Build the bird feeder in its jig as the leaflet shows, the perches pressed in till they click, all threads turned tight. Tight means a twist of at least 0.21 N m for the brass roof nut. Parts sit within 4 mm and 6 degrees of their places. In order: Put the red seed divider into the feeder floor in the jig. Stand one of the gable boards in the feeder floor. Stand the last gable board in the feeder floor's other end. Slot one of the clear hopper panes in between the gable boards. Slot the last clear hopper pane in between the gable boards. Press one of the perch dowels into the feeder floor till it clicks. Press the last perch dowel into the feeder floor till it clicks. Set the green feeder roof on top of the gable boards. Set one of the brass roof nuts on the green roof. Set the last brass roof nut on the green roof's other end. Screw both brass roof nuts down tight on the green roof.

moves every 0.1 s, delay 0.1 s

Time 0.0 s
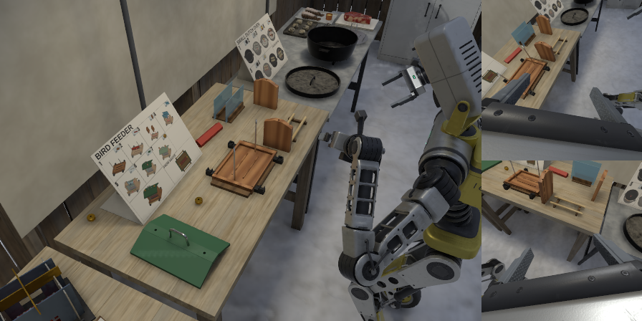C541 R639711591421561507490475596110e721736570 L568686484492558581594532486110e569708391

hold
R500497500 L500497500
R500491500e500491500 L500491500e500491500
R500483500e500483499 L500483500e500483500
R500476500e500477501 L500476500e499477500
R500473500e500475505 L500473500e498474501
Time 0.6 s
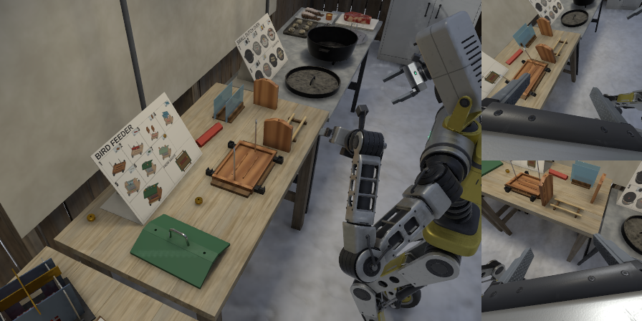C541 R639705591421561507490475596110e721732571 L568681484492558581594532486110e569704392

R500476500e500477503 L500476500e499476500
R500481500e500480499 L500480500e500480500
R500482500e500482497 L500482500e501482500
R500486500e500484493 L500486500e503485499
R500494500
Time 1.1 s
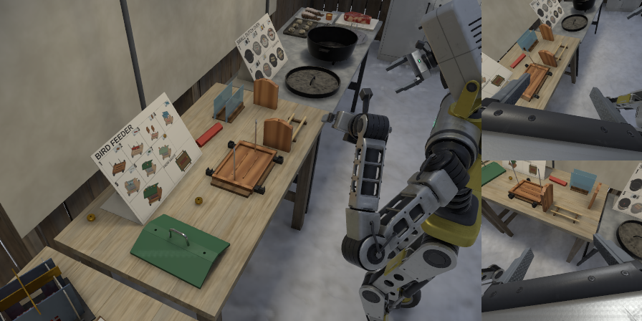C541 R639693591421561507490475596110e721719571 L568669484492558581594532486110e568692392

L500499500
R500500500
hold
hold
B501500499
B508500490
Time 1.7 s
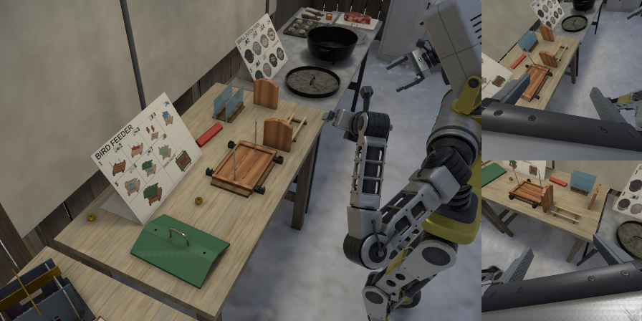C541 R639692591421561507490475596110e721718570 L568668484492558581594532486110e569690392

B520500474
L499501502 B533499457
R499501502 L498501503 B544498444
B550497437
B550497436
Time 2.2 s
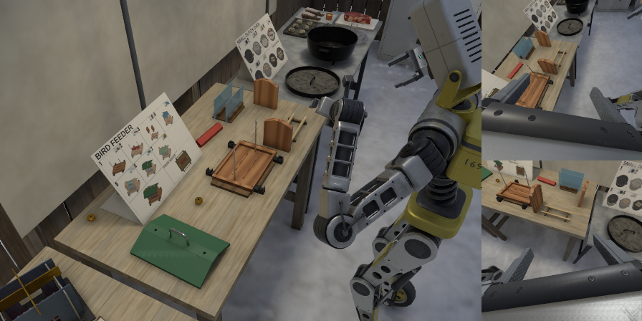C541 R642692600422561516501475597110e720718569 L559668502501558581591532476110e549690410

L500500501 B546497441
B537498452
B525499468
B511500486
R500499498 L501499496 B508500499
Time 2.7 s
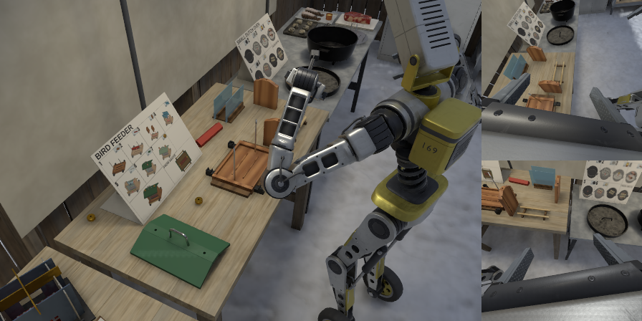C541 R648693616427561531520476595110e719718570 L547668536518558579585532458110e519690447

B517500504
B532500505
B546500506
B556500507
B560500508
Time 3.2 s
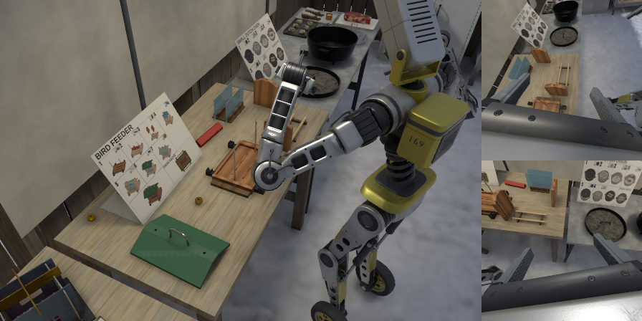C541 R638692625427561531519475595110e710718580 L539668544517558580585532459110e511690455

B560501508
B556501507
B548500506
B537500505
B524500503
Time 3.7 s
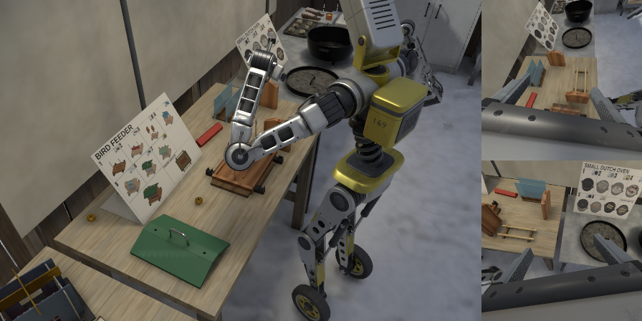C541 R613693648426561528517476596110e686718605 L516668564515558580586532461110e492690475

hold
hold
hold
hold
hold
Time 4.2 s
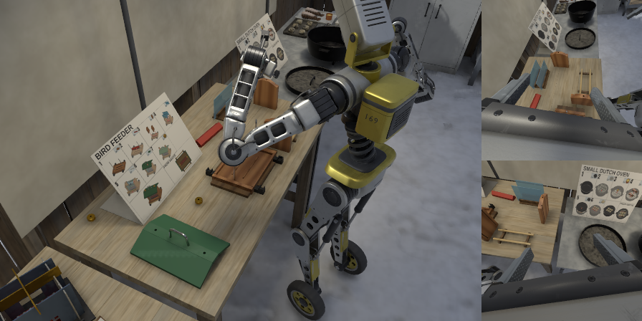C541 R609692652426561528516475596110e682718609 L512668567514558580586532461110e488690478

hold
hold
hold
hold
L490510507497500500460
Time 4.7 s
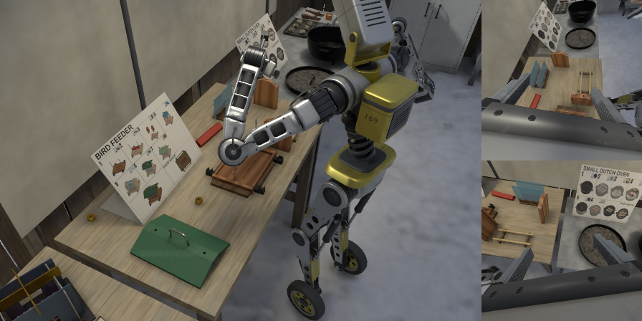C541 R609692652426561528516475596110e682718609 L512668567514558580587532462110e488690478

L480521514494500500460
L473528519493500499466
L470532521492500499500
L468534522491500500500
L467533522491500500500
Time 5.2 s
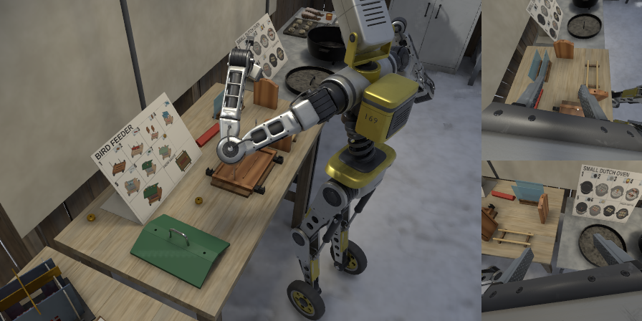C541 R609692652426561528516475596110e682718609 L500681576515567573587526458064e487693482

L467533522491500500500
L468533522491500500500
L468534521491500500500
L468535520491500500500
L470537518491500500500
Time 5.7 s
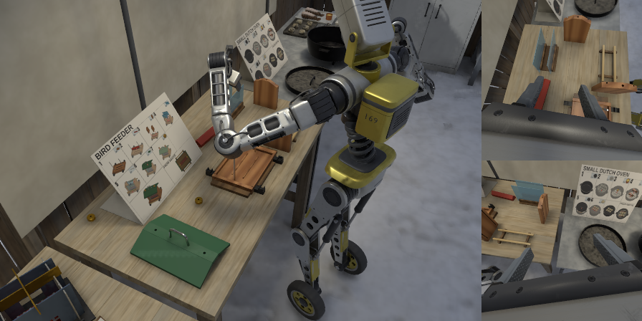C541 R609692652426561528516475596110e682718609 L482700588517578560587518453064e485696495

L472539516491500500500
L474542512490501500500
L476545508490501500500
L478547505491501501500
L480547504491501501500
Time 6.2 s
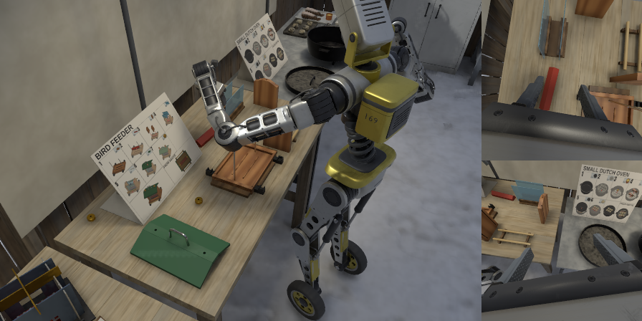C541 R609692652426561528516475596110e682718609 L468723594518588544586508449064e485698507

L482547503491501501500
L483545502492501501500
L485537501493501501500
L489526501495500500500
L494514501
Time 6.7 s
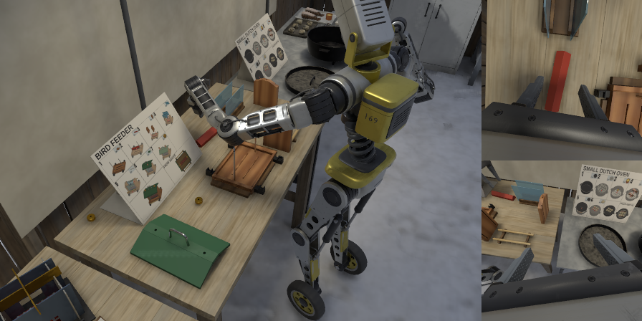C541 R609692652426561528516475596110e682718609 L459746595519594530584500446064e487700517

L498505500499500501500
L500500500
L501499500500500500500
L501502501
L503514505
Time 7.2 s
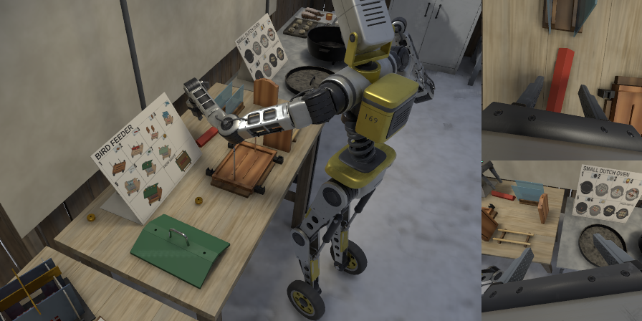C541 R609692652426561528516475596110e682718609 L458748596518594529584500446064e487700520

L507526510e509512511
L508531511
L507528509
L505523507
L504518506
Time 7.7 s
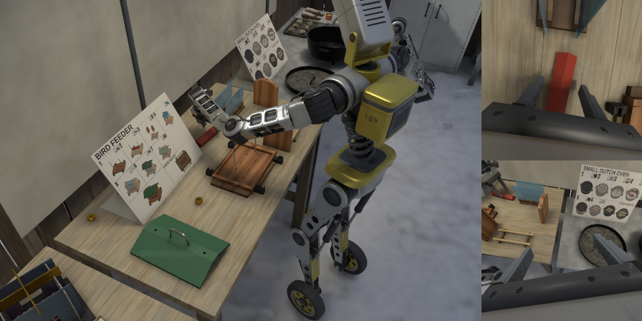C541 R609692652426561528516475596110e682718609 L461761600519594529584500446064e491705525

L502510504
hold
L500500500
L500500500500500500460
L500500500500500500460
L500500500500500500460
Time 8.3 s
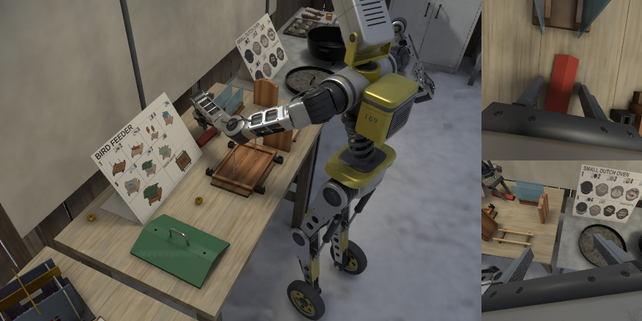C541 R609692652426561528516475596110e682718609 L462765601518594529584500446064e493706527

L500500500500500500461
hold
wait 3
L500487500
L501475499
L506469492
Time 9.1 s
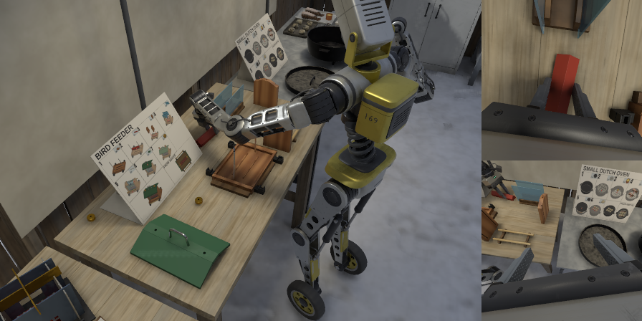C541 R609692652426561528516475596110e682718609 L462763601518594529584500446039e492706526

L513470482500499499500
L519470473500498499500
L524471468500498499500
L526471466500498500500
L527471465500498499500
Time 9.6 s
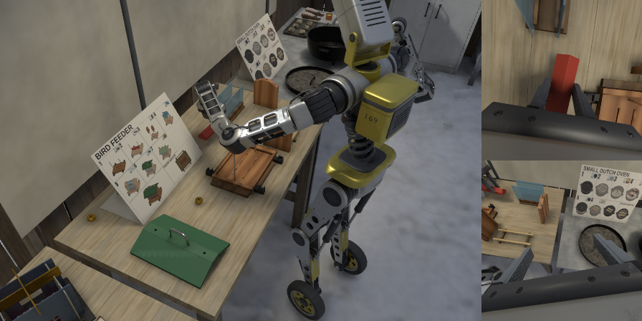C541 R609692652426561528516475596110e682718609 L470747591518594530586500449039e489705509

L527471465500498499500e500494462
L526472466500498499500e502493464
L526472466499498499500
L526471466499498499500
L526471465500498500500
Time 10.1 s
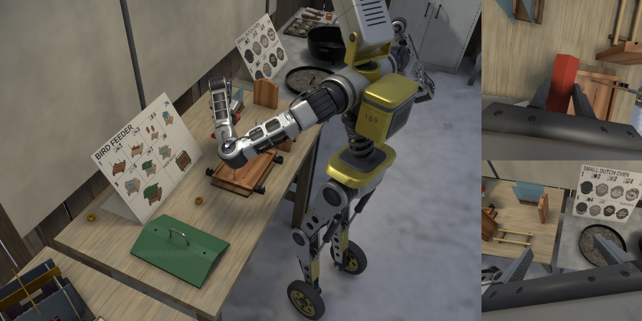C541 R609692652426561528516475596110e682718609 L485730571516594530588500453039e489698484

L526471466500498500500
L526472466500498499500
L524474468500498499500
L519486476500498499500
L513499484
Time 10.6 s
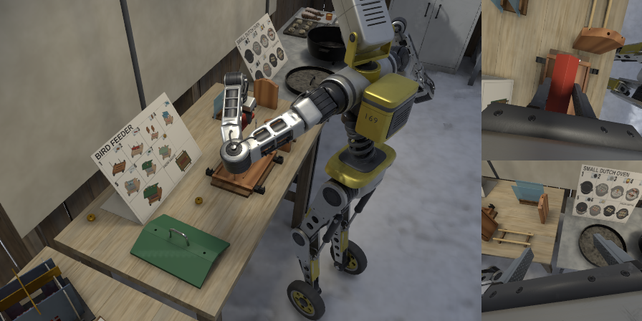C541 R609692652426561528516475596110e682718609 L498716554514594531590501456039e492686468

L506504493
L502501498
L500500500
hold
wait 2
L499512500499499500500
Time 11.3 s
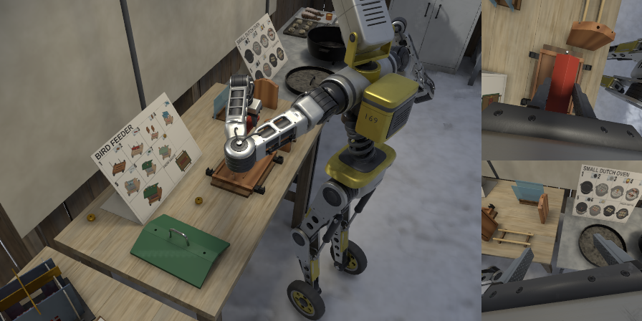C541 R609692652426561528516475596110e682718609 L501716550515594531590500457039e494679462

L500525499498499501500
L500536500
L500543500
L500548500
L500549500
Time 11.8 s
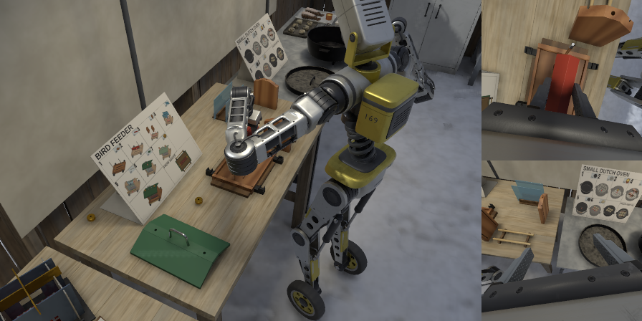C541 R609692652426561528516475596110e682718609 L501731550514594530591500458039e495682462

L500548500
L500546500
L500537499
L500527499
L500518500
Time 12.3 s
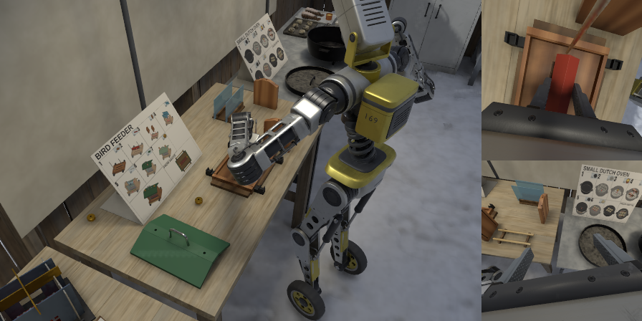C541 R609692652426561528516475596110e682718609 L501756550514594530590500457039e498692463

L500513500
hold
L500502500
hold
hold
Re495504503
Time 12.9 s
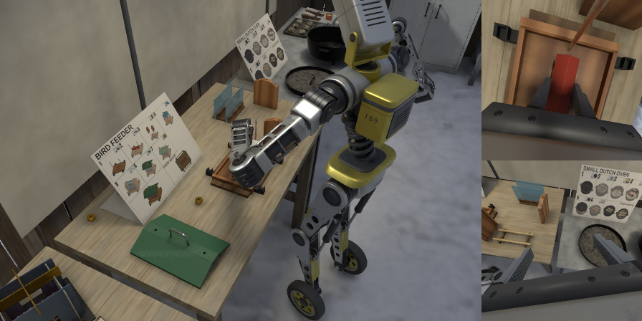C541 R609692652426561528516475596110e682718609 L501761550514594530590500457039e499695463

Re485511507
Re478515510
Re475515512
Re473514512
Re472512512
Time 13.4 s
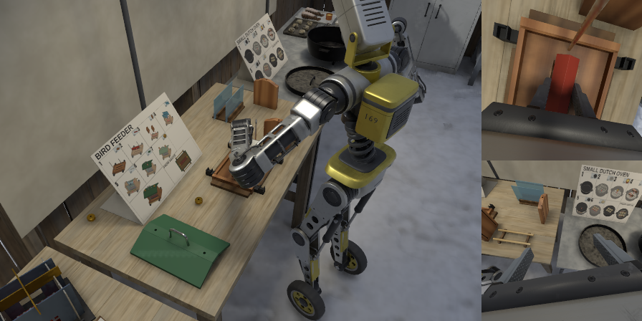C541 R609692652426561528516475596110e673723613 L501761550514594530590500457039e499695463

Re472510512
Re480506508
hold
hold
R498500502500500500460 L500501499500500500513
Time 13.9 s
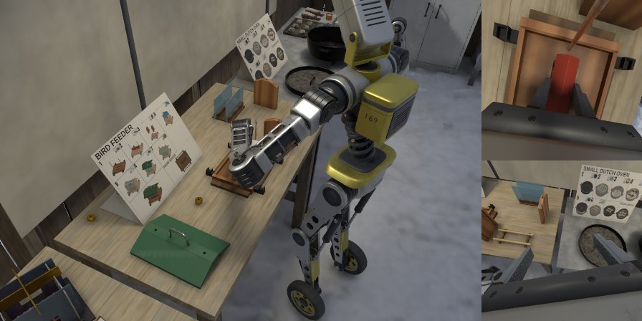C541 R609692652426561528516475596110e662727617 L501761550514594530590500457039e499695463

R486500509499501499460e512491505
R472500517498503499460e525480511 L500498500
R463501524497504499476e523472520 L500485501
R457501528497504499500 L499470501
R454500530497504499500 L499462500
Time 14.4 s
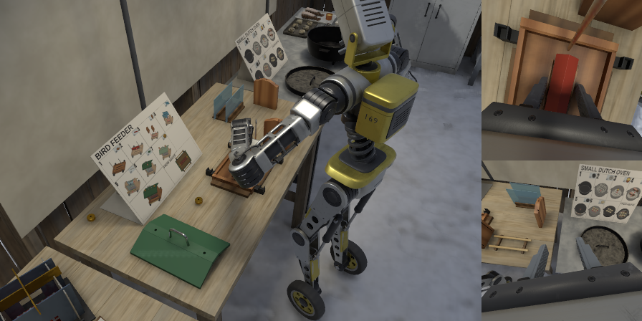C541 R599693658428563529519478596050e669720623 L502759550514594530590500457052e498694463

R454500529497505499500 L500459500
R453499527497505499500e482472536 L500458500
R452499525497505499500e470479533 L500458500
R450500521496505500500e459488528 L500458500
R448500516496504500500e450495523 L499459500
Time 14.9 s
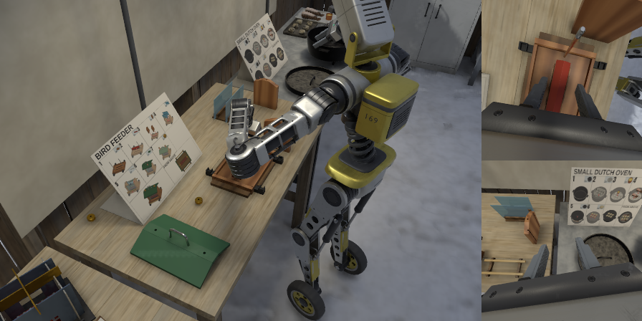C541 R573693673433567530526483595050e662705642 L501737550514594530591500457052e496683461

R446500510497504499500e444498518 L494461497501500499500
R446500505497504499500 L488465493503500498500
R452501499497504499500 L481476489505499497500
R459503496497504500500 L475488486507499497500e518435484
R464507493497504500500 L470492483508499497500e521448486
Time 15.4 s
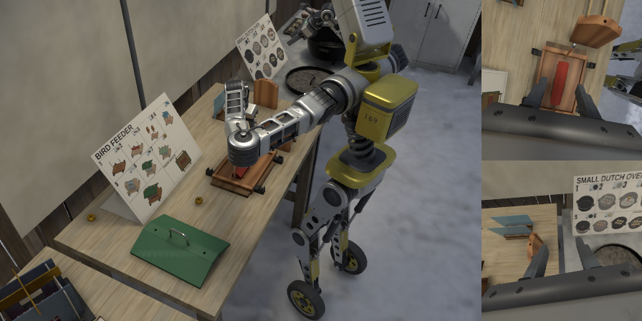C541 R546694678437571531533489594050e634702650 L496718547516593534591500458052e497666457

R467518484496504499500 L463490480510498496500e520467488
R473530474496505499500 L459489477511498495500e516483490
R486538467496505499500 L458489475511499496500
R498540465496504500500 L459489475511499496500
R504540465496503500500 L459489476511499495500
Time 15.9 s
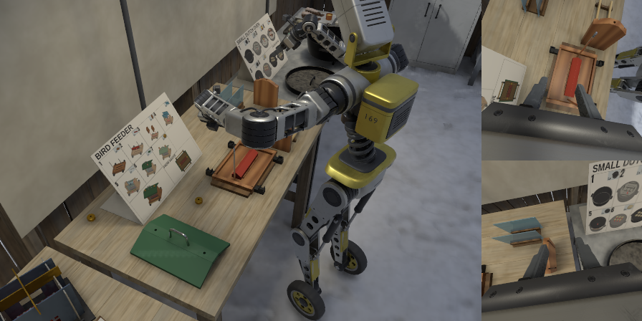C541 R531708665441574531541495591050e623711645 L474712534522582553592501461052e507650451

R504539467496503499500 L459489476511499495500
R503532473497503499500 L458489476511499495500
R503523480498502499500 L458489476511498496500
R502512490e502509492 L458489476510498496500
R501504497 L460489477510498496500
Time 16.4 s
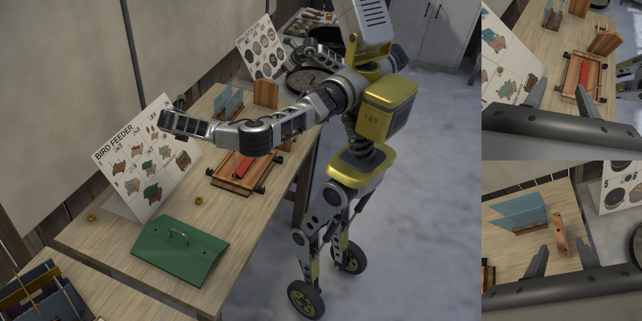C541 R533724651443576530546500589050e627718639 L454706522526568568593500463052e503658452

R500501500 L467492482508499496500
L477495487505499497500
L489497494503499499500
L497499498
hold
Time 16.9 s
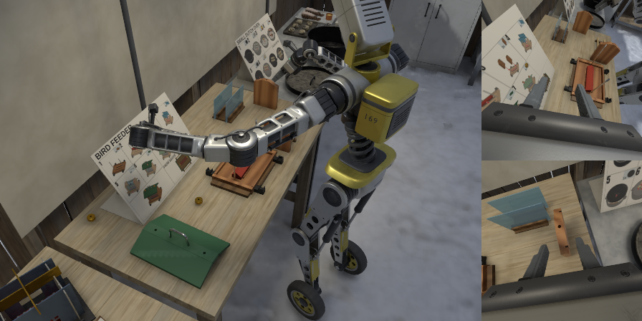C541 R533725651443577530546500589050e627720638 L439702513529557577594500465052e495671460

L499501500499500500500
hold
hold
R492510504
R484520508500501500500
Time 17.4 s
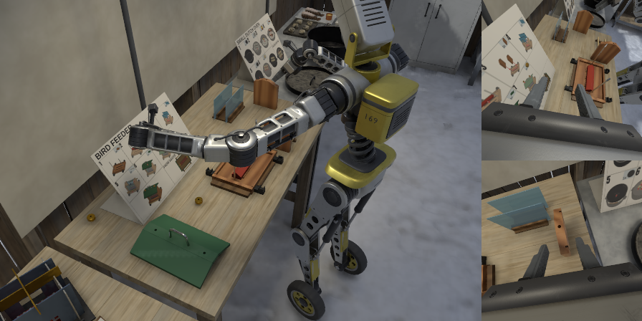C541 R533725651443577530546500589050e627719638 L439702513528557577594500465052e495671460

R480526510
R480527510
R483524509500500501500
R486519508
R488515506
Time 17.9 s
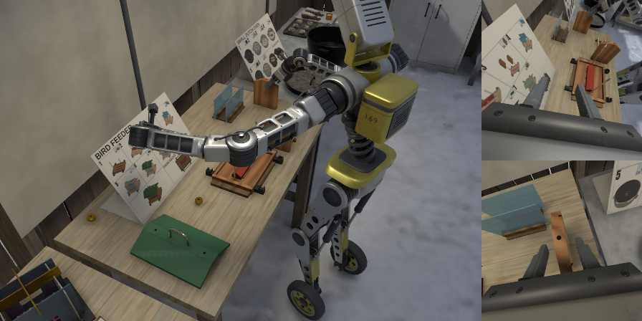C541 R524738656443577530547500588050e622722635 L439702513528558577594500465052e495671460

R491512505
R495507503
hold
R500500500
R500500500500500500460
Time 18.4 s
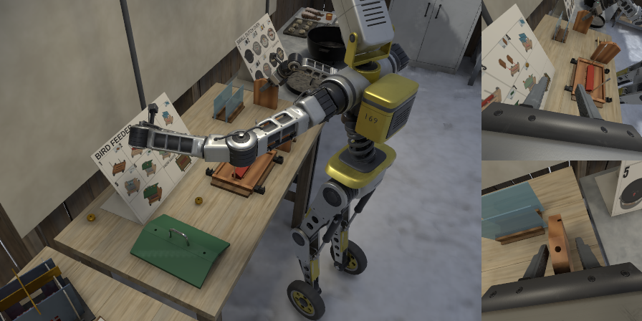C541 R519743658443576530547500589050e620722634 L439702513528558577594500465052e495671460

R500500500500500500460
R500500500500500500460
R500500500500500500481
hold
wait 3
R500487500
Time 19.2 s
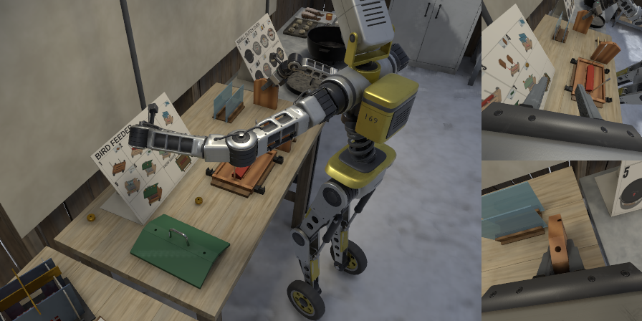C541 R519743658443576530547500589020e620722634 L439702513528558577594500465052e495671460

R500474499500499500500
R498469496500493500500
R496472494500486500500
R494474492500482500500
R494477491500481500500
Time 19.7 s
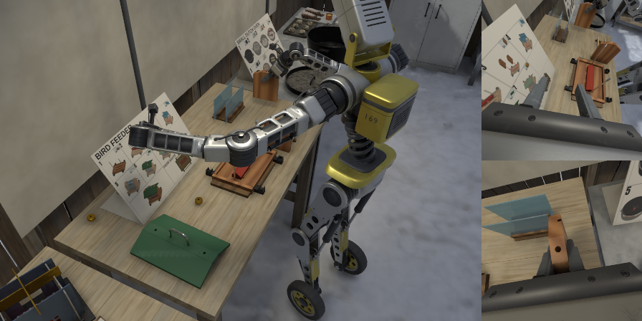C541 R518730656440577522534500594020e618718638 L439702513528558577594500465052e495671460

R494478491500481500500
R495478491500482500500
R495477491500482500500
R495477491500481501500
R495478491500481501500
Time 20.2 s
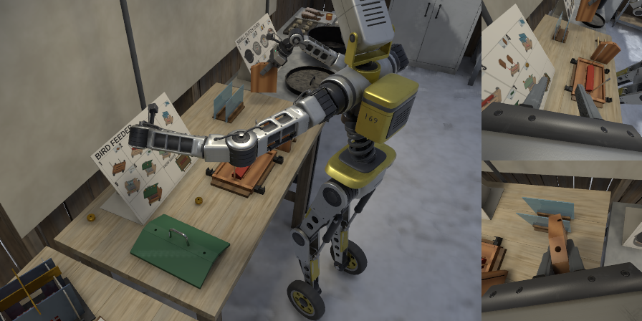C541 R515718651436577499499500600020e615710643 L439702513528558577594500465052e495671460

R495478491500481500500
R496478491500481500500e484486503
R496478491500482500500
R496478491500482500500
R497478492500481500500
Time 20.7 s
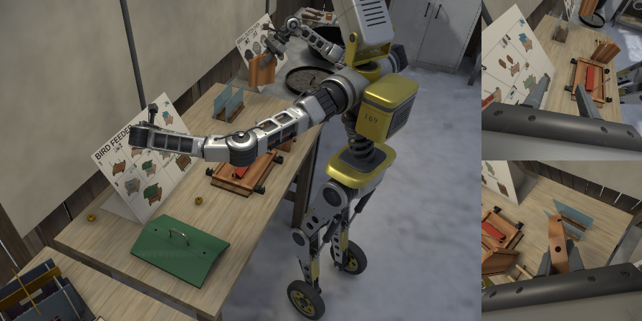C541 R513706646440576477464500593020e608702646 L439702513528558577594500465052e495671460

R497478491500481500500
R497478491500482500500
R498479490500482500500
R500481490500481500500
R502484488500481500500
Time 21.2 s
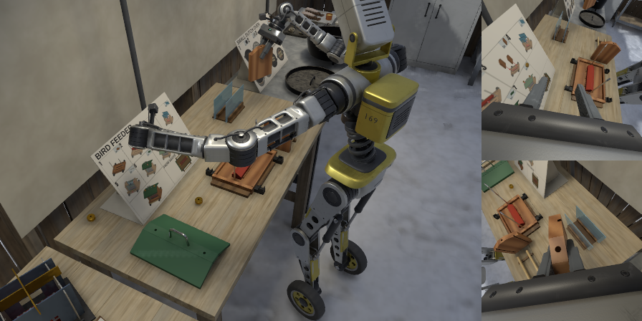C541 R512695641452576457434500575020e598691646 L439702513528558577594500465052e495671460

R504487487501482500500
R506489486501482500500
R508491484500481500500e495483501
R510494483500481500500e500482504
R513496483500482500500e502484505
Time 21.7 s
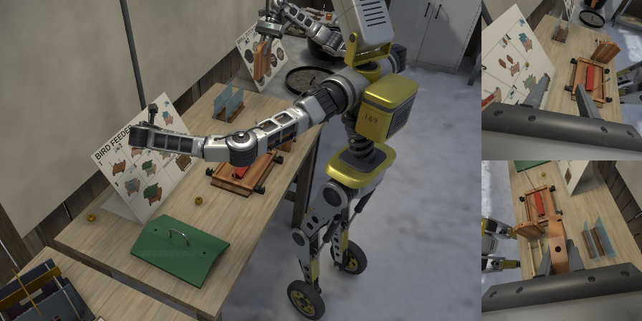C541 R515689633470577443412500547020e592682645 L439702513528558577594500465052e495671460

R514497481499482500500e502486504
R515498480500481500500e502487503
R516500480500481500500e501490502
R516500480500481500500e501488502 L501500500
R515500480500481500500e501488501
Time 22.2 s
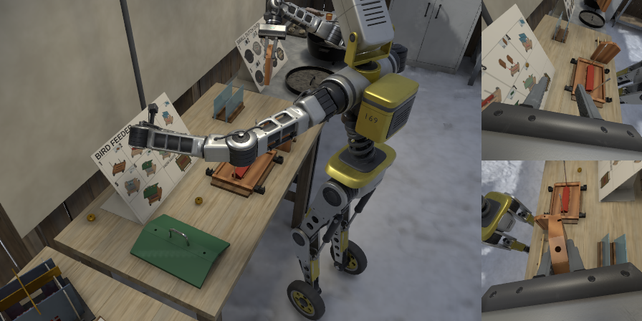C541 R523688622491577436401500513020e593675647 L439702513528557577594500465052e495671460

R515499480500482500500e499485501
R515500480500482500500e498487500
R516499481500481500500e498486499 Le501500500
R516500481500481500500e497485498
R515499481500481500500e496483497
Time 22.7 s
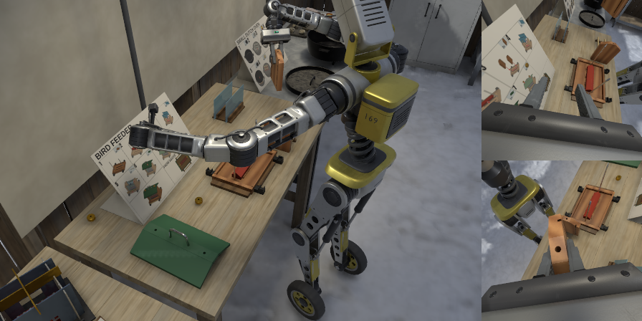C541 R532688612514577437402500478020e593668648 L439702513528558577594500465052e495671460

R515499482500481500500e495483496
R515499482500482500500e496483496
R514500484500484500500e496485496
R511500487500486500500e495486495
R506500493500492500500e498492497
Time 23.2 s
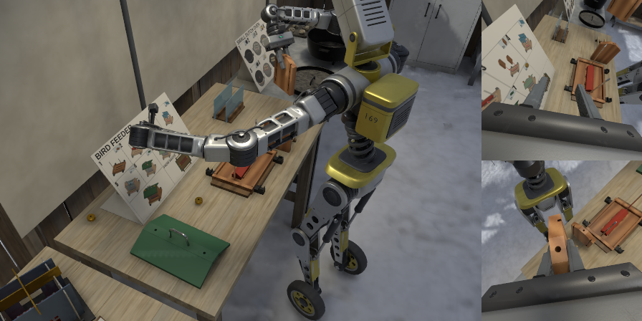C541 R539688602533577445415500447020e591659646 L439702513528558577594500465052e495671460

R502499498
hold
R500500500
B500500501
B500500507
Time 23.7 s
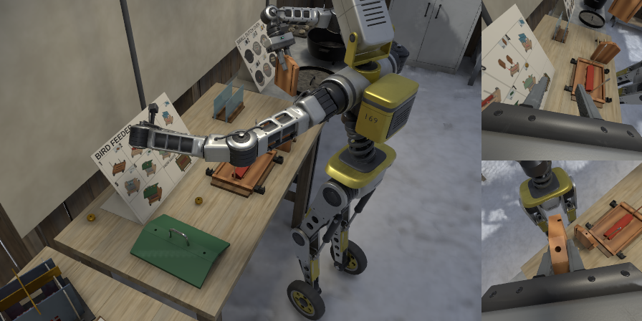C541 R540688601536577447417500444020e591657645 L439702513528558577594500465052e495671460

B501500520
L500500499 B502500535
R499499499500499499500 L499500498 B504500548
B504500558
L500500499 B505500566
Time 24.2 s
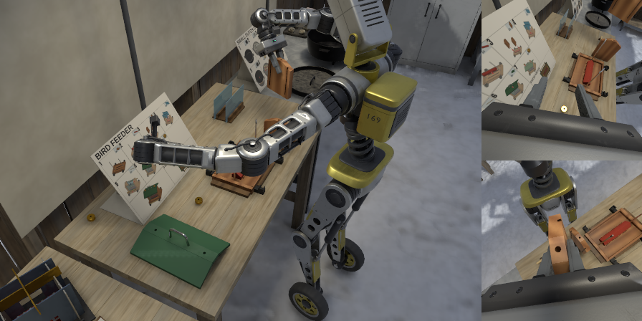C541 R532688594543577452425500434020e579657644 L442702494519558580597500477052e502671451

L501500499 B505501571
R500500499 B505501573
B505500571
B505500567
B504500560
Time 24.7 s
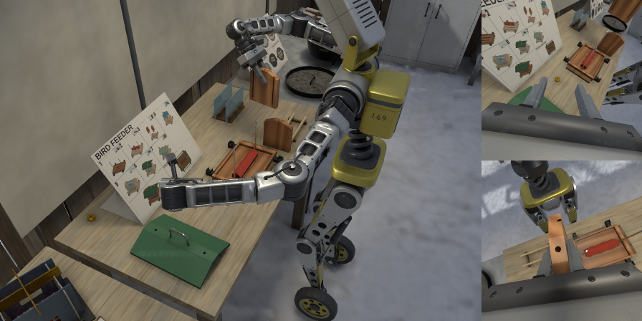C541 R517688575554577465445500416020e550657635 L457702455497557582600500503052e526671429

B503500550
B502500537
R500499502 L500500501 B502500523
R500500502 L499500502 B501500510
R500500502499501500500
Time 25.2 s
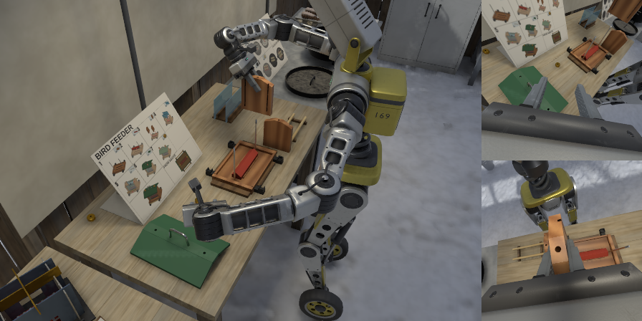C541 R511688563559577473458500409020e532657626 L469702436485557581598500518052e544671419

hold
hold
L500500500
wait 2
R500508500
R499515500
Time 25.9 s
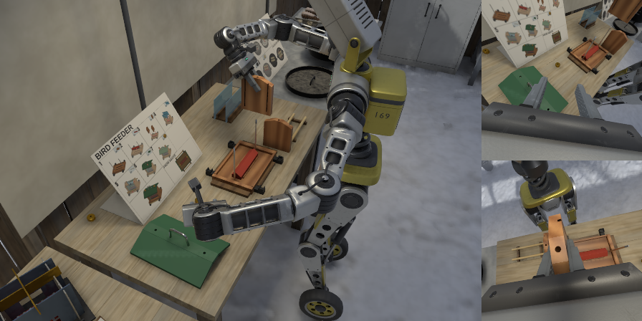C541 R511688564558576472457500410020e532658627 L469702436485557581598500518052e544671419

R499517500
R500514500500501500500
R500508500
hold
R500500500
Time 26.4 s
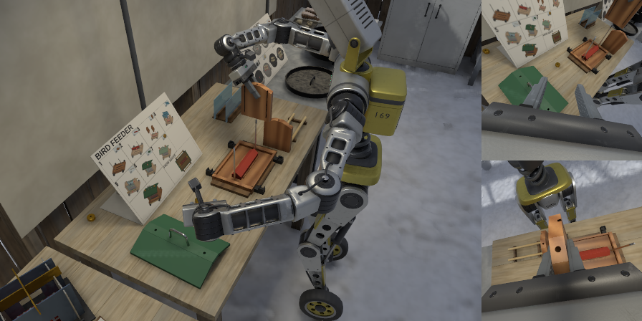C541 R511695564558576472457500410020e532661628 L469702436485558580598500518052e544671419

hold
R500500500500500500504
R500504500501500500500
R501509500
R501511500
R500510500
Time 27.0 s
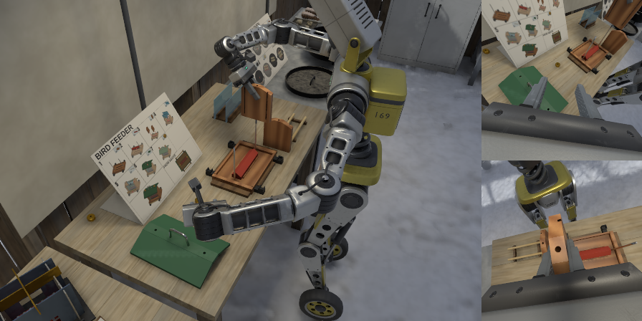C541 R512698564558577473457501410020e532662628 L469702436485558580598500518052e544671419

R500510500
R500510500
R500510500
R500509500
R500505500
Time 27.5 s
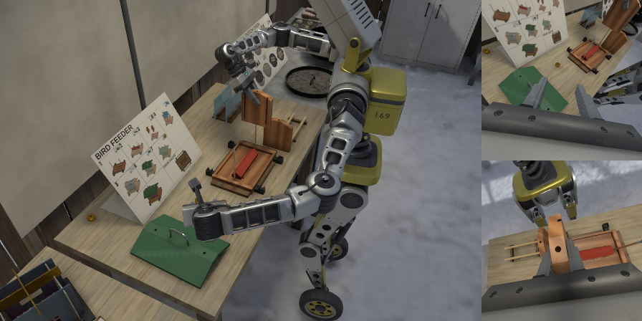C541 R512703564558577473457500410020e532665628 L469702436485558580598500518052e544671419

hold
R500500500
hold
R500502500
R499515500
R499529500
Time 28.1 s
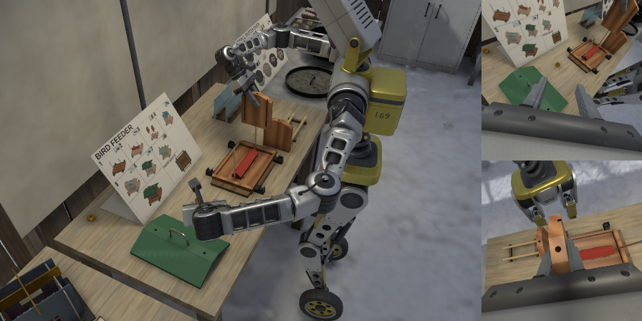C541 R511707564558577473457500410020e532667628 L469702436485557581598500518052e544671419

R500538500e500517499
R500541500e500518498
R500542500e500519497
R500541500e500520496
R500536500e500517496
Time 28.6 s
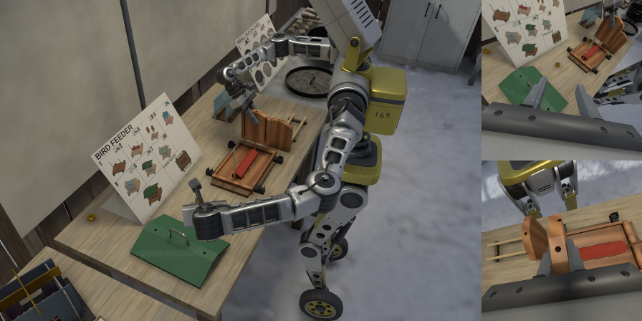C541 R511727564558576473457501410020e532675627 L469702436485558580598500518052e544671419

R500530500e500514496
R500522500
R500513500
R500506500
hold
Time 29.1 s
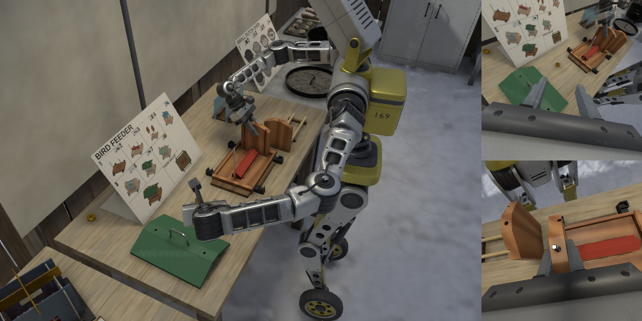C541 R511739564558576472457500410020e532682626 L469702436485558580598500518052e544671419

hold
R500501500500500500520 L498501516495497499500
R499499501 L497502532490495497500
R492488505 L499503544486493495500
R483476508500500500493 L498503548484492495500
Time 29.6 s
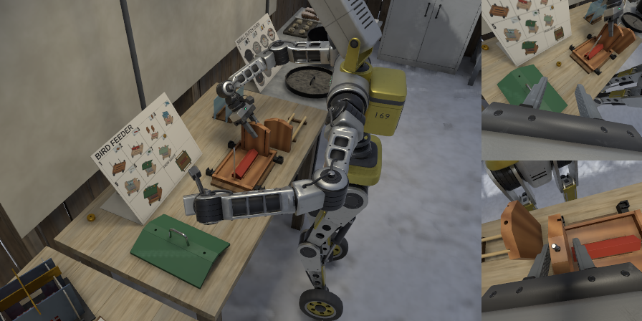C541 R510738565558576473457501410040e532682625 L468703448483568571597499524052e549665417

R480468508500503500500 L499503550484491496500
R482464508500507501493 L500503551485491496500
R488466507500512501500 L505502552487491495500
R493472507500516500500 L509501551488491495500
R495482514500518500500 L514500549490491496500
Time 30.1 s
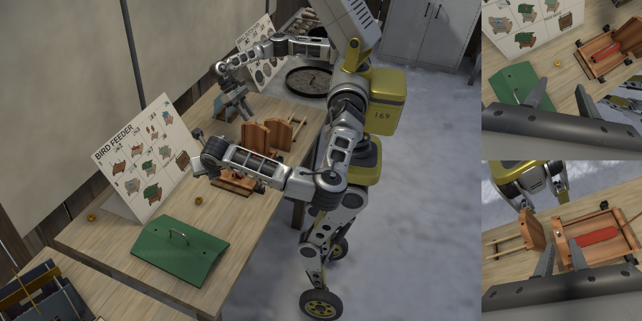C541 R502720569552577463442500418028e533674629 L470704476481586547592499540052e544671419

R494491523500518500500 L517500548492491496500
R494497529500518500500e519495529 L521501547493491496500
R493500531500518500500 L523501547494491496500
R493501532501518500500 L525501547495491495500
R493501532501518500500 L525501547495491495500
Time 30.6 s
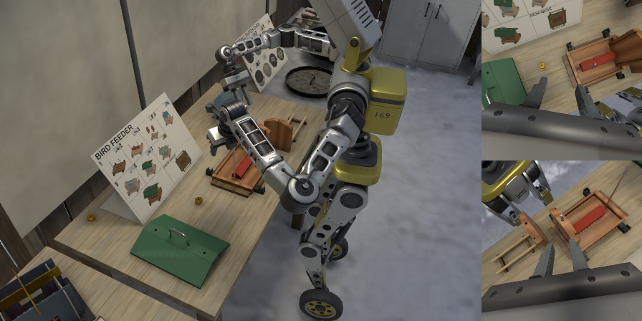C541 R499718582538577449420500440028e540671642 L480705499480592533585499553052e532681426

R492501532500519500500 L525501547495491496500
R492502533500519500500 L525501547494491496500e461500540
R492503532501518500500 L525500547494491496500e462486542
R492503532501518501500 L526500547495491496500e466478542
R492505532500518501500 L528503546496491496500e471475542
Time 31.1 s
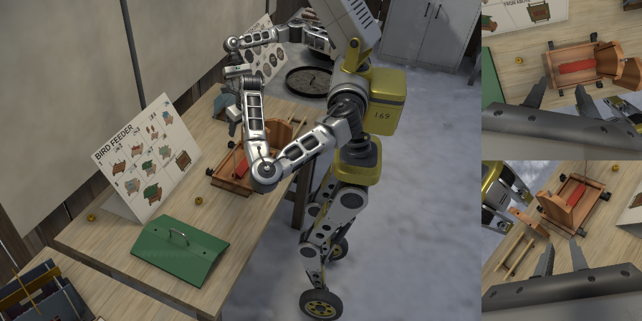C541 R494719599519578440404501471028e552672653 L493705525483596520575500566052e511684447

R493508532500518500500 L529505545497491497500e475476545
R493509531501518500500e517502511 L531507543498491498500e480478547
R492510531501518500500e516500510 L533510540500490500500e486483548
R492512531500518500500e515500509 L536513537502490502500e491493549
R493515531500518500500 L538516535503491503500e493501549
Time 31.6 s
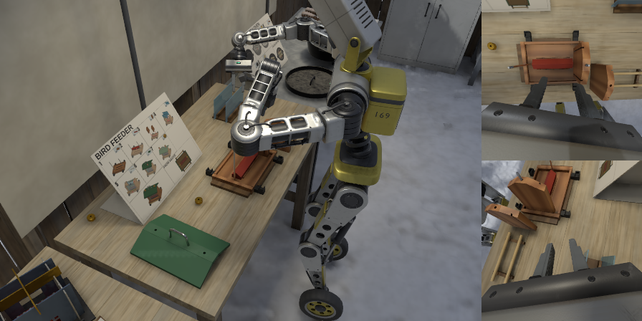C541 R490724617497578438400500505028e562673660 L510709548482598513562501578052e498672472

R493515530501519500500 L537516535503492503500e497494552
R493515530501518500500 L537517534503491504500e501492555
R494513528501516500500 L538517533503491504500
R495512524500514500500e506502503 L537516531503492503500e511498556
R497507513500508500500e506499502 L530513526503493503500e511491547
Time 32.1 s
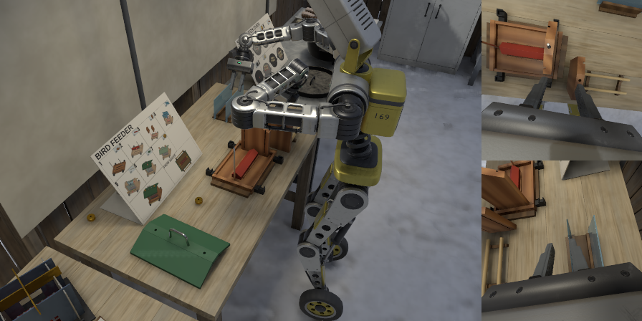C541 R486731632478579443407501537028e569675664 L530718567473595514549501587052e497670502

R499502504e501500500 L522510519503495503500e510493535
L512505510502497501500
hold
hold
hold
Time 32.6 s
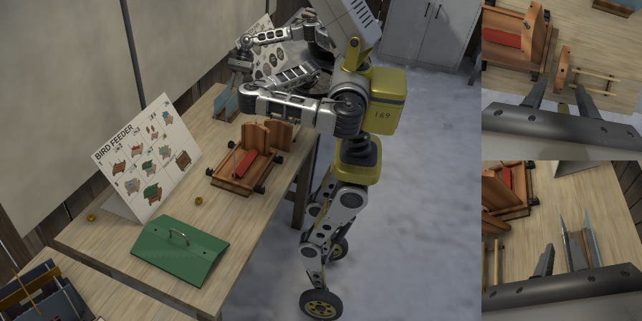C541 R486733635475579444409500541028e570675664 L538721574469594515543500590052e502668517

L496513502
L491526504
L488532505
L489533505
R500500500 L491529505499500500500
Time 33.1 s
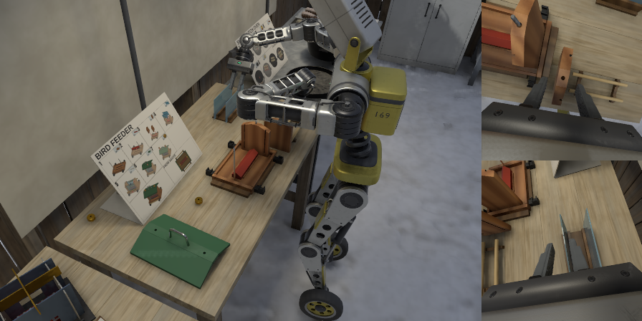C541 R486732635475579444409500541028e570675664 L534732576469594515543500590052e502673516

L492523504
L493519503
L494516502
L497509501
hold
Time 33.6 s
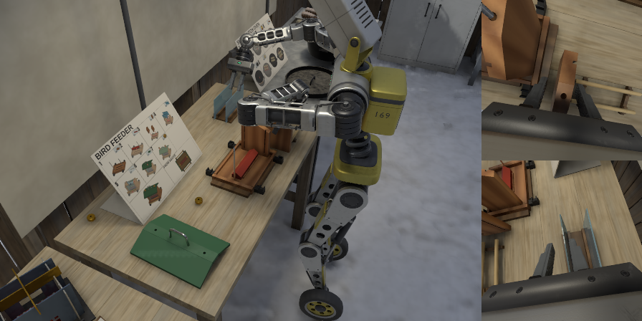C541 R486732635475579444409500541028e570675664 L530744577469594514543501590052e502679515

hold
L501500500500500500460
L500500500500500500460
L500500500500501500460
L500500500500500500478
hold
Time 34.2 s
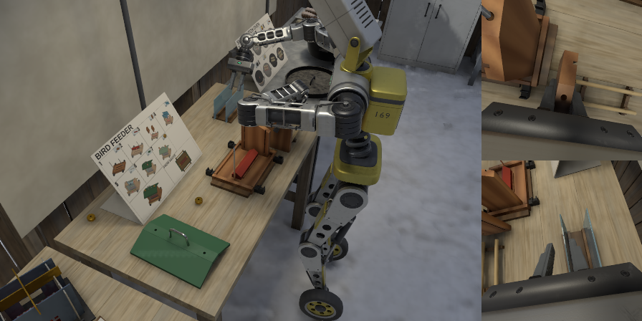C541 R486732635475579444409500541028e570675664 L530744577469594514543501590020e502679515

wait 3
L500487500
L499472499
L496460496
L493454491
L490450488
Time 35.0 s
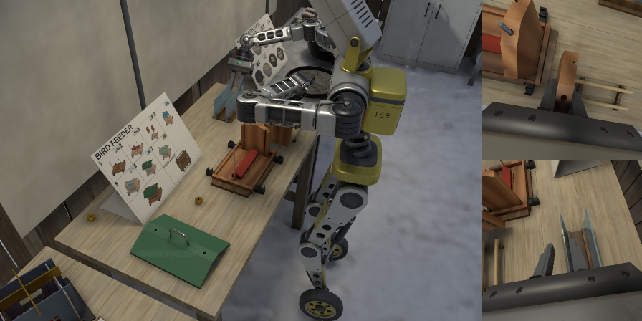C541 R486732635475579444409500541028e570675664 L530734577469594514543501590020e501674514

L489449487
L490448487500500500500e496469481
L489448487
L488449487e501464479
L487451485e503462475
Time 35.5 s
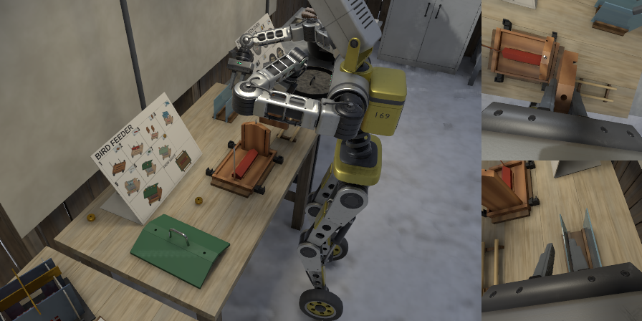C541 R486733635475579444409500541028e570676664 L524706570469594515543500590020e498658504

L483455479e503470468
L477461473e505472458
L471473466e505483451
L469484461
L467493459
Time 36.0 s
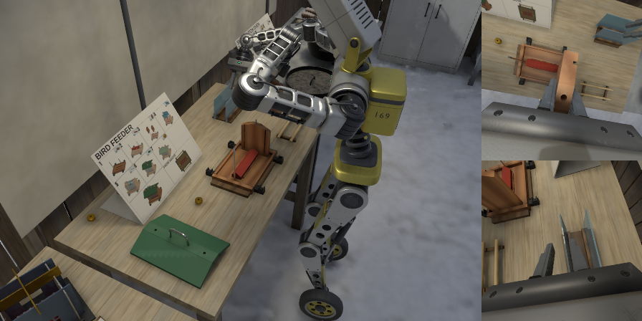C541 R486732635475579444409500541028e570675664 L514684557469594515543500590020e501643484

L465500459
L466507459
L467512459
L469518462
L472522466
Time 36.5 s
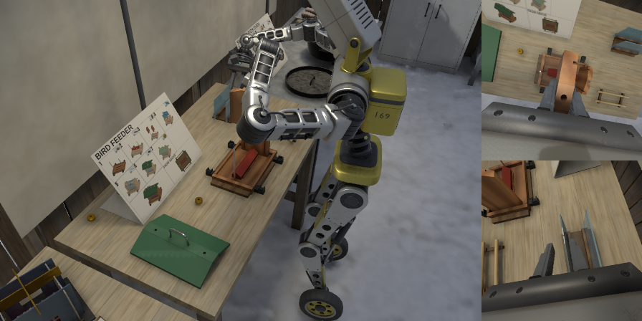C541 R486732635475579444409500541028e570675664 L496685534469594515543500590020e505652457

L481524476
L490523487
L496514495
hold
hold
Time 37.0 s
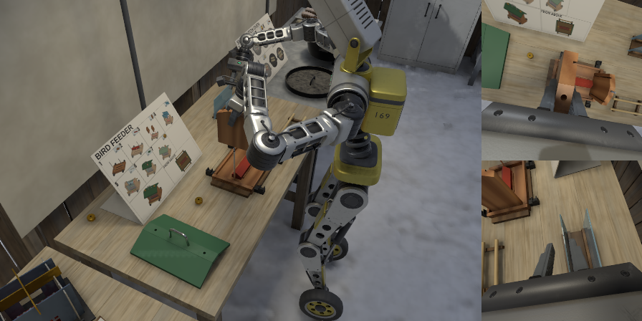C541 R486732635475579444409500541028e570675664 L487696523469594514543500590020e511661445

hold
hold
L500504502501500500504
L500509502
L500512501
L500510500
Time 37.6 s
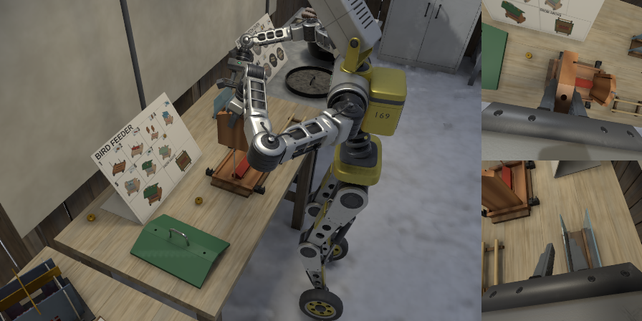C541 R486732635475579444409500541028e570675664 L487699523469594515543500590020e511662445

L501511500
L500511501
L500510501
L501509500
L501507500
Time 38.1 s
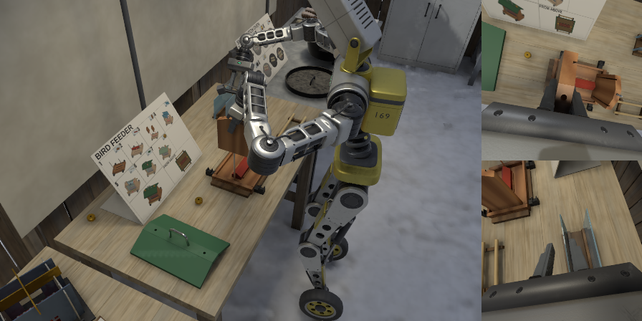C541 R486732635475579444409500541028e570675664 L487703523468594515543500590020e511664444

hold
hold
L500501500e501496499
L501496499
L501498499
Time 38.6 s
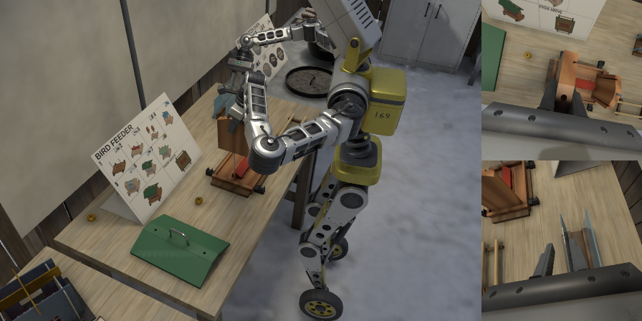C541 R486733635475579444409500541028e570676664 L487703523469594515543500590020e511663444

L500502500
L500506500
L500506500
L500507500
hold
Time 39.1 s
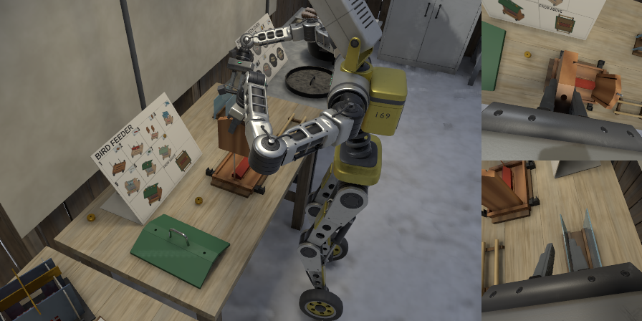C541 R486732635475579444409500541028e570675664 L487703523469594515543500590020e511663444

hold
L498501500
L498496500
L498498500
L500502500
L500506500
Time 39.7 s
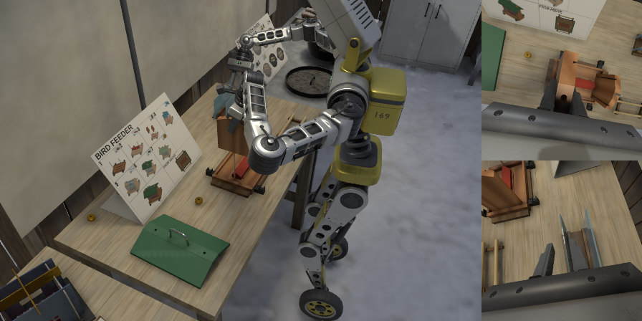C541 R486732635475579444409500541028e570676664 L486703523469594515543500590020e511663444

L500506500
hold
L500501500
L500500500
hold
L500502500
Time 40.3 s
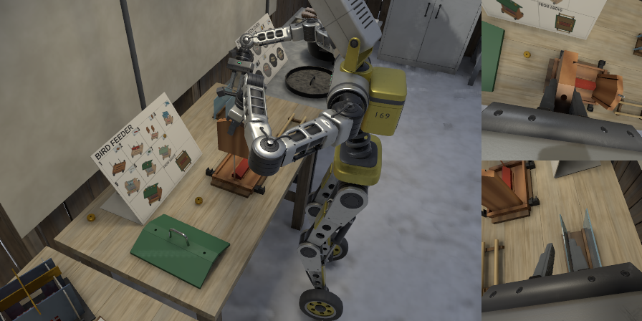C541 R486732635475579444409500541028e570675664 L486705523469594515543500590020e511664444

L500515500
L500529500
L500537500
L501541500
L501542500
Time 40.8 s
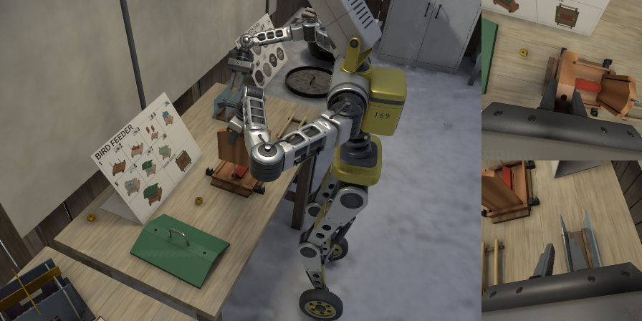C541 R486732635475579444409500541028e570675664 L486721523469594515543500590020e512671443

L500541500e501515500
L500536500e500511502
L501530500
L501521500
L500513500
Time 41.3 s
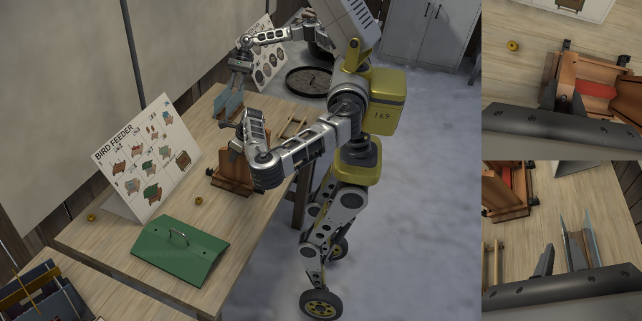C541 R486732635475579444409500541028e570676664 L486738523469594515543500590020e512677444

L500506500
hold
hold
R496511489500502501500 L500501500500500500520
R492521478500503501500
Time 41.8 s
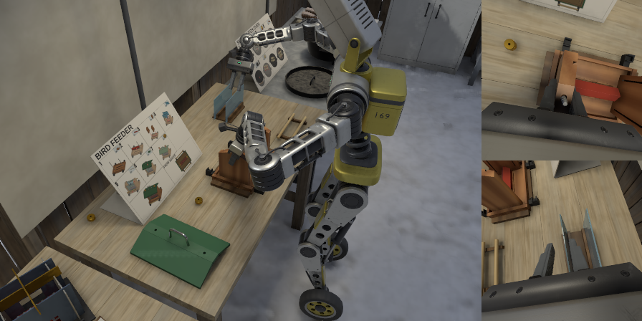C541 R485733634475579444409500541028e570676664 L486740523469594515543500590020e512678444

R492525476
R492524482 L500497499
R493521486 L505484497
R495516489500500500472 L510471495
R497508494 L511468495
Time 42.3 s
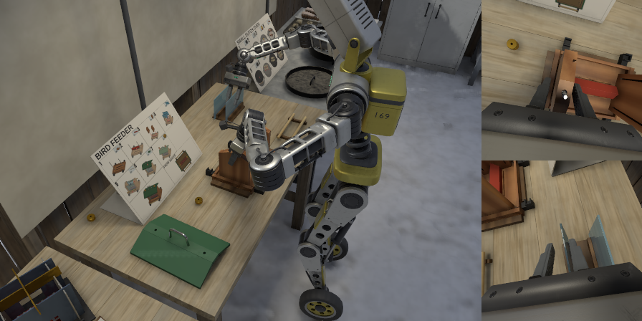C541 R481745624473579444410500543028e565681661 L488736522469594515543500590040e512677443

R499502498 L509472496
L505483498
L503494498
hold
hold
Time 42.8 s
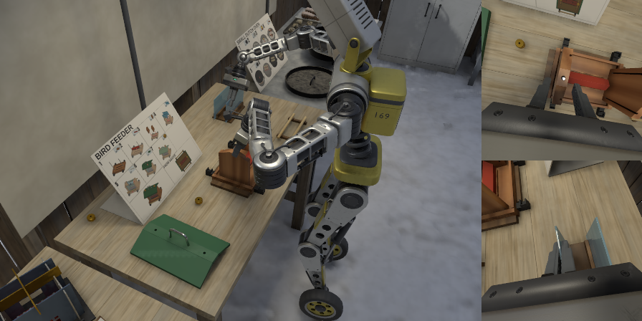C541 R480746624470579446410496544002e565682660 L491726521469594515543500590040e514673441

hold
R504488497 L496495489503506502500
R502475498 L492489477507512505500
R503466494 L492486469509515506500
R504465488e503481504 L492486469509516506500
R504466478 L491486471509516507500
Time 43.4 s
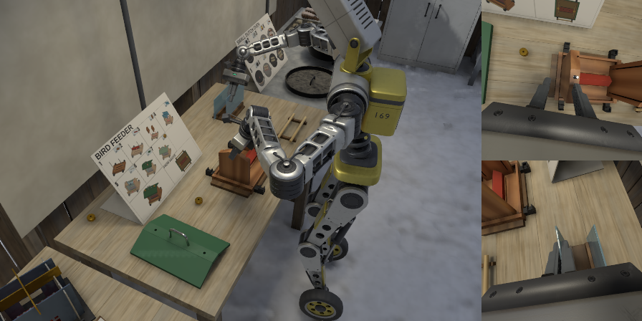C541 R480736622473579444410500543002e565676662 L488722511467589530558495581040e532671424

R507465467 L491486471508516507500
R510465460 L491486469508516507500
R510465459 L491486469509516507500
R509466459 L491486470509516507500
R509466459 L491485470508517507500
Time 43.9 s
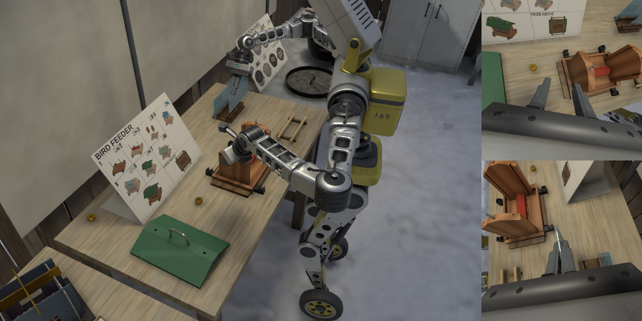C541 R484719605473579445410499543002e566669662 L484715496468580551578492562040e552668416

R510466459 L492485470508517507500
R510467458 L493486470509516506500
R511471456e485479489 L493486470509516506500
R511477453 L493485470508516507500
R511485451 L494486473508515507500
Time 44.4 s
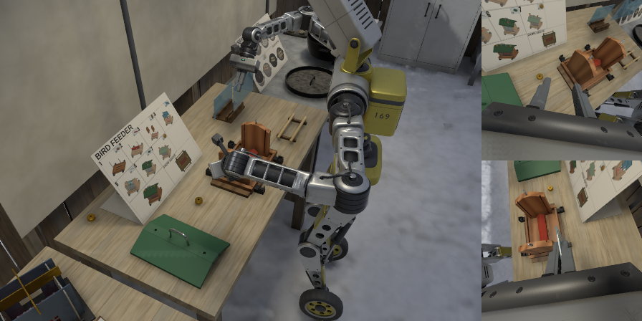C541 R490700580473579445410499543002e558657657 L479706478478565573594495532040e559667415

R512493449 L495489477507513505500
R512501448 L497494487504508503500
R512507448 L499498496
R513509449e474487470
R513510449 Le500502499
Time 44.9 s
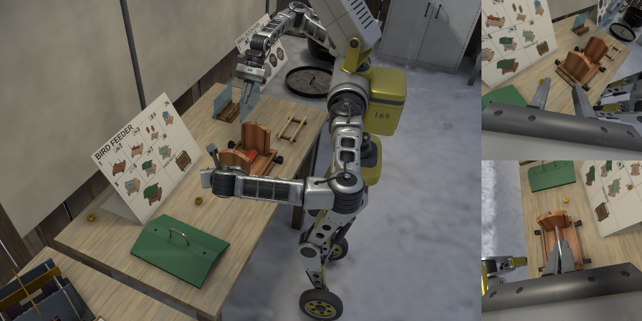C541 R496699554473579445410499543002e548652647 L477702469486557581599500517040e557667415

R512511450
R511511454
R508514467
R505517481
R502512492
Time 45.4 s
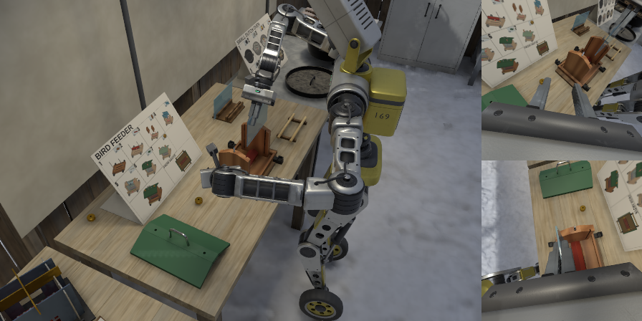C541 R503706530473579445410499543002e535649629 L477702469486557581598499517040e557668415

R500504498
hold
hold
R497500497500500499504
R495501494499500499500
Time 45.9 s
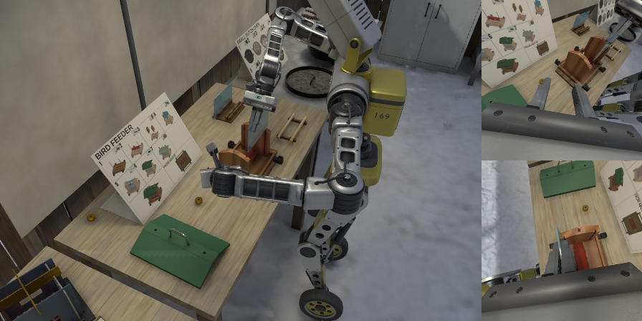C541 R503709528473579444410500543002e534650627 L477702470486557581598500517040e557668415

R496504494
R498506497499501500500e498501497
R499507499e498502497
R500507500e499502499
hold
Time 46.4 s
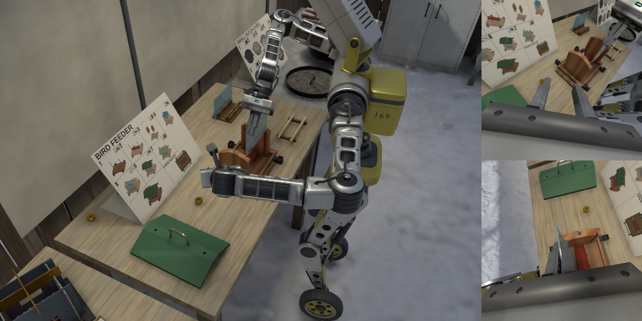C541 R501711525473578443410501544002e533652625 L477702470486557581598500517040e557667415

R501502500
hold
R500500500
R500502500
R500515500
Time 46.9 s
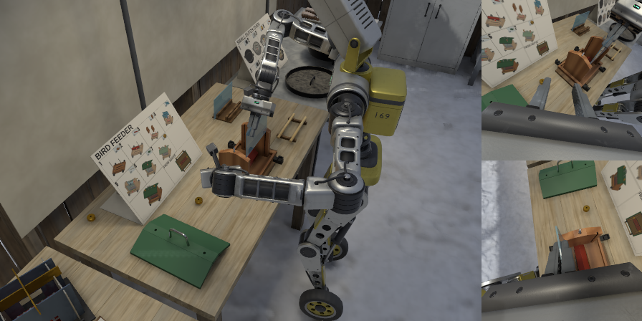C541 R502712525473578443410501544002e532652625 L477702470486557581598499517040e557667415

R500530500
R500540500
R500542501
R500539501e496523495
R500533500
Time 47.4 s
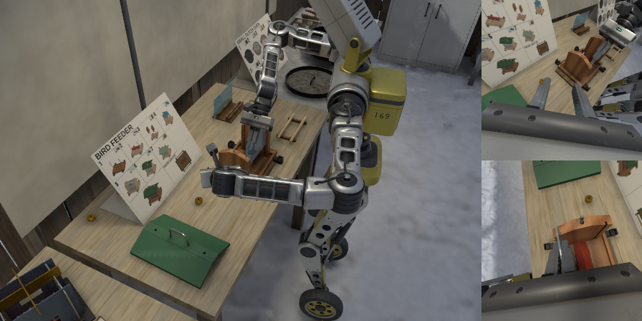C541 R502732525473578443410501544002e530664623 L477702470486557581598500517040e557667415

R501523500
R500514501
R500507501
hold
hold
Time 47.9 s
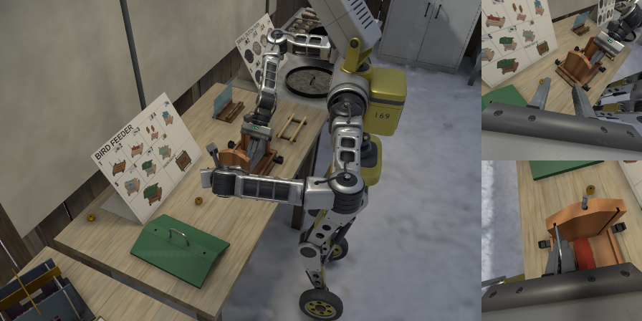C541 R502740525473578443410501544002e530670622 L477702470486557581598500517040e557667415

hold
R500499500500500499518
hold
R500500500
hold
R503494505
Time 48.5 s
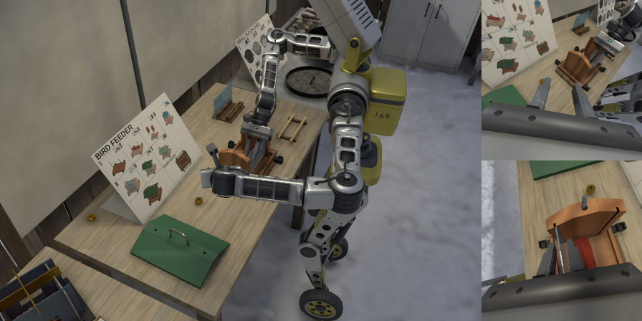C541 R502739525474578443410502544020e530669622 L477702470486557581598499517040e557667415

R507482513
R506473523500500501508
R502473532e516473528
R496476539e521473532
R490480545
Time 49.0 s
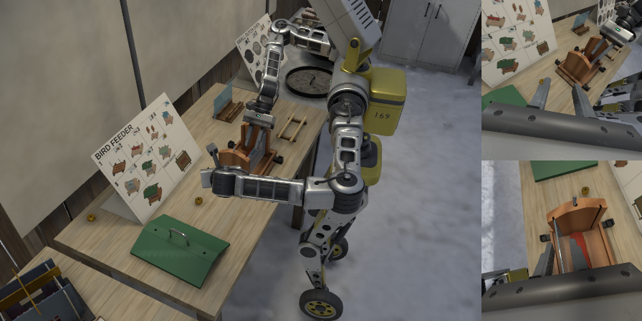C541 R503730535473578443410501544028e534661632 L477702470486557581598500517040e557667415

R486483548
R485485549501499500500
R485489550
R485492550
R485496551
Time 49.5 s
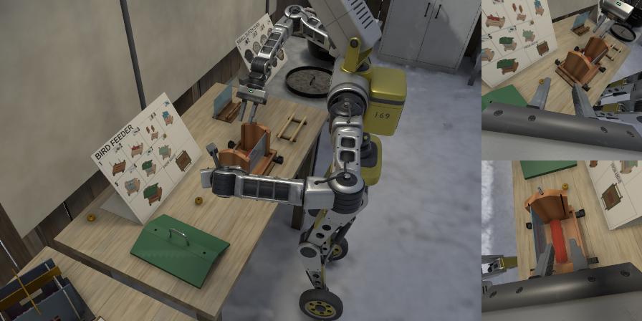C541 R496721561473578444410501543028e549657650 L477702469486557581598499517040e557667415

R485498551
R485500551
R485500551
R484501551
R484501551501500500500
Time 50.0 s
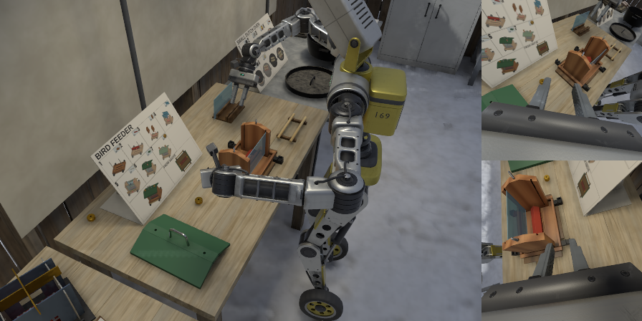C541 R488719589474578444410501543028e561663660 L477702470486557581598500517040e557667415

R485503551e505505503
R485506551e504505502
R485511550e499508500
R485514549e496510497
R485517547e490511494
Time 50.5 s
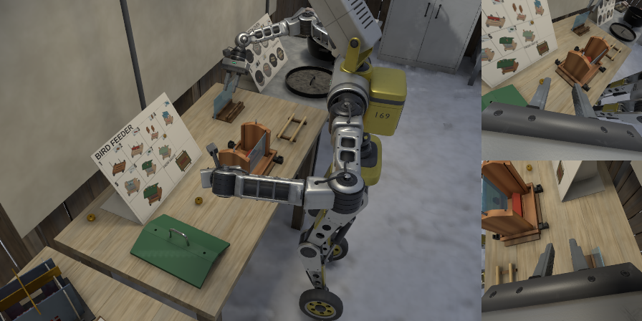C541 R479722616474579444410501543028e564668661 L477702470486557581598500517040e557667415

R486519546501500501500
R488519541
R490516533
R493510521
R497504510
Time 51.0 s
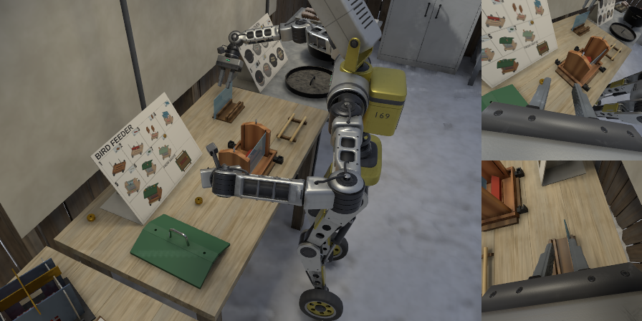C541 R473731639474578444410500543028e557674657 L477702470486557581598500517040e557667415

hold
hold
hold
R495513496
R491525491
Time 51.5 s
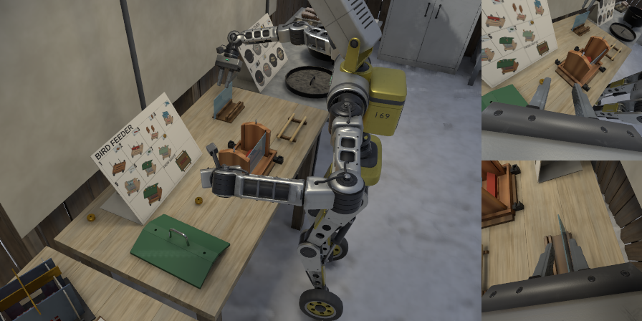C541 R471734641473579445410500543028e554676655 L478702470486557581598500517040e557667415

R491528487
R492522487
R494517488
R495514490
R497509494
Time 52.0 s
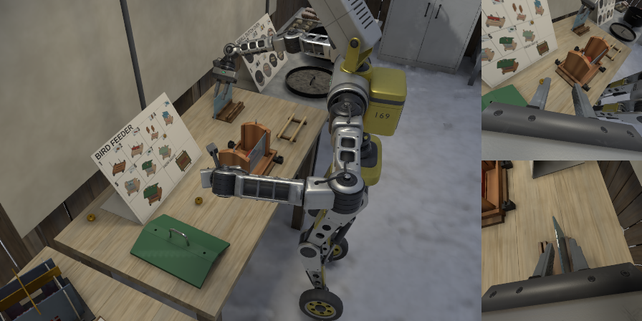C541 R467745635473579444410500543028e550682650 L477702470486557581598500517040e557667415

hold
hold
R500499501500500499472
hold
hold
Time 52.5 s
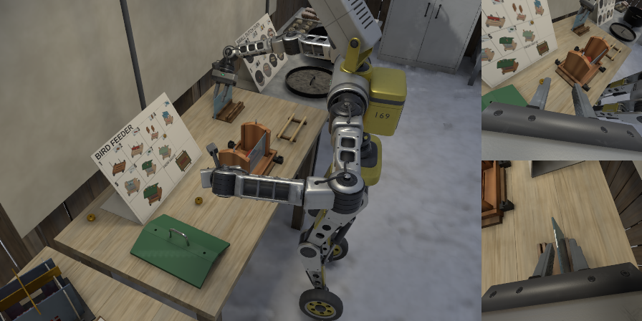C541 R467746634474579444410501543028e549683649 L477702470486557581598500517040e557667415

hold
hold
hold
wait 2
R500487499
R501475498
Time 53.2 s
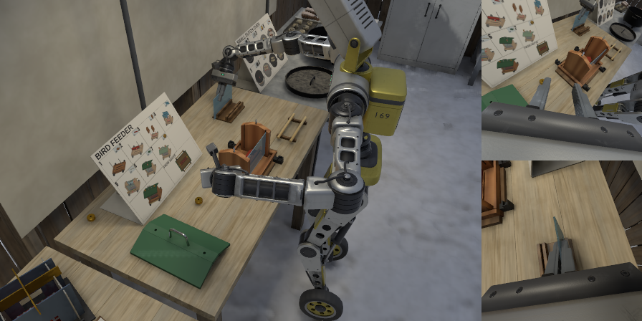C541 R467745634474579444410500543002e549682649 L477702470486557581598499517040e557667415

R502469494
R503471486
R504476470
R507482456e509483509
R508484449 L500500500
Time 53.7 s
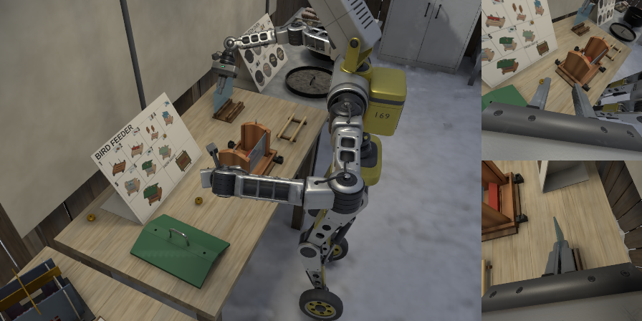C541 R468732624474579445410501543002e553675654 L477702470486557581598499517040e557667415

R508483448
R508483448
R508484449
R508484449
R508484448
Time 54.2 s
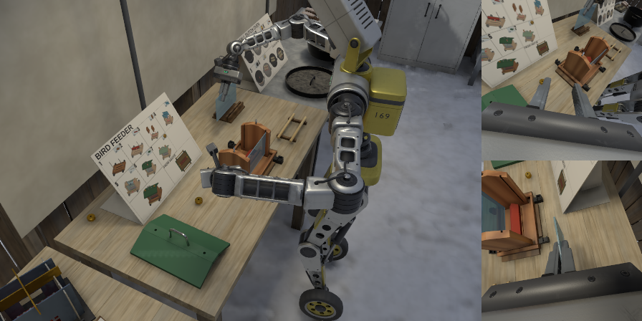C541 R473723596474579445410500543002e553667655 L477702470486557581598499517040e557667415

R508484449e488481488
R508483449
R508483449
R508484449
R508484449
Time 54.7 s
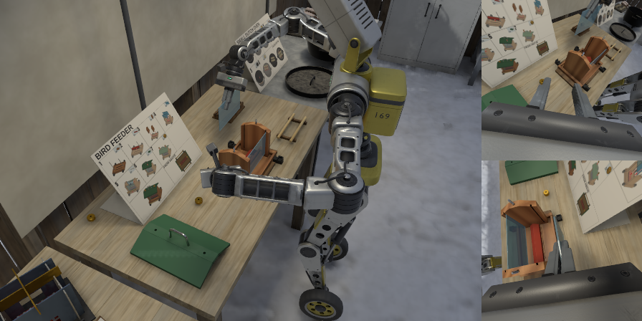C541 R478713566474579445410500543002e544656644 L477702470486557581598499517040e557667415

R508484449
R508484450
R508486452e486479469
R506496464500500501500e489485474
R504506477
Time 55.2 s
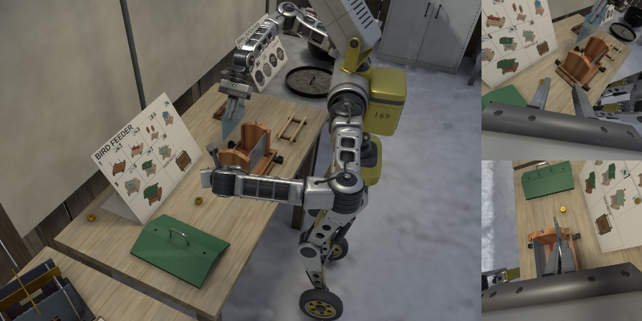C541 R482706542474579445410500543002e537647632 L477702470486557581598500517040e557667415

R502507490
hold
R500500500
hold
R500500500500500500504
R500504501
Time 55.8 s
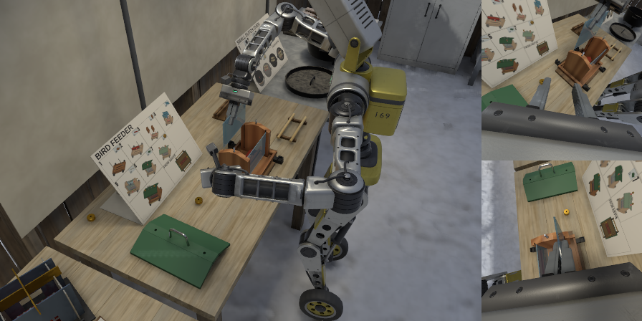C541 R483709537473579445410500543002e535646627 L477702470486557581598500517040e557667415

R500508501500500499500
R501509501
R500508500
R500508500
R500507500
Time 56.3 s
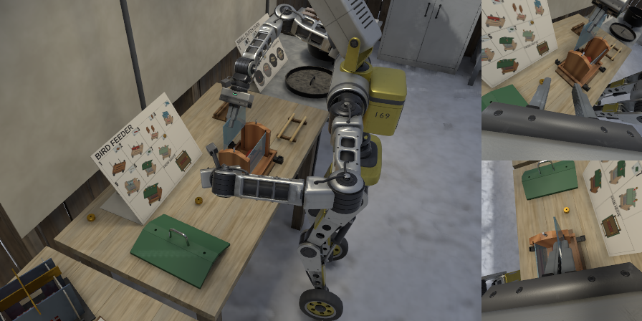C541 R483712538474579445410501543002e534648627 L477702470486557581598499517040e557667415

R501505500
hold
hold
hold
R500515500
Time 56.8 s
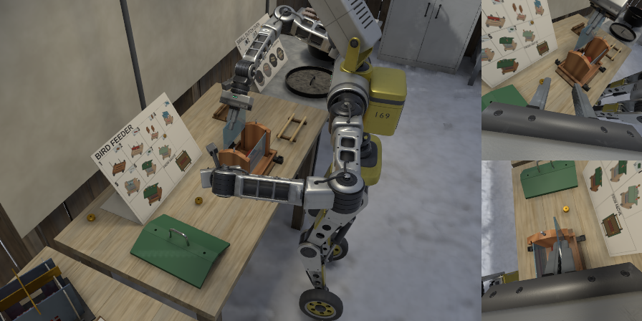C541 R483714538474579445410500543002e534649627 L477702470486557581598499517040e557667415

R500531501
R500541501
R500542500
R500539500
R500532501
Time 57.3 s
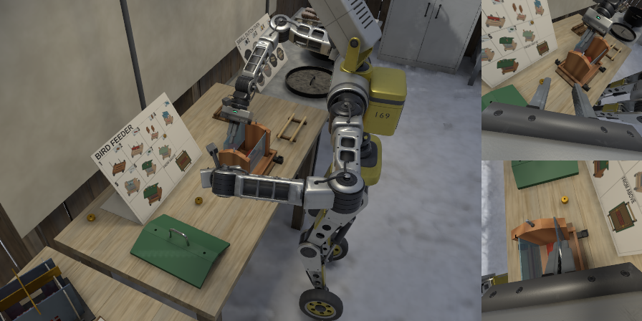C541 R483732538474579444410501543002e531657625 L477702470486557581598500517040e557667415

R500523500
R500514500
R500506500
hold
hold
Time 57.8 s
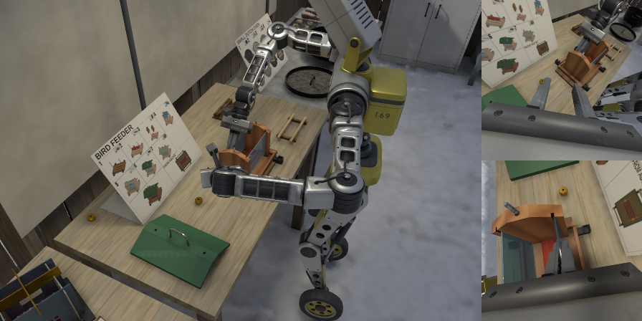C541 R483741538474579445410500543002e530663623 L477702470486557581598500517040e557667415

R500501500500500500518 L508501514497502500490
R500499502 L517501528495504500500e505502498
R504489509e504488508 L524501538493505500500e505503499
R508477517 L527501543492505500500
R510472525499501501500 L528501545492505501500
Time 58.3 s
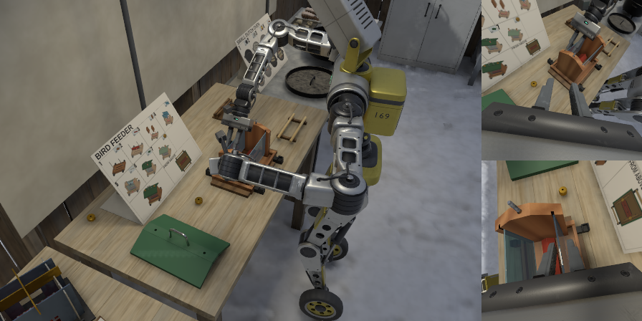C541 R484738540474579445410500543020e531661624 L485703482490564576599501512030e558668415

R512475533498502501500 L529502545492506500500
R512478540497503502500 L528501545492506500500
R512482544497504502500 L528501545492506500500
R512484546496504502500 L528501545493505500500
R512484547496504502500 L528501545493505500500
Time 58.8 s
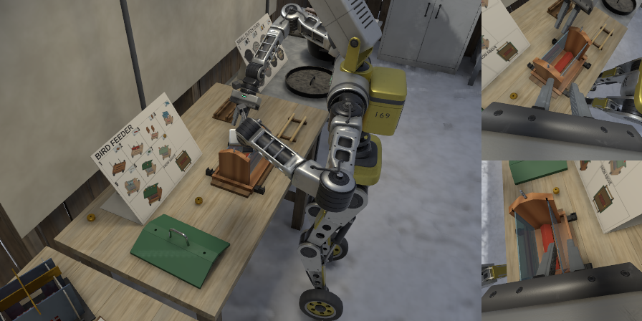C541 R490726561468575443412499548020e543653643 L500703507498575566600502501030e551667416

R512483547496504503500 L528501545492506499500
R512483546496504503500 L528501545492506499500
R512483547496503502500 L527502545492505500500e448493533
R512483547496503502500e550511523 L527503544493505500500
R512483547496504503500 L527507544494506500500
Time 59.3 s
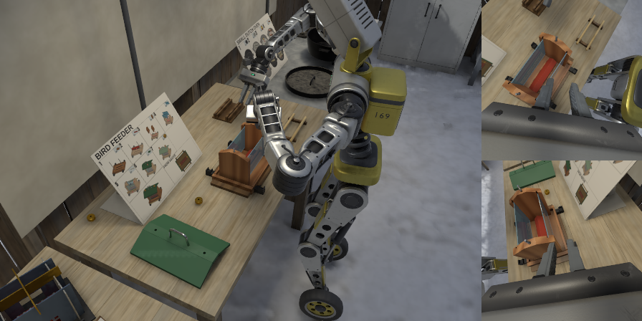C541 R497716587460569439416499554020e569658663 L515704532504584554600501490030e526666429

R512483546496504503500 L527513544496506499500
R512484547496504503500 L526519542499506499500
R511484547496504502500 L525524541501506499500
R512484546496504502500 L524529539503506499500
R511484544496504503500 L522532537504505498500
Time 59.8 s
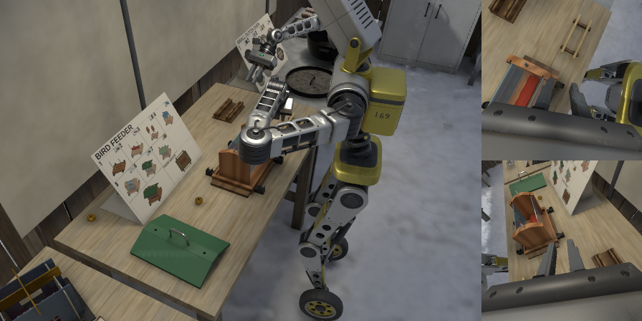C541 R503707612452562438421500561020e595664670 L529714555511586550598500479030e504666456

R509487536497503502500 L522533536505505498500
R506490526498502501500 L521534536505506499500e493527540
R503495514 L521535536505506499500e496527538
L521535536505505498500
L521534535505505498500
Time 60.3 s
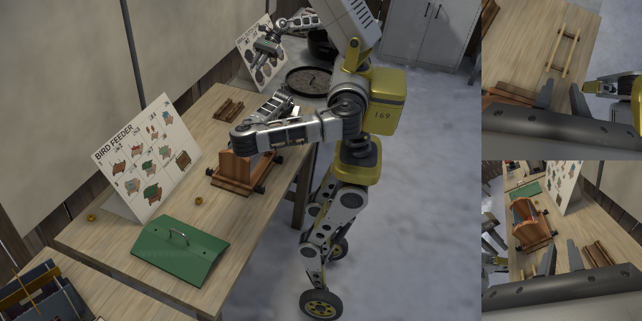C541 R507702627448558437423500564020e607666670 L541732575519581555595499468030e498679479

L521534535505506499500
L520534535505506499500
R500500500 L519533534505505499500
L515527528504504499500
L511520520503503499500
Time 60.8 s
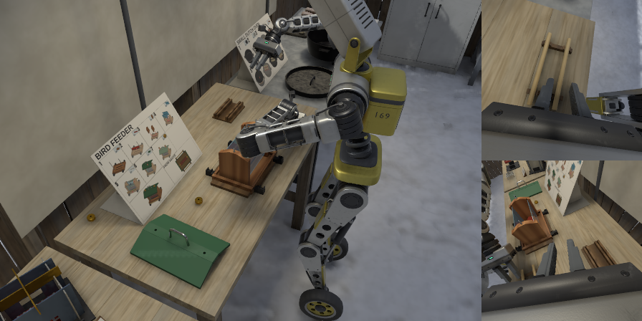C541 R507702627448558437423500564020e607666670 L553750594527576560591500459030e503697497

L505511510
hold
L499501500
hold
L500502501
L503509506e503502508
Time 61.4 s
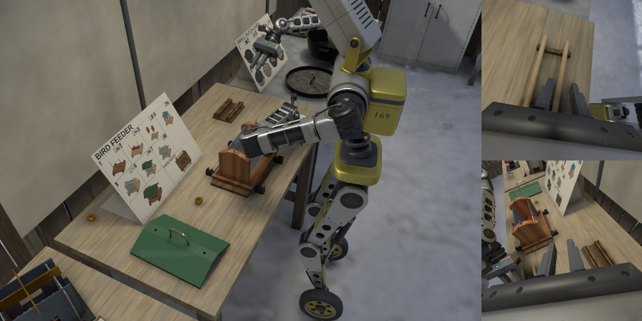C541 R507702627448558437423500564020e607666670 L555754598529574560590500457030e505701502

L505516512
L506517514
L506516513
L505514511
L504511509
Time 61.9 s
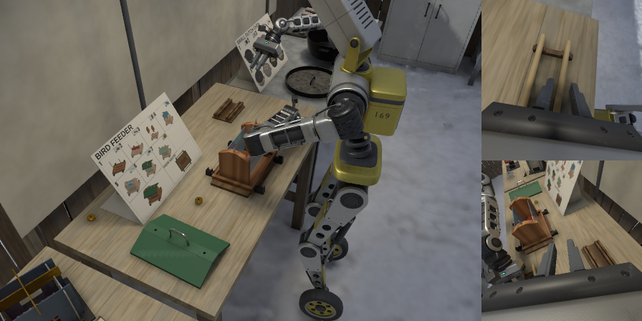C541 R507702627448558437423500564020e607666670 L557762604529574560590500457030e510705509

L502506505
hold
hold
L500500500500500499470
hold
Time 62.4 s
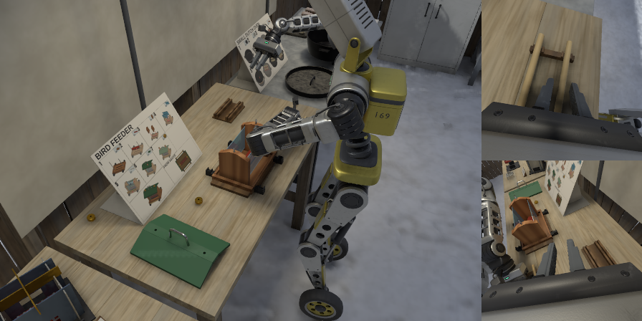C541 R507702627448558437423500564020e607666670 L558764606529574560590500457030e511706510

hold
hold
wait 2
R509511498501499500510 L500487499
R518524495502497499500 L500476496500500501500
R525533493503496498500 L496479482500500503500
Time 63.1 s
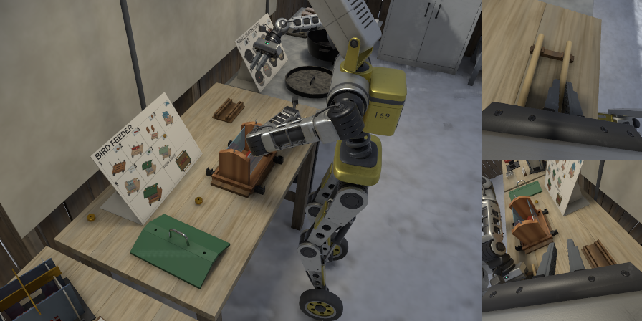C541 R508704626448558437423500564020e608667670 L558762606529574561590499457010e510706510

R528537492504495497500 L492489465502500504500
R530538492504494497500 L490496453503500505500e489497454
R531538492504494497500 L490499448503500505500
R531539492504495497500 L489500448502500505500
R531539492505495497500 L489500448502500506500
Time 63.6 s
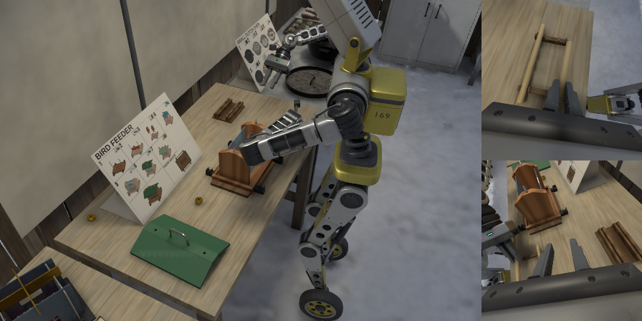C541 R525725622458565437417499555030e617669668 L554756584523574564590509457010e505703485

R530539492505494497500 L489500449503501506500e504491443
R530538492504494497500 L487500449503501506500e507485442
R529538493504495497500 L482500451502500506500e514484439
R528535493504495498500 L477500453502500505500e521482439
R523529494503496498500 L470500457503500506500e524477443
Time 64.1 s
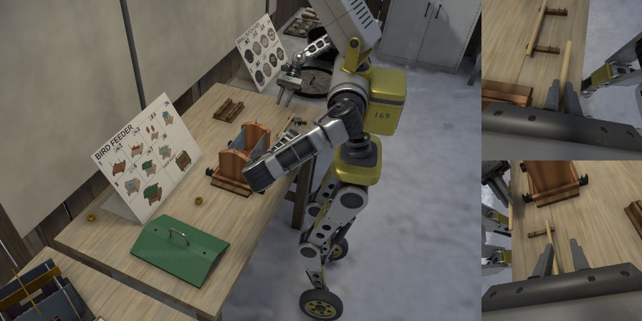C541 R540744618467572439412500547030e619670668 L547756559515573567588520458010e509698459

R517521496502497498500 L465500460503500506500e521470453
R509512498 L463499463502500506500
L463501468502500505500
L471507477502500504500e509481485
L482513486e504495495
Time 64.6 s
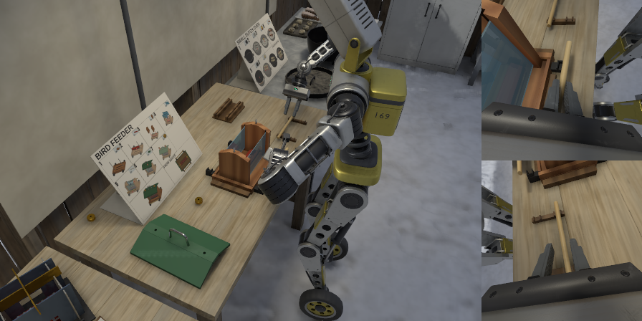C541 R547754616471574440410500543030e619671668 L527756536507570571585533459010e521681435

L492511493500500501500
hold
hold
hold
hold
L501501502503500499500
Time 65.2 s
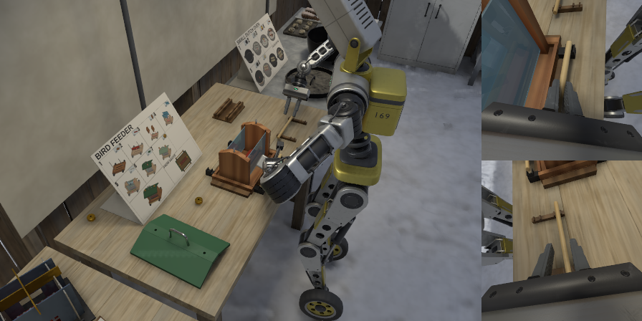C541 R547754616471574440410500543030e619671668 L524759534506570571585534459010e521681435

L502502502505500498500
L501503501
L499503500
L499502498
L498501495
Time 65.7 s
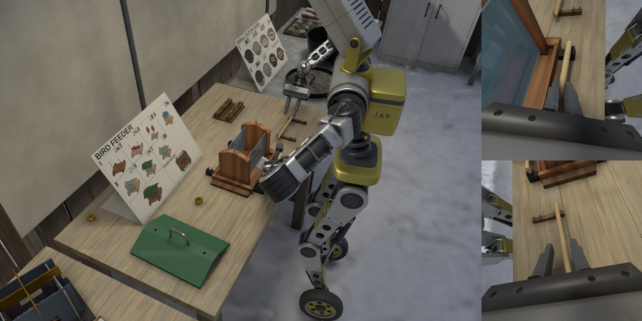C541 R547754616471574440410500543030e619671668 L524760534507567574585534461010e520681435

L498502495
L498503497499499500500
L499507499498499501500
L500511500
L502513502499500500500
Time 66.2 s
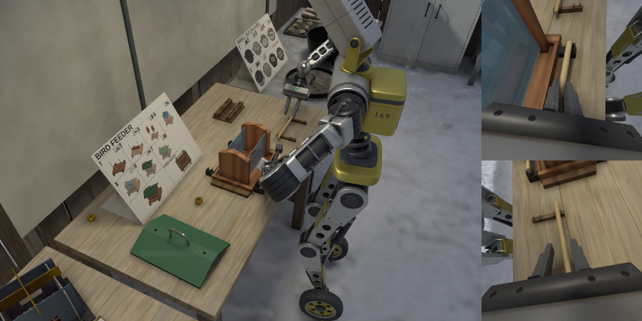C541 R547754617471574440410500543030e619671668 L524761533506568573585535460010e520681435

L502515503
L502515502
L502513501497499499500
hold
L502514501
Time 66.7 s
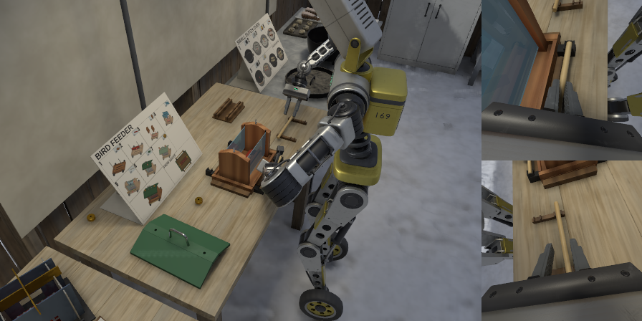C541 R547754616471574440410500543030e619671668 L524763534505568574584536461010e521684435

hold
hold
L501506500
L501500500
L500498500
L500498500499500500500
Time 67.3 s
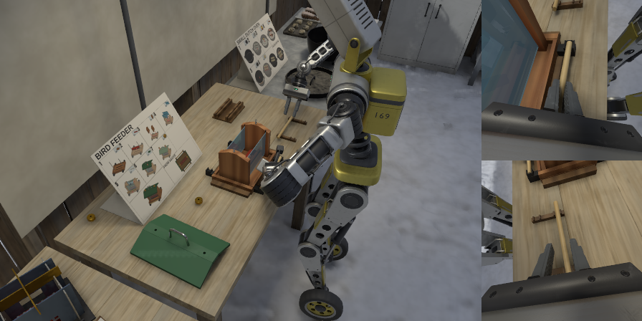C541 R547754617471574440410500543030e619671668 L524763534506569572585534460010e521684435

hold
hold
R497509493 L500499500
R494518487 L500500500499500501511
R493520486
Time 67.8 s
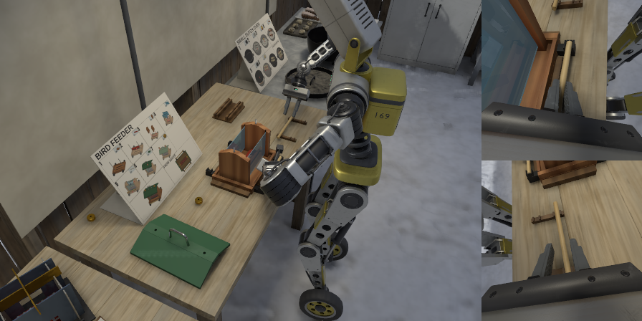C541 R547755615471574440410500543030e617671668 L524763534506569572585534460010e521684435

R494517488 L499500499
R495514489 L500501499500500500500
R495511491501500500470 L500500498
R497507495 L499493492
L499486485
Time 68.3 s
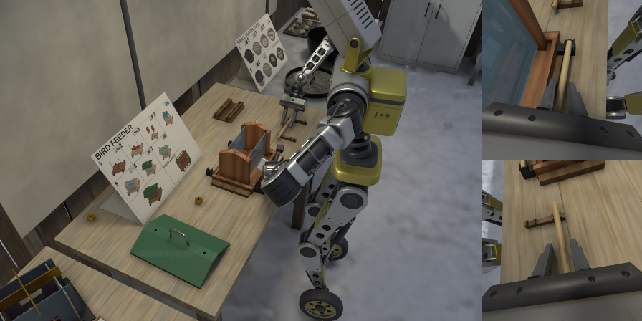C541 R543764609471575440410500543019e605674670 L524762534506570572585534460021e521683435

R500501500500500500500 L498485483
L498487486e507480491
L499492493e505490495
Le501496498
hold
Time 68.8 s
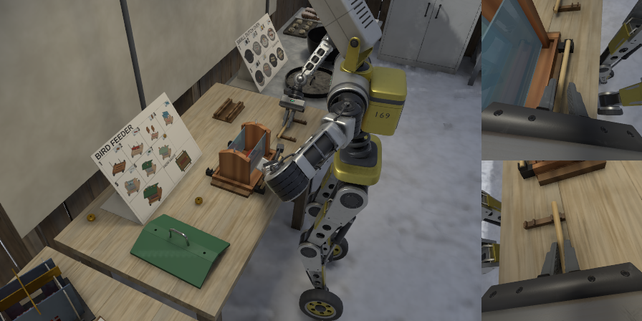C541 R543764608471575440410500543010e604674670 L523756527505570572585535460021e524673430

hold
R500488500 L494497486500494498518e514494488
R500473500 L488494471501488497500e534493475
R500458499499500499500 L486491464502485496500e552498468
R501450499498500498500 L484491461502484496500e558500472
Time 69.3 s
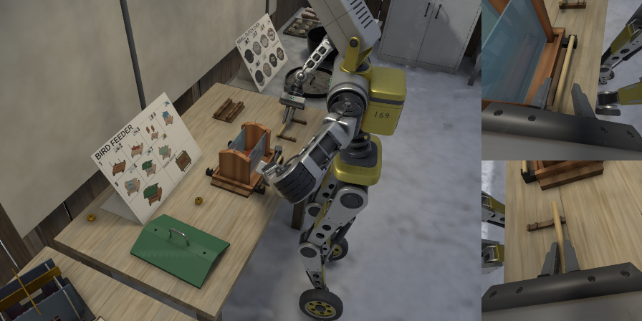C541 R543759608471575440410500543010e608673670 L521754521501569572589532468039e531672425

R500447499498500497500 L483491459502483496500e554496479
R497446497498500496500 L482491458502483496500e546492484
R487450492498499495500 L481491459502483496500e540492489
R476458485497499495500 L480492460502483496500
R464472479497500496500 L477492463503483496500
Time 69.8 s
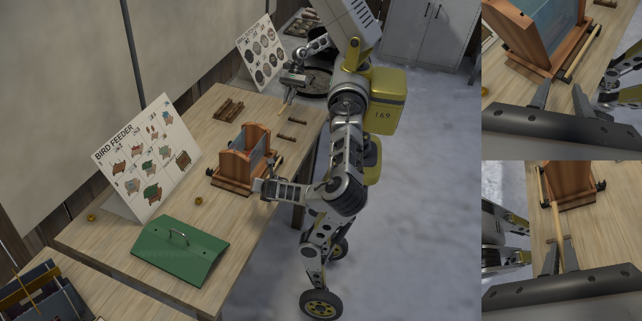C541 R541731607476575438410507543010e618670668 L512749498483567572597526499039e559669415

R456485475498500496500e439498507 L474492464504483496500e514499498
R452495473498500496500 L472492465504483497500
R451499472497501497500 L471493467503482497500
R451499473498501498500e466500497 L468493468504482498500e510507500
R451500473498500497500e441499484 L466494469504483498500e504510500
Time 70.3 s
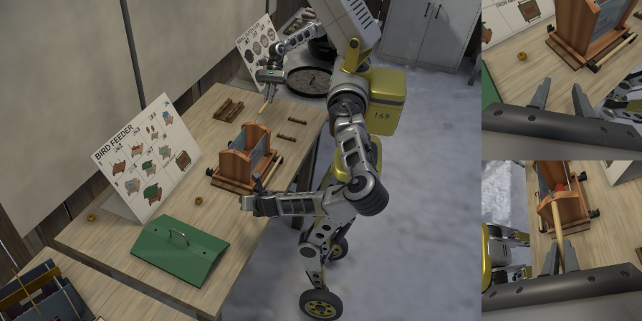C541 R518723593482574435411516542010e587669669 L498745479465564568593519531039e569667414

R450502472499500496500 L465493470505483498500e499506500
R450503472499500497500 L465494471505483498500
R454507472498500497500 L466494470504483499500
R458514472498501497500 L466494469504483499500
R463524471498501497500 L465494469504483498500
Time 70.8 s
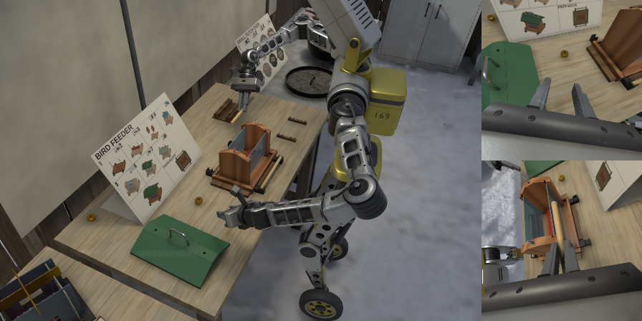C541 R492724578487572432412523541010e557670657 L480741462446560559579511560039e569670414

R468533470498500497500 L466493470504483498500
R475541472498500497500 L466494470504482498500
R481545473499501497500 L467494470504483499500
R484546475499501497500 L472495474504486499500
R486544477499501497500 L479496479503489499500
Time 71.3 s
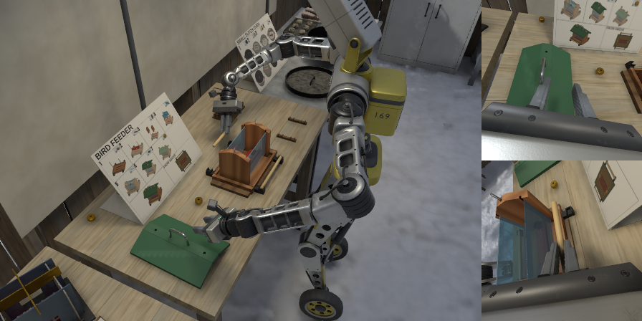C541 R477741561492571430414531541010e540683638 L461738445431558544556503583039e561670414

R490538484 L488498488501493499500
R495531492500500499500
R498518498500500500500
hold
hold
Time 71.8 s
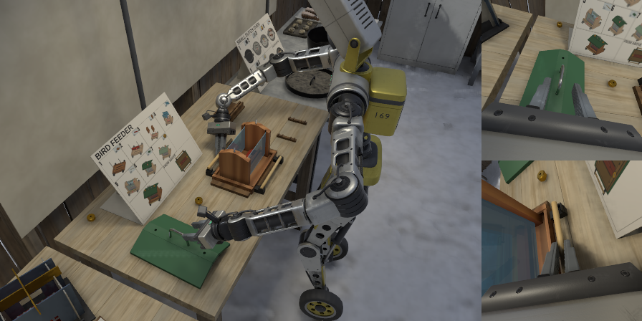C541 R472759553494570429415535540010e535695623 L455737440428558538546500589039e558670415

hold
hold
hold
R500501499498500501500
R500502499496499502500
R500504499496499501500
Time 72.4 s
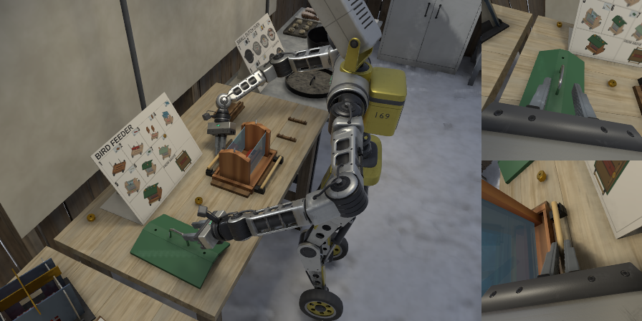C541 R472759553494569428415534540010e536695624 L455737440428558538547500589039e558670415

R500503500
R502502502
R503502504
R503503504
R502504503501501500500
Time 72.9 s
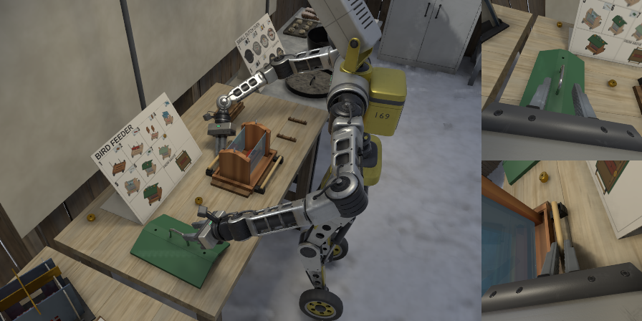C541 R473760554494567426414535538010e537697624 L455737439428558538547500589039e558670415

R501508502502500499500
R500512501502500499500
R500516499
R499521498501500500500
R499521498
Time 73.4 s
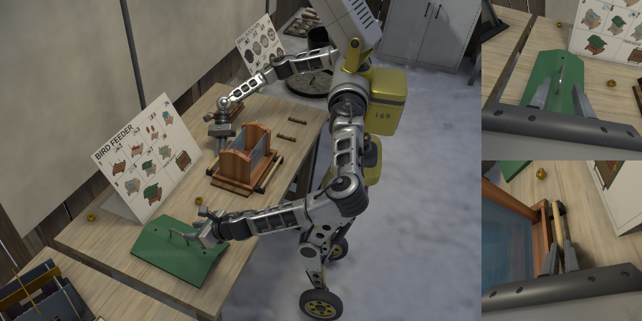C541 R473762554494567426415535539011e536699622 L456736440428557538547500588039e558670415

R499520498
hold
hold
R500510500504500500500
R500501501
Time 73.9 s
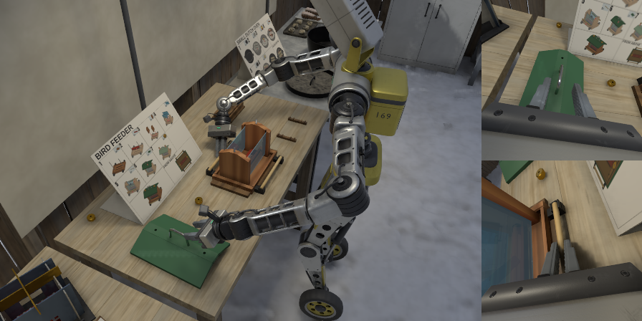C541 R473762554494567426415535539011e536699621 L456736440427557538547500588039e558670415

R500498501503499499500
hold
hold
hold
R500499501 L491507505
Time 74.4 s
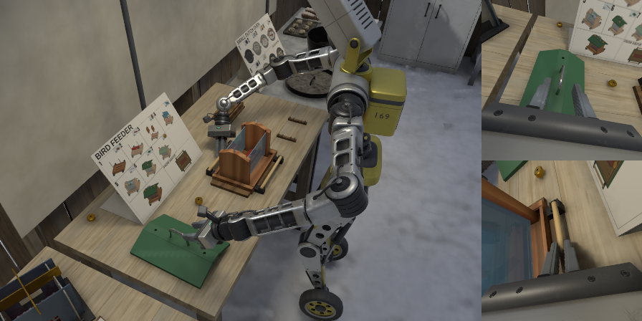C541 R472762554494569428415534540010e536698622 L455737439428558538547500589039e558670415

R500500501501500500511 L482513510
R500501501 L477517513
L478518513500500501500
L481516511
R500500501 L484513509
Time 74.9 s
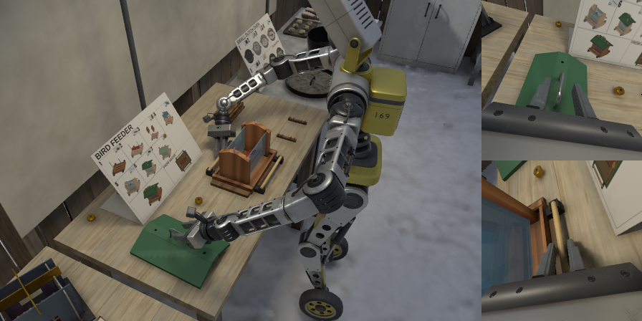C541 R472762554494570428415534540021e536697623 L446744445427557538547500588039e546671418

R501493508 L487510508
R502486515e502488515 L490509506500500500460
R502484517 L494505504
R501487514
R501492508
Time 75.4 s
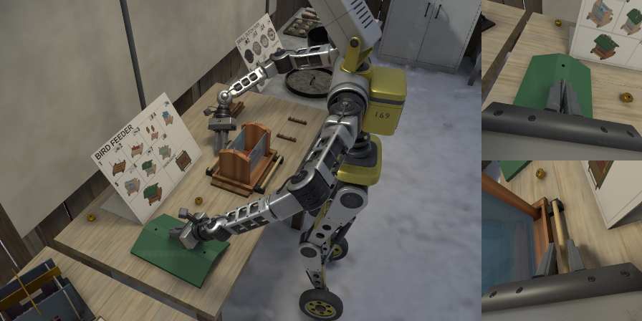C541 R473757560494570429415534540021e537693628 L440749448427557538547500588007e537673422

hold
hold
hold
R505492511500501502500 L500488499
R511482522500503504500 L501474501500501500500
R516474532499504506500 L506464512501505500500
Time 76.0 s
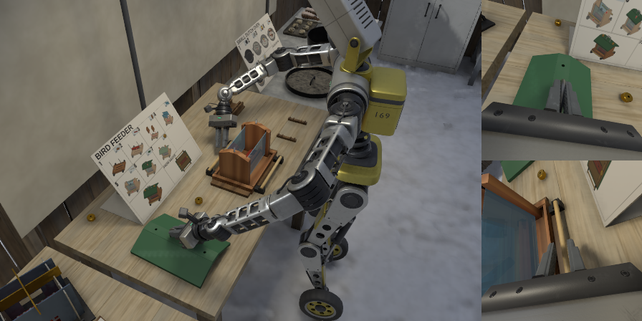C541 R474755563493570429415533541021e539691632 L440747448428557538547500588008e538672422

R519471535499505506500 L512464523501510500500
R519470536500505506500 L517465532500514500500
R519470536500505506500 L521465538500517500500
R519470536499504507500 L523465539500518500500
R519470536499504507500 L523465539500519501500
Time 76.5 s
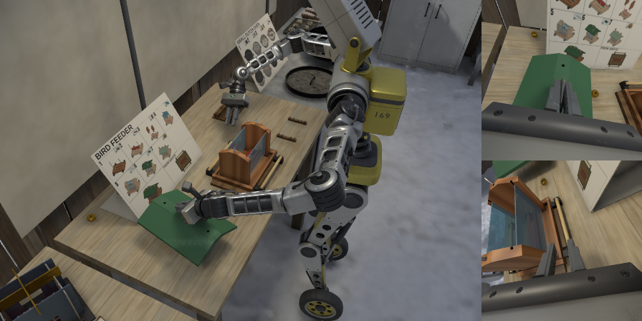C541 R483739581478568430416524549021e555682654 L447729461437557552564500577008e547669418

R519470536500504506500 L523465540500519501500
R519470536500505506500 L524465540500519500500
R519470537500505506500e544486517 L524465540500519500500
R520471537500504506500e543487513 L524466539500519500500
R519470536500504507500e542490509 L524469540501518500500
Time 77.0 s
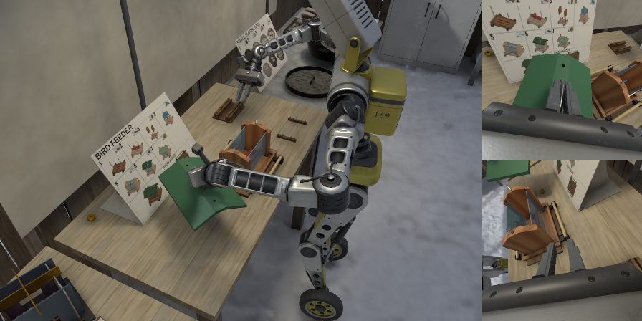C541 R493723602464564432418513556021e579674667 L460710483459558571586500550008e549670417

R519470536500504507500e542492506 L525473541501518500500
R519471536501504506500e541492503 L526480542500519501500
R518473534501504506500 L527487542500519501500
R514477528500503505500e520496500 L528495544500519500500e478495510
R511483521500502504500e521496499 L529502545500519499500
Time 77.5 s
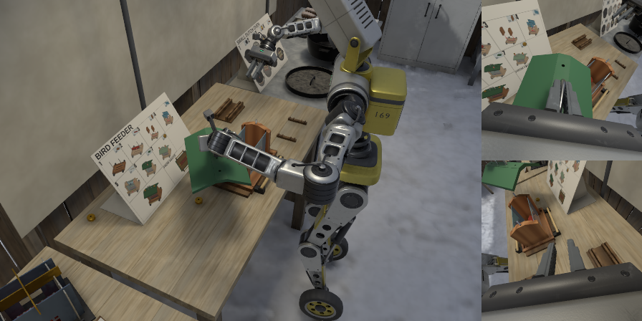C541 R504707621451559436422502563021e602669670 L474698505485557581598501517008e541664420

R506491512e512497499 L528506546500518499500
Re503498500 L529507546500518500500
L529510545500518500500
L529509545500518500500
L529508544500518501500
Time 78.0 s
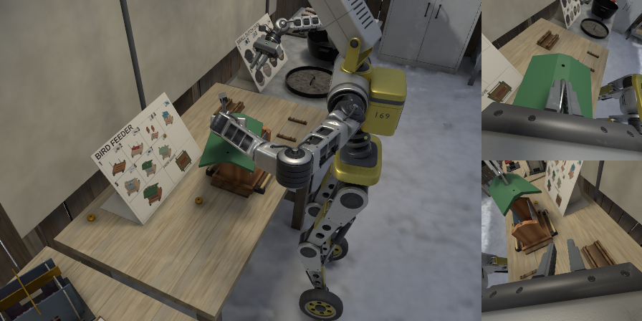C541 R507702627447557437423500564021e607668670 L489701530515557580598500482008e525660430

L527509541500517500500
L519514529500512500500
L511517517501507500500
R500499499 L504511506
hold
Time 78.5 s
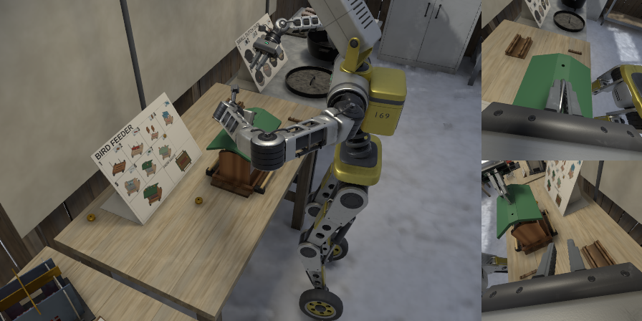C541 R507702627447557437423500564021e607668670 L501708549535557574590500457008e511661444

hold
hold
L499504500499500500504
L499509500
L500510500
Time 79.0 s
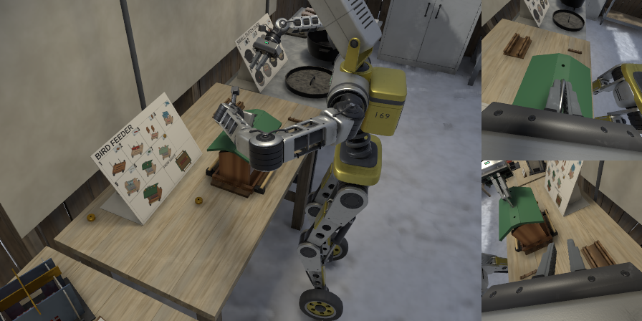C541 R507702627447557437423500564021e607668670 L501710549535557574590500457008e511661445

L500509500
L500508500
L500508500
hold
hold
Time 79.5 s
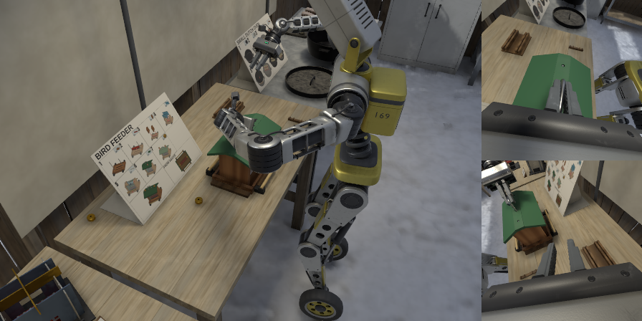C541 R506702627448557437423500564021e607668670 L501715549535558574590500457008e510664445

hold
hold
L500504499
L500508499
L499506500
hold
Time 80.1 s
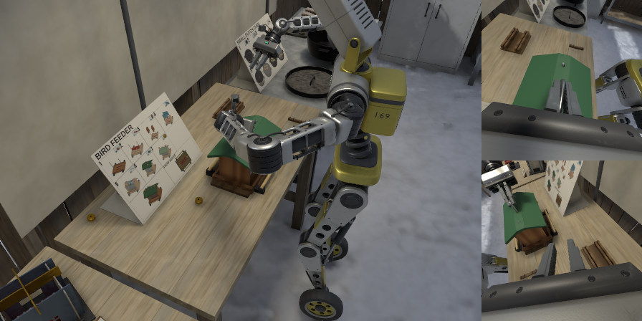C541 R506702627447557437423500564021e607668670 L501717549535557574590500457008e510665445

L500501500
hold
L500501500500500500522
hold
hold
hold
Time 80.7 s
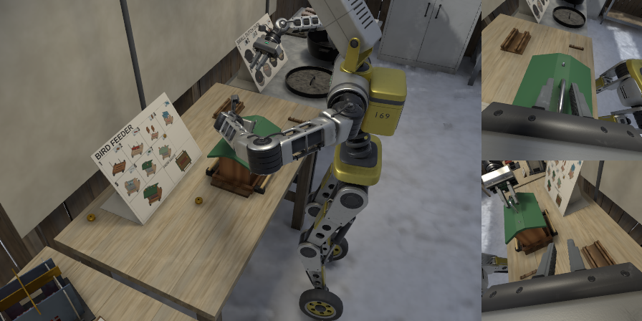C541 R506702627447557437423500564021e607668670 L501717549535557574590500457030e510665445

L499498498
L494491488
L489482476500499500525
L487479467500497500500
L487481463500493500500
L489486462500487500500
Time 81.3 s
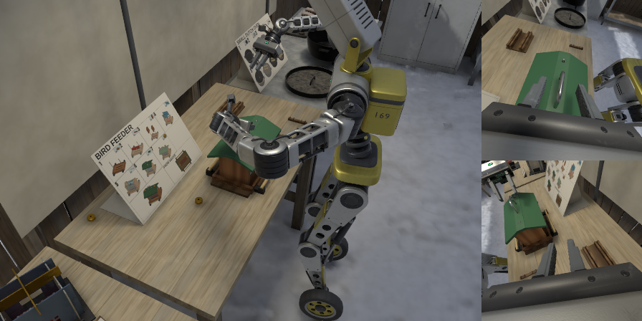C541 R506702627447557437423500564021e607668670 L497711540534557575591500459055e515664439

L491491462500483500500
L493494462500481500500
L493494462500481500500
L493494462500481500500
L492494461500481500500
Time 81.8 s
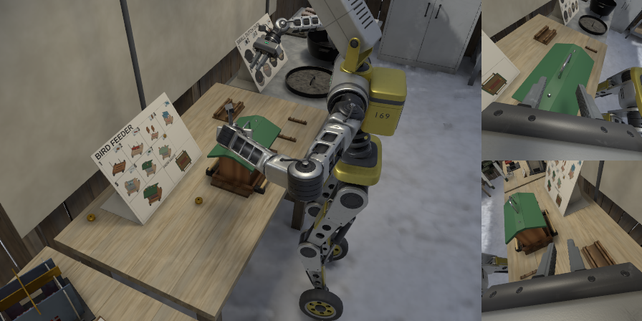C541 R507702627447557437423500564021e607668670 L492706519509557582599500489055e537666422

L492494461500481500500
L493494461499482500500
L493494460499482500500e540515493
L492495460500481500500e539515495
L492494460501481500500
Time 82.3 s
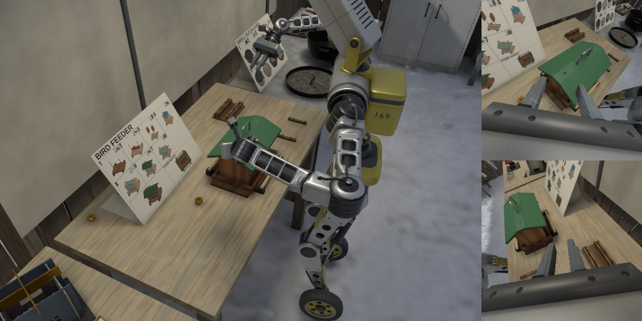C541 R507702627448557437423500564021e607668670 L488702497480558579597501524055e560672415

L493494459500481499500
L493494459500481500500
L493495459500481500500e529506502
L493494459499481500500e525506503
L493494458499481500500e523503503
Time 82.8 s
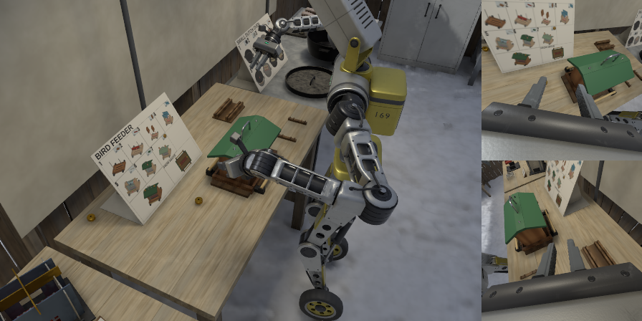C541 R507702627448557437423500564021e607668670 L485699475453557568582500557055e578677415

L493494458500481500500e519502504
L493494458500481500500
L494494458500481500500
L494495457500480500500
L494494457500480500500e512496502
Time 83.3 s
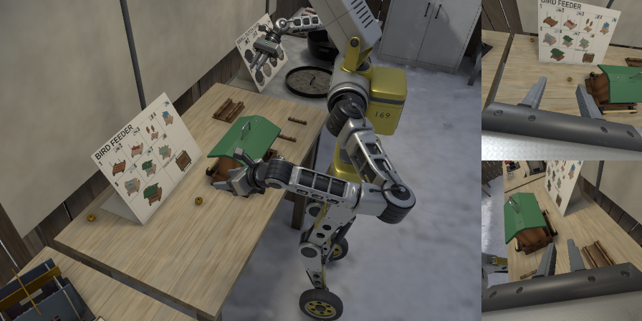C541 R507702627447557437423500564021e607667670 L481696452432557546557500582055e589677417

L495494457500481500500e509497502
L495494457500481500500e507497502
Re500499500 L495494457500481500500e505494501
L495495457500481500500e504493500
L496494457499481500500e502494500
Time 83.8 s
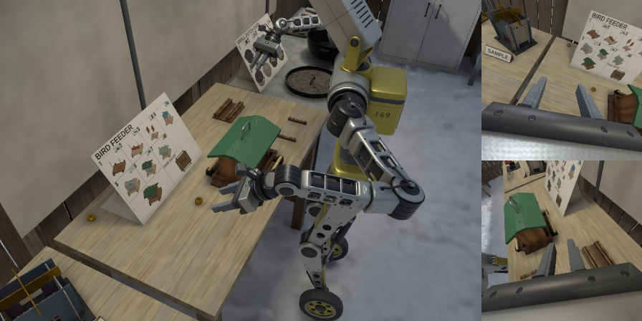C541 R507702627447557437423500564021e607668670 L479692429420557519524500597055e593675418

Re500500500 L496493457499481500500
L497494457500481500500e496490498
L497495461500482500500e495491498
L497495469500485500500
L498497482500492500500
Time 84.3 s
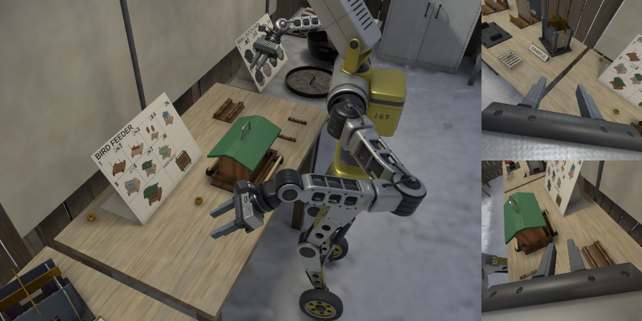C541 R506702627448557437423500564021e607669670 L477689405419557491489500599055e593671417

hold
hold
hold
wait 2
B500500497
B499500491
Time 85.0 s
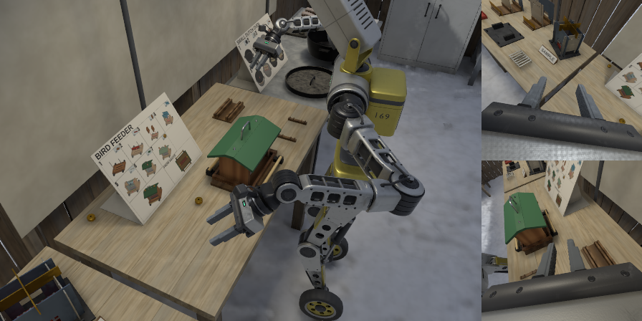C541 R507702627447557437423500564021e607668670 L477689401420557485482500598055e591670417

L500500500 B499500485
B498500479
R500500501 B498500473
B498500467
L500500501 B497500462
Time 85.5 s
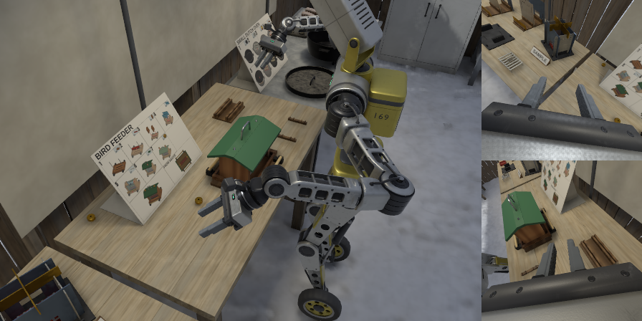C541 R514702633443557441428500570021e620668668 L467689410419557491489500599055e581670418

L499500501 B497500456
R501500500 B496500451
B496500446
B496500442
R501500500 B495501437
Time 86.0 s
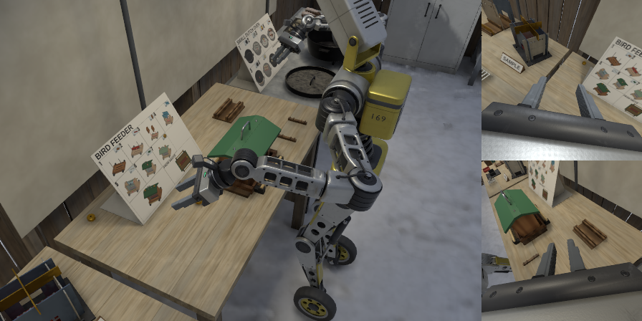C541 R532702645434557451440500580021e640668663 L450689432418557504505500600055e565670421

L500500501 B495501433
B495500429
B495500426
B494500423
L500500500 B494501421
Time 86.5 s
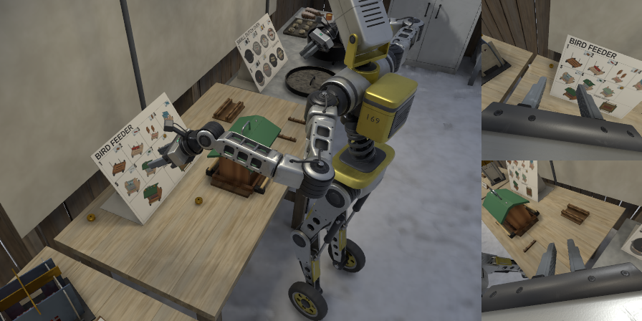C541 R564702657424557470463500593021e673668647 L430689473422558525531500595055e538670432

B494501419
B494501417
B494500416
B493500415
B493500414
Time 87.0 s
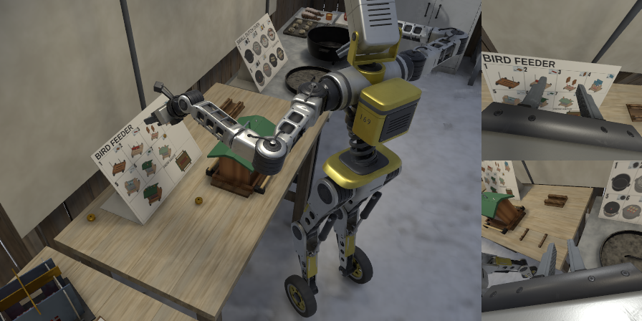C541 R605702660418557494493500600021e705668617 L421689526434558548558500581055e511670454

L500500500 B494501414
R500500500 B494501416
B494500417
B494500418
B494500420
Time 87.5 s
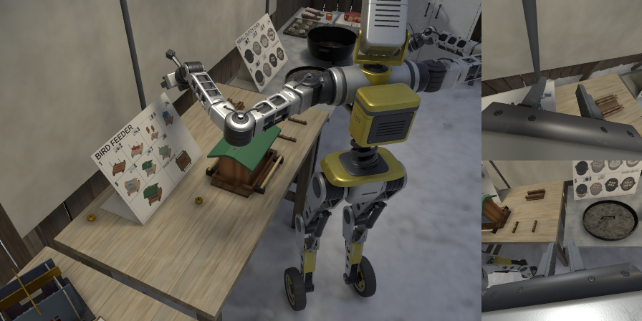C541 R650702648421557523528500596021e731668568 L431689587454558568583500556055e489670490

B494501422
B494501425
B495500428
B495500432
B495500435
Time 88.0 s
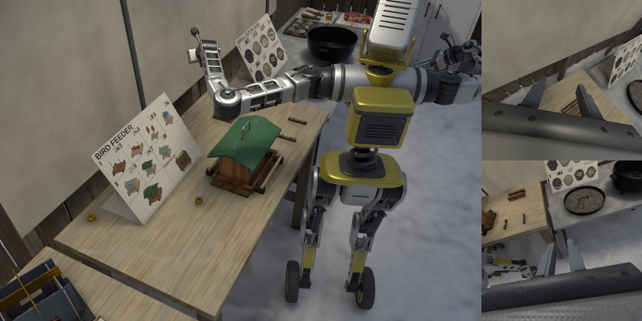C541 R679702630430557543552500585021e736668536 L451689627473558577595500533055e483670515

L499500499 B495500439
B496500444
B497501449
R499500501 B497501454
B497500460
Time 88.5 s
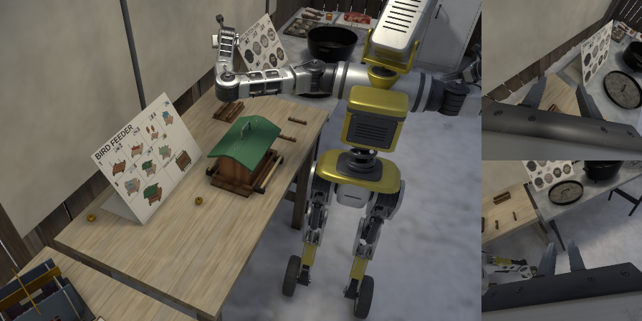C541 R700702608441557557570500572021e734668504 L477689656491558581599500511055e483670541

B497500466
L500499499 B498500471
B498500476
B499500483
R500500501 L499500499 B499500489
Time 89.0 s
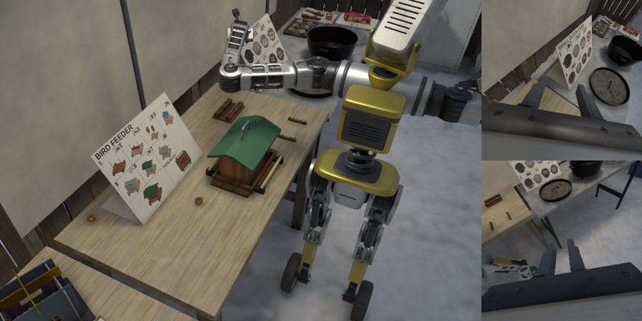C541 R709702594450557565579500562021e730668486 L494689671502558582600500497055e486670555

hold
B495500499
B485500500
B472500500
B460500500
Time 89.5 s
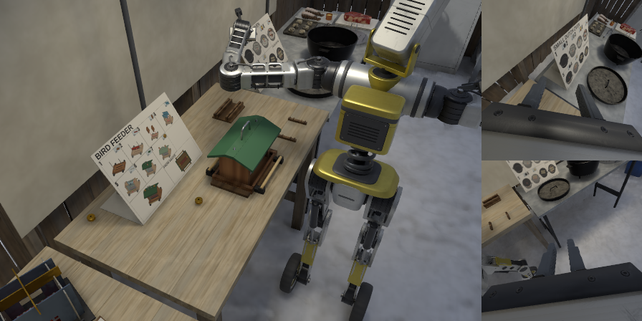C541 R709702591450558565579500561021e728668483 L495689670503558582600500496055e485670554

B450500500
B443500500
B439500501
B437500501
B437500500
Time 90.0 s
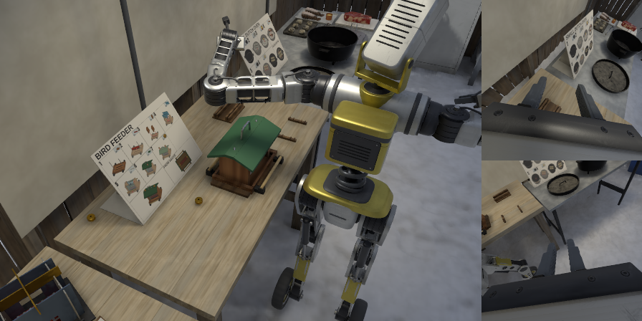C541 R694702563450557565579500561021e712668452 L480689642503557582600500496055e469670523

B440500500
B446500501
B455500501
R500501501 B465500500
B476500500
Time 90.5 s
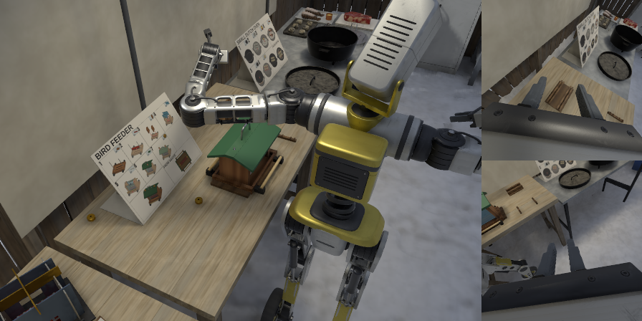C541 R680702537450557565579500561021e700668428 L466688615503557582600500496055e456670499

B488500500
B498500503
B501500511
B501500523
R499499500 L498500498 B499500534
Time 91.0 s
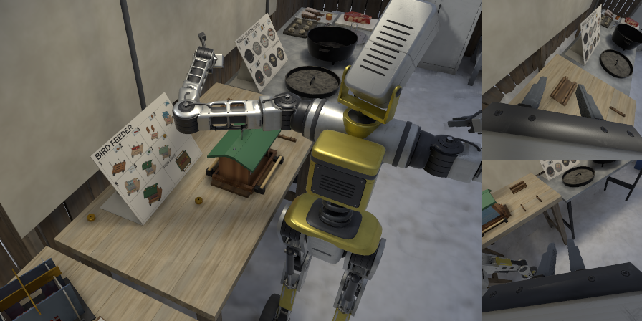C541 R678702535449557564578500562021e699668427 L463689610502557582600500498055e454670495

L498500498500499500500 B499500543
B499500552
R500500501 L500500500 B499500560
L499500500 B499500566
R499500500 B499500571
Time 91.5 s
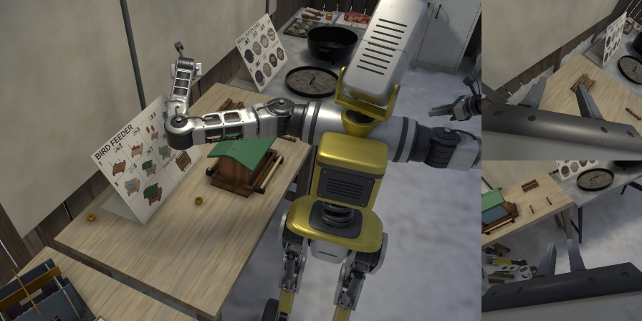C541 R664702552439557555567500575021e703668450 L439689588487558581599500516055e451670473

B499500576
L500500499 B498500579
B499500579
B499500578
L500500501 B499500577
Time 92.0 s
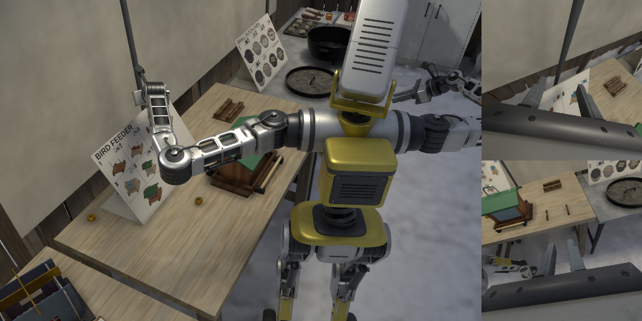C541 R634702573426557535543500591021e702668487 L408689544465557574590500543055e453670437

B499500574
B499500569
B499500562
B499500554
L500500501 B500500546
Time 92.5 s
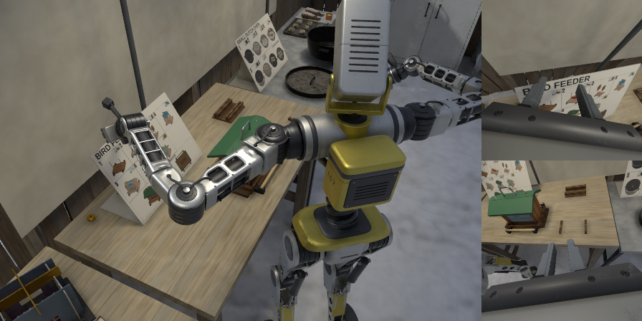C541 R603702585419557514517500599021e691668520 L393689497446557562575500566055e464670406

R501500500 B500500537
B500500527
L501500501 B499500517
R501500500 L501500502
R501500500
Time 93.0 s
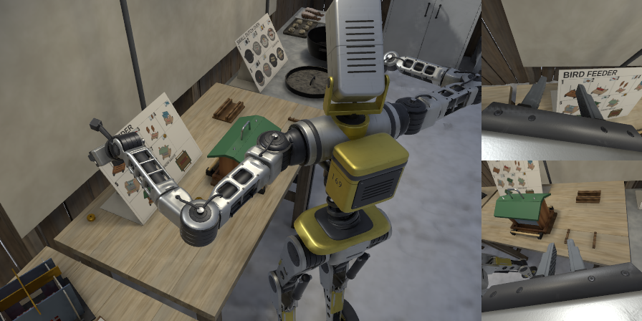C541 R587702588418557503504500600021e683668534 L390689474439557554566500575055e472670392

R501500500
hold
hold
L485501500496500496500
L470502500492501491500
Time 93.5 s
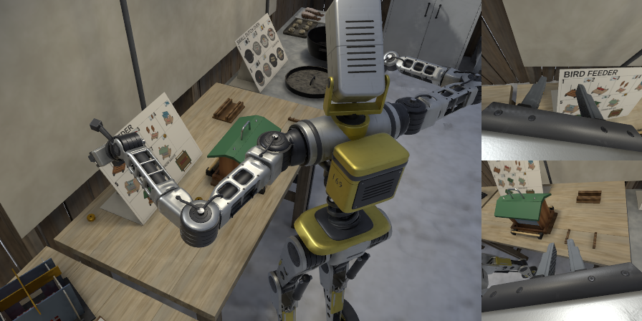C541 R587702588418557503504500600021e683668534 L390689474439557554566500575055e472670392

L461504501489501488500
L460503500488501488500
L462502499489501489500
L463502498490501490500
L466506496492501491500
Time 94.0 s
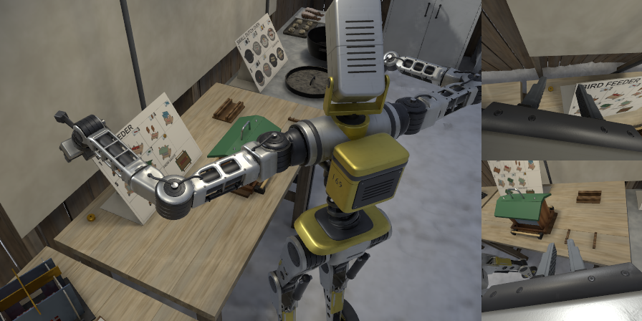C541 R587702588418557503504500600021e683668534 L371690474453577543568500573055e454666411

L469515493493501493500
L476524492495501496500
L490536494499501501500
L503545496503501504500
L510549496504501505500
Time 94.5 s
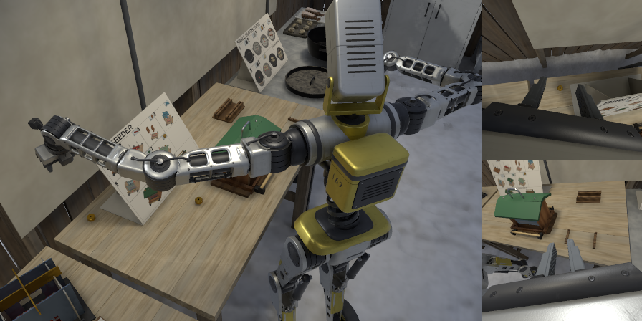C541 R587702588418557503504500600021e683668534 L358701472463585537570500571055e445667430

L511549497505501505500
L511550498505502504500e508500481
L511549497505502504500e506502488
L511548498505502504500e502504493
L511548498504501504500
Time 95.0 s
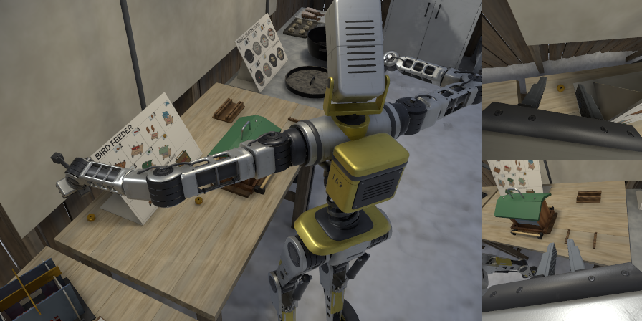C541 R587702588418557503504500600021e683669534 L363727470457578545572500569055e451667418

L511546499504501504500
L510543498504501503500
L508535498503501503500
L505526498502501503500
L503515499
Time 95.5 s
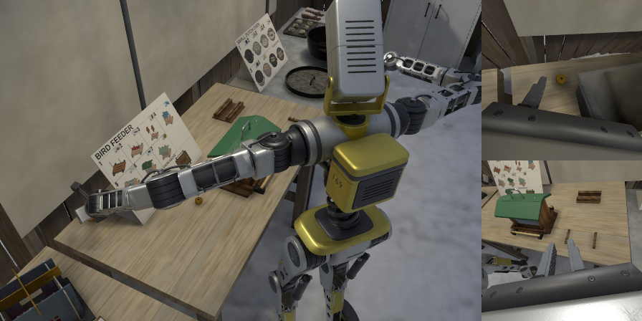C541 R587702588418557503504500600021e683669534 L368751469453572551574500568055e450671419

hold
hold
hold
L497508505500500499500
L493514510
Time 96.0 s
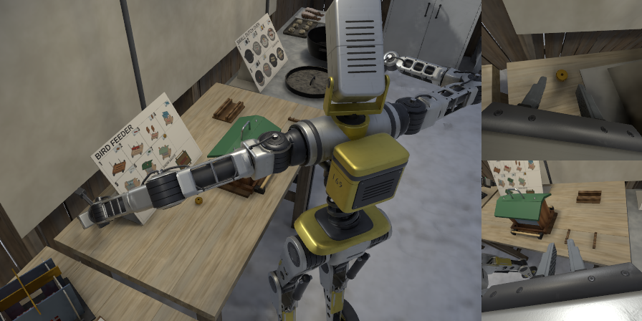C541 R587702588418557503504500600021e683669534 L369755469452571552574500567055e448672422

L489514513
L489515511
L490515511
L491514511e498519522
L493511509
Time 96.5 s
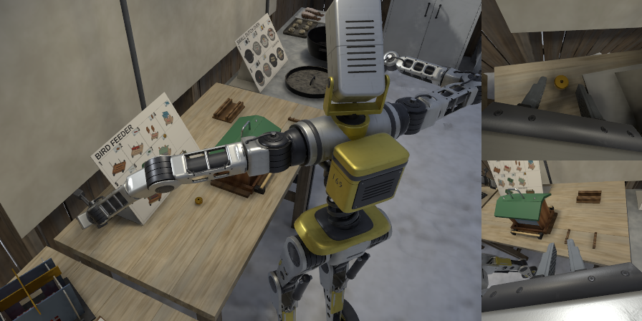C541 R587702588418557503504500600021e683668534 L364762475453571552574500567055e444675438

L496506503
hold
hold
L500501500500500500460
L500501500500500500460
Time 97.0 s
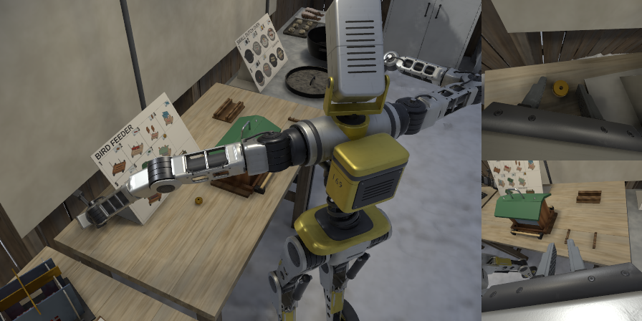C541 R587702588418557503504500600021e683669534 L362765477453571552574500567055e444680442

L501500500500500500460
L501499500501500500490
L500499499500500500490
L499500499500500500490
hold
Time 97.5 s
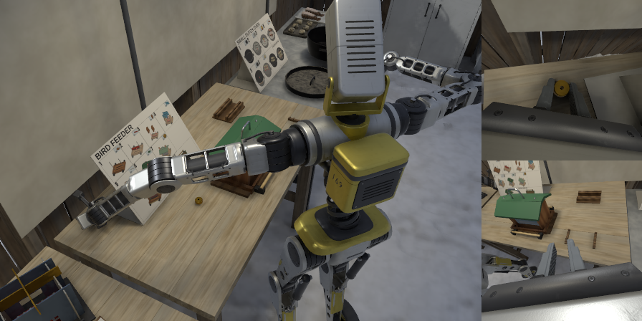C541 R587702588418557503504500600021e683669534 L362765477453571553574499567027e444680442

hold
hold
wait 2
L500486500
L500471500500501500500
L501458500502505501500e506479467
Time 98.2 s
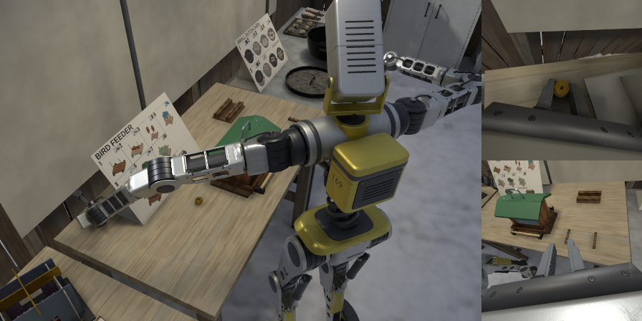C541 R587702588418557503504500600021e683669534 L362761477453571553574499567027e444676438

L502451502504509502500
L501445502505511503500
L502443503506513502500
L502443502505513502500
L502443501505513503500
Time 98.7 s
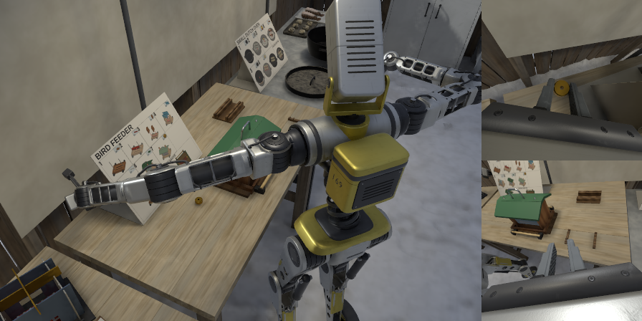C541 R587702588418557503504500600021e683669534 L363736478460565565584497554027e448671424

L501443501506513503500
L502444502506513503500
L502444503505513503500
L503443503505513503500
L508444505506514502500
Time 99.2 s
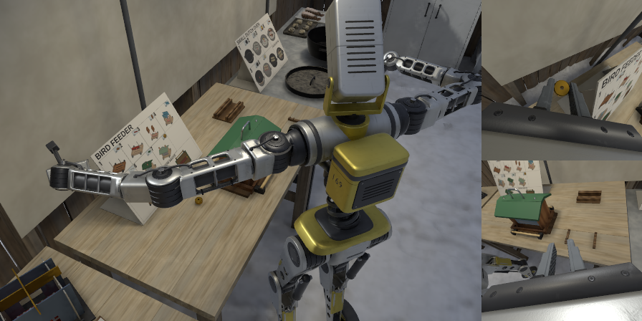C541 R587702588418557503504500600021e683669534 L364705479474556578595498533027e449670422

L515448509506515502500
L527458517505517502500
L538469523503517501500
L545483527502516500500
L549494529501514500500
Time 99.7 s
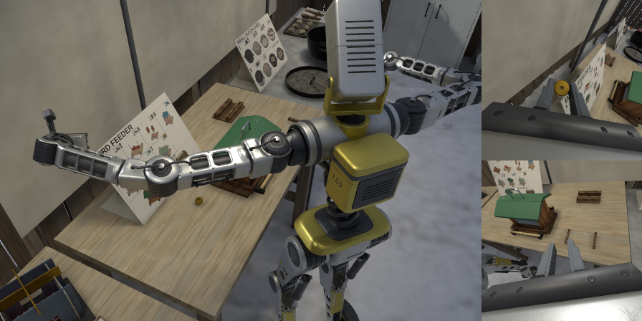C541 R587702588418557503504500600021e683669534 L375681486496549587600500504027e447667426

L551499530500513500500
L551500530500513499500
L551500530500514499500
L550502530500513500500
L550501529500513500500
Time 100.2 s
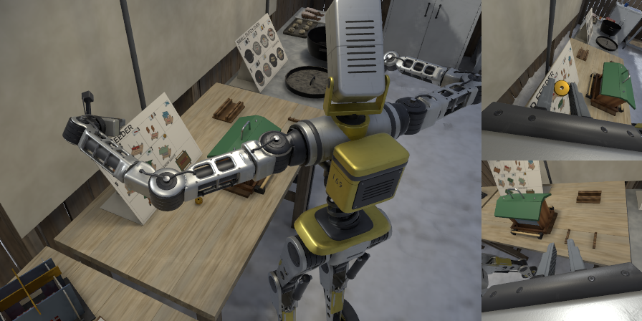C541 R587702588418557503504500600021e683669534 L402679502519548586598500479027e451669417

L550500529500513499500
L550500529500513499500
L550500529500513500500
L549500529500513500500
L549500528500513500500
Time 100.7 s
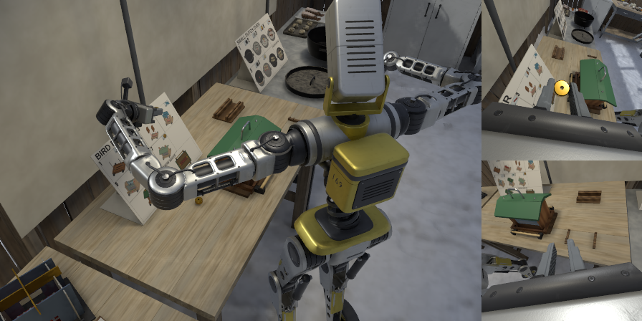C541 R587702588418557503504500600021e683669534 L429679518538549578590500456027e450668419

L549503528500513500500
L548507528500513501500
L547511527499514502500
L547515526498513503500
Re500501500 L546519525497513504500e492496530
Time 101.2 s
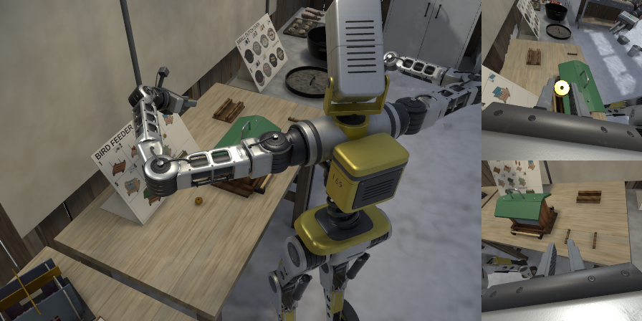C541 R587702588418557503504500600021e683669534 L455682534556550566576501435027e445667430

L544523524497513505500e494494535
L542524524497513505500
L542525524497512505500
L543525524497512505500
L543525524497513505500
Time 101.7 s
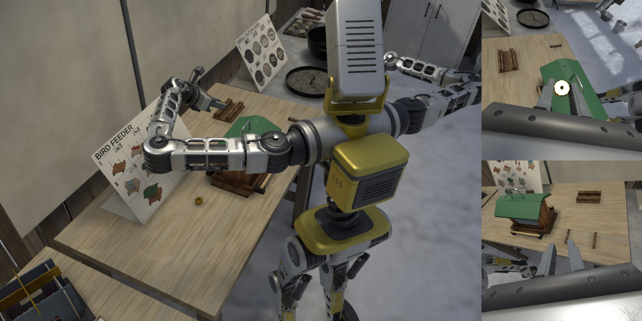C541 R587702588418557504504500600021e683669534 L479694547565559548558502418027e442666449

L542526524497513505500
L541525524497512505500e510498551
L541524523497512505500
L538523522497511505500
L527525516498508504500
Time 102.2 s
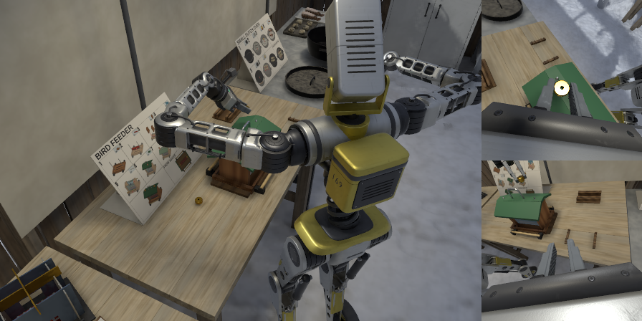C541 R587702588418557504504500600021e683669534 L502708561568568527536501407027e446666476

L515522509499504502500
L506514503
L501504500500500500500
hold
hold
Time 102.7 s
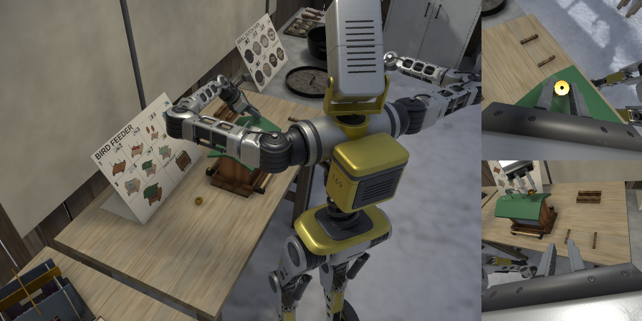C541 R587702588418557503504500600021e683669534 L510717565568571520529500404027e450669487

hold
hold
L499505501
L499510501
L499511501500501500500
L500508500
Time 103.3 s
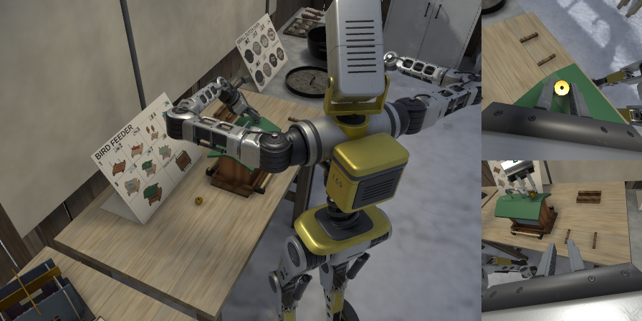C541 R587702588418557503504500600021e683669534 L510720566568571520529500404027e450670487

L501505500
hold
hold
L500500499500507500500
L500500499500515500500
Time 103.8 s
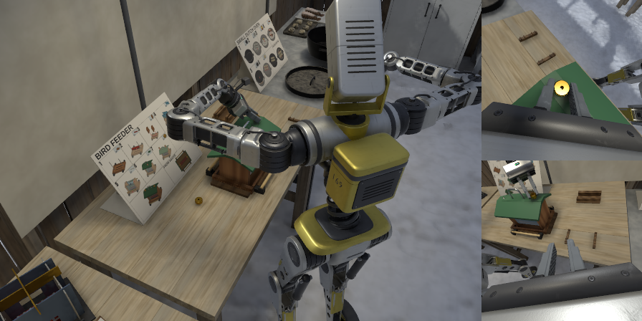C541 R587702588418557503504500600021e683669534 L510721566568571519527500404027e451671487

L500500499500519500500
L500500499500517500518
L500500499500510500500
hold
L501499500500501500500
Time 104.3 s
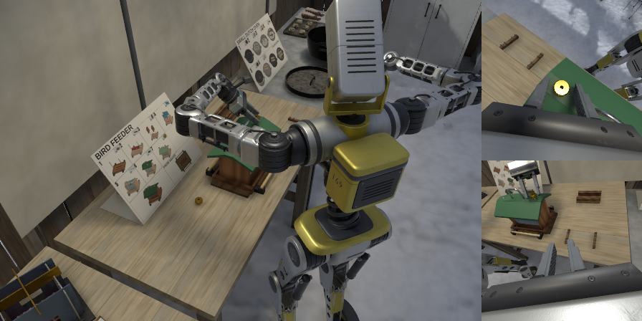C541 R587702588418557503504500600021e683669534 L510721565571571500501500400045e455673495

L500497501
L494486501
L487473499500498501510
Re501500500 L483470492500494503500e488480482
L481473484499489504500e483479472
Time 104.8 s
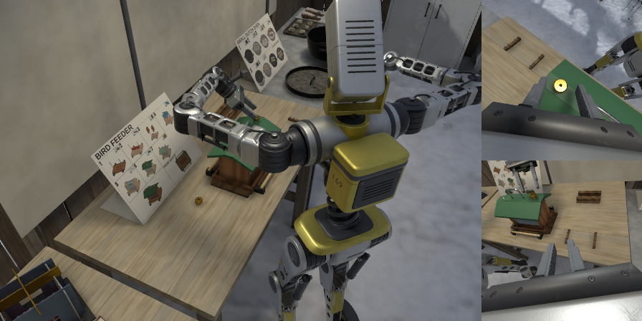C541 R587702588418557503504500600021e683669534 L507713565570571502502500400055e455670494

L480479479499485505500
L480485478499483506500
L481488477498483506500
L481489476497483506500
L480492475497483506500
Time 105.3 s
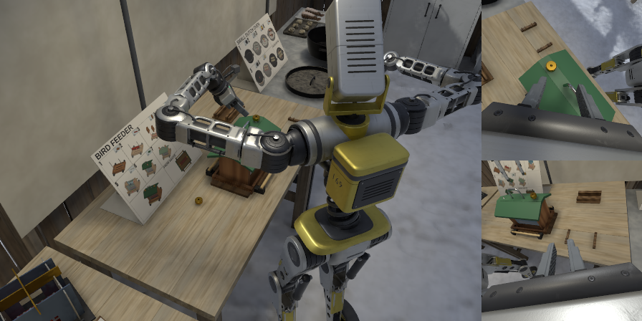C541 R587702588418557503504500600021e683669534 L496704553559578519531499405055e446661475

L479495474497483506500
L479497474496484506500
L479499474495484505500
L479500473495483505500
L479501472495483505500
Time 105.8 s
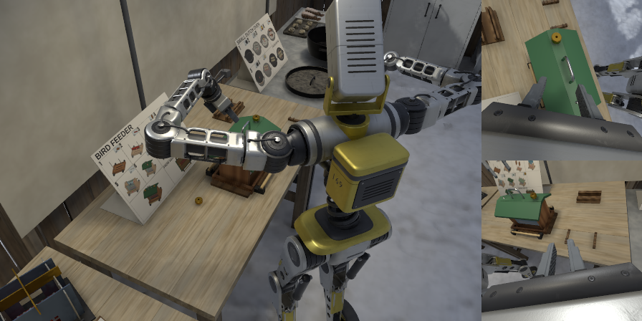C541 R587702588418557503504500600021e683669534 L484702537541586530562498422055e442660451

L479502472495483505500
L479503473495483505500
L480504474495483504500
L481507475494483504500
L483511477494483503500
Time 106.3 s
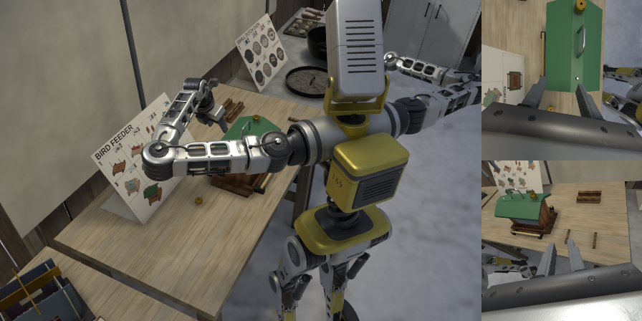C541 R587702588418557503504500600021e683669534 L474703524525591532583498444055e443664438

L484515479494484503500
L485519480493484503500
L487522482493483502500
L489525484493483501500
L490527485493483501500
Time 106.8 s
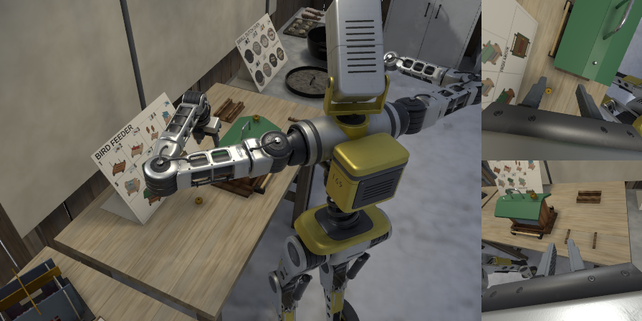C541 R587702588418557503504500600021e683669534 L466713513511596527596497473055e446668428

L491530486493483501500
L491531487493483500500
L492532488493483500500
L492532488493483500500
L492531488493484500500
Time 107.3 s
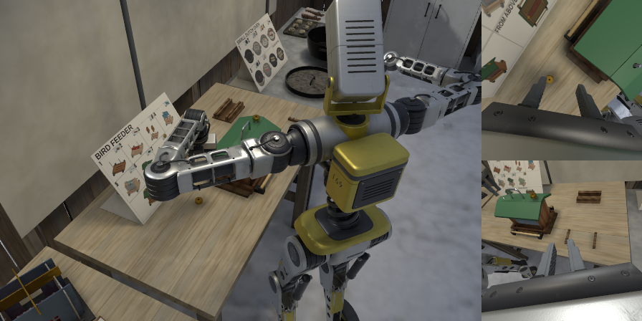C541 R587702588418557503504500600021e683669534 L461731505503599515600496509055e447669426

L492531487493484500500
L492532487494483500500
L493531487494483500500
L493528489494485501500
L494523491495488501500
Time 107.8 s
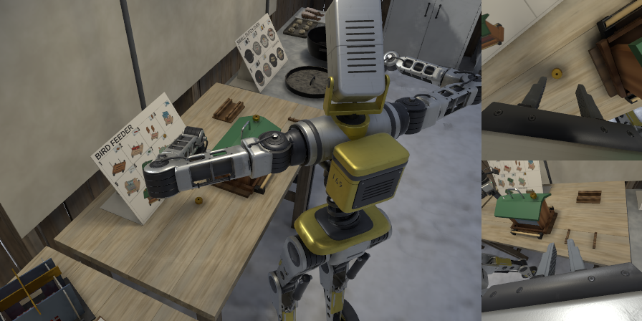C541 R587702588418557503504500600021e683669534 L457747499501600504593498537055e446670428

L497513494497493500500
L499504498499497500500
hold
hold
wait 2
L501512501
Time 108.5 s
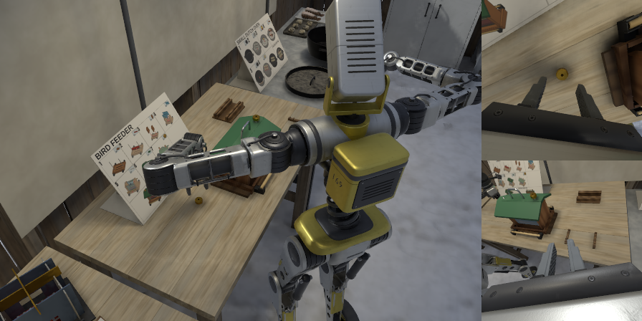C541 R587702588418557503504500600021e683669534 L456752497500600500589500545055e445670430

L501524502
L500527501
L500523500500501500500
L500519500
L500516500
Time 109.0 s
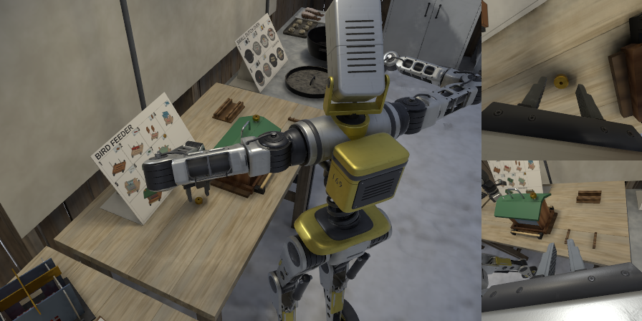C541 R587702588418557503504500600021e683669534 L456762497500600500589500545055e444672435

L500510500
hold
hold
L500499500500500500460
L500499500500500500460
L500500500500500500460
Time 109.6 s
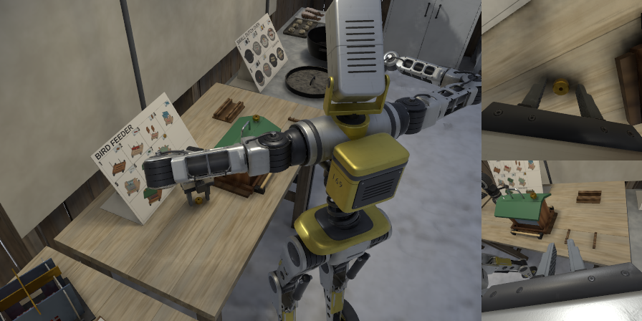C541 R587702588418557503504500600021e683669534 L456766497500600500590500544055e444673437

hold
hold
L500500500500500500466
hold
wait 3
R492501497501493497526 L500487500
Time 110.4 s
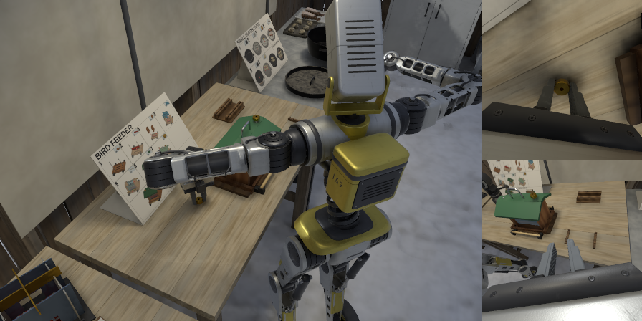C541 R587702588418557503504500600021e683669534 L456767497500600500590500544026e444673437

R484502493502486495500 L500474501500498500500
R479502491502483494500 L504469503500493499500
R479503491503483493500 L508469506500487499500
R479503492503482493500 L509470507500483500500
R480502492502482493500 L510472508499482500500
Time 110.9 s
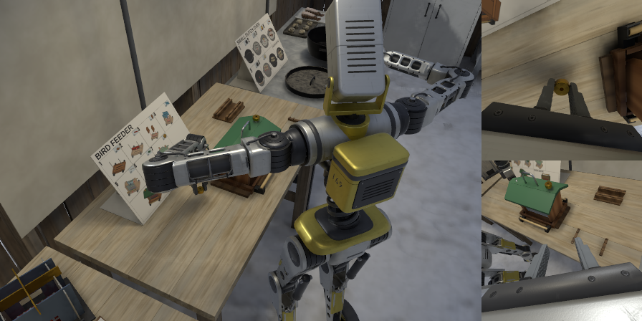C541 R578703584426566485477497597047e675669544 L458753499500600501583499556026e445671433

R480503492503482493500 L510473508499482500500
R480503491503483493500 L510473508500482500500
R480502492503483493500 L510472508500482500500
R480502492504482493500 L511473507500482500500
R480503493504482494500e469493519 L511473508500482500500e499497503
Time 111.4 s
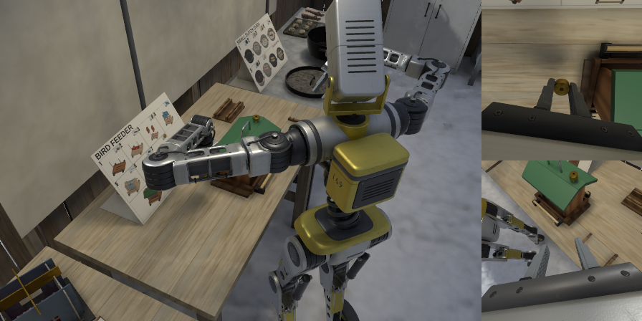C541 R567704579444576467446497584047e661669557 L463737503500600500559500581026e444669434

R481503493505482495500 L510473508500482500500
R481502493505483495500 L510473508500481500500
R480502493505483495500 L510473508500481500500
R480502494506482495500 L512475509499482499500
R481503494506482496500 L513478510499482499500
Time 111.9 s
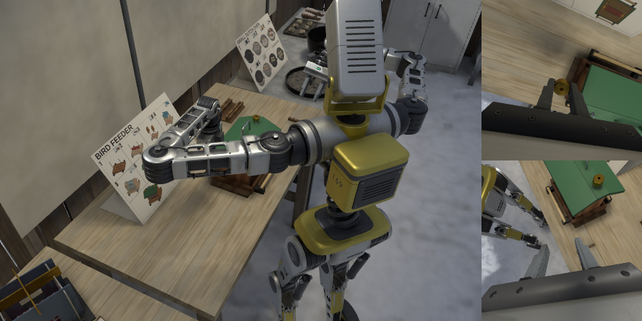C541 R557706575465584458421497561047e643666566 L469723507500600500528500596026e443667439

R481503494506483496500 L515482512500482500500e499487519
R480502495507483497500 L517486513500482500500
R480501495507482497500 L519490514500482500500
R480502495507482497500 L522495516500481500500
R480502495507482498500 L523498518500481500500
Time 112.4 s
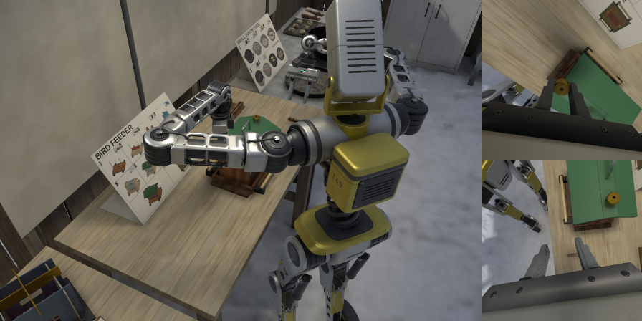C541 R546707572484591461405497531047e624663570 L478715514500600500494500600026e442662450

R480502496507483499500 L523501518500482500500
R479502496507483499500 L519508514500486500500
R479502496507482500500 L513513510501490499500
R479502496508482500500 L506510505501495499500
R479502495508483500500 L502504501500498500500
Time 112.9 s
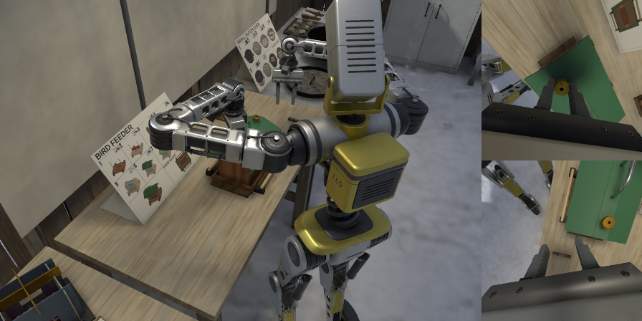C541 R535708570498595470400497497047e607661569 L488718522500600500468500595026e443661465

R478502495507483501500
R478501497507482502500
R478501497507482503500 L500499500
R478501496507482503500
R478502496507483503500
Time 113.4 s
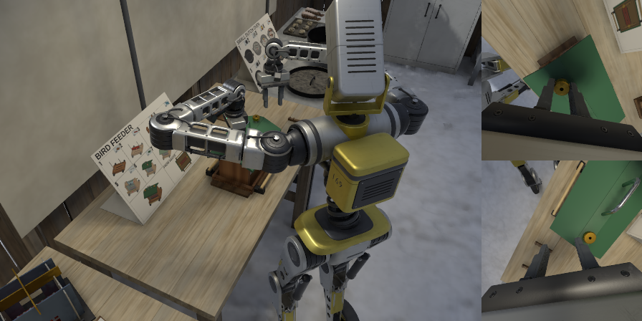C541 R522709567503599485408497460047e591659564 L488718522500600500467500594026e443661466

R478502496507483503500
R478502496507482502500
R478503496507483502500
R481511497506486503500 L500500500
R487517498504490502500
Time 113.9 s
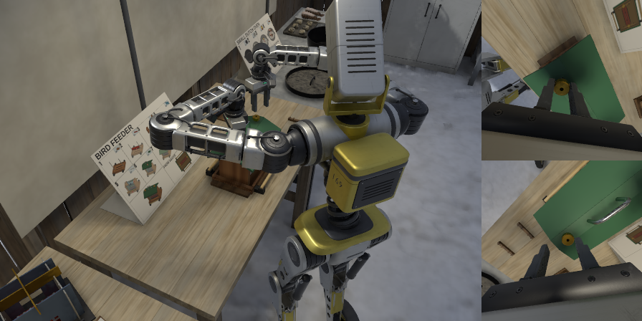C541 R510712565501600498425500434047e582659559 L488718522500600500467500595026e443661466

R494513499502495501500
R498505500
hold
hold
R500507500 L499505501
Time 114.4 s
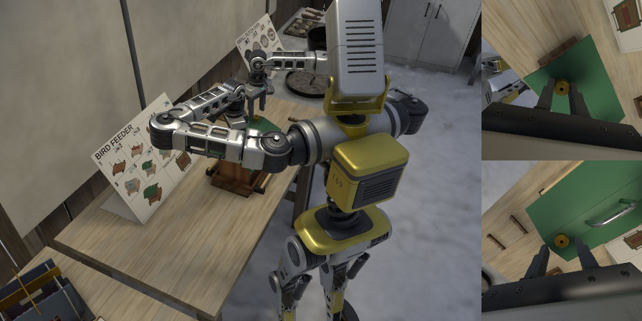C541 R508715565500600500428500431047e580661559 L488718522500600500467500595026e443661466

R500514500 L499509501
R501517500 L499510501
R501515500 L500508500
R500509500 L500505499500500501500
R500504500 L500502500
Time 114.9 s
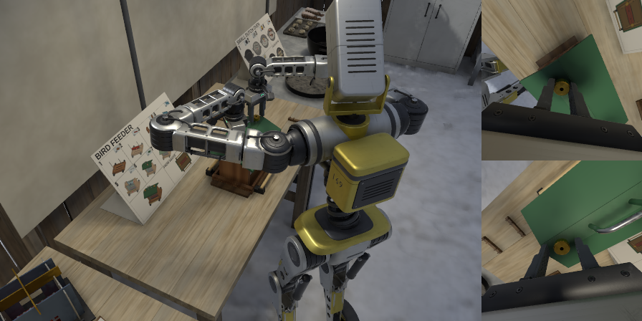C541 R509722565500600500428500431047e581664559 L488722522500600500467500595026e443663466

Re501497500
R500500500500500500460
R500499500500500500460
R500500500500500500473
hold
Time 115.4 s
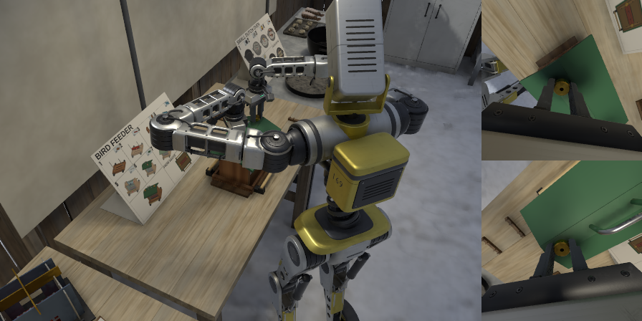C541 R509722565500600500428500431027e581663559 L488722522500600500467500595026e443662466

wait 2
R500500500500523500500 L500501500500523500500
R500500500500546500500 L500501500500547500500e500497499
R500500500500555500500 L500501500500556500500
R500500500500555500500 L500501500500556500500
R500500500500556500500 L500501500500556500500
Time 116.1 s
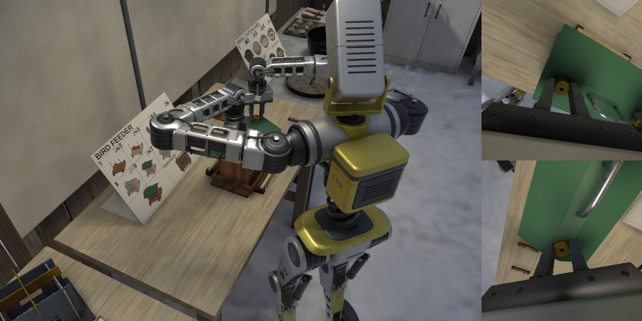C541 R509722565500600500401500488027e580663559 L488722522500600500531500595026e443662466

R501500500500556500500 L500501500500556500500
R501500500500556500500 L500501500500557500500e500500500
R501500500500556500500 L500501500500557500500
R501500500500556500500 L500501500500557500500
R501500500500556500500e500494499 L499501500500556500500e499501499
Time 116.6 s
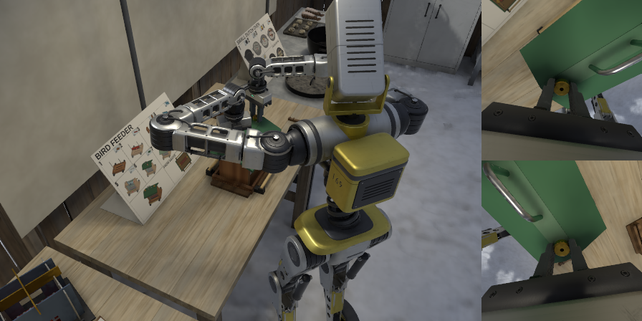C541 R508722565500600500440500580027e580662559 L488722523500600500598500521026e443663466

R501500500500556500500 L499501500500556500500
R501500500500556500500 L499501500500556500500
R501500499500556500500 L499501500500556500500e499499498
R501500499500556500500 L499501500500556500500
R501500499500555500500 L499501500500556500500
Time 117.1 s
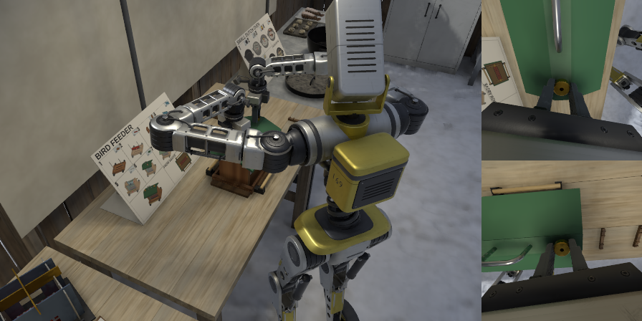C541 R508722565500600500548500588027e580659558 L488722522500600500559500419026e443663466

R501500499500555500500 L499501500500556500500
R501500499500556500500 L499501500500556500500e501499501
R500500498500556500500 L499501500500555500500
R500500498500556500500 L499501500500556500500
R500500498499556500500 L499501500500556500500
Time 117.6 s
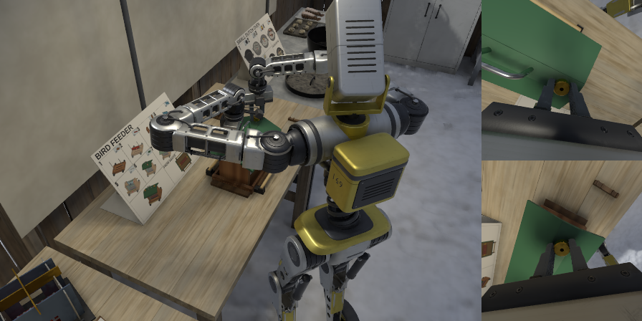C541 R509722566500600500599500513027e580658558 L488722522500600500470500405026e443663466

R500500498500555500500 L499501500500556500500
R500500498500555500500 L499501500500556500500e501498501
R499500498499556500500e498492497 L499501500500556500500
R499500498499548500521 L499501500500548500522
R499500499500509500500 L499501500500510500500
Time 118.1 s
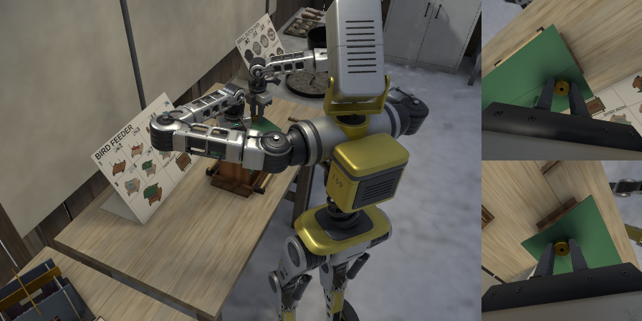C541 R509722565500600500562500422027e579655557 L488723522500600500403500477027e443663466

R499500499500468500500 L500500500500468500500
R500500500500448500500 L500499500500448500500
R501500500500444500500 L500500500500444500500
R500500500500444500500 L500500500500444500500
R500500500500444500500 L500500500500444500500e501497501
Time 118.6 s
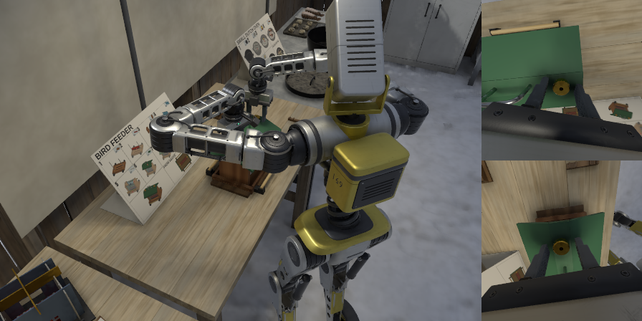C541 R509722565500600500597500476048e580656557 L488723522500600500437500422048e443664466

R500500500500444500500 L500500500500444500500
R500500500500444500500 L500500500500444500500
R499500500500445500500 L500500500500444500500
R500500500500445500500 L500500500500444500500e500498500
R500500500500444500500 L500500500500444500500
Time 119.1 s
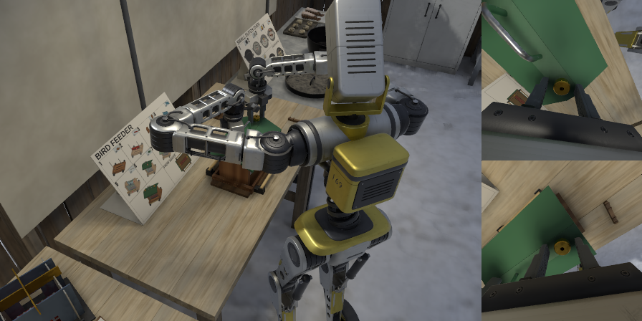C541 R509722565500600500570500572048e580659558 L488723522500600500536500407048e443664466

R500500500500444500500 L500500500500444500500
R500501500500444500500 L500500500500444500500
R500500501500444500500 L500500500500444500500e500499500
R500500500500444500500 L500500500500444500500
R500500500500444500500 L500500500500445500500
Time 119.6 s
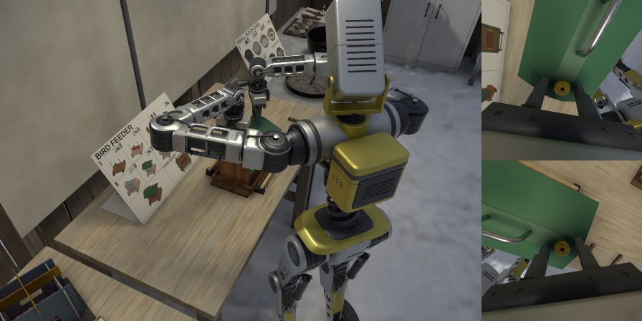C541 R509722565500600500473500596048e580661559 L488723522500600500599500484048e443663466

R500501500500444500500 L500500500500445500500e501497501
R500500500500444500500 L500500500500444500500
R500500500500444500500 L501500500500444500500
R500500500500444500500 L500500500500444500500
R500500500500445500500 L500500500500444500500
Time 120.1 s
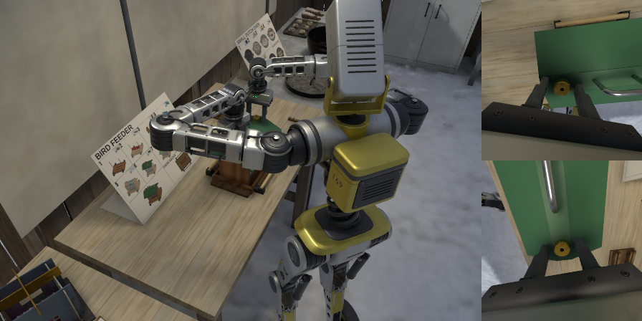C541 R509723565500600500403500524048e581663559 L488723522500600500563500577048e443663466

R500500500500448500500 L500500500500448500500e500498500
R500500500500467500500 L500500500500467500500
hold
hold
R500500500500500500460 L500500500500500500460
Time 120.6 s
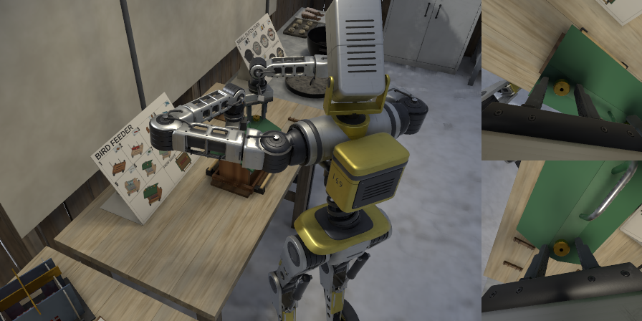C541 R509722565500600500406500465048e581663559 L488723522500600500508500600048e443662466

R500500500500500500460 L500500500500500500460
R500500500500500500460 L500500500500500500460
R500500500500500500490 L500500500500500500490
R500500500500500500490 L500500500500500500490
R500500500500500500490 L500500500500500500490
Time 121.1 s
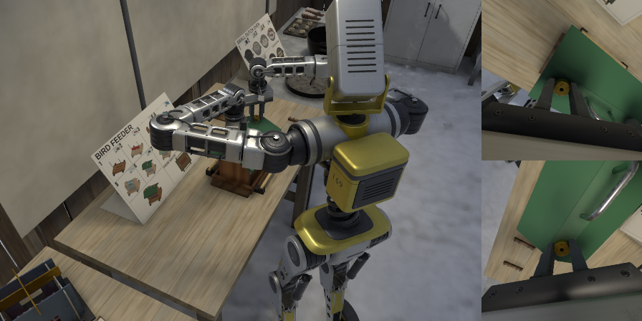C541 R509722565500600500406500465026e581663559 L488723522500600500508500600027e443662466

hold
hold
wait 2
R500500500500523500500 L500500500500523500500
R500500500500546500500 L500500500500547500500
R500500500500555500500 L500500500500555500500e501499501
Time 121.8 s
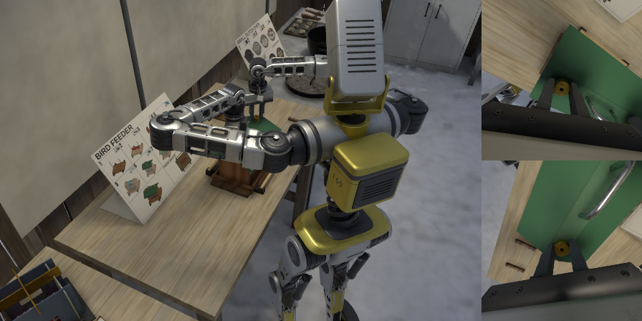C541 R509722565500600500403500478026e581663559 L488723522500600500521500598027e443663466

R500500500500556500500 L500500500500556500500
R500500500500556500500 L500500500500556500500
R500500500500556500500e498494499 L500500500500556500500
R501500500500556500500 L500500500500556500500
R501500500500556500500 L500500500500556500500
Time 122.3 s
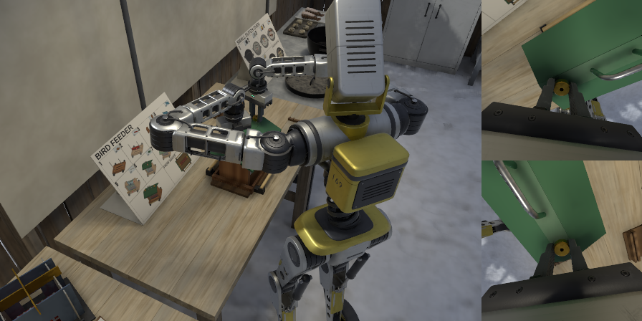C541 R508722565500600500431500573026e580662559 L488723523500600500595500532027e443663466

R501500500499556500500 L500500500500556500500e500498500
R501500500499556500500 L499500499500556500500
R501500500500556500500 L499500500500556500500
R501500499500556499500 L499500500500556500500
R501500499499556499500 L499500500500556500500e500500500
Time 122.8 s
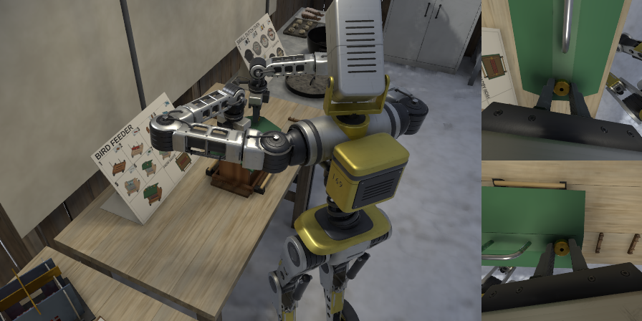C541 R508723565499600500538500592026e580660558 L488723522500600500567500426027e443663466

R500500499499556500500 L499500500500556500500
R500500499500556500500 L499500500501556500500
R500500499499556500500 L499500500501555500500e501499500
R500500499499556500500 L499500500500556500500
R500500499500556500500 L499500500500556500500
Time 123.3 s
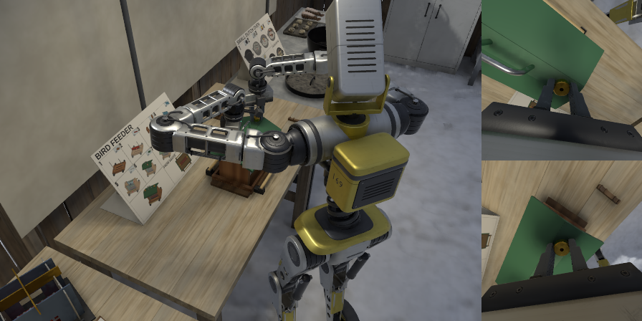C541 R509723565500600500597500523026e580658558 L488723522500600500480500402027e443663466

R500500499500556500500 L499500501501556500500
R500500499500556500500 L499500501501556500500e500499499
R499500499500556500500 L499500501500556500500
R499500499500548500522 L500500501500548500521
R499500499500509500500 L500500501501509500500
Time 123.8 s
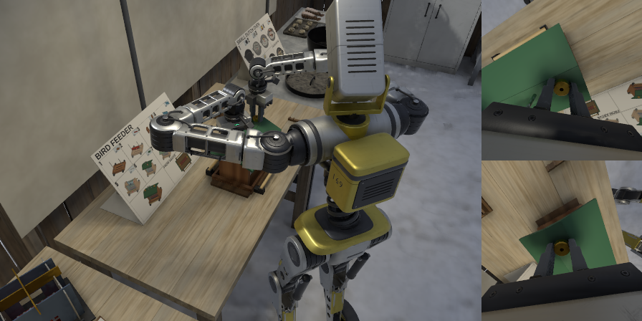C541 R509723565500600500569500427026e579656557 L488723522500600500405500468027e443663466

R500500501500468500500 L500500501501468500500
R501500501499448500500 L500500500500448500500e500499500
R500500501500444500500 L500500500500445500500
R500500500500444501500 L500500500500444500500
R500501500500444500500 L500501500500444499500e500498499
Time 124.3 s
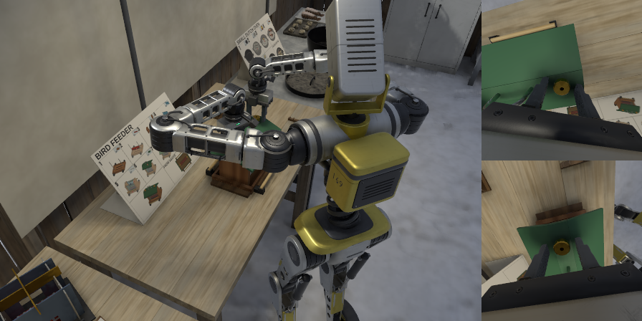C541 R509722565500600500594500466048e580657558 L488723522500600500429500429048e443664466

R500500500500444500500 L500500500500444499500
R500500500500444500500 L500500500500444500500
R500500500500445500500 L500500500500444500500
R500500500500445500500 L500500500500445500500e501498501
R500500500500444500500 L500500500500444500500
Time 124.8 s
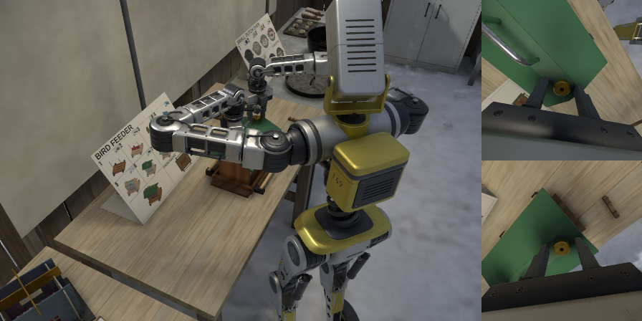C541 R509723565500600500570500571048e580660558 L488723523500600500536500407048e443663466

R500500500500444501500 L500500500500444500500
R500499500500444501500 L500500500500444500500
R500500500500444500500 L500500500500444500500e501497501
R500500500500444500500 L500500500500445500500
R500500500500444500500 L500500500500445500500
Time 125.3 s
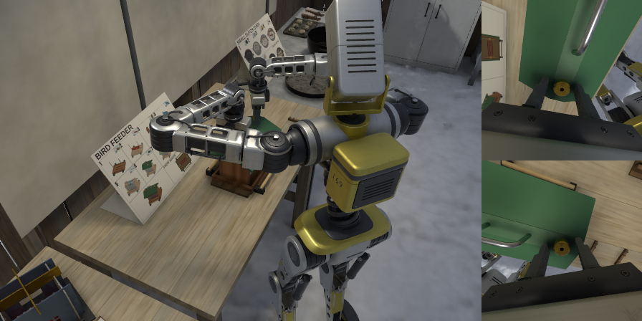C541 R509723565500600500483500599048e580662559 L488723522500600500597500474048e443663466

R500500500500445500500e501500500 L500500500500444500500
R500501500500445500500 L500500500500444500500
R500500500500444500500 L500500500500444500500
R500500500500444500500 L500500500500444500500e500498500
R500500500500444500500 L500500500500444500500
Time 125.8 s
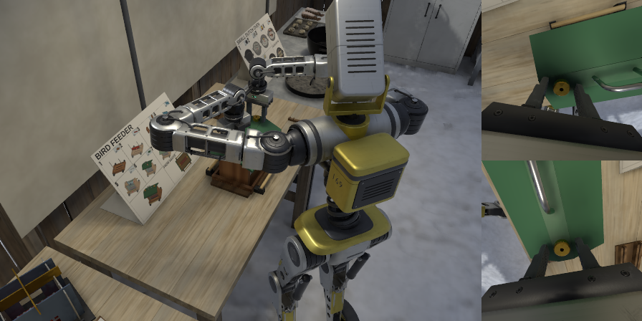C541 R509723565500600500406500535048e580663559 L488723522500600500572500570048e443663466

R500500500500444500500 L500500500500444500500
R500500500500444500500 L500500500500444500500
R500500501500448500500 L500500500500448500500e500498500
R500500500500468500500 L500500500500468500500
R500500500500488500500 L500500500500488500500
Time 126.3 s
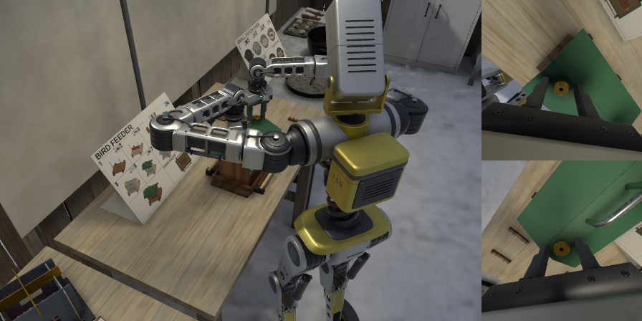C541 R509723565500600500425500434048e580664559 L488723522500600500471500596048e443662466

hold
R500500500500500500460 L500500500500500500460
R500500500500501500460 L500500500500501500460
R500500500500501500460 L500500500500501500464
R500500500500500500490
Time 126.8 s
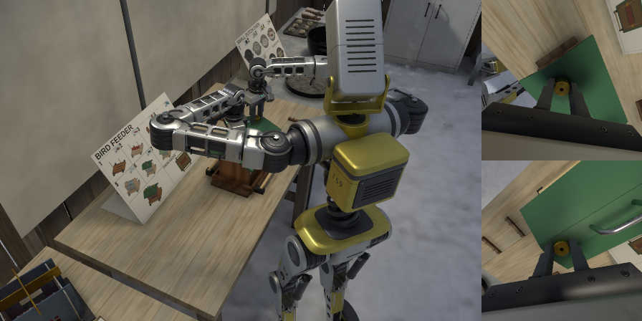C541 R509723565500600500428500430027e580664559 L488723522500600500467500594027e443662466

R500500500500500500490
R500500500500500500490
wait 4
R500500500500523500500 L500500500500523500500
R500500500500546500500 L500500500500546500500
R500500500500555500500 L500500500500555500500
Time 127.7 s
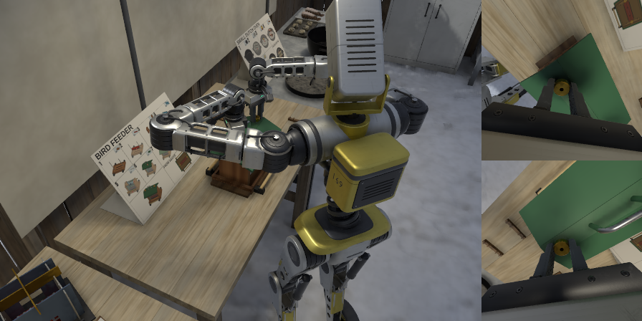C541 R509723565500600500420500440027e580664559 L488723522500600500480500598026e443662466

R500500500500556500500 L500500500500556500500e501498501
R500500500500556500500 L500500500500556500500
R500500500500556500500 L500500500500556500500
R500500500500556500500 L500500500500556500500
R500500500500556500500e498493499 L500500500500556500500
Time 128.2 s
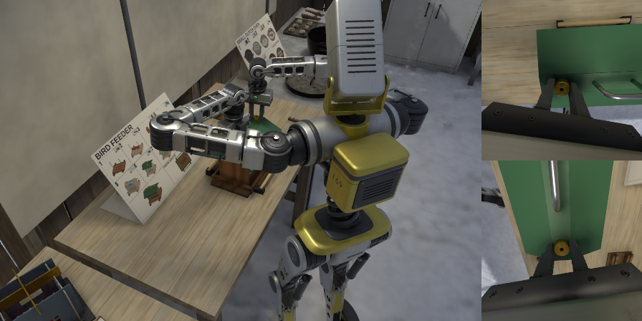C541 R509723565500600500412500548027e580663559 L488723522500600500581500559026e443663466

R500500500500556500500 L500500500500556500500
R500500500500556500500 L500500500500556500500e500498500
R500500500500556500500 L500500500500556500500
R500500500500556500500 L500500500500556500500
R500500500500556500500 L500500500500555500500
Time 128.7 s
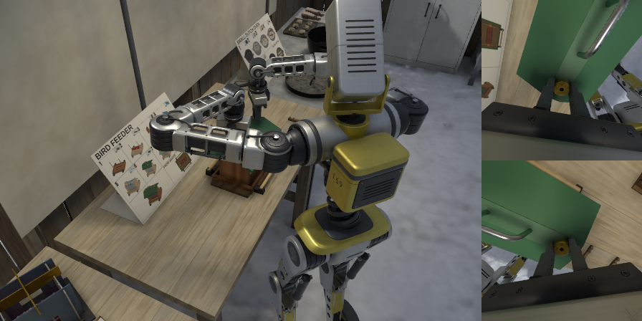C541 R509723565500600500487500599027e580661559 L488723522500600500595500469026e443663466

R500500500500556500500 L500500500500555500500e500499500
R500500500500556500500 L500500500500556500500
R500500500500556500500 L500500500500556500500
R500500500500556500500 L500500500500556500500
R500500500500556500500 L500500500500556500500e500499500
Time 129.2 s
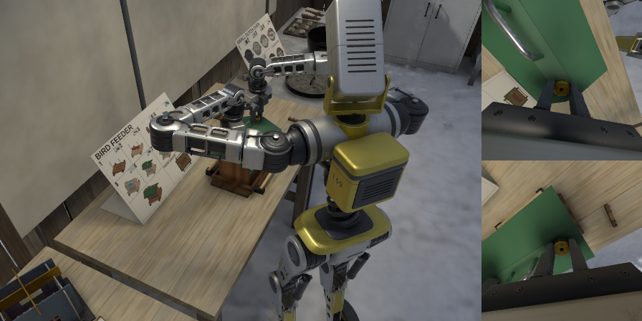C541 R509723565500600500580500561027e580659558 L488723522500600500522500402026e443664466

R500500500500555500500 L500500500500556500500
R500500500500555500500 L500500500500556500500
R500500500500556500500 L500500500500556500500
R500500500500556500500 L500500500500556500500e500499500
R500500500500556500500 L500500500500556500500
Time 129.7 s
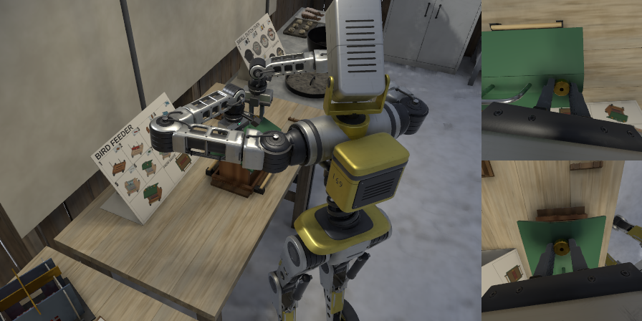C541 R509723565500600500593500462027e580657558 L488723522500600500427500432026e443664466

R500500500500549500521 L500500500500548500521
R500500500500510500500 L500500500500510500500
R500500500500468500500 L500500500500468500500e499497498
R500500500500448500500 L500500500500448500500
R500500500500444500500 L500500500500444500500
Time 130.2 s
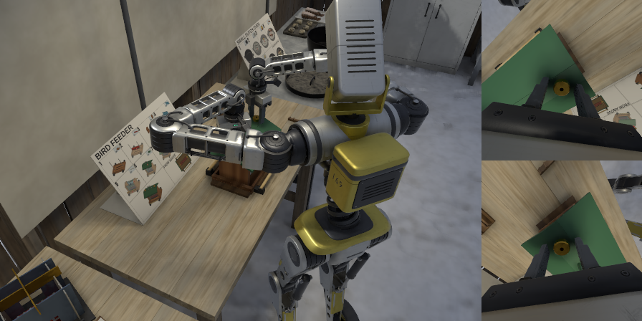C541 R509723565500600500579500438048e580657558 L488723522500600500411500454047e443663466

R500500500500444500500 L500500500500444500500
R500500500500444500500 L500500500500444500500e500499500
R500500500500444500500 L500500500500444500500
R500500500500444500500 L500500500500444500500
R500501500500444500500 L500500500500444500500e501498501
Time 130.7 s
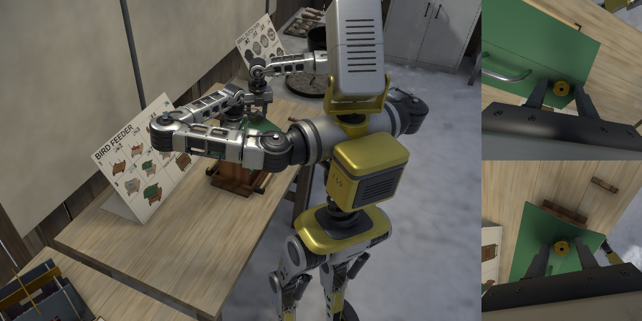C541 R509723565500600500593500537048e580659558 L488723522500600500495500400047e443664466

R500500500500444500500 L500500500500444500500
R500500500500444500500 L500499500500444500500
R500500500500444500500 L500500500500444500500
R500500500500444500500 L500500500500444500500e501498501
R500500500500444500500 L500500500500445500500
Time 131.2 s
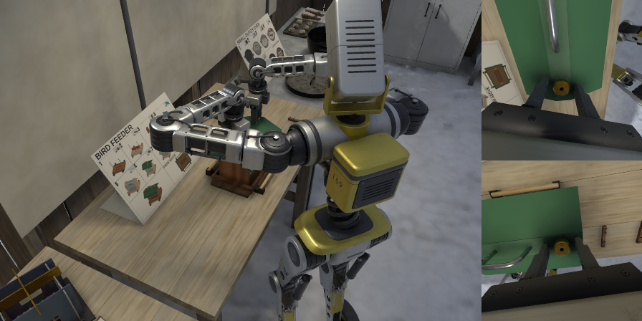C541 R509723565500600500524500597048e580661559 L488723522500600500578500437047e443664466

R500500500500444500500 L500500500500445500500
R500500500500444500500 L500500500500444500500
R500500500500445500500 L500500500500444500500e500499500
R500500500500445500500 L500500500500444500500
R500500500500444500500 L500500500500444500500
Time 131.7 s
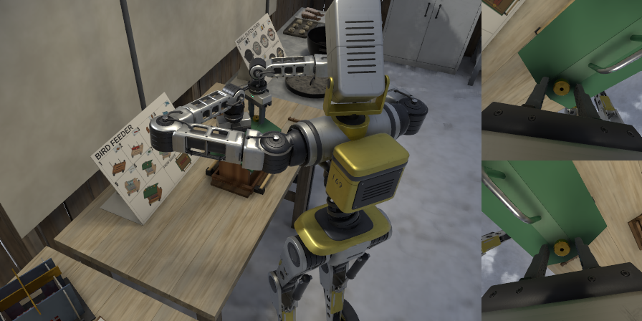C541 R509723565500600500428500570048e580663559 L488723522500600500594500535047e443663466

R500500500500444500500 L500500500500444500500e501497501
R500500500500444500500 L500500500500444500500
R500500500500448500500 L500500500500448500500
R500500500500467500500 L500500500500467500500
hold
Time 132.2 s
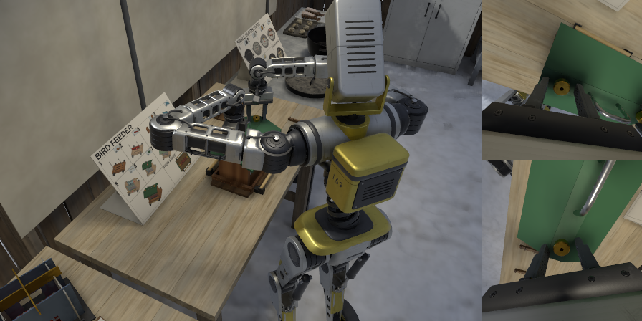C541 R509723565500600500403500475048e581664559 L488723522500600500518500598047e443663466

hold
R500500500500500500460 L500500500499500500460
R500500500500500500460 L500500500499500500460
R500500500500500500470 L500500500500500500460
hold
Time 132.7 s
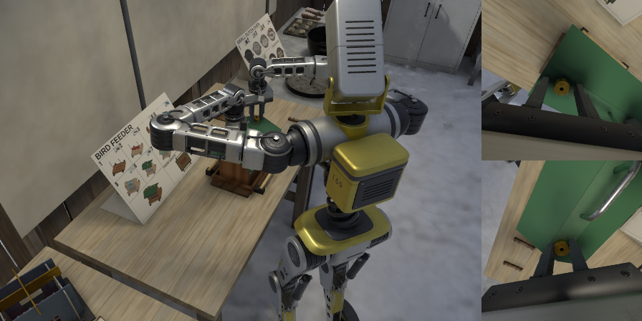C541 R509723565500600500406500465027e581664559 L488723522500600500508500600047e443663466

L500500500500500500460
L500500500500500500490
L500500500500500500490
L500500500500500500490
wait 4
R500500500500523500500 L500500500500523500500
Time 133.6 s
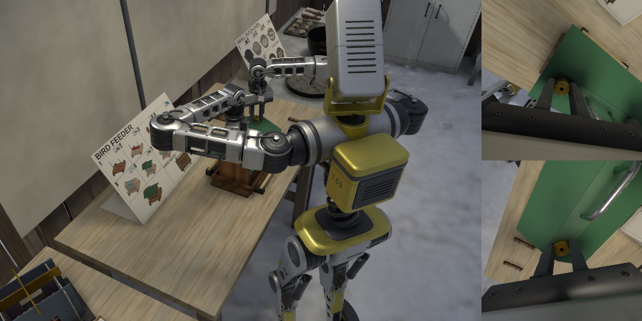C541 R509723565500600500406500465027e581664559 L488723522500600500508500600027e443663466

R500500500500547500500 L500501500500547500500
R500500500500555500500 L500500500500555500500e500499500
R500500500500555500500 L500500500500556500500
R500500500500556500500 L500500500500556500500
R500500500500556500500e499494499 L500500500500556500500
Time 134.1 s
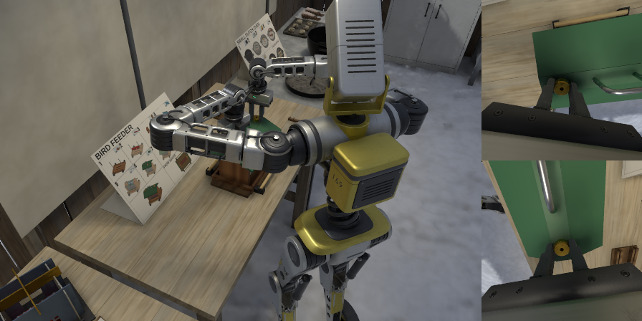C541 R509723565500600500412500548027e581663559 L488723522500600500581500559027e443663466

R500500500500556500500 L500501500500556500500
R500500500500556500500 L500501500500556500500e501498501
R500500500499556500500 L500500500500556500500
R500500500500556500500 L500500500500556500500
R500500500500556500500 L500500500500556500500
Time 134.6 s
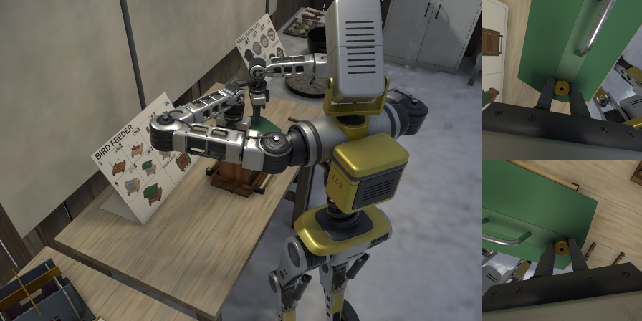C541 R509723565500600500497500600027e580662559 L488723522500600500592500460027e443663466

R500500500500556500500 L500500500500556500500e500499500
R500500500500556500500 L500501500500556500500
R500500500500556500500 L500501500500556500500
R500500499500556500500 L500500500500556500500
R500500499500556500500 L500500500500556500500e500500500
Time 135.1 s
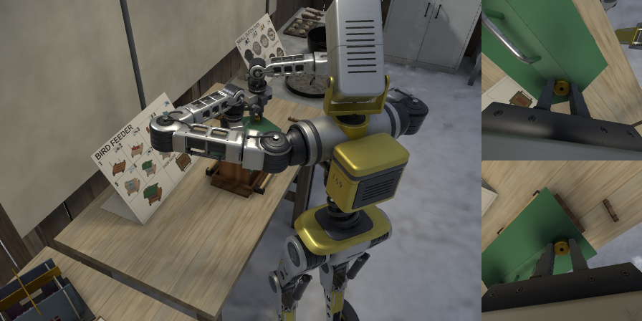C541 R509723565500600500590500543027e580659558 L488723522500600500501500400027e443664466

R500500499500556500500 L500500500500556500500
R500500499500556500500 L500501500500556500500
R500500499500556500500 L500501500500556500500e500499500
R500500499500556500500 L500501500500556500500
R500500499500556500500 L500500500500556500500
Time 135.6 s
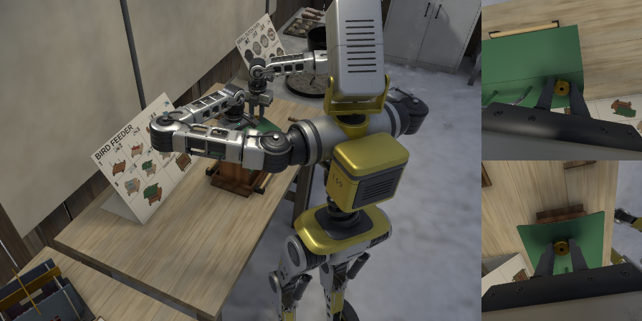C541 R509723565500600500583500444027e580657558 L488723522500600500414500449027e443664466

R500500499500548500521 L500500500500548500521
R500500499500509500500 L500500500500510500500
R500500500500468500500 L500500500500468500500e500498500
R500500501500448500500 L500500500500448500500
R500500501500445500500 L500500500500444500500
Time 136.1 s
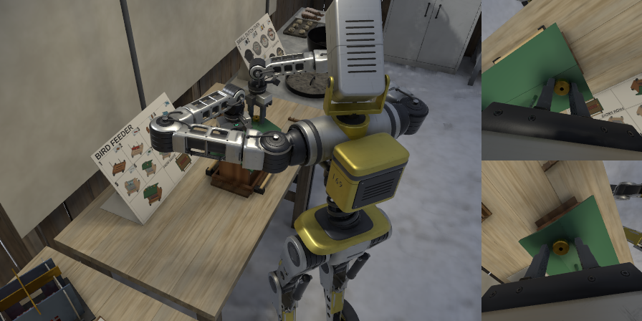C541 R509723565500600500579500439048e580657558 L488723522500600500411500455027e443664466

R500500500500444500500 L500500500500444500500e500499500
R500500501500444501500 L500500500500444500500
R500500500500444501500 L500500500500444500500
R500501500500444500500 L500500500500444500500e501498501
R500500500500444500500 L500500500500444500500
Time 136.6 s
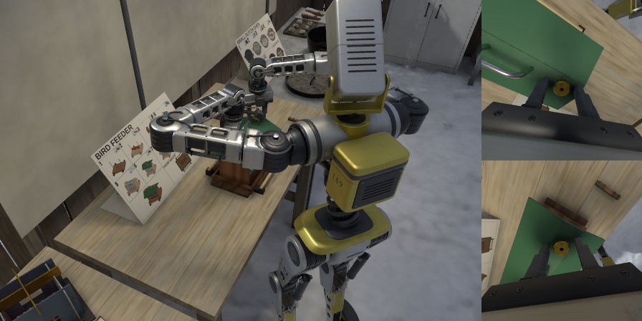C541 R509723565500600500593500538048e580659558 L488723522500600500495500400048e443664466

R500500500500445500500 L500500500500444500500
R500500500501445500500 L500500500500444500500
R500500500500444500500 L500500500500444500500e500499500
R500500500500444500500 L500500500500445500500
R500500501500444500500 L500500500500445500500
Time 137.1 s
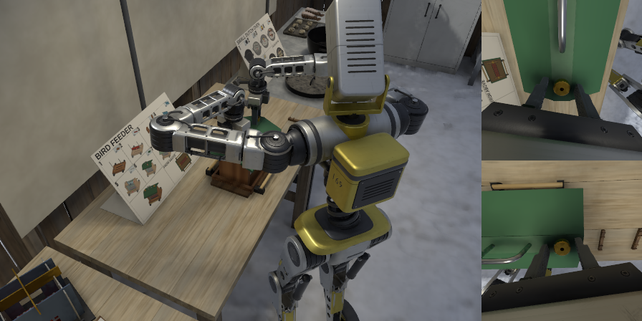C541 R509723565500600500515500599048e580661559 L488723522500600500584500445048e443663466

R500500500500444500500 L500501500500444500500e501498501
R500500500500444500500 L500500500500444500500
R500500500500444500500 L500500500500444500500
R500500500500444500500 L500500500500444500500
R500500500500445500500 L500500500500444500500e500499500
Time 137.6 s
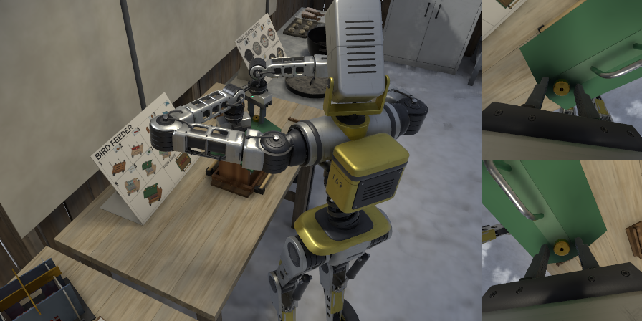C541 R509723565500600500422500562048e580663559 L488723522500600500589500545048e443663466

R500500500500445500500 L500500500500444500500
R500500500500444500500 L500500500500444500500
R500500500500444500500 L500500500500445500500e500498500
R500500500500444500500 L500500500500445500500
R500500500500448500500 L501500500500448500500
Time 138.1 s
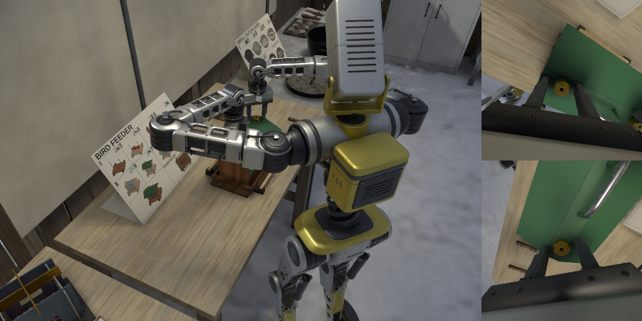C541 R509723565500600500411500454048e581664559 L488723522500600500496500600048e443663466

R500500500500467500500 L500500500500467500500
L500500500500488500500
hold
R500500500500500500460 L500500500500500500460
R500500500500500500460 L500500500500500500460
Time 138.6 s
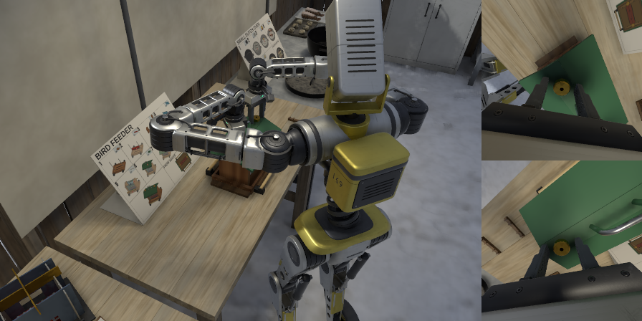C541 R509723565500600500428500431048e581665559 L488723522500600500467500594043e443663466

R500500500500500500461 L500500500500500500473
hold
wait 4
R500500500500523500500 L500500500500524500500
R500500500500547500500 L500500500500547500500e501498501
R500500500500555500500e498495499 L500500500500555500500
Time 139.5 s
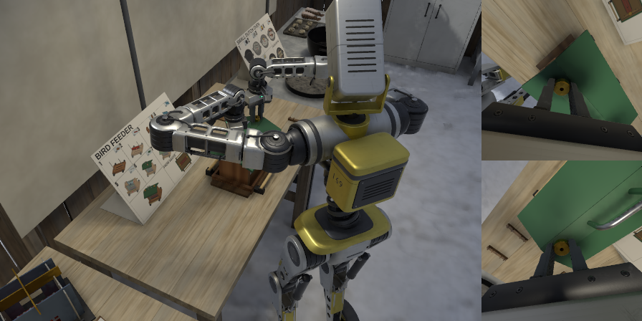C541 R509723565500600500414500449026e581664559 L488723522500600500491500600026e443663466

R500500500500556500500 L500500500500555500500
R500500500500556500500 L500500500500556500500
R500500500500556500500 L500500500500556500500e500499500
R500500500500556500500 L500500500500556500500
R500500500500556500500 L500500500500556500500
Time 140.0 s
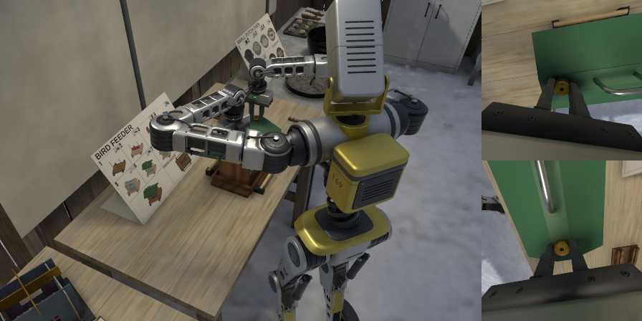C541 R509723565500600500413500548026e580663559 L488723522500600500581500559026e443663466

R500500500500556500500 L500500500500556500500
R500500500500556500500 L500500500500556500500e500498500
R500500500500556500500 L500500500500556500500
R500500500500556500500 L500500500500556500500
R500500500500556500500 L500500500500556500500
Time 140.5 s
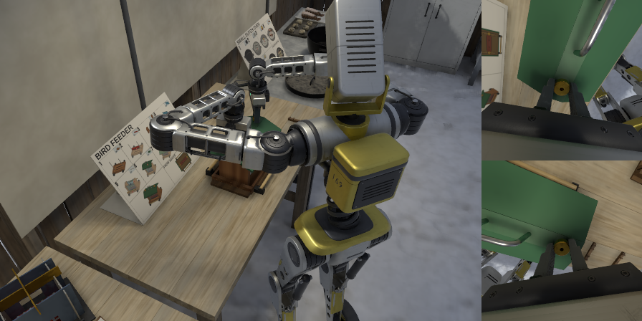C541 R509723565500600500498500600026e580661558 L488723522500600500591500460026e443663466

R500500500500556500500 L500500500500556500500
R500500500500555500500 L500500500500556500500e500498500
R500500500500555500500 L500500500500556500500
R500500500500556500500 L500500500500556500500
R500500500500556500500 L500500500500556500500
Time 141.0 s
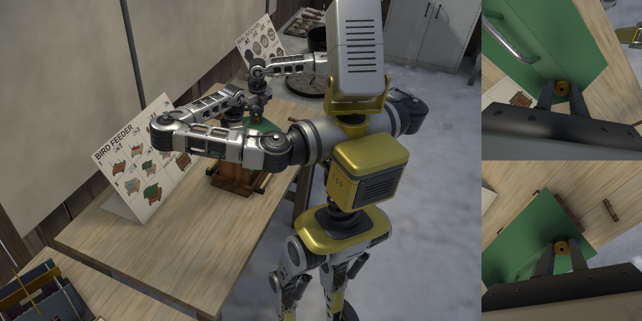C541 R509723565500600500585500552026e580660558 L488723522500600500511500401026e443663466

R500500500500556500500 L500500500500556500500e499499498
R500500500500556500500 L500500500500556500500
R500500500500556500500 L500500500500555500500
R500500500500556500500 L500500500500555500500
R500500500500556500500 L500500500500556500500e500500500
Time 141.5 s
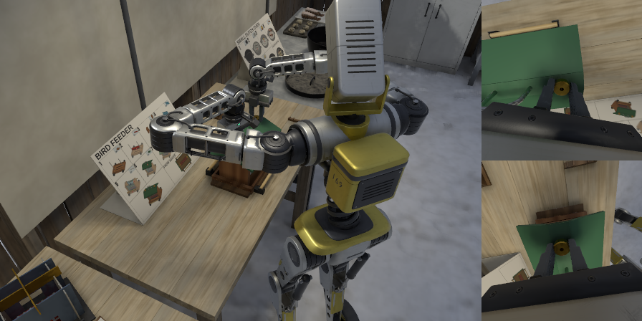C541 R509723565500600500583500444026e580657558 L488723522500600500414500449026e443664466

R500500500500548500522 L500500500500549500522
R500500500500510500500 L500500500500510500500
R500500500500468500500 L500500500500468500500
R500500500500448500500 L500500500500448500500e500498500
R500500500500444500500 L500500500500444500500
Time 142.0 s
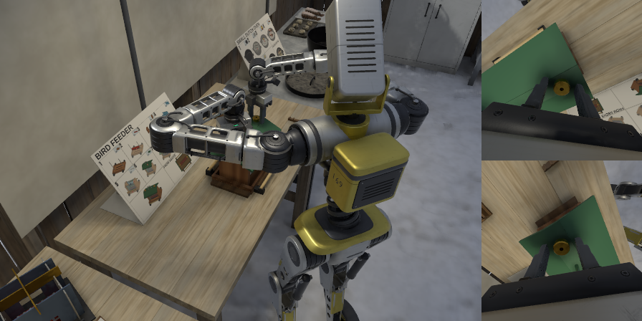C541 R509723565500600500579500439048e580657558 L488723522500600500411500455048e443664466

R500500500500444500500 L500500500500444500500
R500501500500444500500 L500500500500444500500e500498500
R500500500500444500500 L500500500500444500500
R500500500500444500500 L500500500500444500500
R500500500500444500500 L500500500500444499500
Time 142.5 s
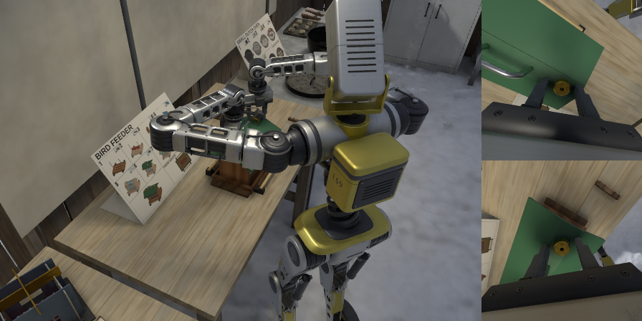C541 R509723565500600500593500538048e580659558 L488723522500600500495500400048e443663466

R500500500500444501500 L500500500500444500500e499498498
R500500500500444501500 L500500500500444500500
R500500500500444500500 L501500500500444500500
R500500500500444500500 L500500500500444500500
R500500500500444500500 L500500500500444500500e500497500
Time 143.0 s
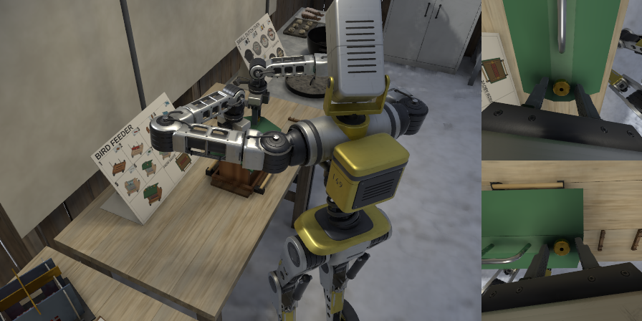C541 R509723565500600500503500600048e580662559 L488723522500600500589500454048e443664466

R500500500500445500500 L500500500500444500500
R500500500500445500500 L500500500500444500500
R500500500500444500500 L500500500500444500500
R500500500500444500500 L500500500500444500500
R500500500500444500500 L500500500500445500500e501497501
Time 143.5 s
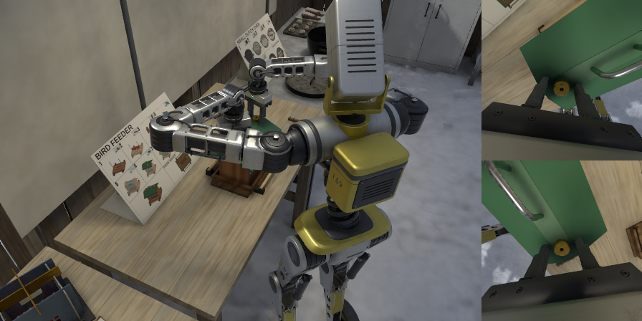C541 R509723565500600500416500553048e580663559 L488723522500600500584500554048e443664466

R500500500500444500500 L500500500500445500500
R500500500500444500500 L500500500500444500500
R500500500500448500500 L500500500500448500500
R500500500500467500500 L500500500500467500500
hold
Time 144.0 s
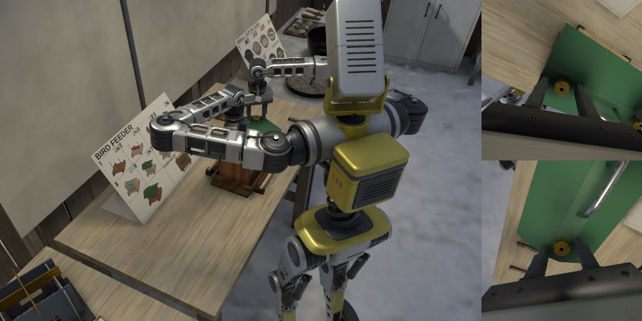C541 R509723565500600500406500466048e580664559 L488723522500600500510500600048e443663466

hold
R500500500500500500460 L500500500500500500460
R500500500500500500460 L500500500500500500460
R500500500500500500463 L500500500500500500472
hold
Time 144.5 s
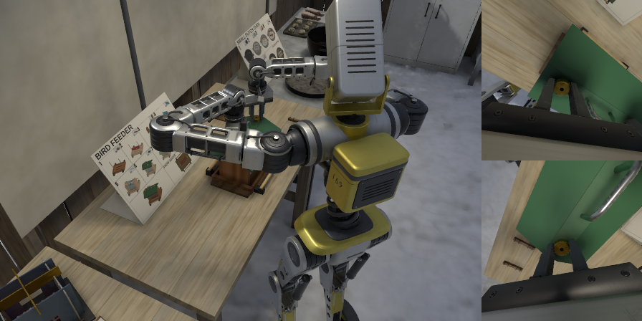C541 R509723565500600500406500465027e580664559 L488723522500600500508500600027e443663466

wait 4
R500500500500523500500 L500500500500523500500e501496501
R500500500500547500500 L500500500500547500500
R500500500500556500500 L500500500500555500500
R500500500500556500500e501496500 L500500500500555500500
R500500500500556500500 L500500500500556500500
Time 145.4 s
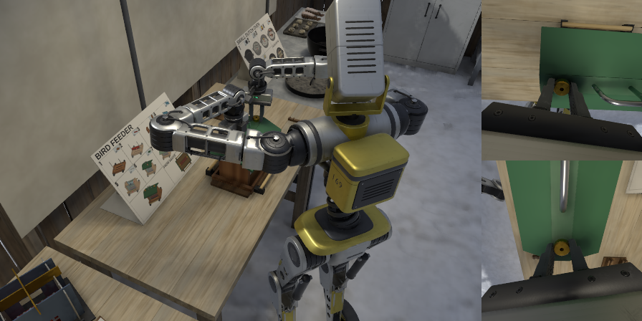C541 R509723565500600500404500529027e580664559 L488724522500600500566500575027e443663466

R500500500500556500500 L500500500500556500500
R500500500500556500500 L500500500500556500500
R500500500500556500500 L500500500500556500500
R500500500500556500500 L500500500500556500500
R500500500500556500500e500494499 L500500500500556500500e500498499
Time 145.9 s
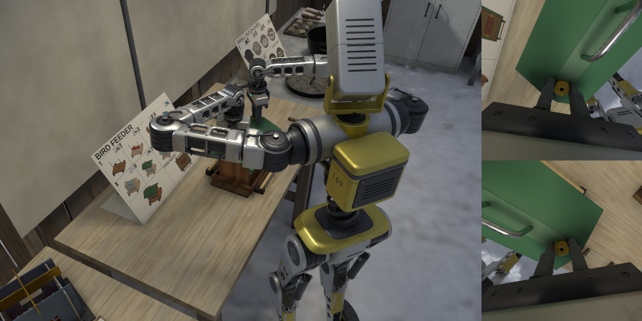C541 R509723565500600500477500597027e580663559 L488724522500600500598500480027e443663466

R500500500500556500500 L500500500500556500500
R500500500500556500500 L500500500500556500500
R500500500500555500500 L500500500500556500500
R500500500500555500500 L500500500500556500500
R500500500500556500500 L500500500501556500500e500499499
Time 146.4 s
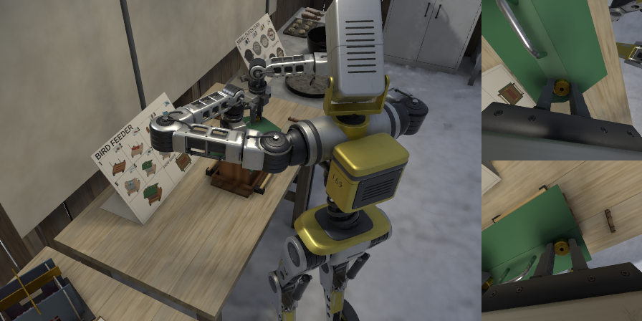C541 R509723565500600500572500569027e580660558 L488724522500600500532500405027e443664466

R500500500500556500500 L500500500501556500500
R500500499500556500500 L500500500500556500500
R500500499500556500500 L500500500500556500500
R500500499500556500500 L500500500500556500500e500499500
R500500499500556500500 L500500500500556500500
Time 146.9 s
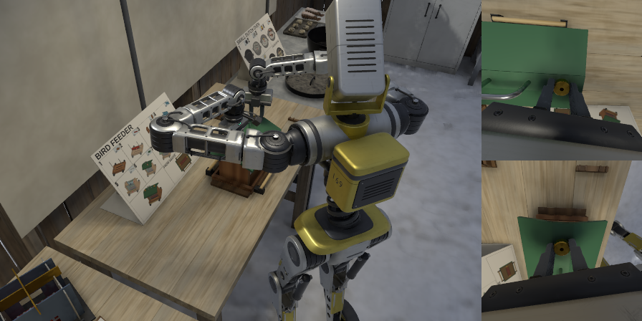C541 R509723565500600500596500472027e580658558 L488724522500600500434500425027e443664466

R500500499500556500500 L500500500500556500500
R500500500500548500521 L500500500500549500521
R500500500500510500500 L500500500500510500500e500499500
R500500500500469500500 L500500500500469500500
R500500501500449500500 L500500500500449500500
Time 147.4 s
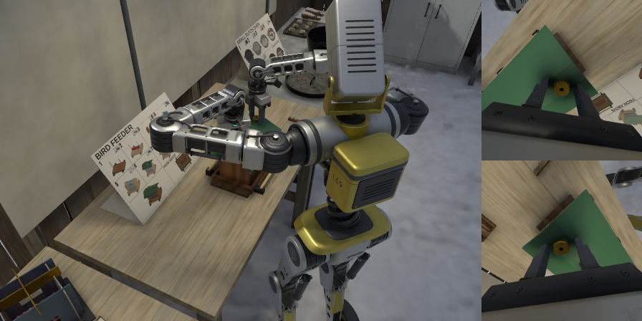C541 R509723565500600500565500424048e580657558 L488724522500600500404500473048e443664466

R500500501500445500500 L500500500500445500500e499498498
R500500500500445500500 L500500500500445500500
R500500500500445500500 L500499500500445500500
R500500500500445500500 L500500500500445500500
R500501500500445500500 L500501500500445500500e500498500
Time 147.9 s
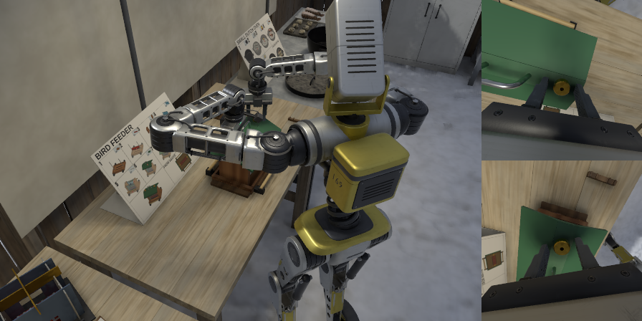C541 R509723565500600500599500516048e580659558 L488723522500600500472500404048e443664466

R500500500500445500500 L500500500500445500500
R500500500500445500500 L500499500501445500500
R500500500500445500500 L500500500500445500500
R500500500500445501500 L500500500500445500500e500499500
R500500500500445501500 L500500500500445500500
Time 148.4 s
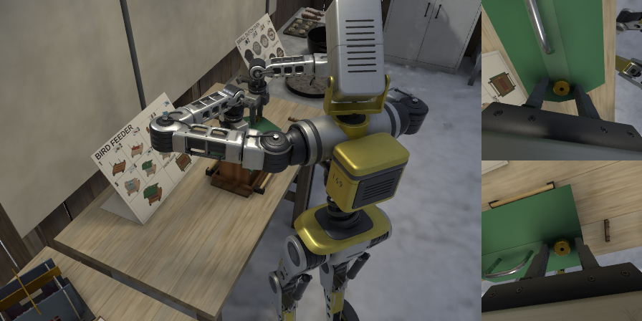C541 R508723565500600500538500593048e580661558 L488724522500600500568500426048e443664466

R500500500500446500500 L500500500500445500500
R500500500500446500500 L500501500500445500500e500498500
R500500500500445500500 L500500500500445500500
R501500500500445500500 L501499500500445500500
R500500500500445500500 L500500500500445500500
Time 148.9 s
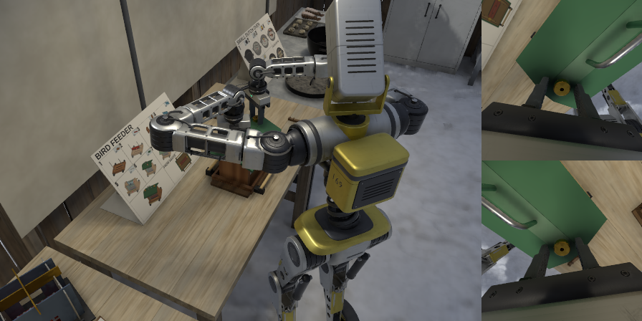C541 R509723565500600500433500574048e580663559 L488723522500600500595500530048e443663466

R500500500500445500500 L500501500500445500500e500498500
R500500500500445500500 L500500500500445500500
R500500500500445500500 L500499500500445500500
R500500500500445500500 L500500500500445500500
R500500500500445500500 L500500500500445500500e500498500
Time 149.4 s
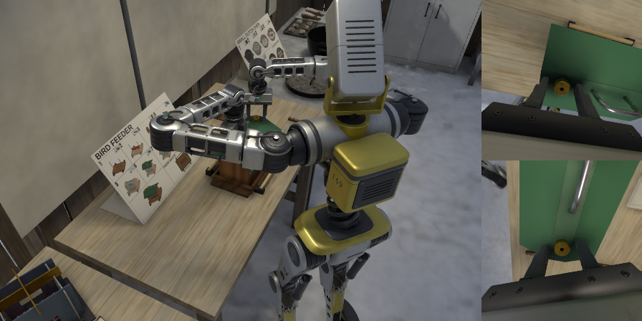C541 R509723565500600500400500491048e580664559 L488724522500600500533500594048e443663466

R500500500500449500500 L500500500500449500500
R500500500500468500500 L500500500500468500500
R500500500500488500500
L500500500500498500500
R500500500500500500460 L500500500500500500460
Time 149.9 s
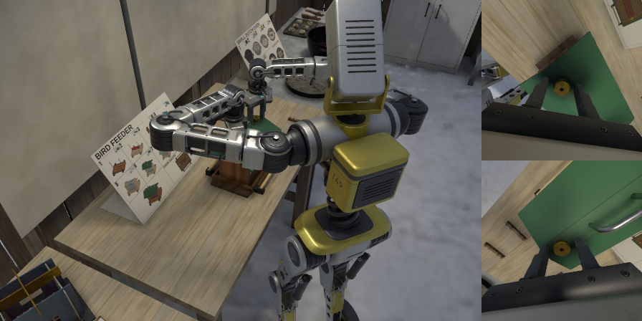C541 R509723565500600500423500436048e580665559 L488724522500600500475500597048e443663466

R500500501500501500460 L500500500500500500460
R500500501500501500460 L500500500500500500460
R500500500500500500490 L500500500500500500490
R500500500500500500490 L500500500500500500490
R500500500500500500490 L500500500500500500490
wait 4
R500500500500523500500 L500500500500523500500
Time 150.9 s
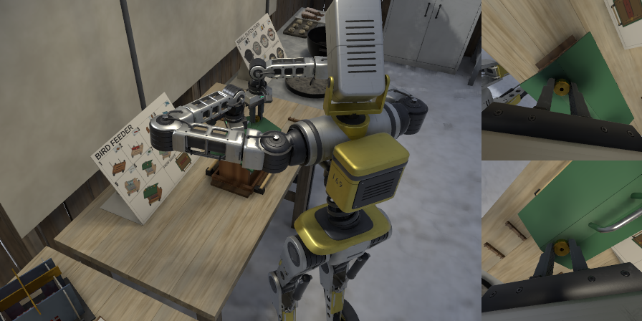C541 R509723565500600500423500436027e580665559 L488724522500600500474500597027e443663466

R500500500500546500500 L500500500500546500500
R500500500500554500500 L500500500500555500500e501498501
R500500500500555500500e500496500 L500500500500555500500
R500500500500555500500 L500500500500555500500
R500500500500555500500 L500500500500555500500
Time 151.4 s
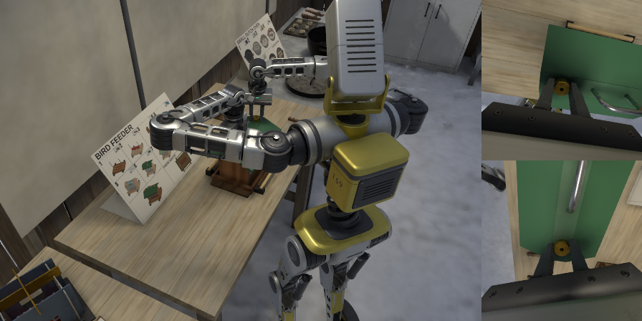C541 R509723565500600500401500515027e580664559 L488724522500600500556500583027e443662466

R500500500500555500500 L500500500500555500500
R500500500500555500500 L500500500500555500500
R500500500500555500500 L500500500500555500500
R500500500500555500500 L500500500500555500500
R500500500500555500500 L500500500500555500500
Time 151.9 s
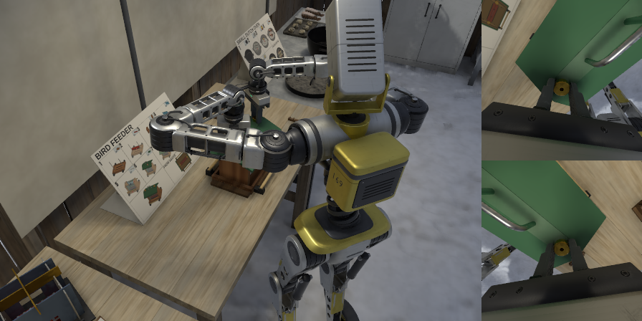C541 R509723565500600500462500592027e580663559 L488724522500600500600500495027e443663466

R500500500500556500500 L500500500500555500500e501498501
R500500500500556500500e500495499 L500500500500556500500
R500500500500555500500 L500500500500556500500
R500500500500555500500 L500500500500555500500
R500500500500555500500 L500500500500555500500
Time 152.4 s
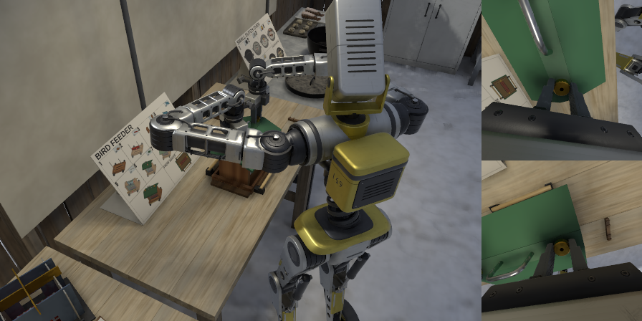C541 R509723565500600500560500580027e580661559 L488724522500600500547500412027e443663466

R500500499500555500500 L500500500500555500500
R500500499500555500500 L500500500500555500500
R500500499500555500500 L500500500500555500500e500499500
R500500499499556500500 L500500500500555500500
R500500500500557500500e499493498 L500500500500556500500
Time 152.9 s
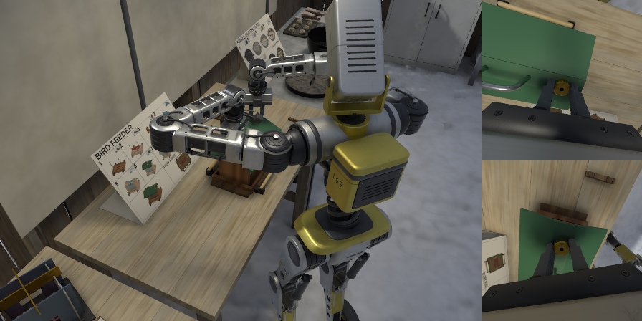C541 R509723565500600500600500491027e580660558 L488724522500600500449500414027e443664466

R500500501500553500500 L500500500500552500500
R500500501500534500500 L500500500500533500500
L500500501500513500500
hold
hold
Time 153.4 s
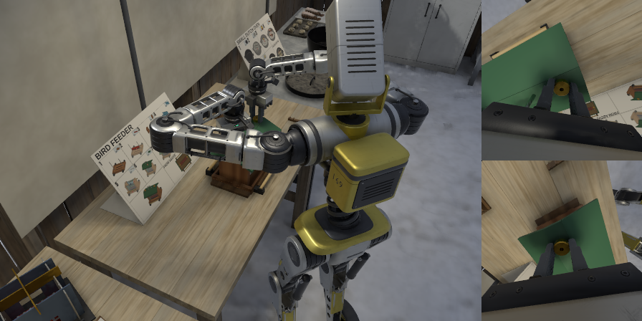C541 R509723565500600500577500437027e580657558 L488724522500600500410500457026e443664466

R500500500500502500529 L500500500500501500530
hold
hold
L500500500500501500500
R500498500 L500498500
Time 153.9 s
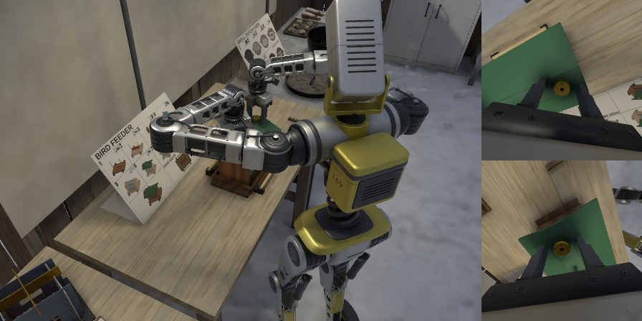C541 R509723565500600500576500435056e580657558 L488724522500600500410500457056e443664466

R500486500 L500486500
R500473501 L500473499e500488497
R503466506 L498467494e499486491
R506466512 L494466488e498489484
R510467520 L490467480e498493477
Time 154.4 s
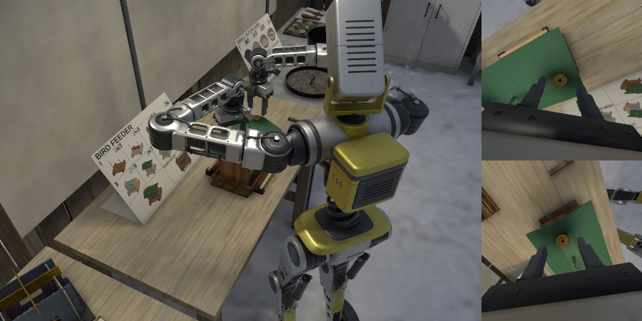C541 R509712567500600500576500435056e580653557 L487712521500600500409500458056e443660464

R513470526 L487470473e498495469
R512475525 L488476475e498498470
R509482519 L491482481
R505491511 L495491490
hold
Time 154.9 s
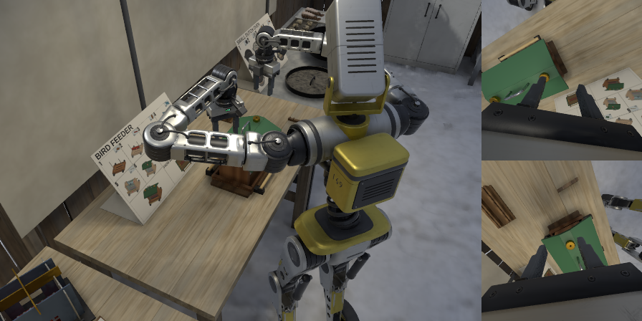C541 R515699578500600500576500435056e584647558 L482699509500600500409500458056e443658451

L500500500
hold
hold
hold
hold
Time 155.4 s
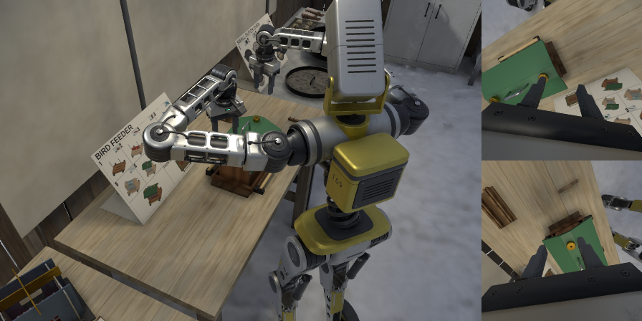C541 R515698579500600500576500435056e584647558 L482699509500600500409500458056e443658450

hold
hold
hold
hold
hold
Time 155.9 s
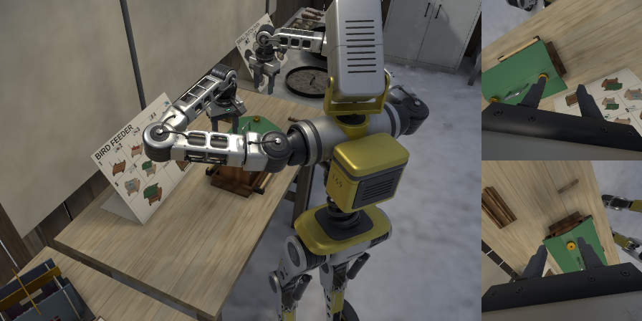C541 R515698579500600500576500435056e584647558 L482699509500600500409500458056e443658450

done
